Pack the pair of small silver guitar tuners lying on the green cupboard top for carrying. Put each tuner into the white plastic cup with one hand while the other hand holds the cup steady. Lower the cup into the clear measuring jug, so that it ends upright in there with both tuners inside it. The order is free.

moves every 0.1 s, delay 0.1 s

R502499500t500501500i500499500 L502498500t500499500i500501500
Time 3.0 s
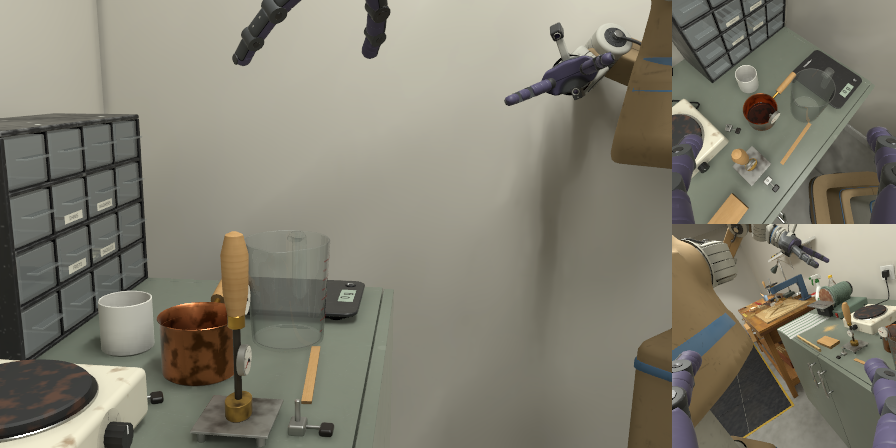C513 R582502504455507411420541544126t500426646i500574647e665508551 L495494417464573558580494559126t500575646i500426647e549460334

R500501500501501500500t500512500i500488500 L498501501500500499500t500488500i500512500
R497503501502502500500 L492505502500500498500i500512500
R493506501503504500500t500510499i500490499e501499501 L484510505500500497500t500489500i500511500
R490508502504505500500t500507499i500490499 L479513507500500496500t500493500i500511500
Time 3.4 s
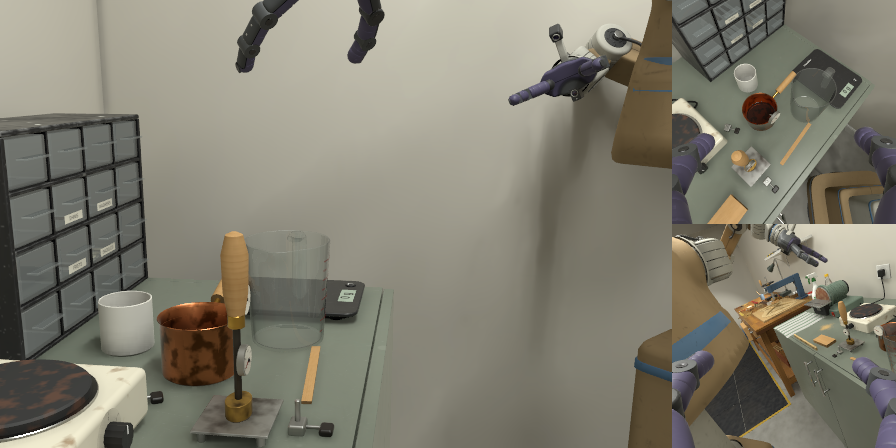C513 R580504505452510413422540548107t500438646i500561647e666508551 L491497418466574558580491559107t500562646i500438647e545460335

R488510503505506500500t500506500i500491500 L476516509499499495500t500494500i500511500
R486513504505507500500t500506500i500495500 L474519510499498495500t500495500i500511500
R486513504506508500500t500503500 L475520511499498497500t500494500i500511500
R486513504506508500500t500499501i500493501 L476521511499497498500t500493500i500511500
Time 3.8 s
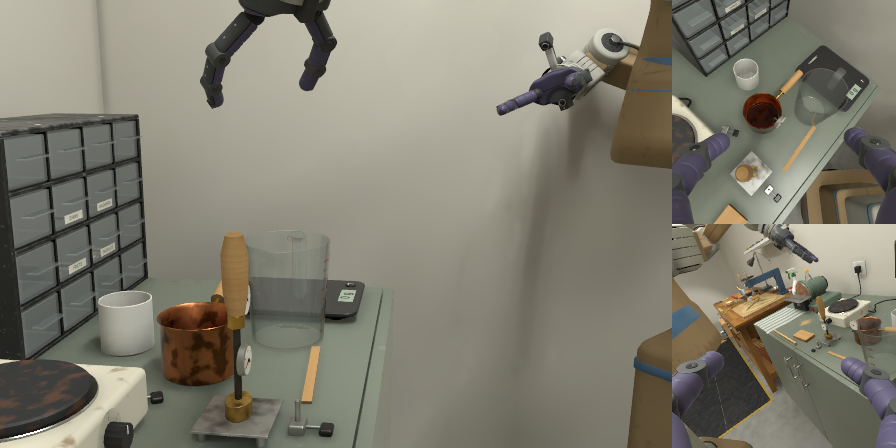C513 R573509507444516419427536558092t500445646i500554647e665509550 L479506422471577557579485560087t500555646i500451647e533460340

R485513504506508500500t500501500i500498500 L477522512499496498500t500492500i500511500
R485513504506508500500t500499500 L478522512499495498500t500492500i500512500
R484514504507509500500t500505500i500494500 L478523514499495499500t500492500i500512500
R485513503507508500500t500501500i500501500 L479523514499495500500t500492500i500512500
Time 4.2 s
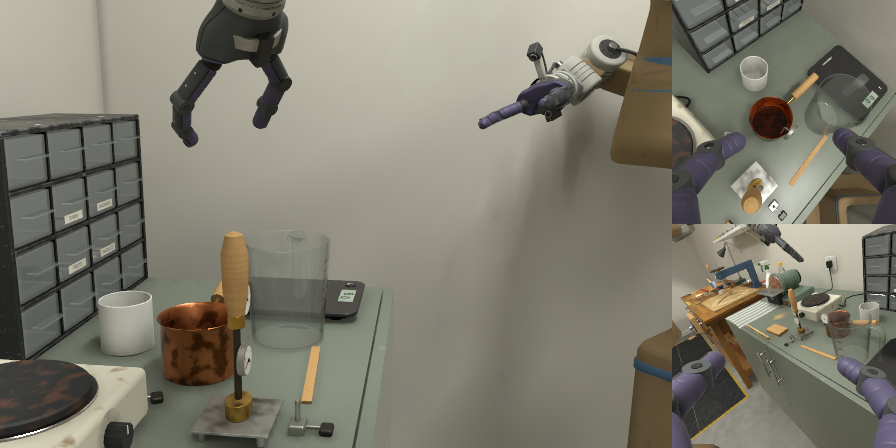C513 R565516508435523428434530569089t500445646i500550647e664511549 L469516428471579554574483565063t500545646i500465647e523461347

R485513503506508500500t500505500i500495500 L480524514498494500500t500493500i500512500
R485514503506509500500t500501500i500504500 L481524515498494501500t500489500i500513500
R484514503506509500500 L481524515498493501500t500488500i500512500
R484512503506508500500 L481524515498493501500t500488500i500506500
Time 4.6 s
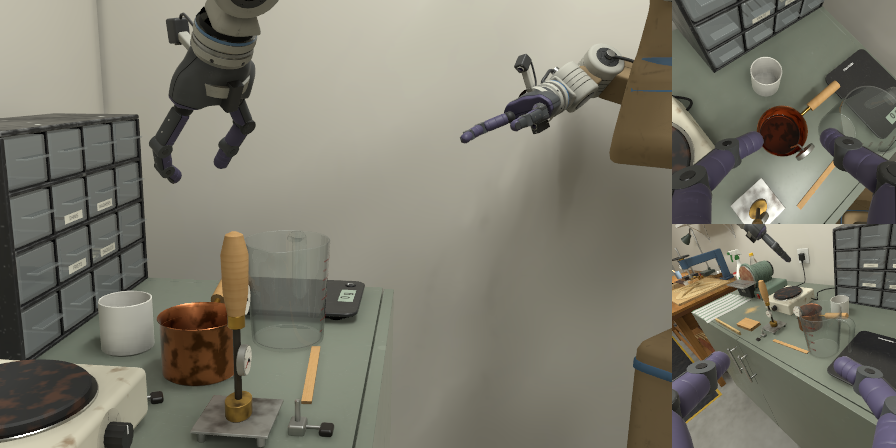C513 R558522510427529438443524579086t500448646i500551647e662513546 L459528434467581549568485571037t500533647i500479647e514464355

R485512503507508500500 L482525515498493501500t500487499i500504499
R485513502507508500500 L483525516498492502500t500496499i500503499
R485512501506508500500 L483524516497492503500t500497499i500508498
R484512501506508500500 L483525516497492503500t500495500i500501500
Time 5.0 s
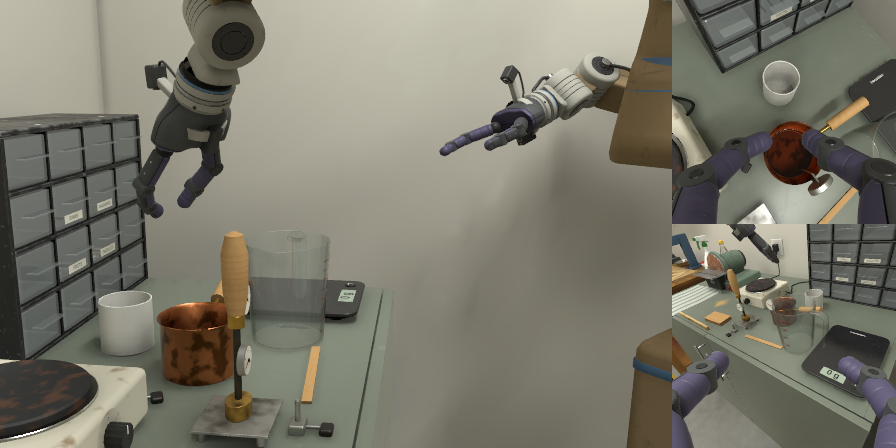C513 R550529511421535450452516586088t500448646i500552647e659516543 L450540440461582542561489579022t500523646i500485646e506469365

R484512501506508500500 L483526516498492502500t500496500
R484512501506509499500 L484526515498492502500t500496501
R484511499506509499500 L483526515497492503500t500499499i500502499
R484510499506508500500 L483526514497491503500t500496498i500508497
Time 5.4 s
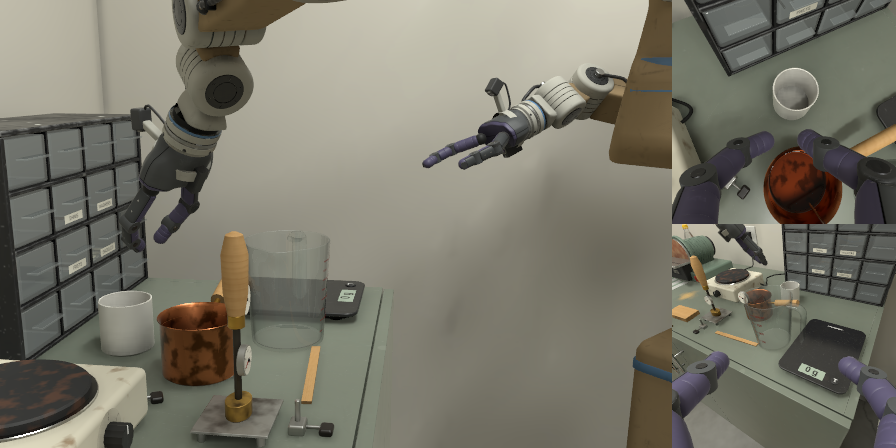C513 R542535512416539463463508593088t500448646i500552647e655519539 L442552446455583534552493585017t500518646i500485646e501476378

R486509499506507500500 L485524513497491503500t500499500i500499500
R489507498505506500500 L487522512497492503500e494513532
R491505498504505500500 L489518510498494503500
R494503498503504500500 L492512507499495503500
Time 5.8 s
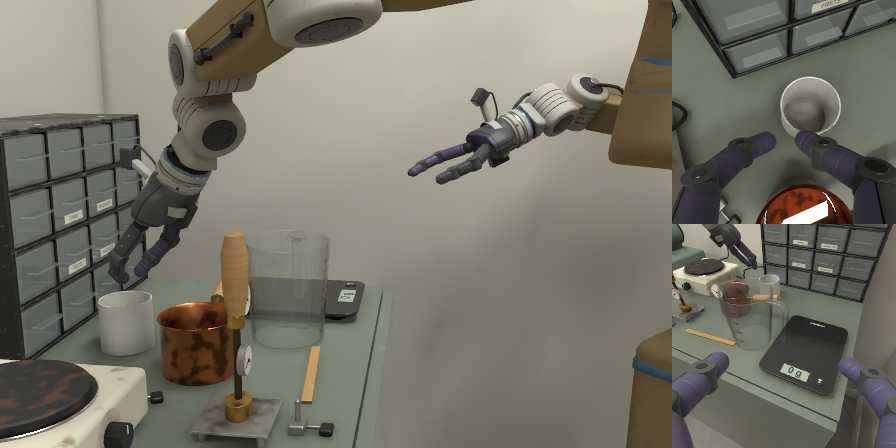C513 R536539512413542473471502596088t500448646i500552647e652521535 L435563451449583525542498591016t500517646i500485646e498482390

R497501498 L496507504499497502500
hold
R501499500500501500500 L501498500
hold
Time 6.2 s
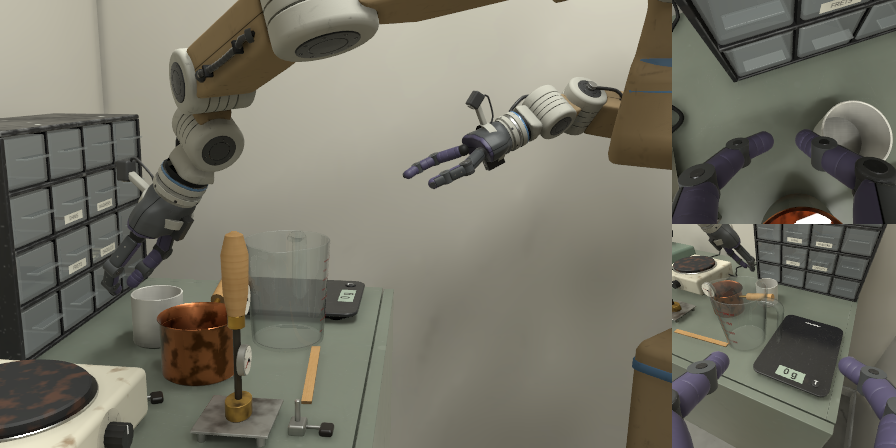C513 R534539511413542476474500596088t500448646i500552647e651521533 L433565452447582523540500592017t500517646i500484646e498484393

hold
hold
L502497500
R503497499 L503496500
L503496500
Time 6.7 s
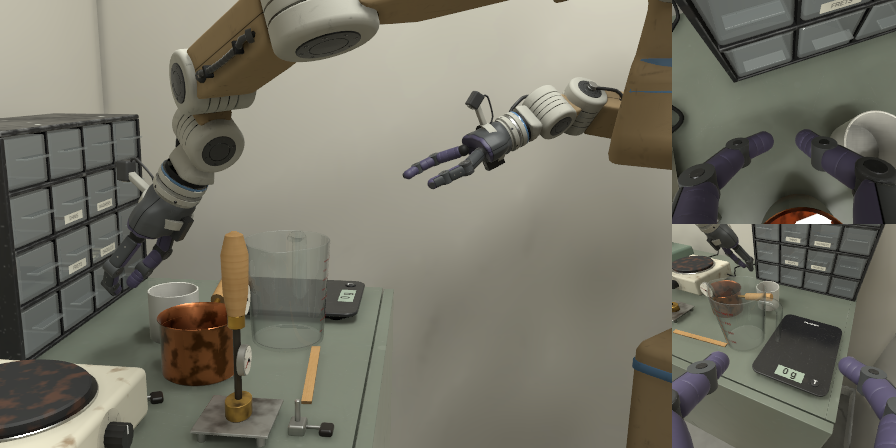C513 R534539511413542476474500597088t500448646i500552647e651521533 L433565452447582523540500592017t500517646i500484646e498484393

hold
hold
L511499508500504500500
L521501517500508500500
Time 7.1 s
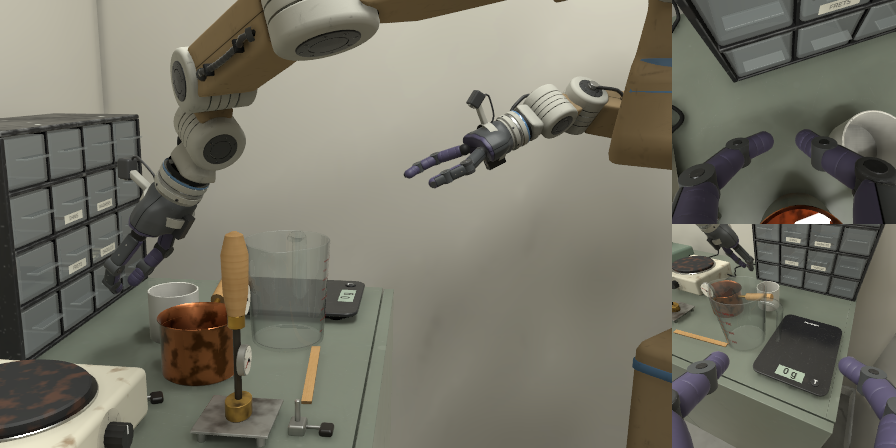C513 R535539511413542476474500597088t500448646i500552647e651521533 L434565453447582523540500592017t500517646i500484646e498484393

L524506523500511500500
L520511525500511500500
R502499500 L509514520500507500500
L498514511500503500500
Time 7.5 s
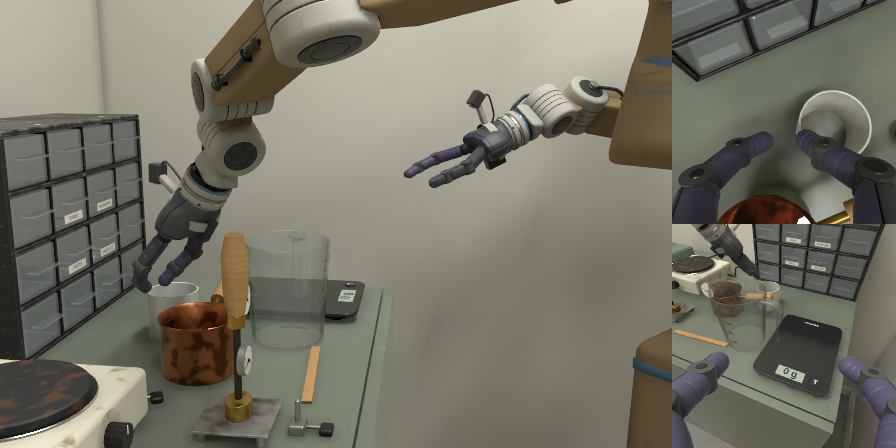C513 R535539511413542476474500597088t500448646i500552647e651521533 L442569463452582530553500585017t500517646i500484646e498487397

L494513506
L494511504
L498505503
L501501501
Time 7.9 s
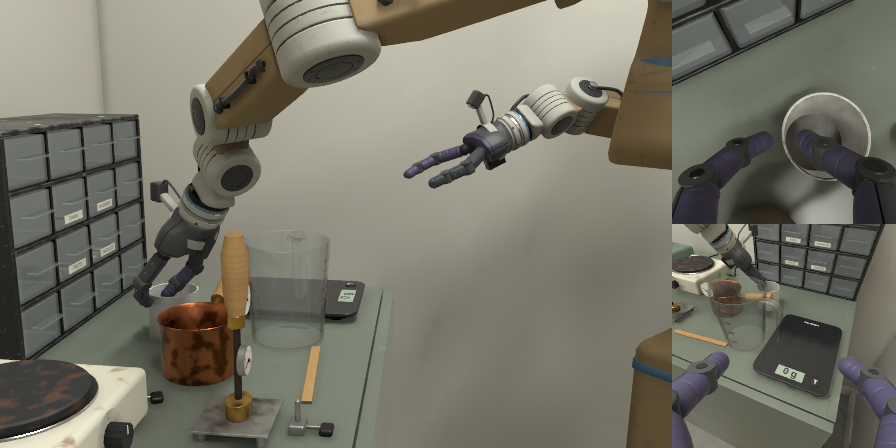C513 R535539511413542476474500597088t500448646i500552647e651521533 L439575466452582531554500584017t500517646i500484646e499490402

hold
Lt500495500i500504500
hold
Lt500495500
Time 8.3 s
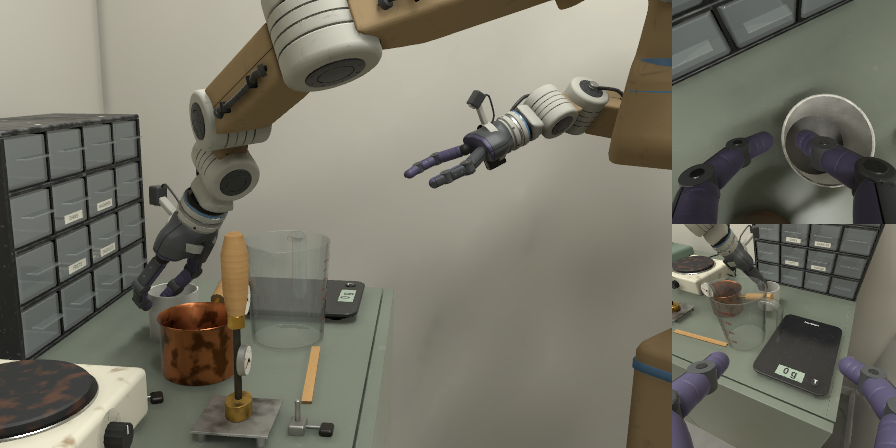C513 R535539511413542476474500597088t500448646i500552647e651521533 L439575466452582531554500584015t500516646i500484646e499490402

Lt500495500i500504500
Lt500495500i500504500
Lt500495500i500504500
Lt500495500i500504500
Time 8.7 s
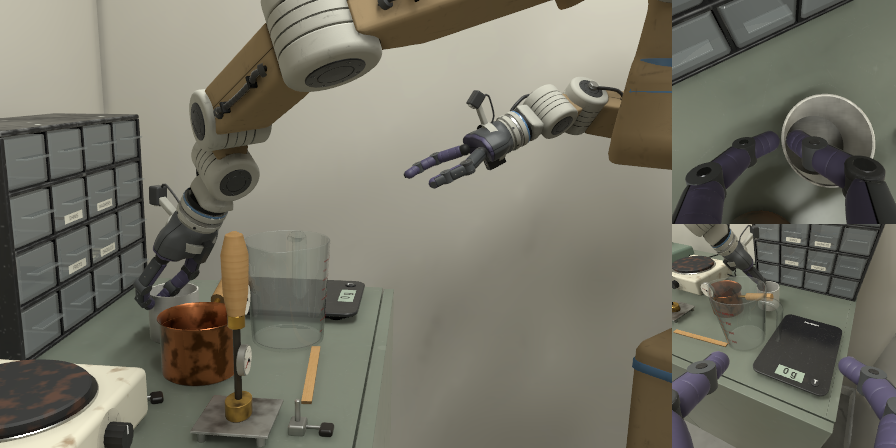C513 R535539511413542476474500597088t500448646i500552647e651521533 L439575466452582531554500584003t500509646i500489646e499490402

Lt500499500i500501500
Lt500493496i500511495
Lt500486492i500522488
L502496499t500482489i500527484
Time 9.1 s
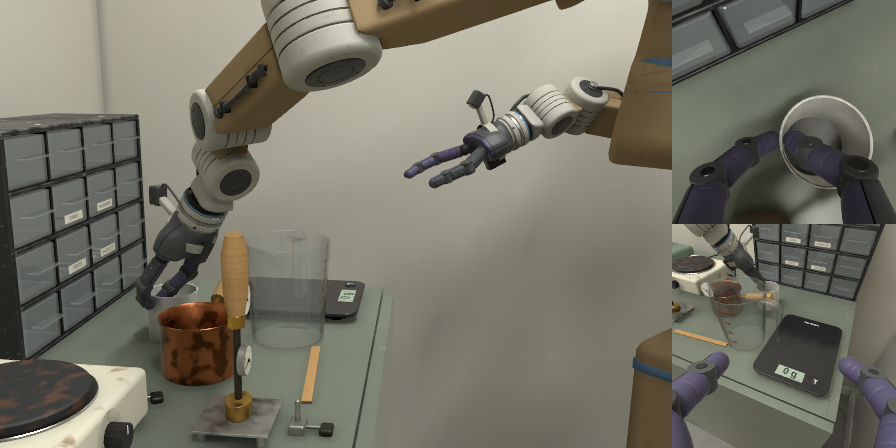C513 R535539511413542476474500597088t500448646i500552647e651521533 L439575466452582531554500584000t500506646i500491646e499490402

L502487499t500483490
L501478500t500483491
L501475500
L502477499
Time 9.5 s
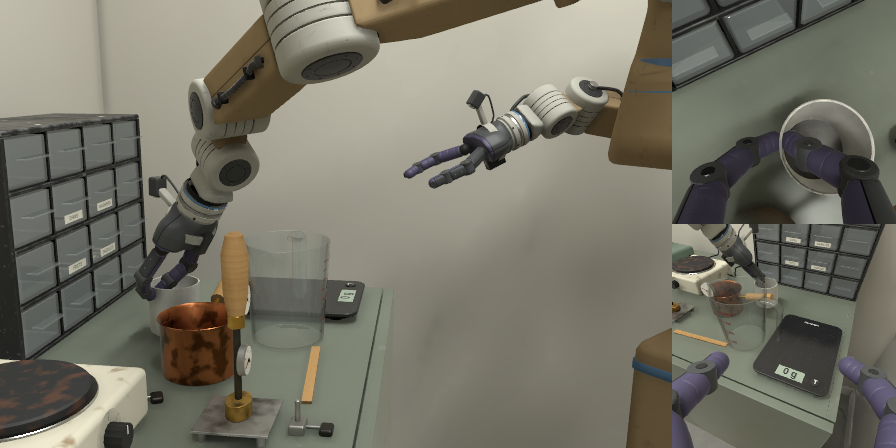C513 R535539511413542476474500597088t500448646i500552647e651521533 L439571466452582531554500584000t500505645i500492646e498488400

L502485500
hold
hold
hold
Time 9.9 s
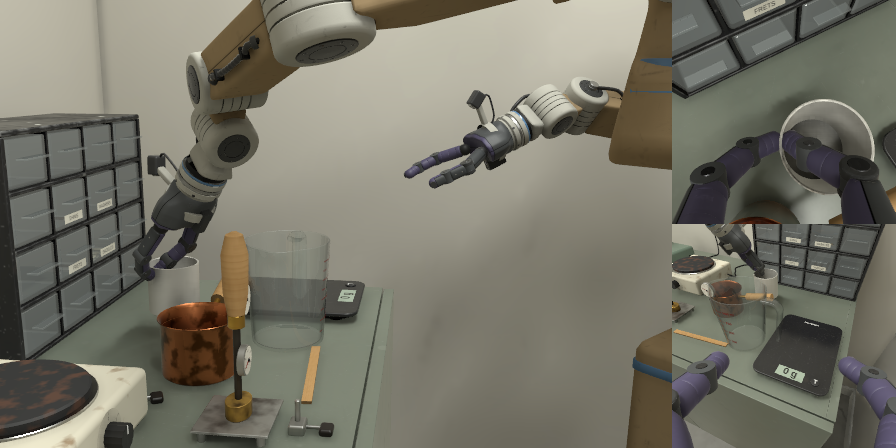C513 R535539511413542476474500597088t500448646i500552647e651521533 L439565466452582531554500584000t500505645i500492646e498485398

L501494511
L501491524501501501500
L503489536501502502500
L506487543
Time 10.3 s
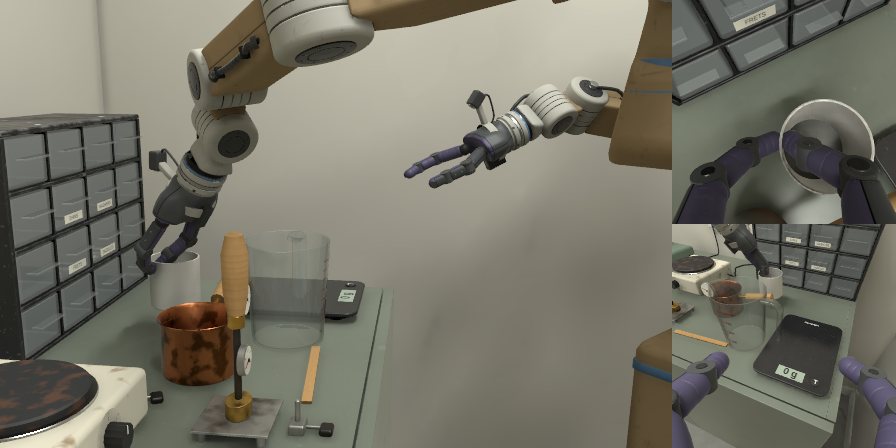C513 R535539511413542476474500597088t500448646i500552647e651521533 L439564471452582532555500584000t500505645i500492646e498485403

L512485545500503501500
L519484545501504501500
R502498499 L527485541501505500500
L533486537500506500500
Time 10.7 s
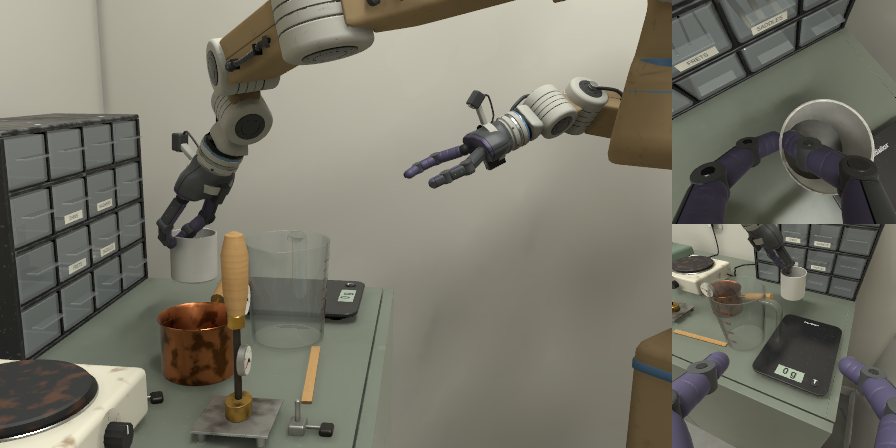C513 R535539512413542476474500597088t500448646i500552647e651521533 L444558492453581535559500581000t500505645i500492646e499484419

L538487531500506500500
L543486527500507499500
L546487521500508499500
L548488516500509499500
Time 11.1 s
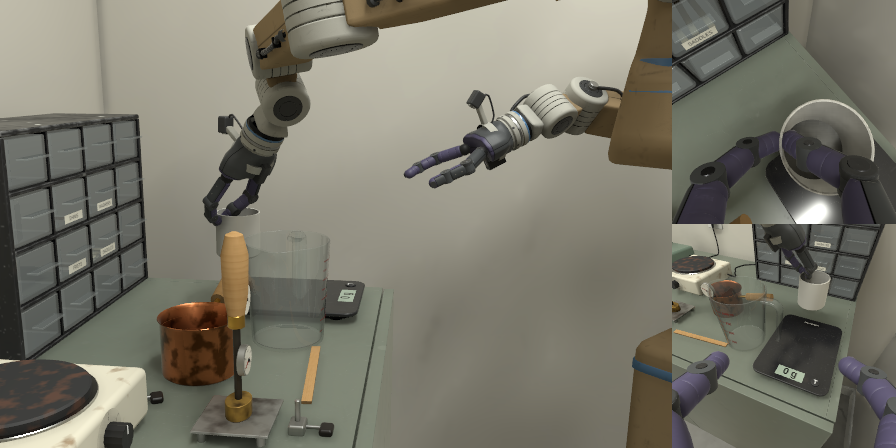C513 R535539511413542476474500597088t500448646i500552647e651521533 L460553505457581540567499574000t500505645i500492646e500483424

L549488510500509499500
R500499499t500501500 L549488505499509499500
R493503497t500505500i500495500 L549488498499510499500
R485507496t500502500i500498500 L550489492499511499500
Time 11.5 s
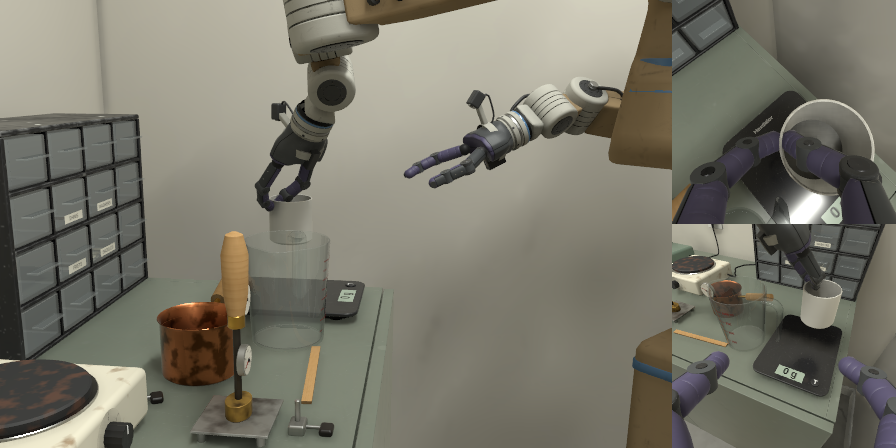C513 R534539511413542476474500597087t500448646i500552647e650521533 L481548510463581545576499565000t500505645i500492646e500482424

R477510494t500503500i500495500 L547490485499510500500
R472512493t500498500i500501500 L544491482499510500500
R474512493t500502500i500495500 L535492484498508499500
R479510494t500498500i500501500e477489490 L525494488498506499500
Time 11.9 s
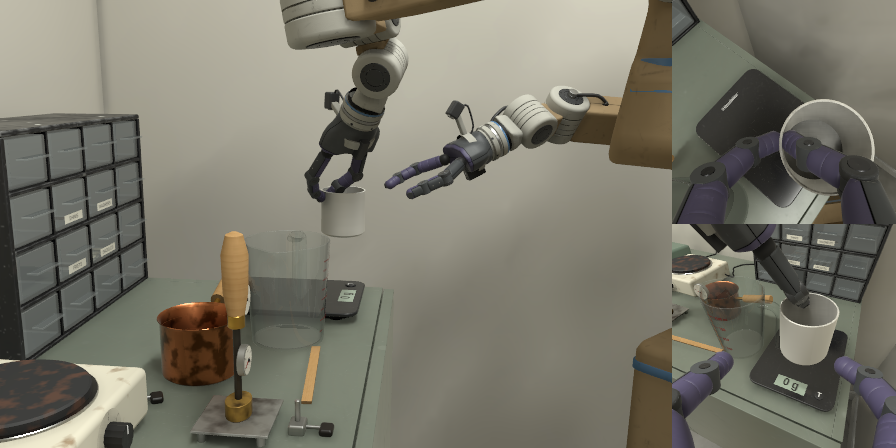C513 R523545508413542476473501596082t500450646i500549647e640519527 L500545504470581550585500552000t500505645i500492646e499481421

R484507496 L514496493
R487506496 L506498497499501500500
R487505496
R489504496
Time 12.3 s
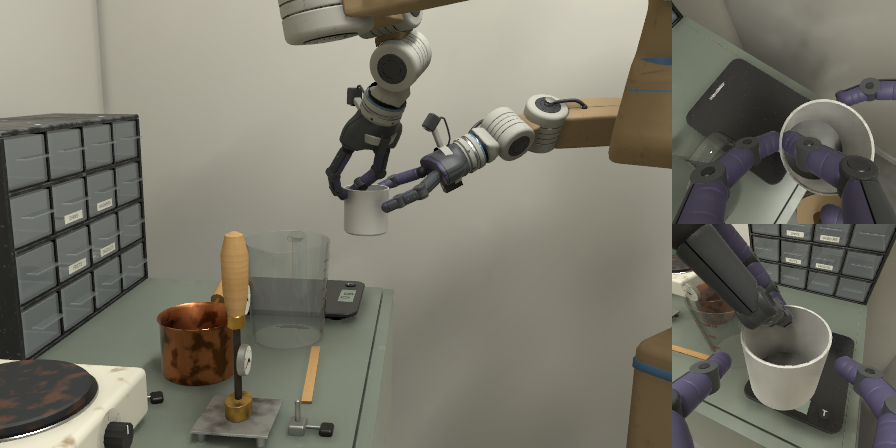C513 R515548506413542476474501596083t500449646i500549647e632515523 L505544502472582550587500549000t500505645i500492646e499480421

R494502497
hold
hold
Rt500506500i500496500
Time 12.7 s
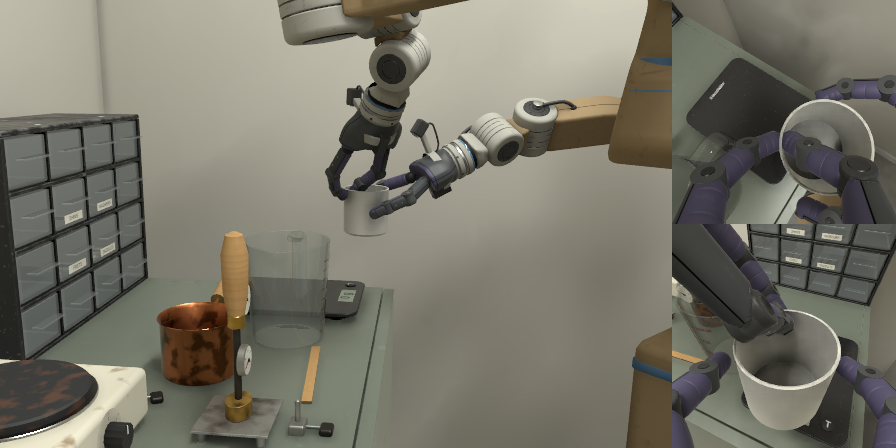C513 R512550505413542476474500596083t500449646i500549647e630514522 L505544502472582549587500549000t500505645i500492646e499480421

hold
Ri500496500
Ri500496500
Ri500496500
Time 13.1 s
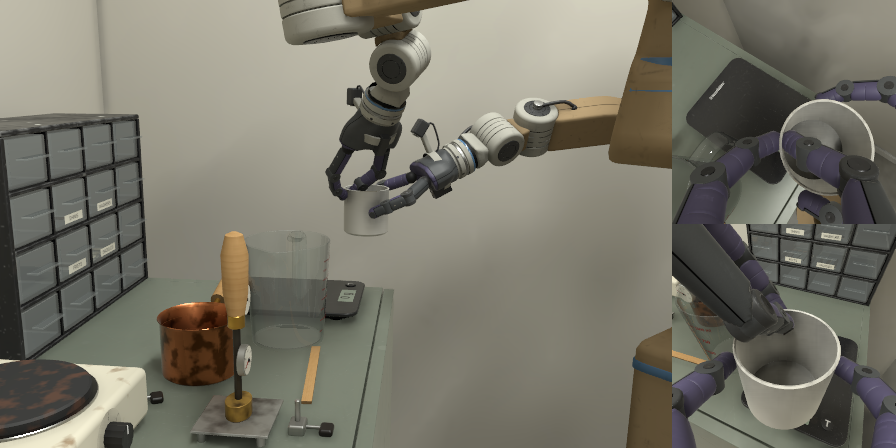C513 R513550506413542476474500597073t500455646i500545647e630514522 L505544502472582549587500549000t500505645i500492646e499480421

Rt500501500i500496500
Rt500496500i500496500
Ri500495500
hold
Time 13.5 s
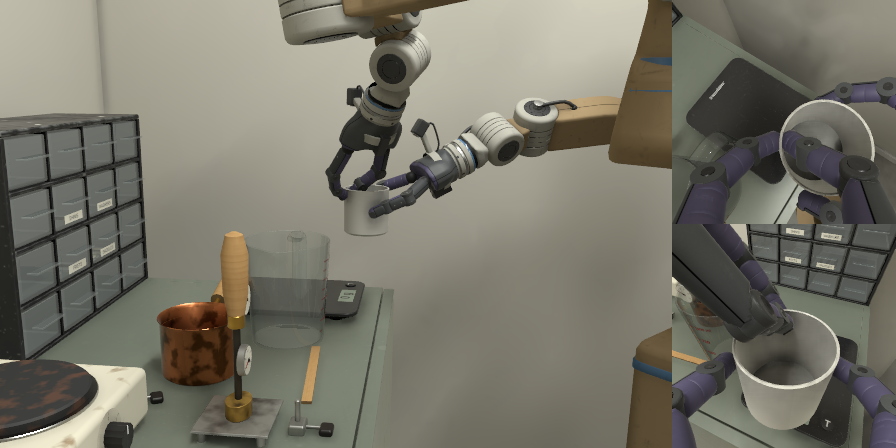C513 R513550506413542476474500597072t500452646i500541647e630514522 L505544502472582549587500549000t500505645i500492646e499480421

Rt500503500i500497500
Rt500507500i500493499
Rt500511499i500487498
Rt500510499i500486498
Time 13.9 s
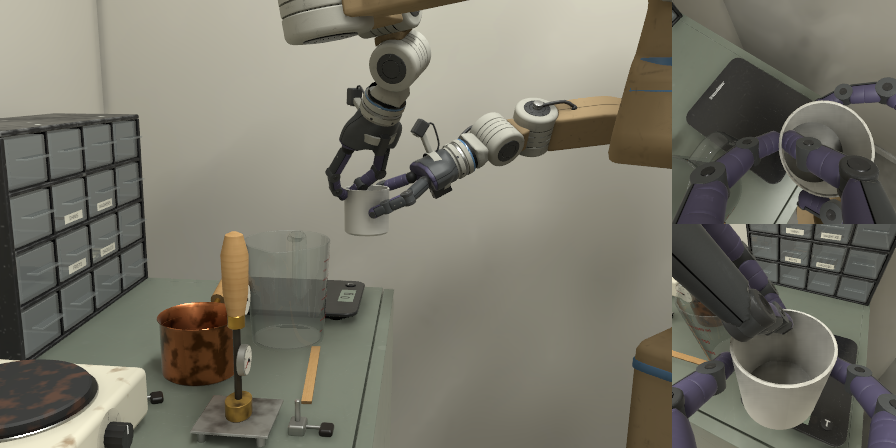C513 R513550506413542476474500597066t500456646i500538647e630514522 L505544502472582549587500549000t500505645i500492646e499480421

Rt500511498i500483497
Rt500511499 Lt500488494i500521489
Lt500496498i500507497
Ri500482497 Lt500501500i500499500
Lt500503500i500497500
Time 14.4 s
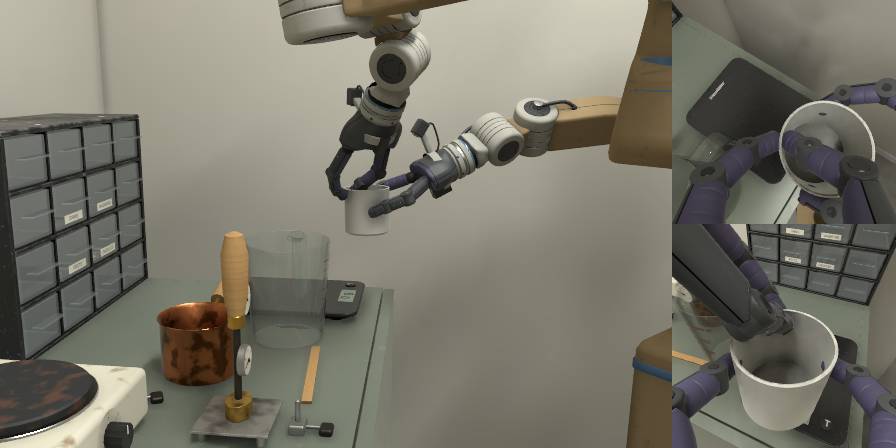C513 R513550506413542476474500597063t500458646i500538646e630514522 L505544502472582549587500549000t500506645i500491646e499480421

Lt500505500i500496500
Lt500510500i500492500
Li500494500
Lt500505501i500497501
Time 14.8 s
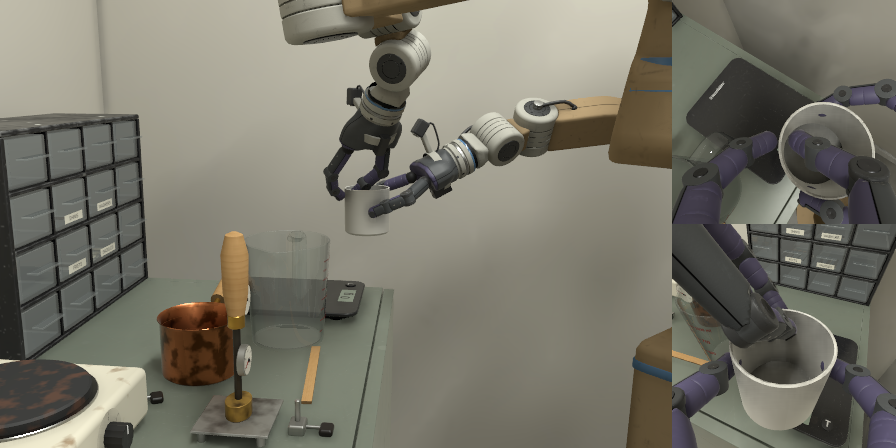C513 R513550506413542476474500597063t500458646i500538647e630514522 L505544502472582549587500549015t500515645i500484646e499480421

hold
hold
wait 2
L502486500
L501475499500499500500t500501500i500499500e497480503
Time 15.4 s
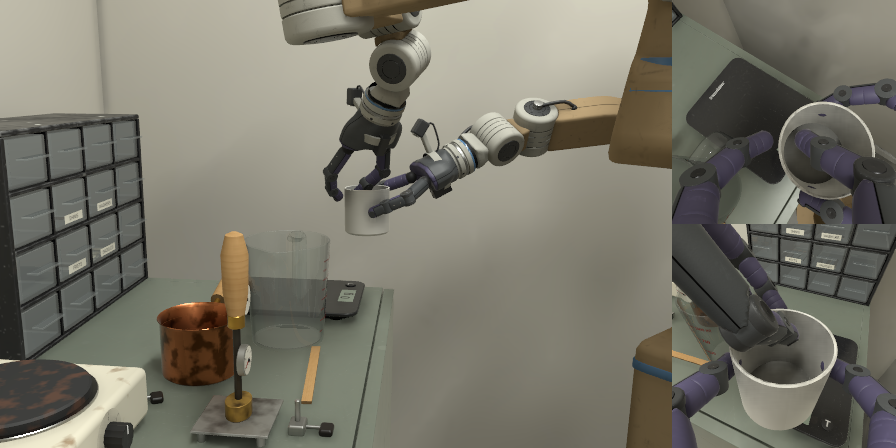C513 R513550506413542476474500597063t500458646i500538647e630514522 L505542502472582550587500549017t500517646i500484647e499479421

L499473496501495499500e498472503
L495478493501489498500e500474504
L491482489501485497500e499477502
L488487485501483497500e500480499
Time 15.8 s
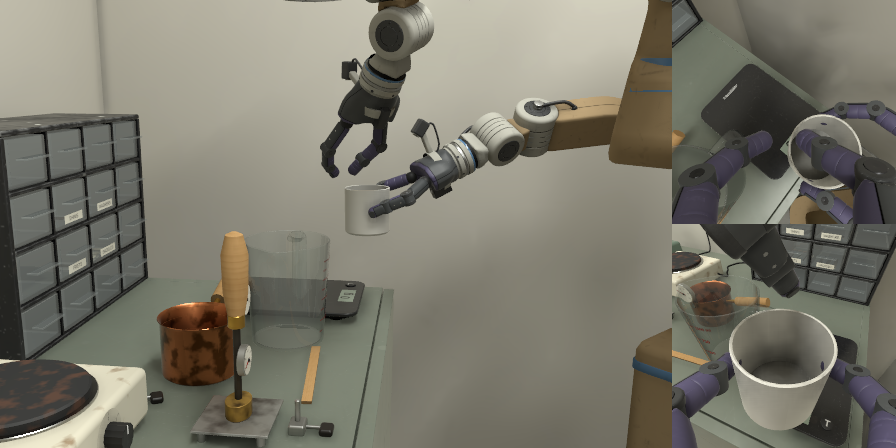C513 R513550506413542476474500597063t500458646i500537647e630514522 L502533499468582547579496561018t500518646i500483647e498468422

L485492482501482498500e500482498
L483494480500482498500e500481495
L482498477500482498500e500482494
L482500476500482499500e501483496
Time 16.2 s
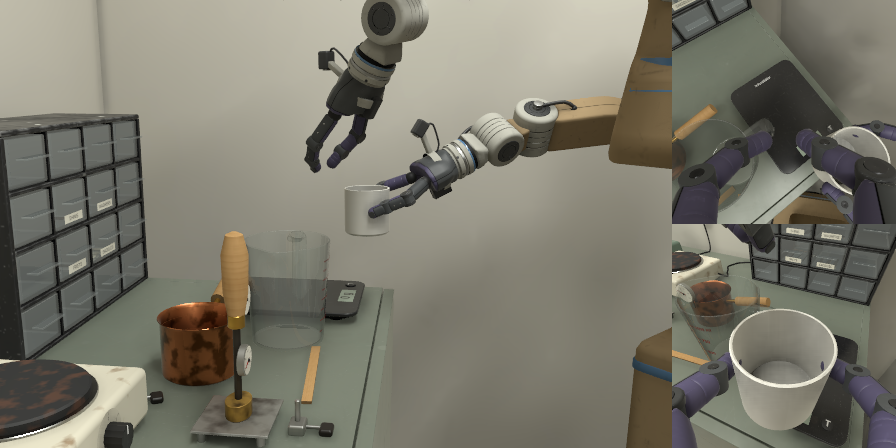C513 R513550506413542476474500597063t500458646i500537647e630514522 L494531490460583539561493579018t500518646i500483647e498460419

L481502475499482499500e501484495
L480504474498482499500e501486495
L479506474498482499500e502487498
L479507473499481499500e502488498
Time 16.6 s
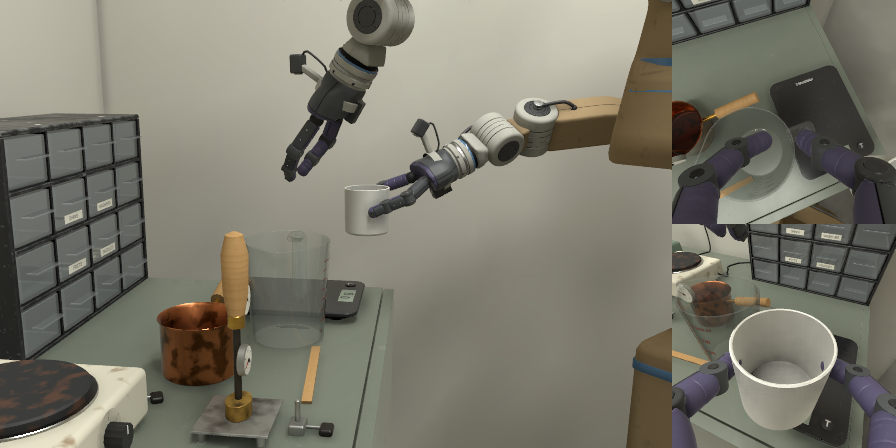C513 R513550506413542476474500597063t500458646i500537647e630514522 L484534479453584525537493593018t500518646i500483647e498454417

L479508472499482500500e500496496
L479510471498482500500e499500496
L479511471498482500500e500500500
L479511472498482500500
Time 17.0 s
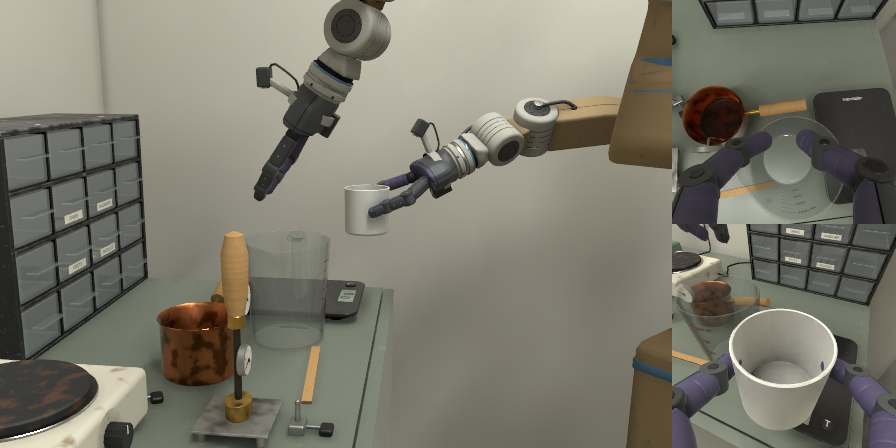C513 R513550506413542476474500597063t500458646i500537647e630514522 L474538466448585511511494599018t500518646i500483647e498452415

L480512472498482500500
L480513471499482500500
L480514472499482500500
L481516473498482500500
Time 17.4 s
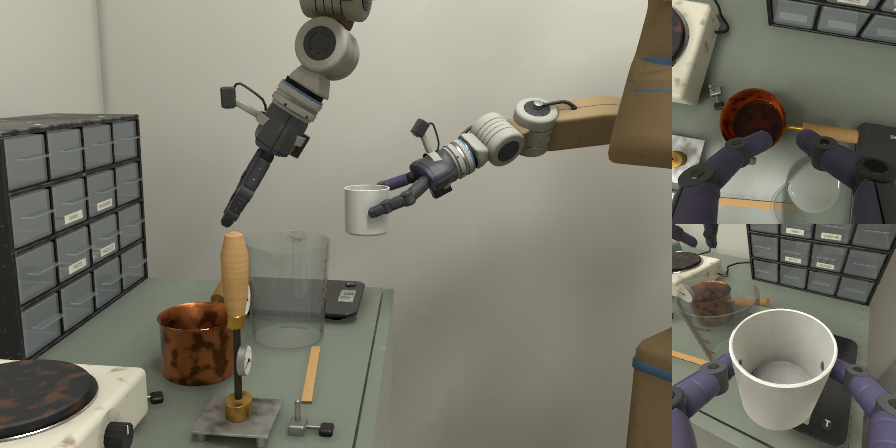C513 R513550506413542476474500597063t500458646i500537647e630514522 L465545453448586495484496599018t500518646i500483647e497456413

L482516474498483501500
L482517474498482501500
L482519474499482501500
L484520476499483501500
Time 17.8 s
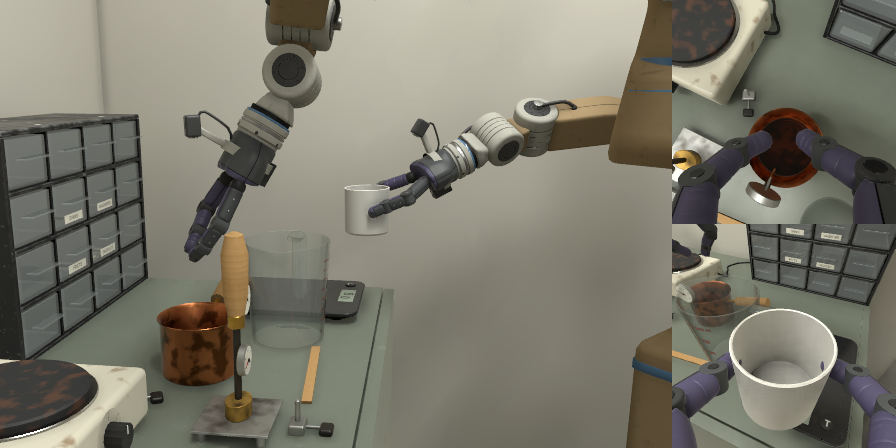C513 R513550506413542476474500597063t500458646i500537647e630514522 L456553442452585479458499591018t500518646i500483647e496462414

L485522476499482501500
L487524479499483500500
L488526480499483501500
L490525483499484501500
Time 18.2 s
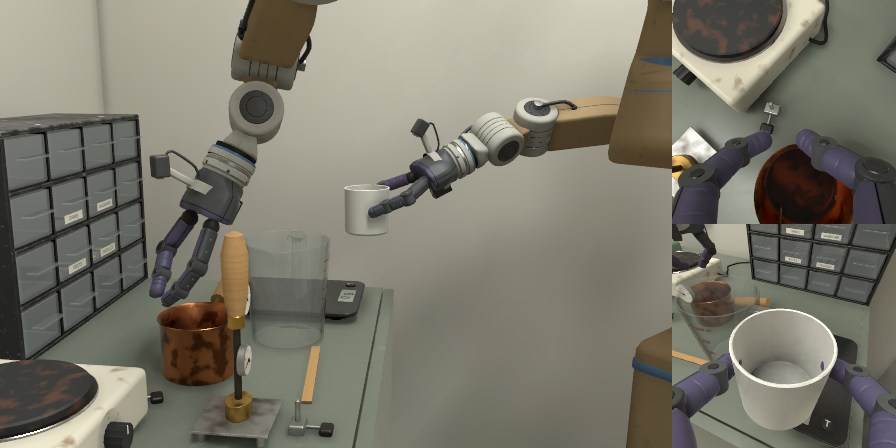C513 R513550506413542476474500597063t500458646i500537647e631514522 L450565432459584466436500577018t500518646i500483647e497471419

L494522488499487501500
L497517492500490501500e508525513
L500508496500495501500
hold
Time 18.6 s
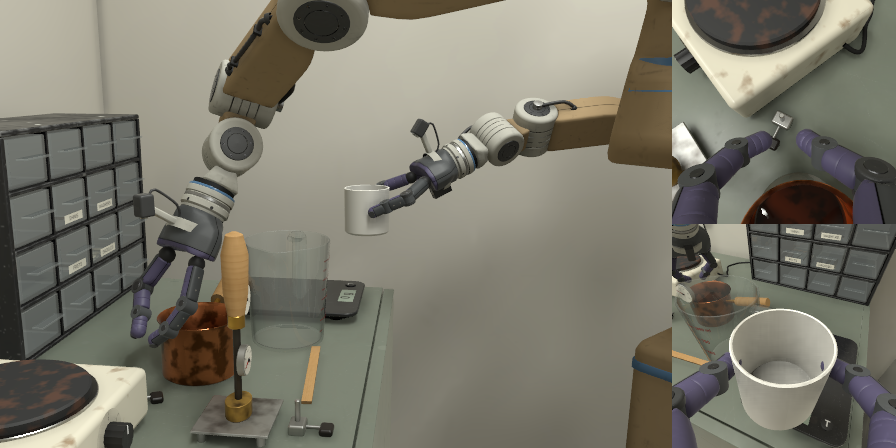C513 R513550506413542476474500597063t500458646i500537647e631514522 L447573428464584459425501566018t500518646i500483647e500480425

L502498499
hold
hold
hold
L499505495
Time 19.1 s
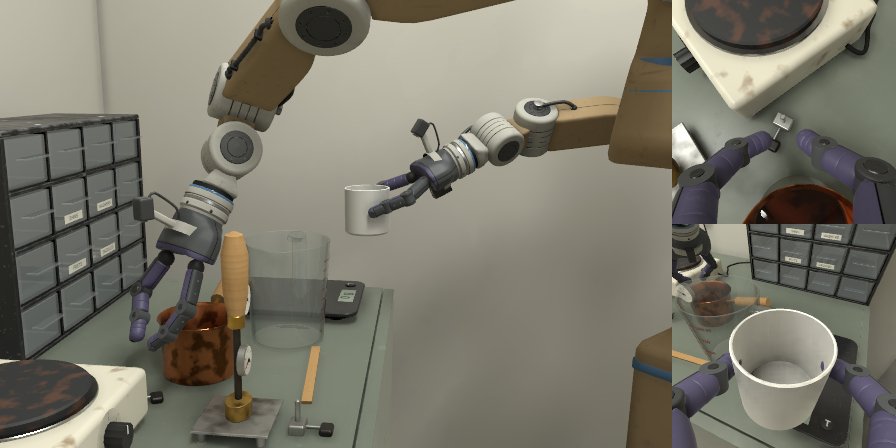C513 R513550506413542476474500597063t500458646i500537647e631514522 L447573428464584459425500566018t500518646i500483647e500480425

L496513491
L495516490
L495514491
L496512492
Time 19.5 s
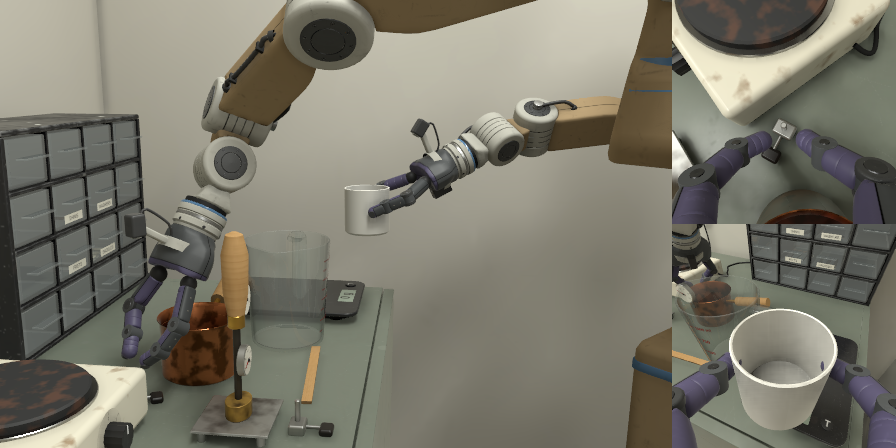C513 R513550506413542476474500597063t500458646i500537647e631514522 L445579425464584459425501566018t500518646i500483647e501486426

L497510493
L499505496
L501500498
hold
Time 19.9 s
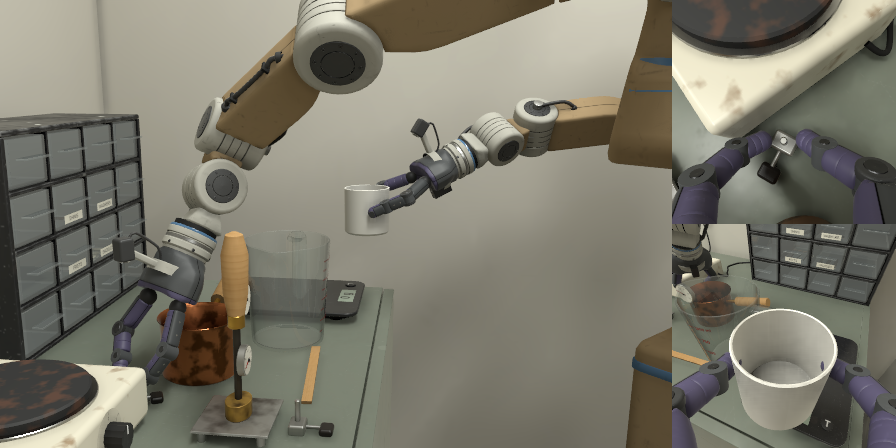C513 R513550506413542476474500597063t500458646i500537647e631514522 L443583423464584459425500566018t500518646i500483647e503490427

Lt500494500i500506500
hold
Lt500494500i500506500
Lt500494500i500506500
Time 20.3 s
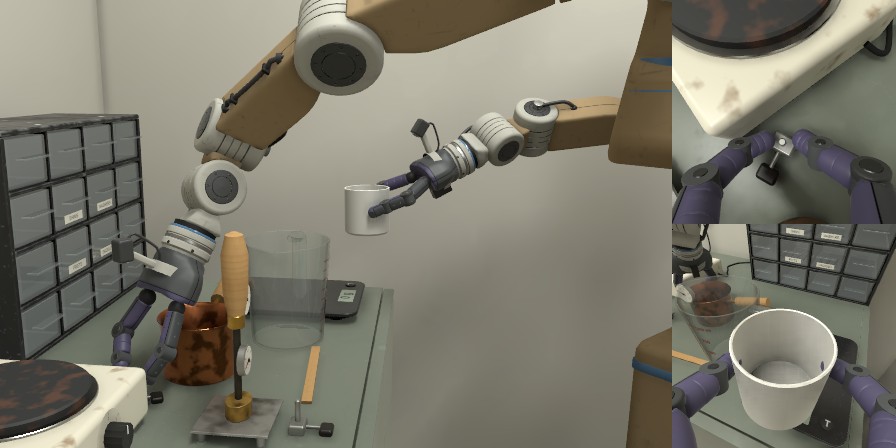C513 R513550506413542476474500597063t500458646i500537647e631514522 L443583423464584459425500566009t500513646i500487647e503490427

Lt500494500i500506500
Lt500494500i500506500
Lt500497498i500506497
Lt500495496i500510494
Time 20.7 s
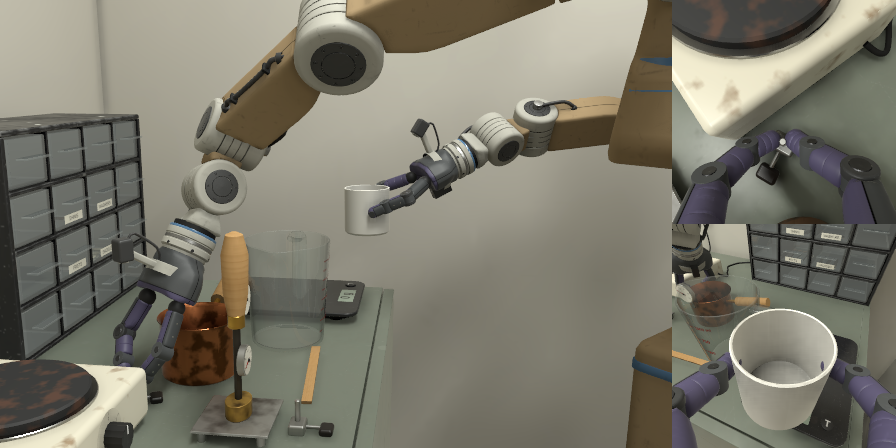C513 R513550506413542476474500597063t500458646i500537647e631514522 L443583423464584459425500566002t500509647i500490648e503490427

hold
L503495499t500492497i500510496
L503492499
L503493499t500494499i500507498
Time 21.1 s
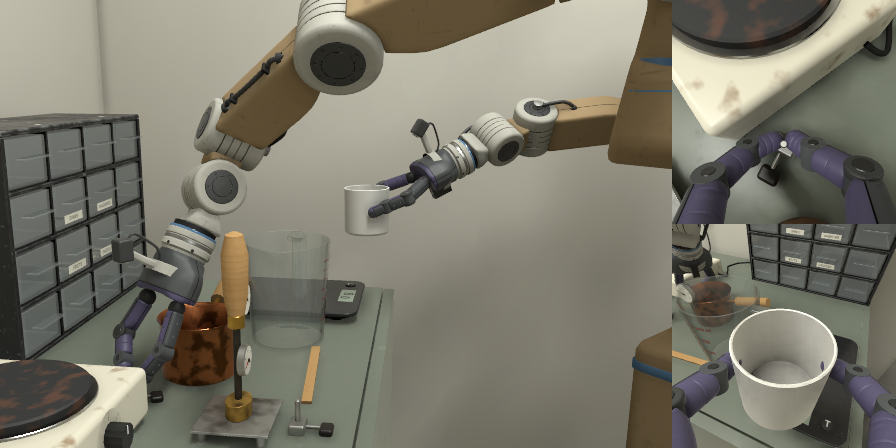C513 R512550506413542476474500597063t500458646i500537647e631514522 L443583423464584459425500566001t500509646i500491646e503490427

Lt500496499
hold
hold
hold
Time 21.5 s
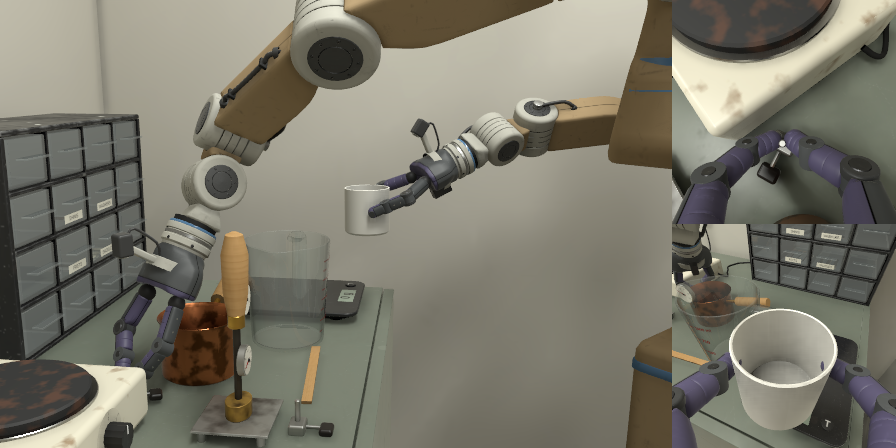C513 R513550506413542476474500597063t500458646i500537647e631514522 L443582423464584459425500566001t500508647i500490647e502489426

hold
L504497498
hold
L504497498
hold
L503497499
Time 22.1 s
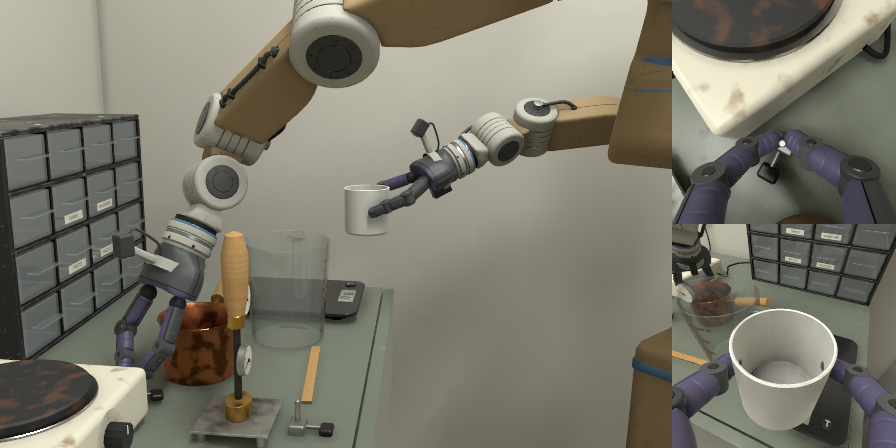C513 R513550506413542476474500597063t500458646i500537647e631514522 L443582422464584459425500566001t500508647i500490647e502488425

L502495499
L502484499
L503473499e492484489
L505467501500506499500
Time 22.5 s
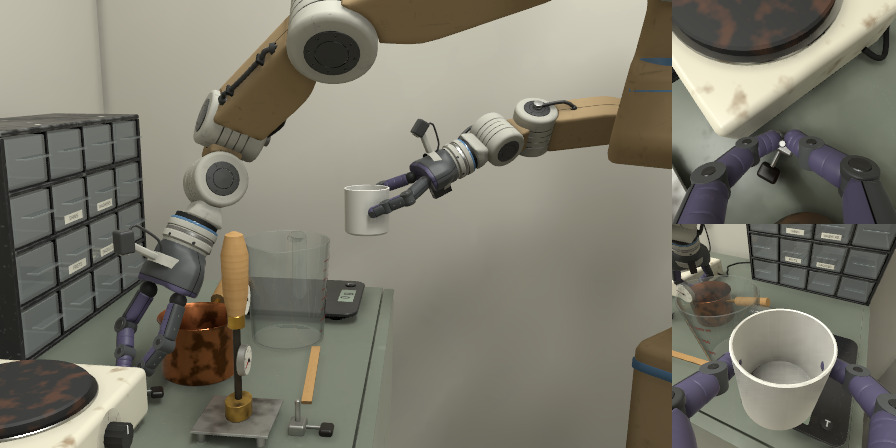C513 R513550506413542476474500597063t500458646i500537647e631514522 L443579422464584459425500566001t500508647i500490647e501486424

L507465505500512498500
L510465509500515498500
L513466511500517498500t500495498i500509497
L515468514501518498500t500494497i500510496
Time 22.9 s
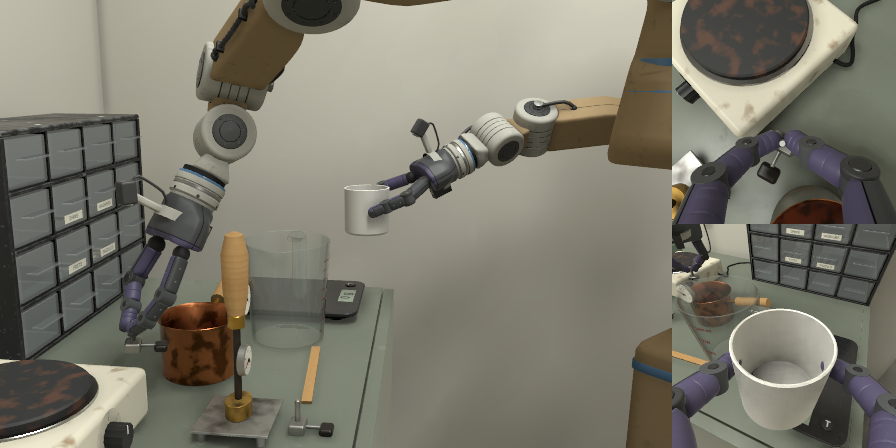C513 R513550506413542476474500597063t500458646i500537647e631514522 L446564426459585466438501579001t500508647i500490647e496471410

L516469517501518498500
L518470520501518498500t500493497i500511495
L520473522501517498500
L522474524502517499500i500511496
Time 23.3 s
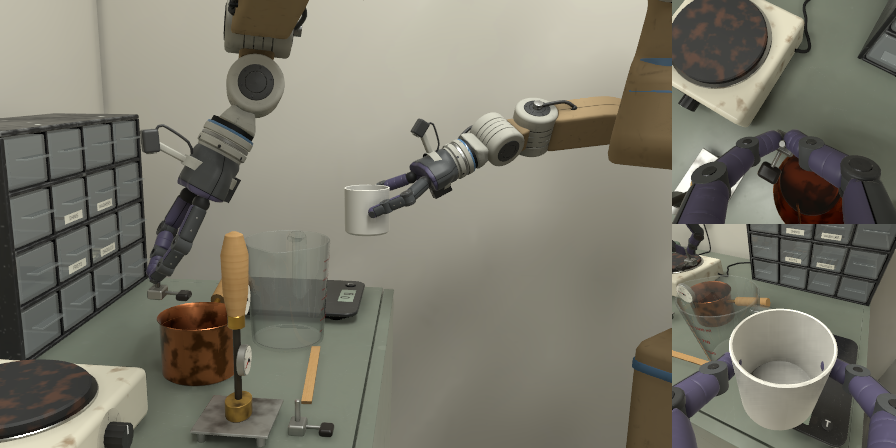C513 R513550506413542476474500597063t500458646i500537647e631514522 L451553433454586479459501591001t500508646i500491647e495465404

L523475526502518499500e501485497
L524476527502518499500e502481500
L525478528503518499500e502484502
L526479528503517499500
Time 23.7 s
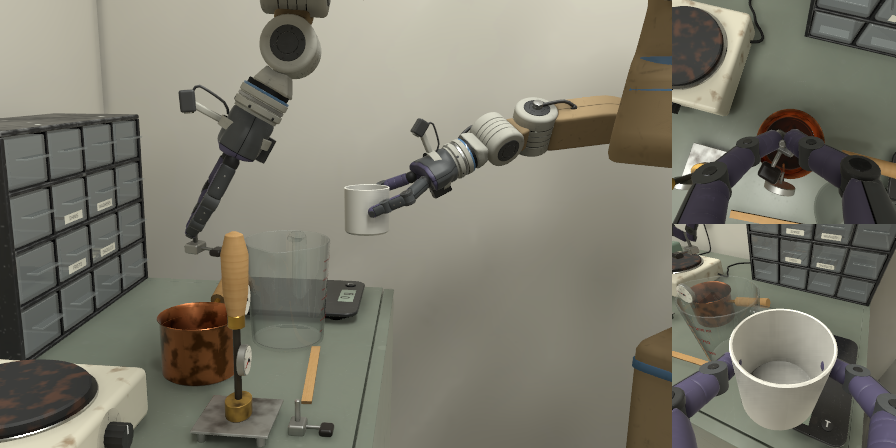C513 R513550506413542476474500597063t500458646i500537647e630514522 L461542446451587496488498599001t500508646i500491647e496457401

L528479530503518500500
L528481530502518500500e503485509
L529482532503518500500e503485509
L529483532503518500500e503489509
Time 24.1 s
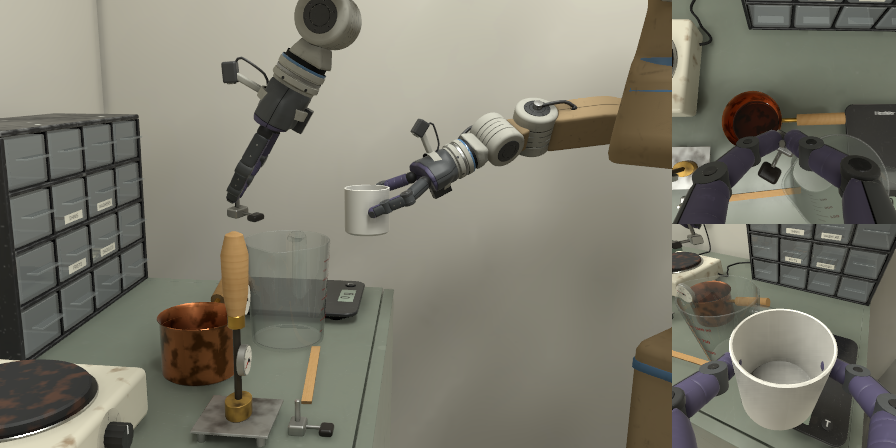C513 R513550506413542476474500597063t500458646i500537647e630514522 L471535458451587511512494599001t500508646i500491647e497453403

L529483532503518500500t500495498i500508496
L529485531503518500500t500496498i500508497
L530486532503518500500t500495498
L529487531503518500500
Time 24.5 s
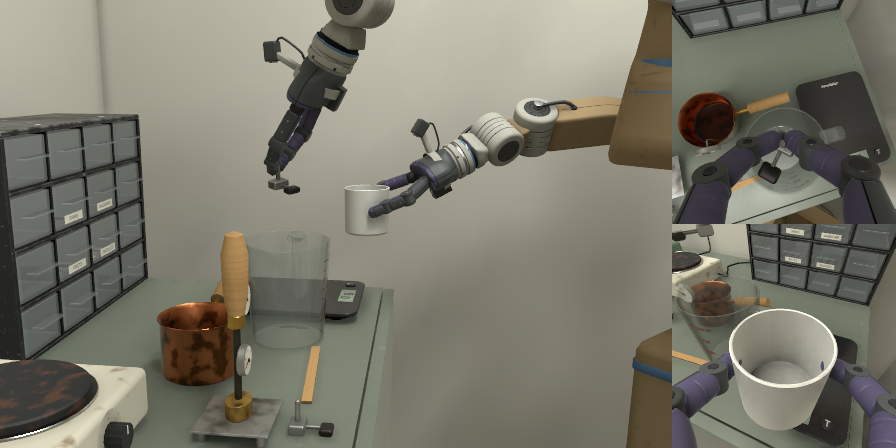C513 R513550506413542476474500597063t500458646i500537647e630514522 L484528474457585529541490591001t500508646i500491647e498448408

L529488531503518500500t500495498
L528491529503518500500
L528492529503518501500
L527494528503518501500
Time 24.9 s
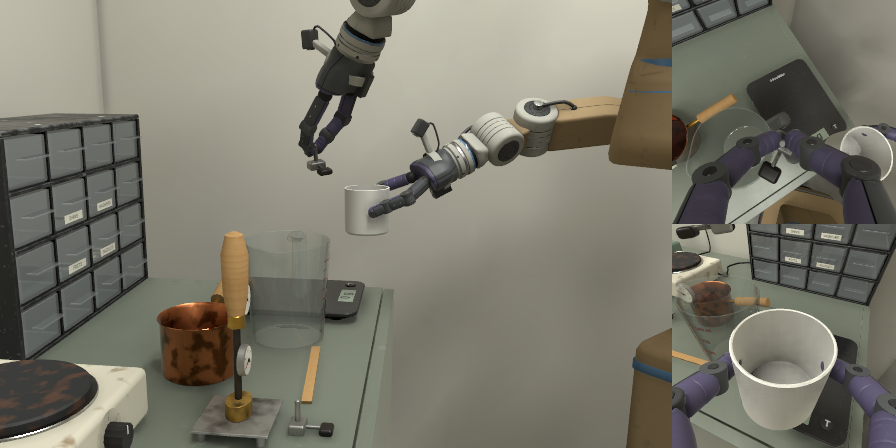C513 R513550506413542476474500597063t500458646i500537647e630514522 L496524488466584542563487576001t500508646i500491647e499447413

L526497526503519501500
L523500524503518501500
L523502522503518501500
L520506519503518501500i500509496
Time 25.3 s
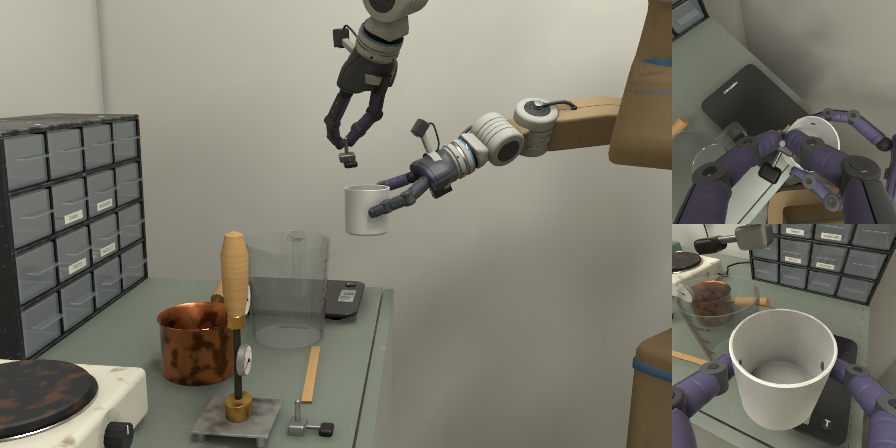C513 R513550506413542476474500597063t500458646i500537647e630514522 L506523499477582553582486556001t500508646i500491647e499450417

L517510517503518501500t500494498i500510496
L512516511503514501500
L508522506502510501500t500493497i500511495
L505525502501506500500
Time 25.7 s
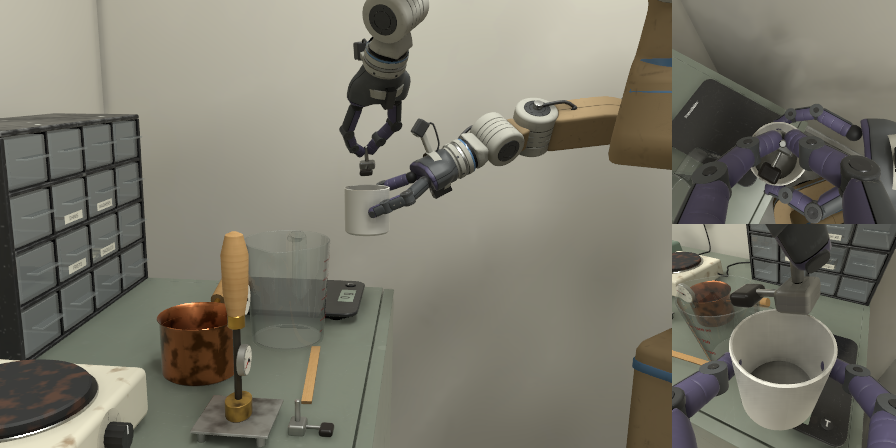C513 R513550506413542476474500597063t500458646i500537647e630514522 L512528506488580559592487537001t500508647i500491647e498455417

L503526500
L502523499
L502518499t500495498i500508497
L502510499t500498499i500503499
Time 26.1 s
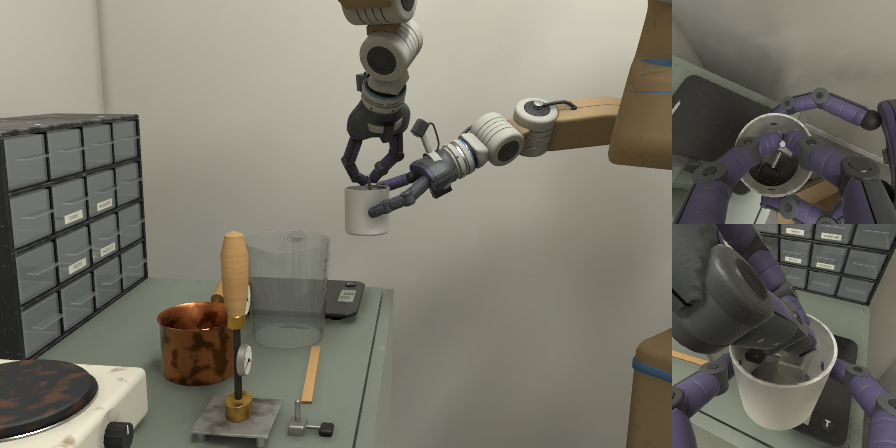C513 R513550506413542476474500597063t500458646i500537647e630514522 L513539506491579560594486532000t500508646i500491647e497462418

Lt500501500i500499500
Lt500503500i500497500
Lt500505500i500495500
L501498500t500507500i500494500
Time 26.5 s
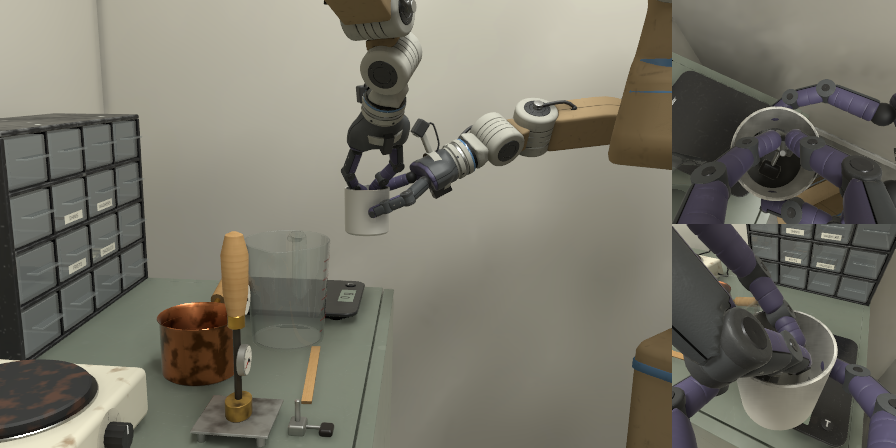C513 R513550506413542476474500597063t500458646i500537647e630514522 L513542506491579560594486532004t500510646i500489647e497464418

Lt500505500e500498503
Li500498499
Lt500501500
Lt500501500
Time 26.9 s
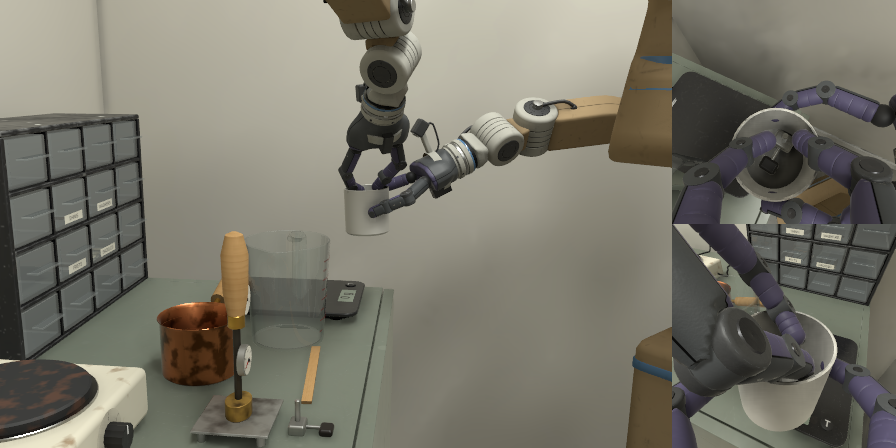C513 R513550506413542476474500597063t500458646i500537647e630514522 L512542506491579560594486532012t500515646i500486646e497463418

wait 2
Lt500502500
Li500498501
L501500500i500497501
hold
L501499500t500502501
hold
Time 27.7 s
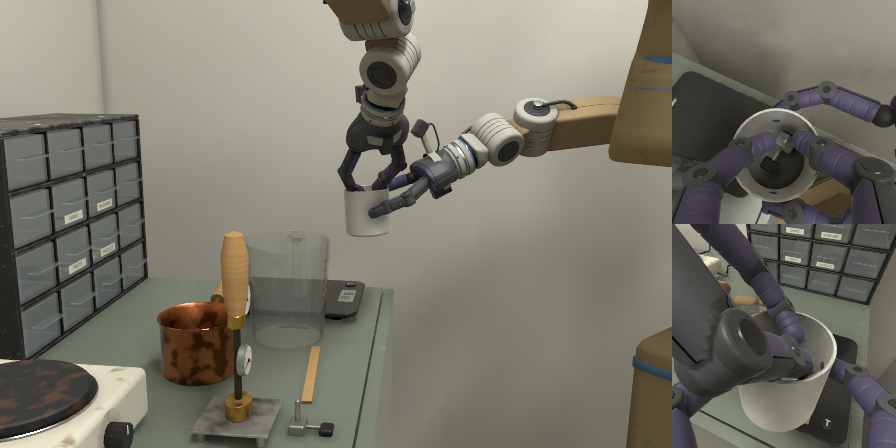C513 R513550506413542476474500597063t500458646i500537647e630514522 L512542506491579560594486532012t500515646i500486646e497464418

hold
L502486500i500496501
L501474499500499500500t500505501i500494501
L497472493497494498500t500502500i500497500
L492477485494489496500i500500499
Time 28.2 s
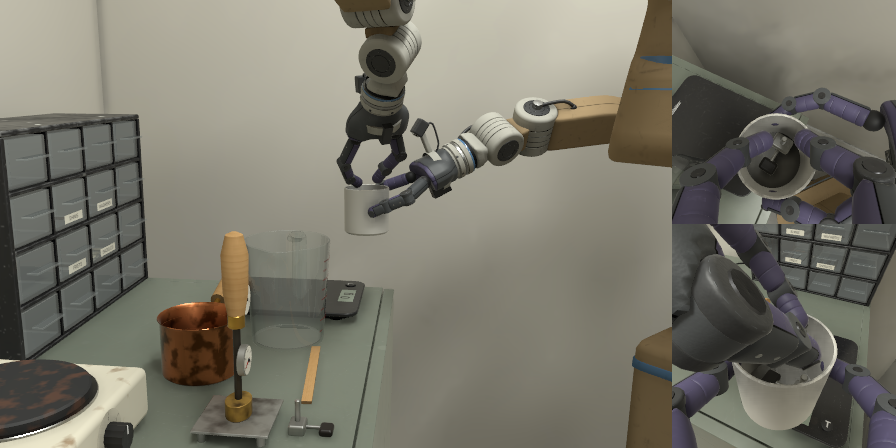C513 R512550506413542476474500597063t500458646i500537647e630514522 L512536506490579560593486534020t500518646i500482647e497458417

L490484477491486495500
L489491472490485495500t500499500i500501500
L490497468490484495500
L491502465490483496500
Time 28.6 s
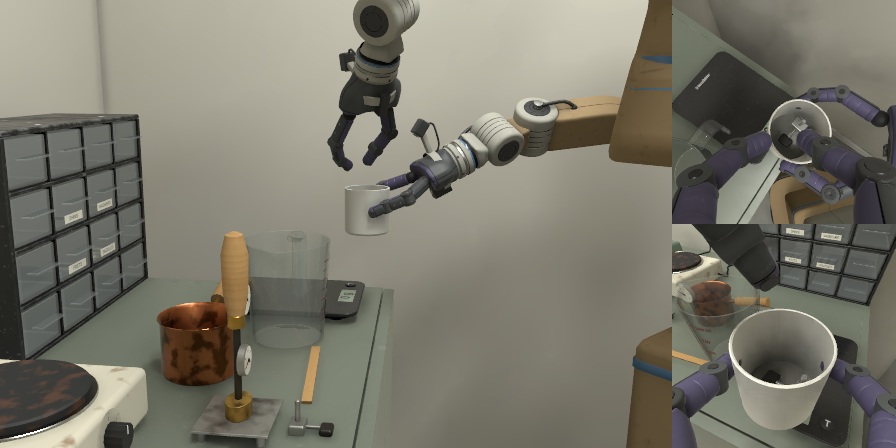C513 R513550506413542476474500597063t500458646i500537647e630514522 L507531495486587548583484553019t500518646i500483646e498453414

L491507462490483496500e501494494
L492511460490484496500
L493514457490484497500
L493516457490483498500
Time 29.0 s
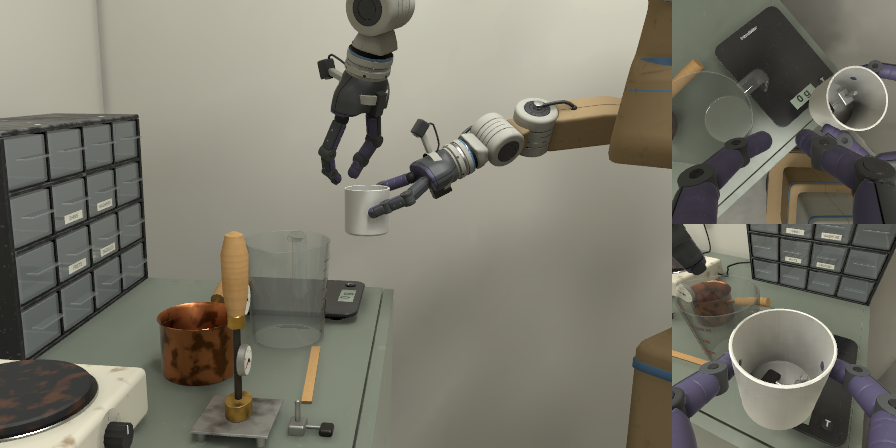C513 R513550506413542476474500597063t500458646i500537647e630514522 L502535479482593532567488573018t500517646i500483647e497452409

L493519455490482498500
L494520455491483498500
L495522453491483499500
L496523453492483500500
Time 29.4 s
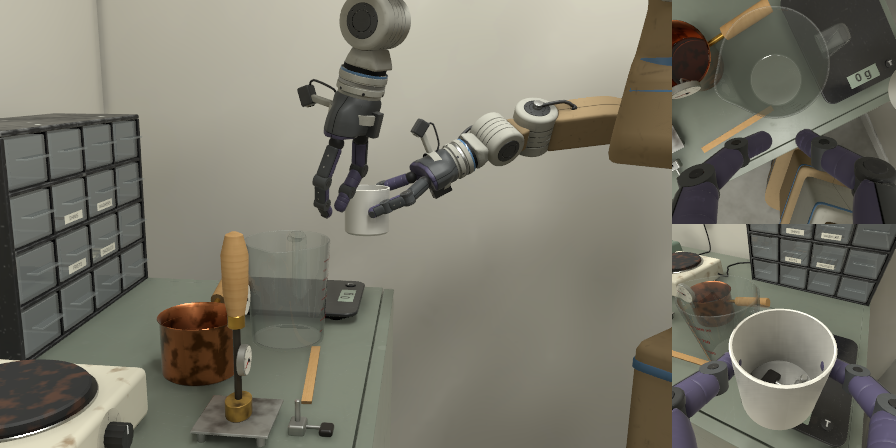C513 R513550506413542476474500597063t500458646i500537647e630514522 L499544459479597514545497589018t500517646i500483647e496456403

L497524454494482502500
L498525453495482503500e499514486
L500526452496483505500e500513487
Re498498500 L502525452497483507500
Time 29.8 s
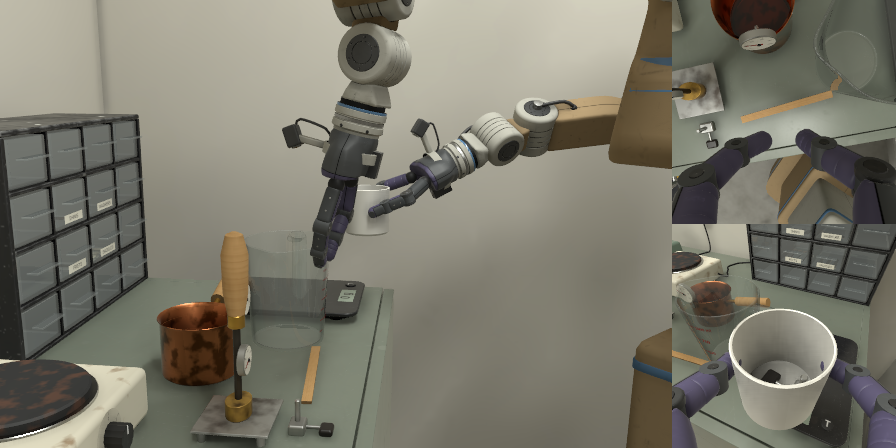C513 R513550506413542476474500597063t500458646i500537647e630514522 L497554441476597501524505597018t500517646i500483647e496461398

L504523454499483509500
L504521458501484510500
L504520463503486511500
L504518468504488512500
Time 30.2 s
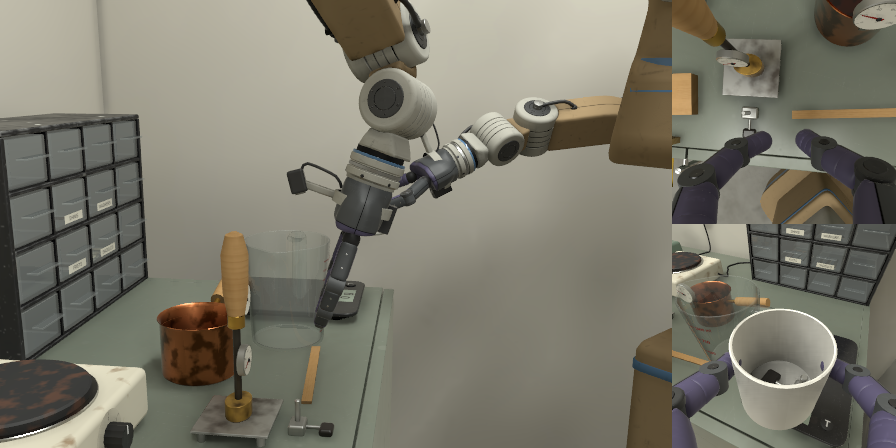C513 R513550506413542476474500597063t500458646i500537647e630514522 L498565421465594492498507600018t500517646i500483647e496467393

L503515476504490511500
L501511485503493508500
L501505494
hold
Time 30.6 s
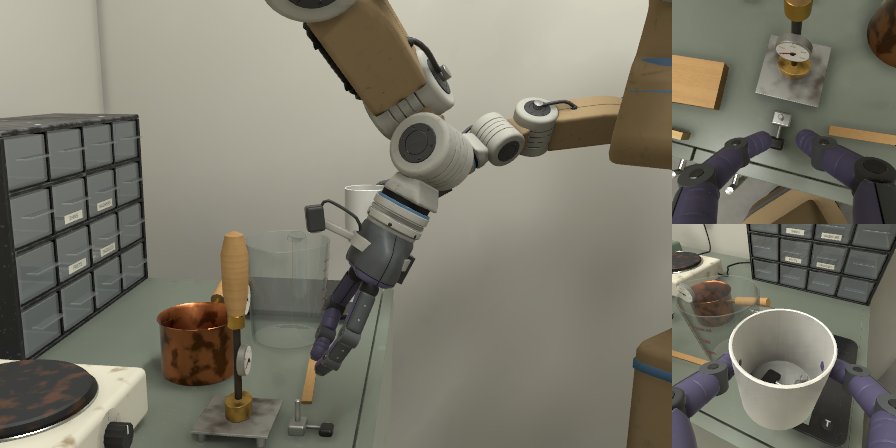C513 R513550506413542476474500597063t500458646i500537647e630514522 L498572410453588491482500598018t500517646i500483647e496476395

L502498500500500501500
hold
hold
hold
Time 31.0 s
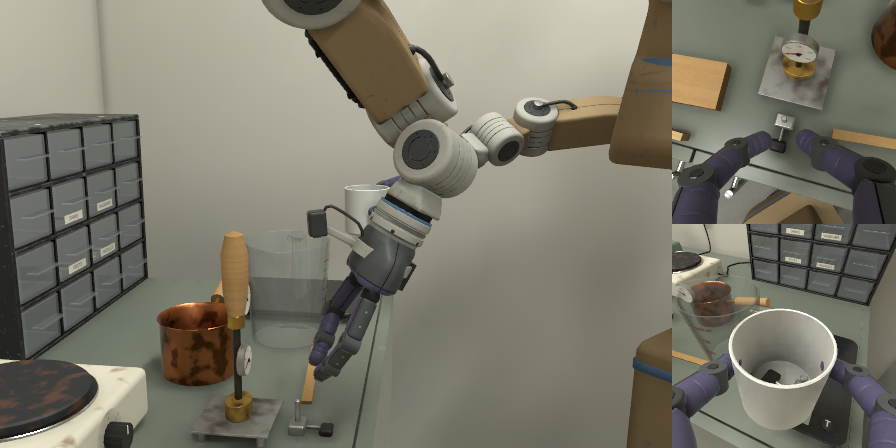C513 R513550506413542476474500597063t500458646i500537647e630514522 L498572410452587491482500598018t500517646i500483647e496476396

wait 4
L499507500e501505488
L495515499e504510477
L493516498e505510474
L493514498e505507479
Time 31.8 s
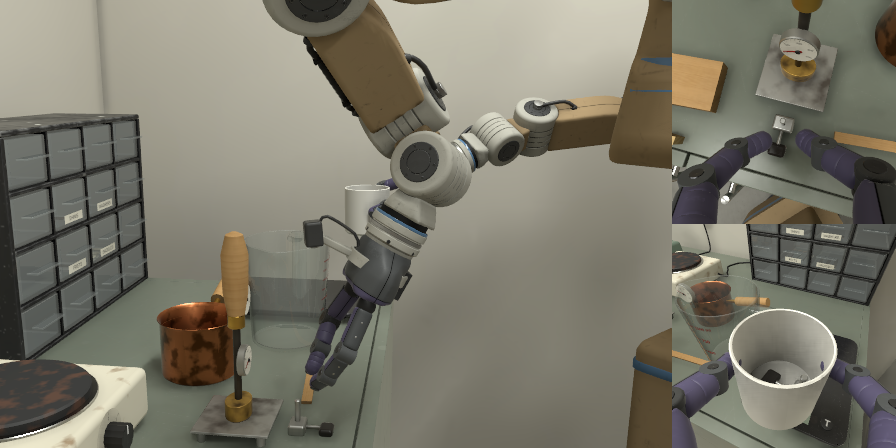C513 R513550506413542476474500597063t500458646i500537647e630514522 L496577409452587490482501598018t500517646i500483647e498479390

L494513499e505506482
L495510500e505505485
L497505500
hold
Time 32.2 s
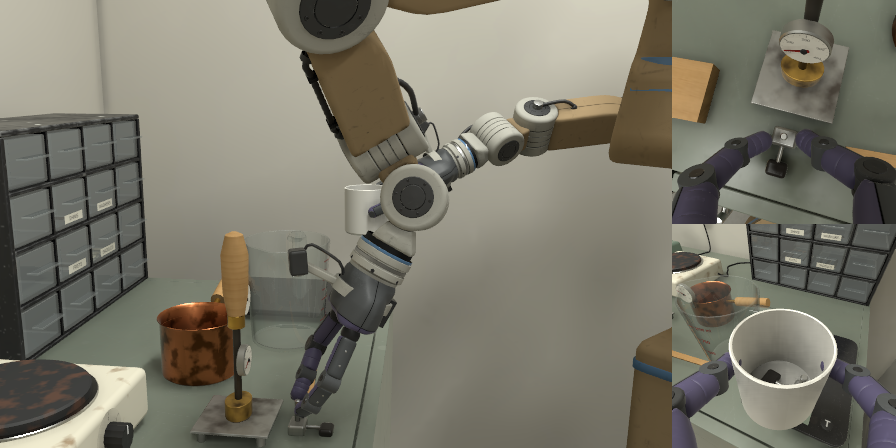C513 R513550506413542476474500597063t500458646i500537647e630514522 L492583409452587490482501598018t500517646i500483647e500482384

hold
Lt500495500i500505500
hold
Lt500494500i500505500
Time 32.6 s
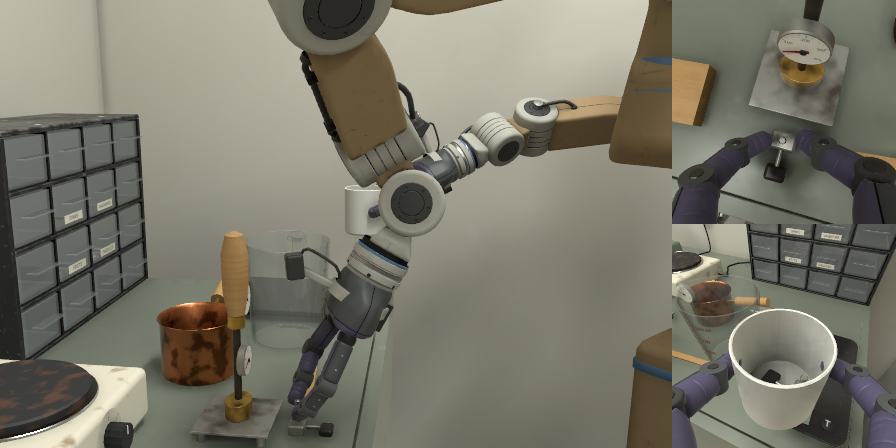C513 R513550506413542476474500597063t500458646i500537647e630514522 L492583409452587491482500598014t500515646i500485647e500482384

Lt500495500i500505500
Lt500495500i500505500
Lt500495500i500505500
Lt500498499i500503499
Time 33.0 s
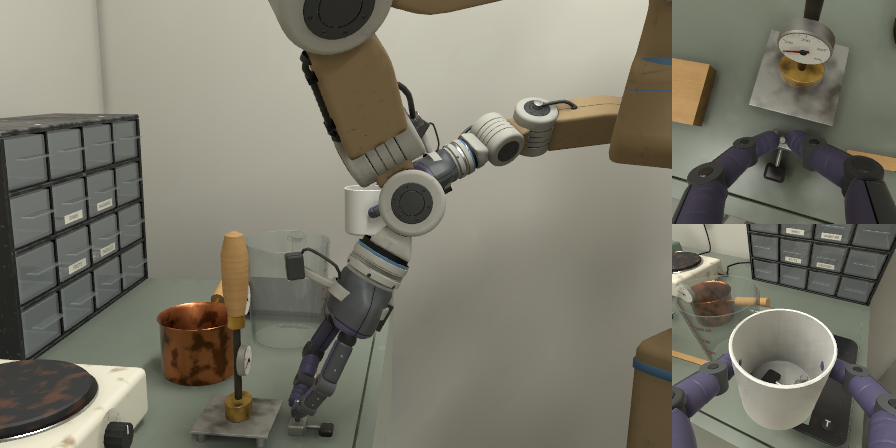C513 R513550506413542476474500597063t500458646i500537647e630514522 L492583409452587491482500598003t500509647i500489647e500482384

Lt500495497i500508496
L502498500t500495497i500509495
L502495500t500493497i500510496
L502493500i500509497
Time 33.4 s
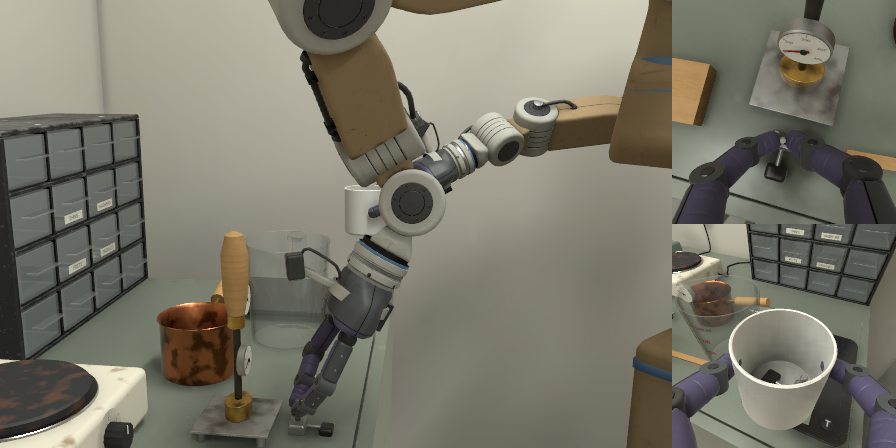C513 R513550506413542476474500597063t500458646i500537647e630514522 L492583409452587491482500598002t500509646i500490646e500481384

hold
hold
hold
L501484500
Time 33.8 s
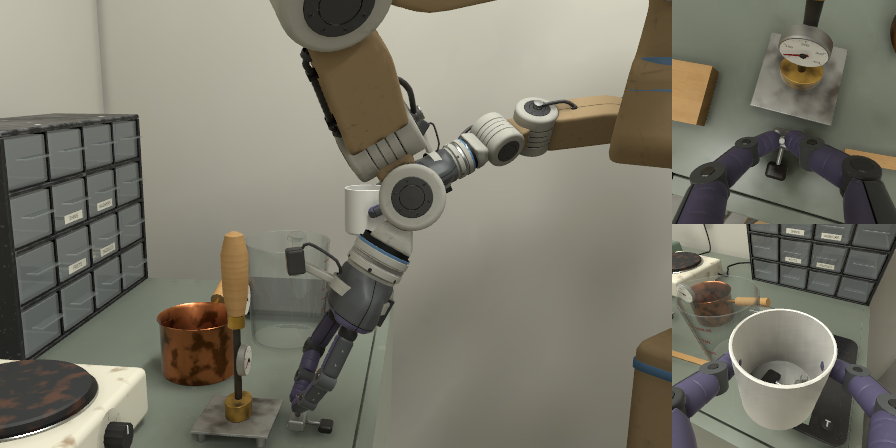C513 R513550506413542476474500597063t500458646i500537647e630514522 L492582409452587491482500598002t500508646i500490647e500481383

L501471502500500499500
L504466509499505496500
L506468518498510493500
L505470527498513490500
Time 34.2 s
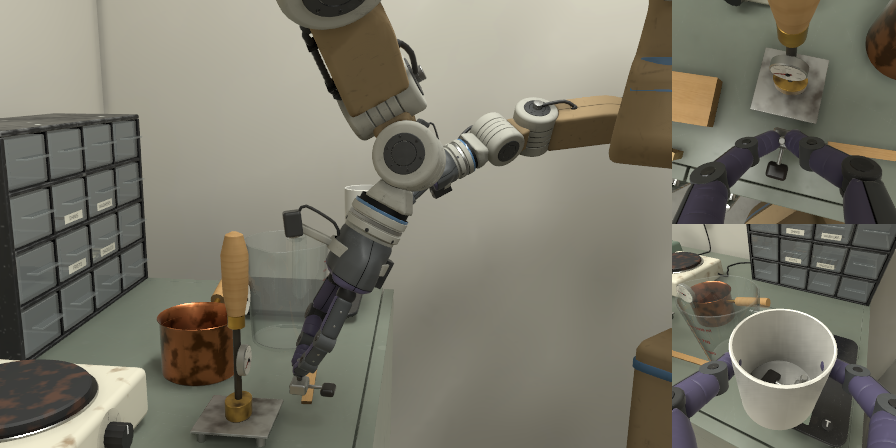C513 R513550506413542476474500597063t500458646i500537647e630514522 L493570413457590494489501599001t500508646i500490647e500475381

L503471534499515489500
L503471539499516490500
L503471542500516491500e495484518
Re499499499 L504470545501516492500e495478521
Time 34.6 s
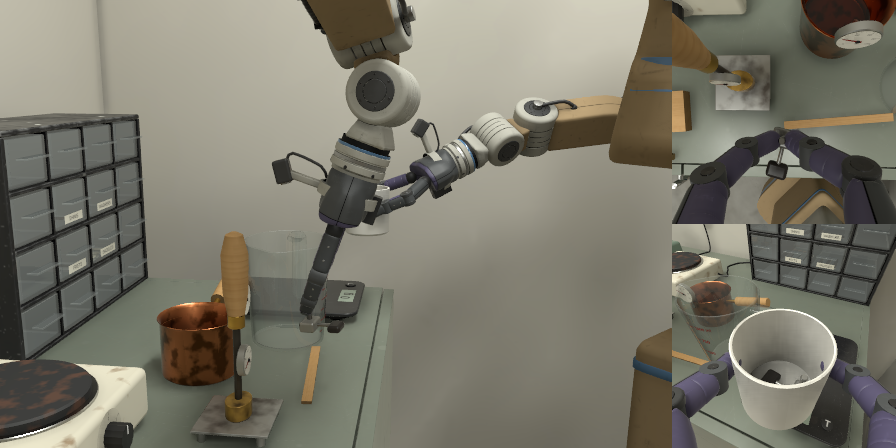C513 R513550506413542476474500597063t500458646i500537647e630514522 L494559427469595501510503599001t500508646i500490647e499471382

L506470545503516493500e496478521
L508469545503516495500e497477522
L509470544504515497500e498479522
L510470545505516498500e500482523
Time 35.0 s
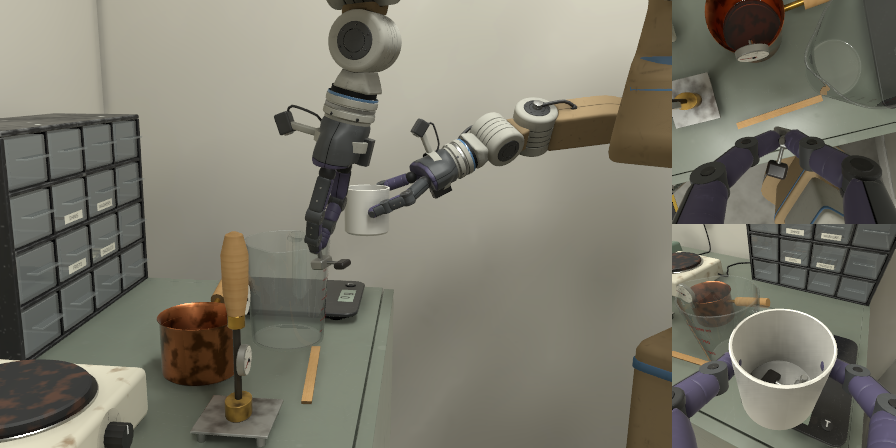C513 R513550506413542476474500597063t500458646i500537647e630514522 L496545449479597512536496593001t500508646i500490647e497459394

L511471545506516500500
L512471545507516501500
L513472546508516502500
L514475545508516503500
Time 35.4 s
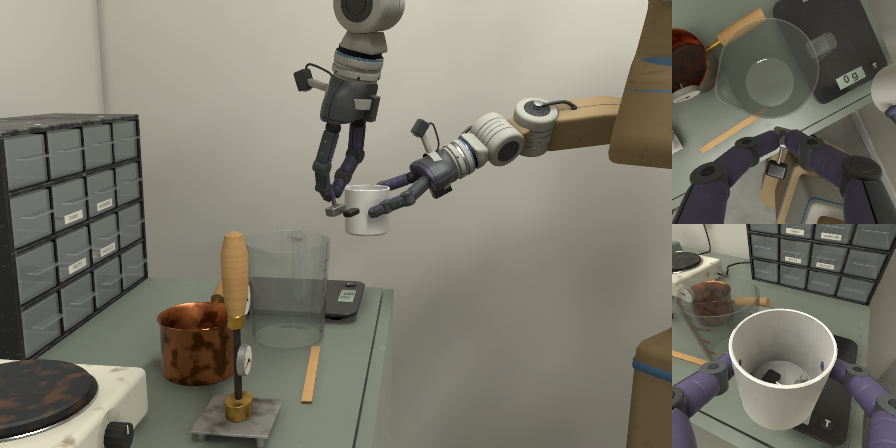C513 R513550506413542476474500597063t500458646i500537647e630514522 L501534469483595526557489581001t500508646i500490647e497453404

L514476544508516504500
L514479542509516504500
L514482541510516505500
L514487537509516505500
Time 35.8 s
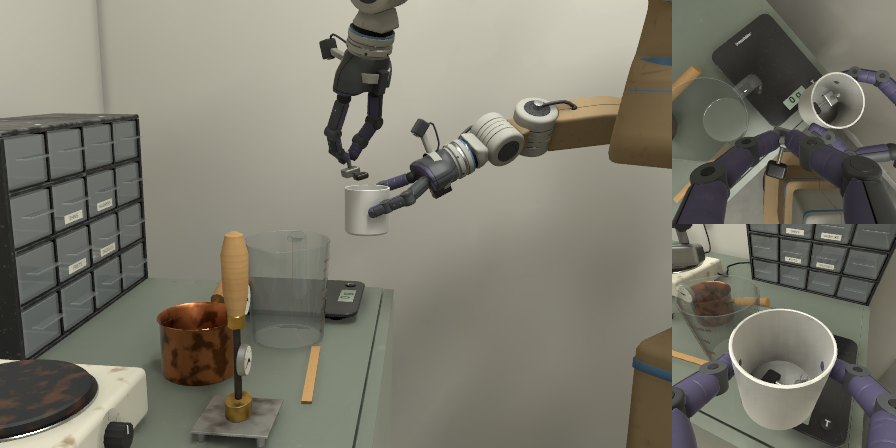C513 R513550506413542476474500597063t500458646i500537647e630514522 L506525489485590541576484563001t500508646i500490647e498450412

L513491535509516505500
L512496531510516506500
L511503526509515506500
L509512519508513506500t500495498i500510495
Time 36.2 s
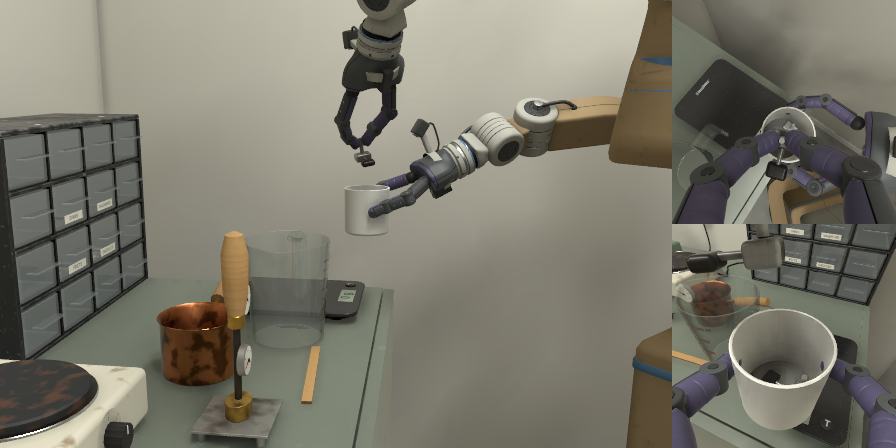C513 R513550506413542476474500597063t500458646i500537647e630514522 L510524503489583555590484542001t500508646i500490647e498453416

L506521511506509505500
L503526504504505502500
L502527500
L502525498
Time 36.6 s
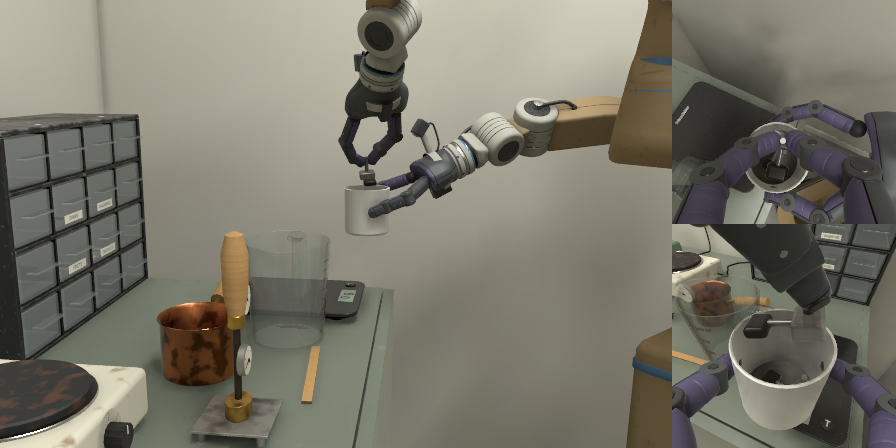C513 R513550506413542476474500597063t500458646i500537647e630514522 L512534507491579560594486533001t500509646i500491646e497462417

L502521499t500496498i500507497
L502511499t500499499i500502499
Lt500501500i500499500
Lt500503500i500497500
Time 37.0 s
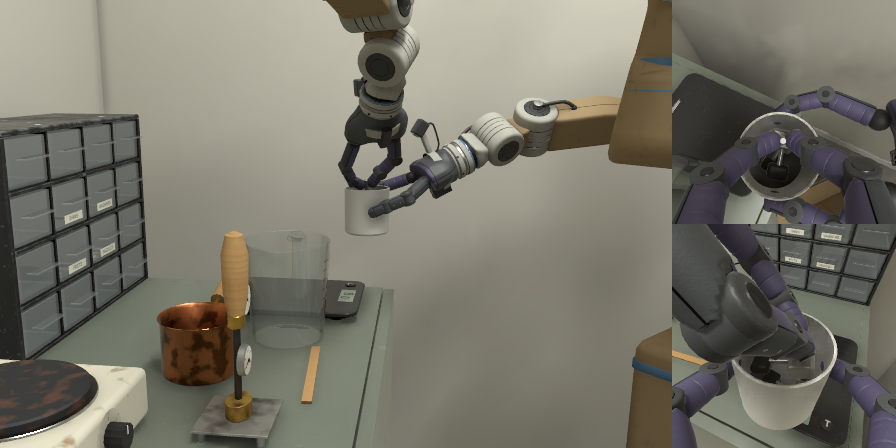C513 R513550506413542476474500597063t500458646i500537647e630514522 L512540506491579560593486533003t500509646i500490647e497465417

Lt500505500i500495500
Lt500506500i500495500
Lt500504500i500497500
Li500499500
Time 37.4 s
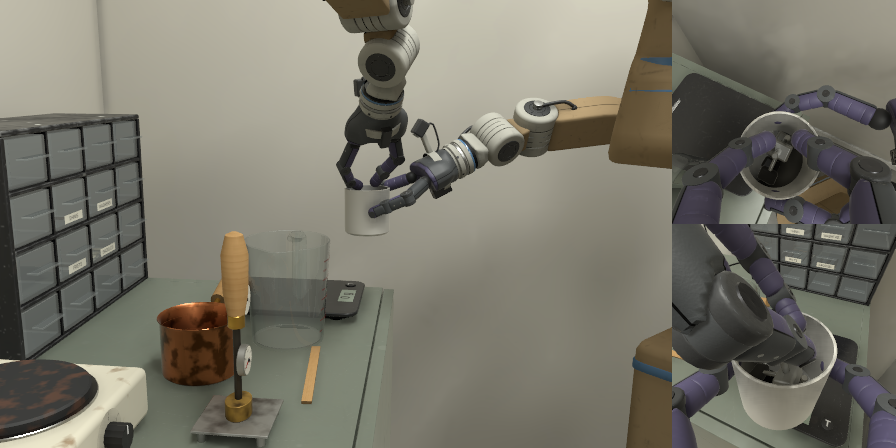C513 R513550506413542476474500597063t500458646i500537647e630514522 L512540506491579560593486533014t500516646i500485647e497465417

hold
hold
L501488500t500501500i500499500
L499480499498500501500
L495482496492501502500
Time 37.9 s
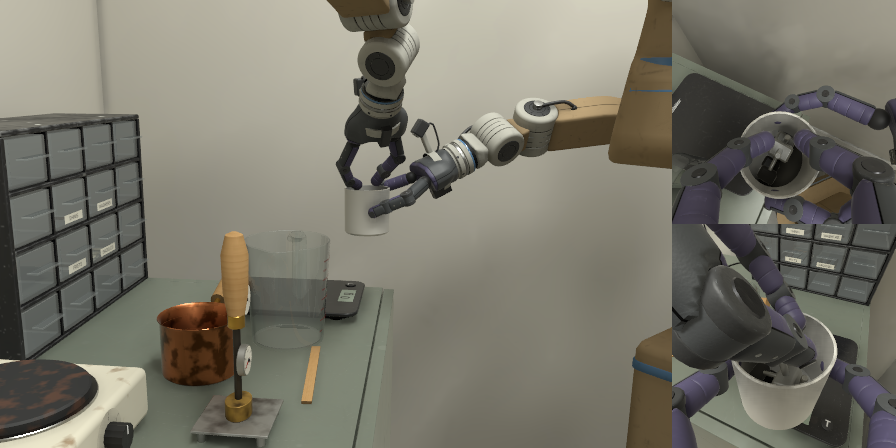C513 R512550506413542476474500597063t500458646i500537647e630514522 L511537506491579560593486533015t500516646i500485647e497463416

L491488494487501502500
L488494494485501503500
L488497494485501503500
L491498494488500502500
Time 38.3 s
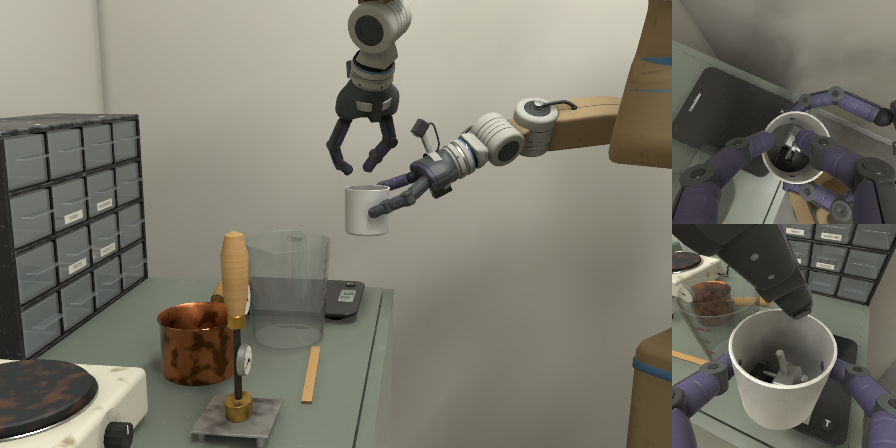C513 R513550506413542476474500597063t500458646i500537647e630514522 L507534504489587548594494533016t500517646i500484647e498457421

L494498495491500502500
hold
hold
hold
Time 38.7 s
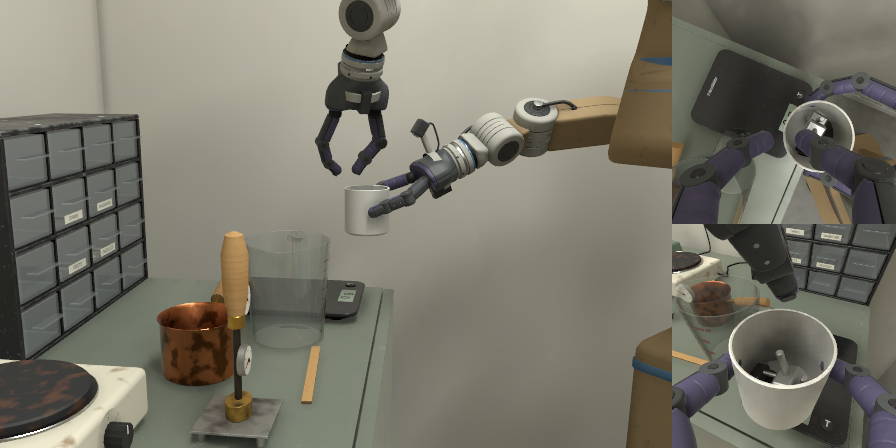C513 R513550506413542476474500597063t500458646i500537647e630514522 L504534502488593536595500533016t500517646i500484647e500454427

hold
L502508499
L502518499
L501521499
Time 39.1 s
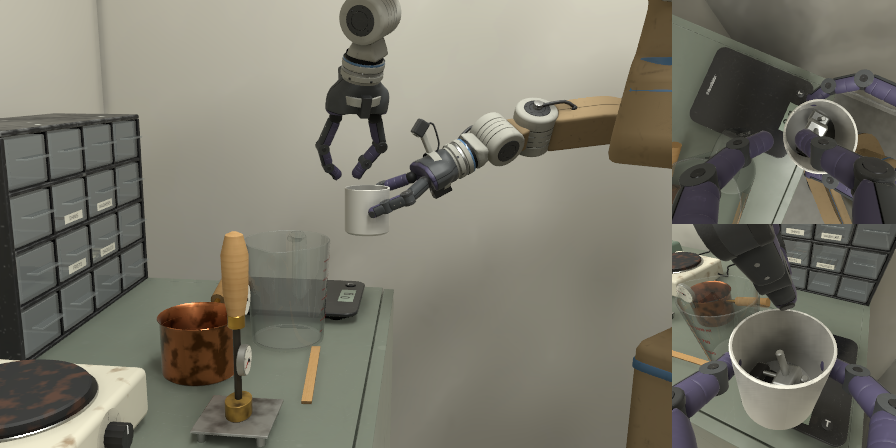C513 R513550506413542476474500597063t500458646i500537647e630514522 L504537502487593536594500533016t500517646i500484647e500455427

L501518499e500507503
L502510500e501504504
hold
hold
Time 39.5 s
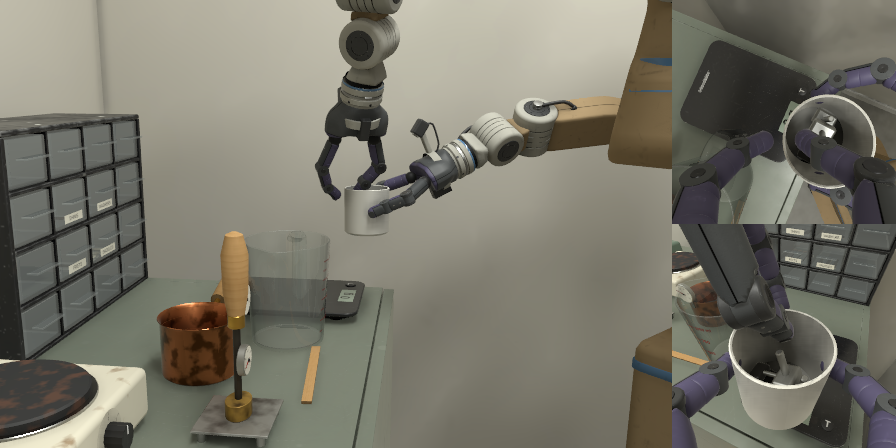C513 R513550506413542476474500597063t500458646i500537647e630514522 L504543502487593536595500533016t500517646i500484647e500458428

Lt500495500i500505500
hold
Lt500495500i500505500
Lt500495500i500505500
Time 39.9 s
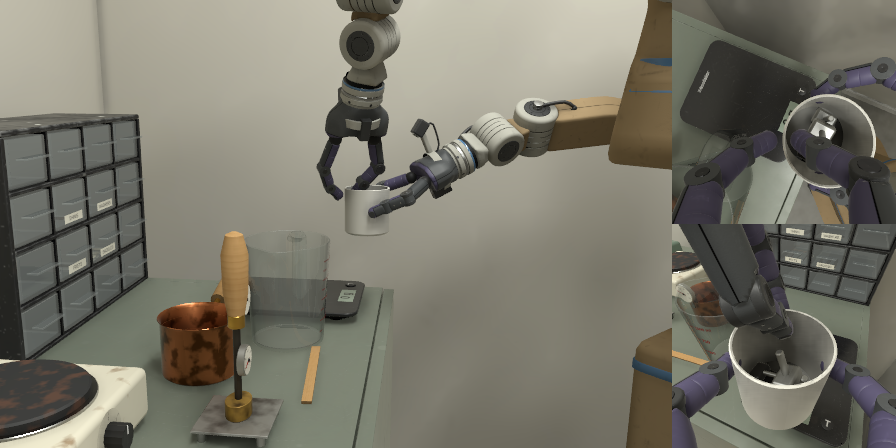C513 R513550506413542476474500597063t500458646i500537647e630514522 L504543502487593536595500533007t500512646i500488647e500458428

Lt500495500i500505500
Lt500495500i500505500
Lt500499499i500501499
Lt500490495i500515493
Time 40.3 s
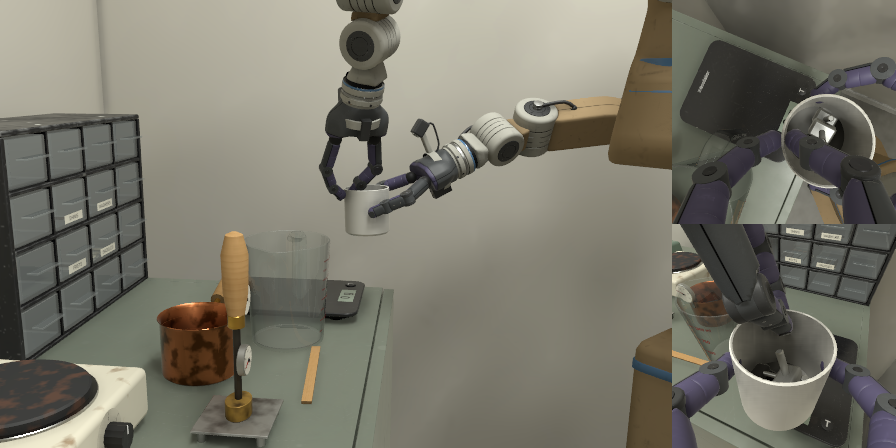C513 R513550506413542476474500597063t500458646i500537647e630514522 L504543502487593536595500533001t500509647i500491647e500458428

Lt500481489i500528483
Lt500474484i500535475
Lt500475485i500534477
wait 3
L501498498
hold
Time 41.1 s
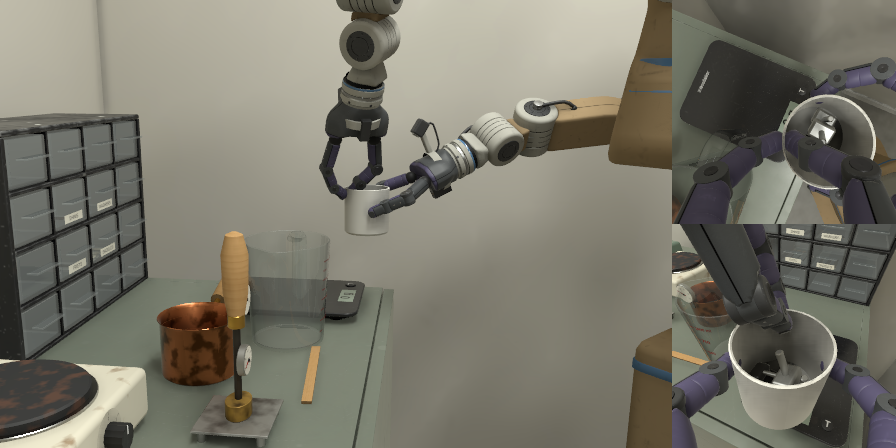C513 R512550506413542476474500597063t500458646i500537647e630514522 L504543502487593536594500533000t500507645i500494645e500458428

hold
hold
Rt500506500i500492499
Rt500501500i500500501
Rt500498500i500502500
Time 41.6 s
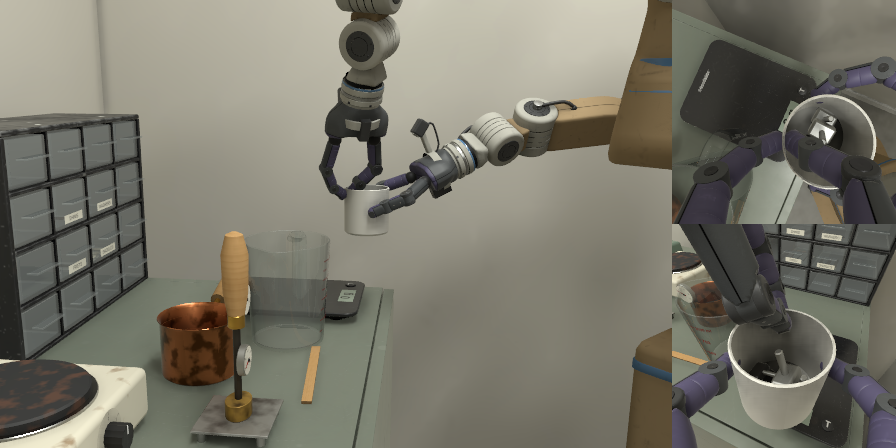C513 R512550505413542476474500597064t500457646i500537647e630514522 L504543501487593536595500533000t500507645i500494645e500459428

Rt500496500i500504500
Rt500490500i500513499
Rt500488499i500514499
Rt500494500i500510500
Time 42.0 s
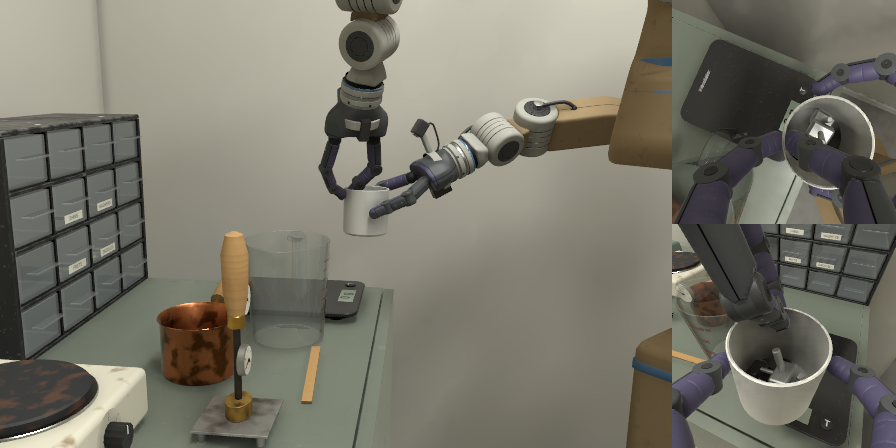C513 R513550506413542476474500597084t500447646i500548647e630514522 L504543501487593536594500533000t500507645i500494645e500458428

Rt500501500i500504500
Rt500503500
hold
R507495501 L502493500
R515491503 L502484500
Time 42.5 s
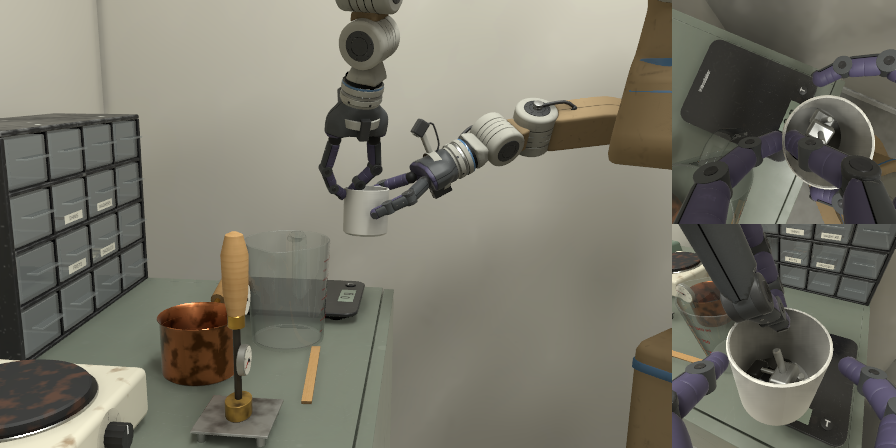C513 R513549506413542476474500597088t500448646i500552647e631515522 L504543501487593536595500533000t500507645i500494645e500458428

R525487505 L501477495499500501500
R534484508 L498473487498500504500
R537482509 L492476476497500506500
R538481508e530504520 L487481464496500507500
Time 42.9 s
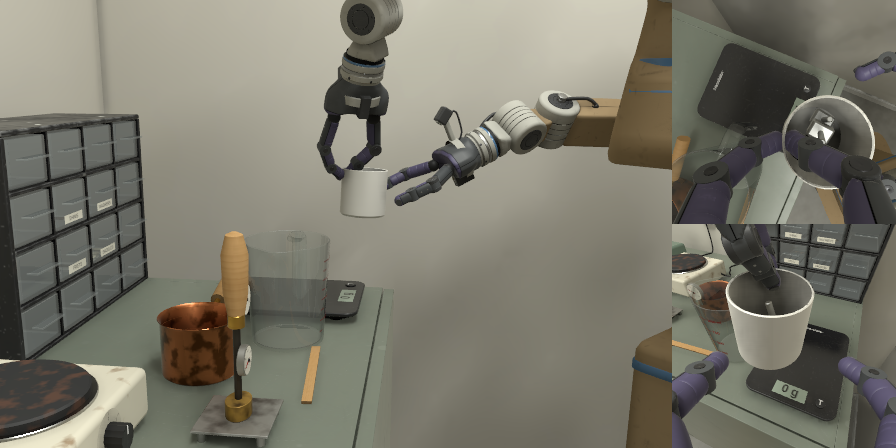C513 R526543509412542477474500597088t500448646i500552647e643520529 L502533496483593534594506533000t500507645i500494645e500452423

R533484507 L483487457495501507500
R525488505 L482491455495501507500
R516492504 L482494454495500507500
R507495502 L483495455495500507500e499495470
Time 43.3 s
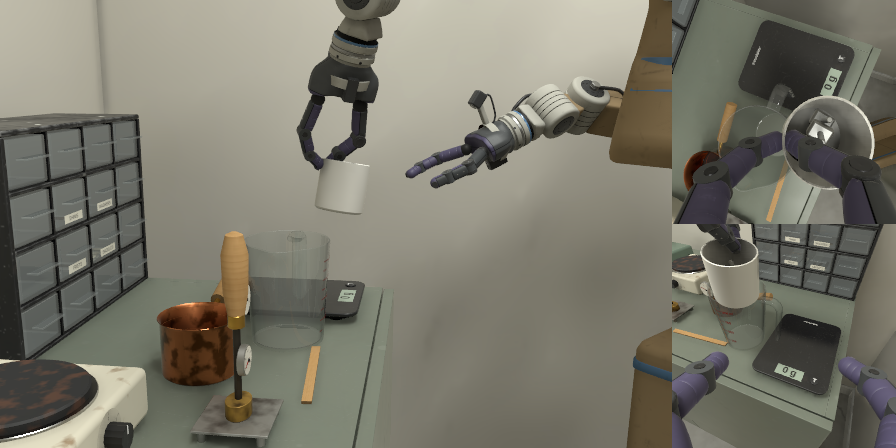C513 R536538512412542477474500597088t500448646i500552647e653521534 L494529477473592528593518531000t500507645i500494645e498450408

L486496462495500506500e501492475
L489497470496499505500e501496481
L494498482e500501488
L499498492
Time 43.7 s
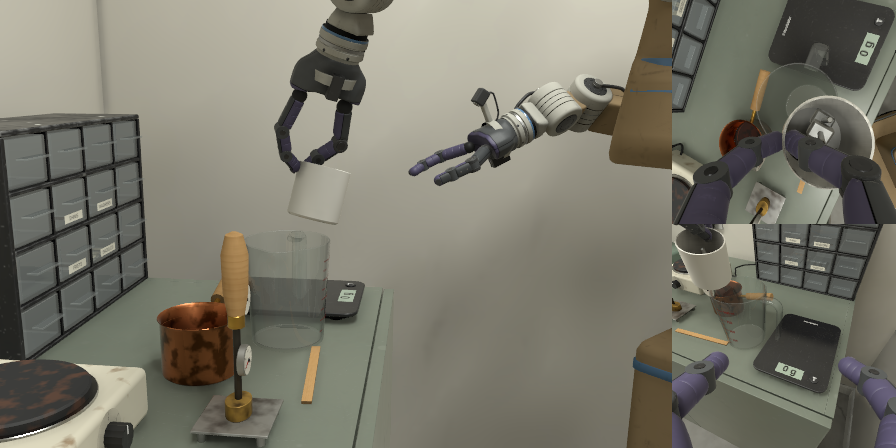C513 R537538512413542476474500597088t500448646i500552647e653521535 L488528464467591524592525530000t500507645i500494645e498449399

L501498498499500501500
hold
hold
R502498499 L493499507
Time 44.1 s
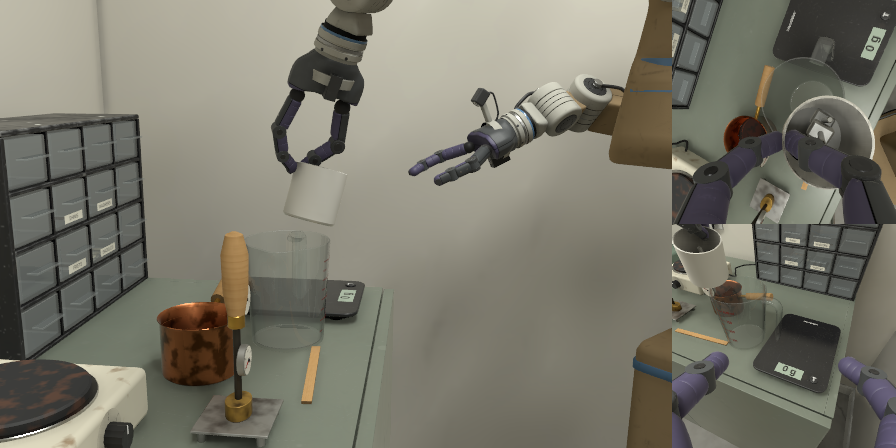C513 R537538512413542476474500597088t500448646i500552647e653521535 L488528463466591523592526530000t500507645i500494645e498448399

L484502514500500501500
L480508517500500502500
L481516516501500502500
L489525511501499502500
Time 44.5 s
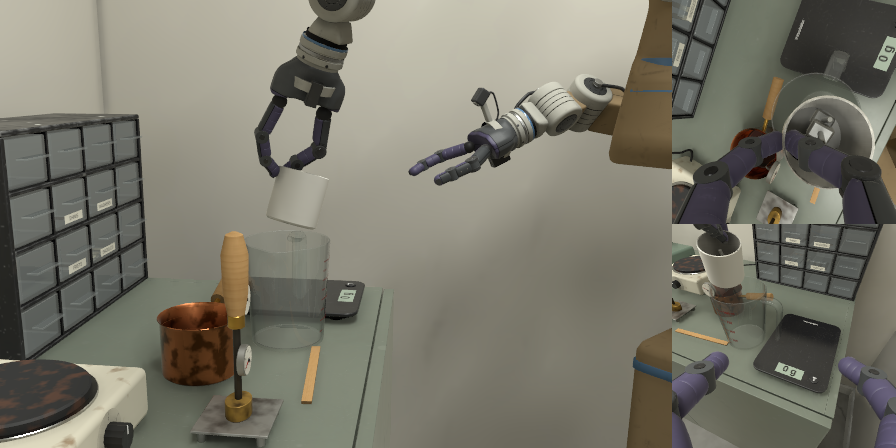C513 R537538512413542476474500597088t500448646i500552647e653521535 L479533470465591523591528530000t500507645i500494645e497451404

L497532504500500502500
L502534500500500502500
L503532500500500502500
L503531500e499514513
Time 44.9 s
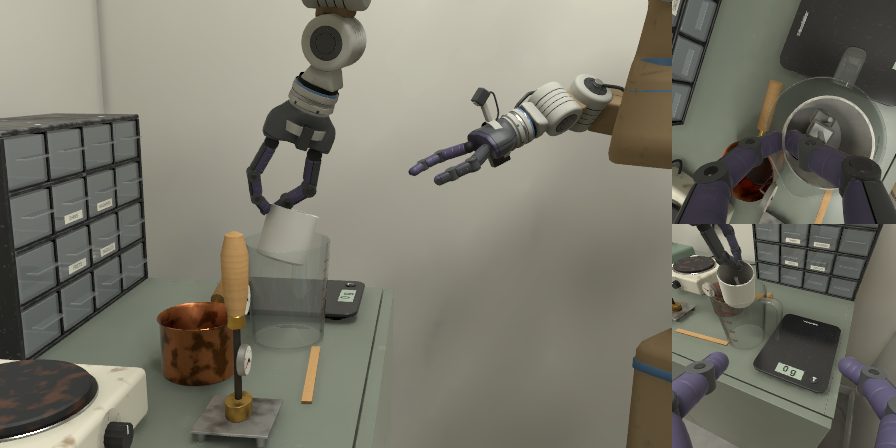C513 R537538512413542476474500597088t500448646i500552647e653521535 L478547471463590521590530531000t500507645i500494645e496458409

L503528500500500501500e499514512
L503525500e499515511
L503522500500500501500
L503519500
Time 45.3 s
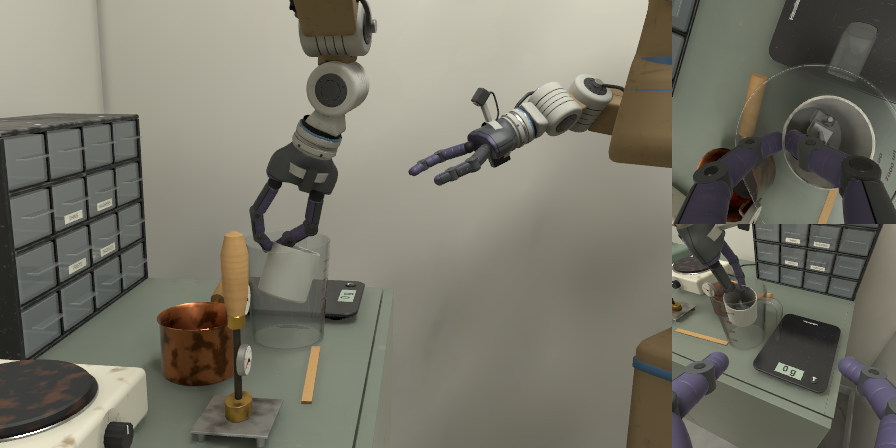C513 R537538512413542476474500597088t500448646i500552647e653521535 L479559471462590521590531531000t500507645i500494645e496464413

L503516500
L503514500501500499500
L503511500
L502510500501500499500
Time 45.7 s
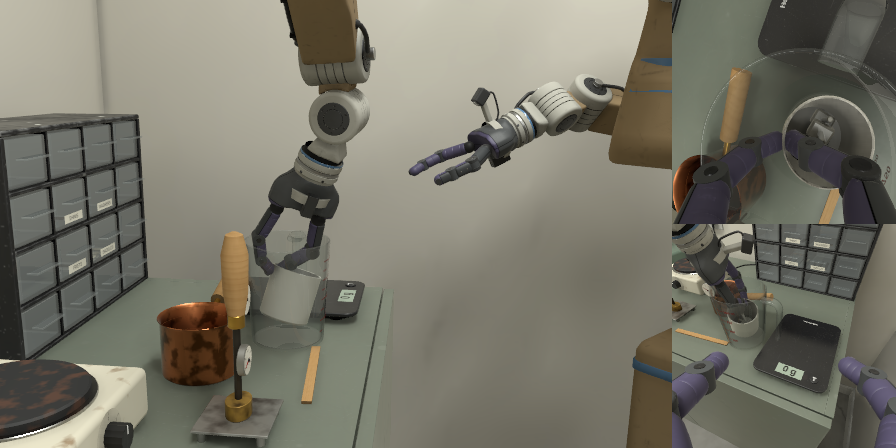C513 R537538512413542476474500597088t500448646i500552647e653521535 L479567471462590521590531531000t500507645i500494645e496468415

L502509500t500481490i500526485
L502505500t500493497i500510496
Lt500501500i500499500
Lt500503500i500497500
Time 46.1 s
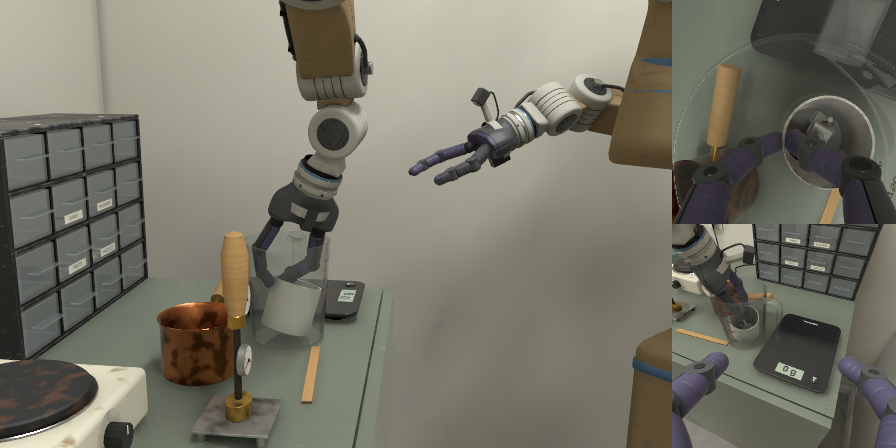C513 R537538512413542476474500597088t500448646i500552647e653521535 L479570472463590522590530531000t500508646i500493646e496470415

Lt500505500i500496500
Lt500508500i500493500
Lt500506500i500493500
hold
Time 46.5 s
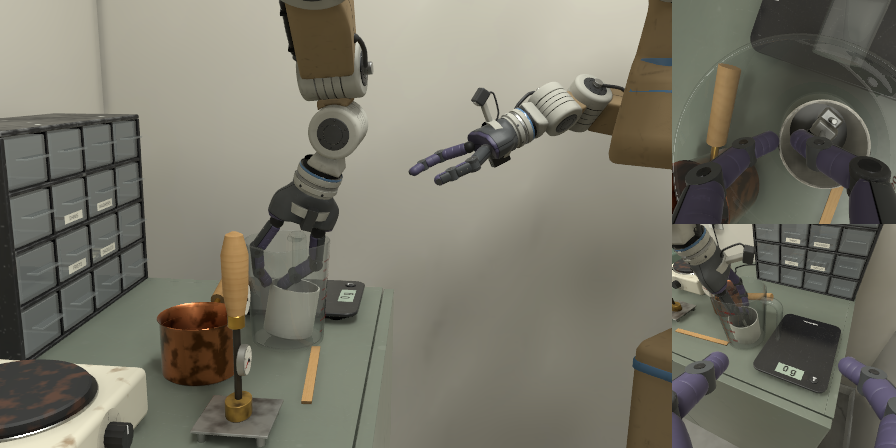C513 R537538512413542476474500597088t500448646i500552647e653521535 L479570472463590522590530531011t500515646i500487646e496470415

hold
hold
Li500498501
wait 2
L502493499
L502488499i500499500
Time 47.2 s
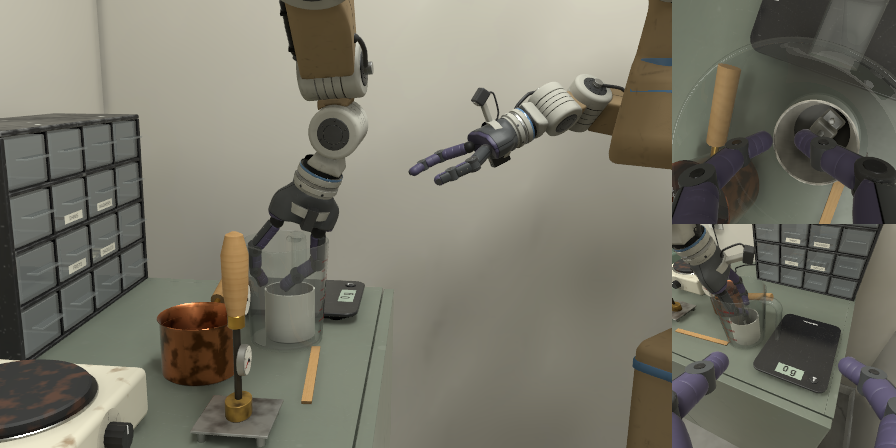C513 R537538512413542476474500597088t500448646i500552647e653521535 L479569472463590522590530531017t500516646i500483647e496470415

L501485499499500501500
L501483500i500501500
L501480500
L500476499t500507501i500495500
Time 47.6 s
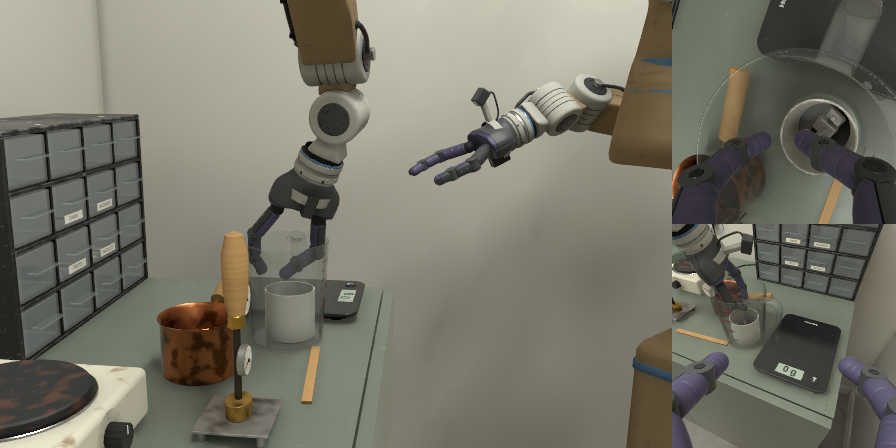C513 R537538512413542476474500597088t500448646i500552647e653521535 L479564471462590521590531530017t500516646i500482647e496467414

L500470498t500515501i500486500
L500465499500500500500t500513500
L500459499501500499500
L501456499
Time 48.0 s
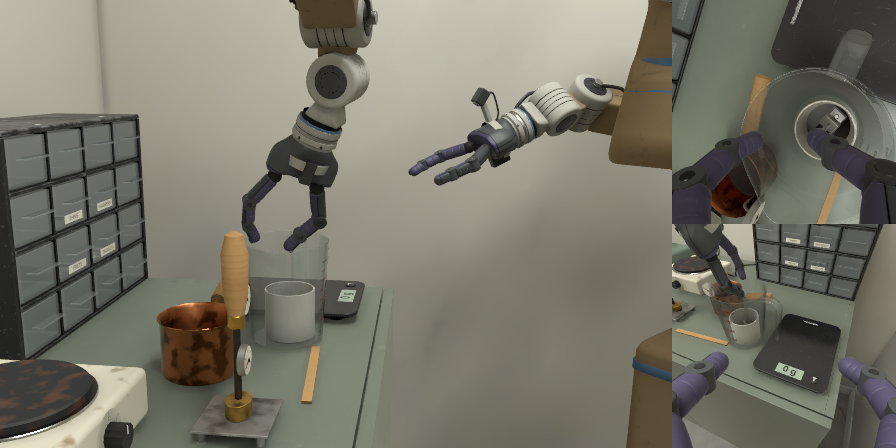C513 R537538512413542476474500597088t500448646i500552647e653521535 L479550471462590522590530531042t500530646i500471647e496459409

L505458495500500499500
L509463492500500499500e503481489
L514474489500500499500e503485490
L516488489500500499500
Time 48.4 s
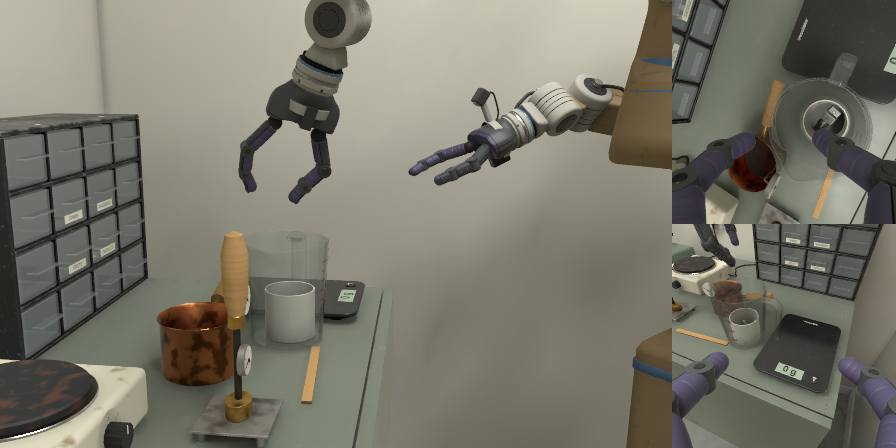C513 R537538512413542476474500597088t500448646i500552647e653521535 L480535469464590523591529531045t500531646i500469647e497452404

L511495492
hold
hold
hold
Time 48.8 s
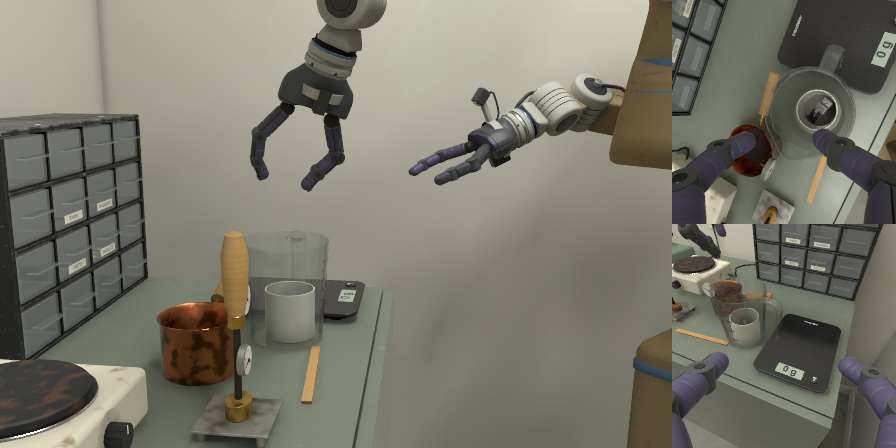C513 R537538512413542476474500597088t500448646i500552647e653521535 L484532466464590524591528531045t500531646i500469647e498450401

hold
hold
hold
hold
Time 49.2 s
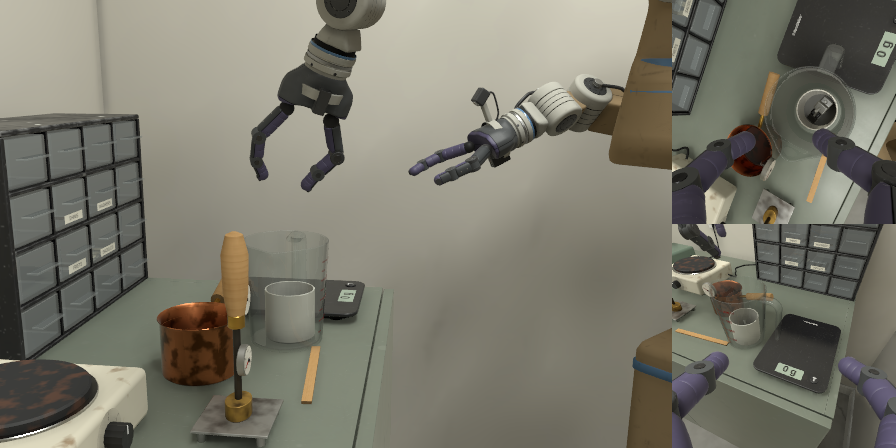C513 R537538512413542476474500597088t500448646i500552647e653521535 L484532466465591523591528531045t500531646i500469647e498450401

hold
hold
hold
hold
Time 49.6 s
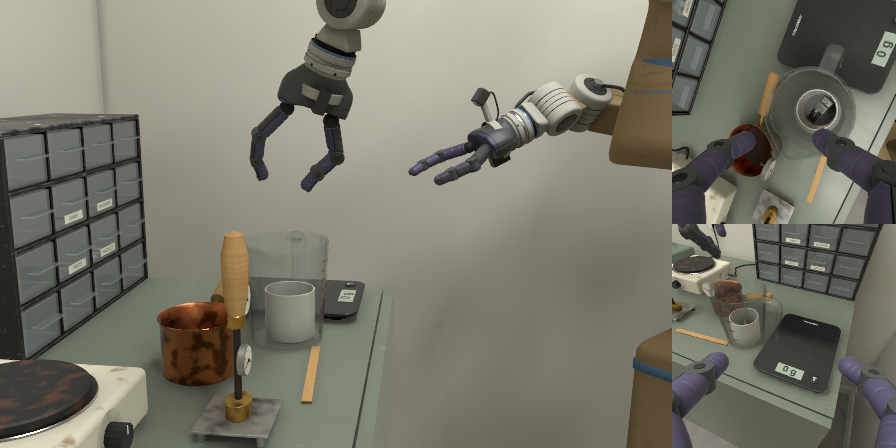C513 R537538512413542476474500597088t500448646i500552647e653521535 L484532466465591523591528531045t500531646i500469647e498450401

done
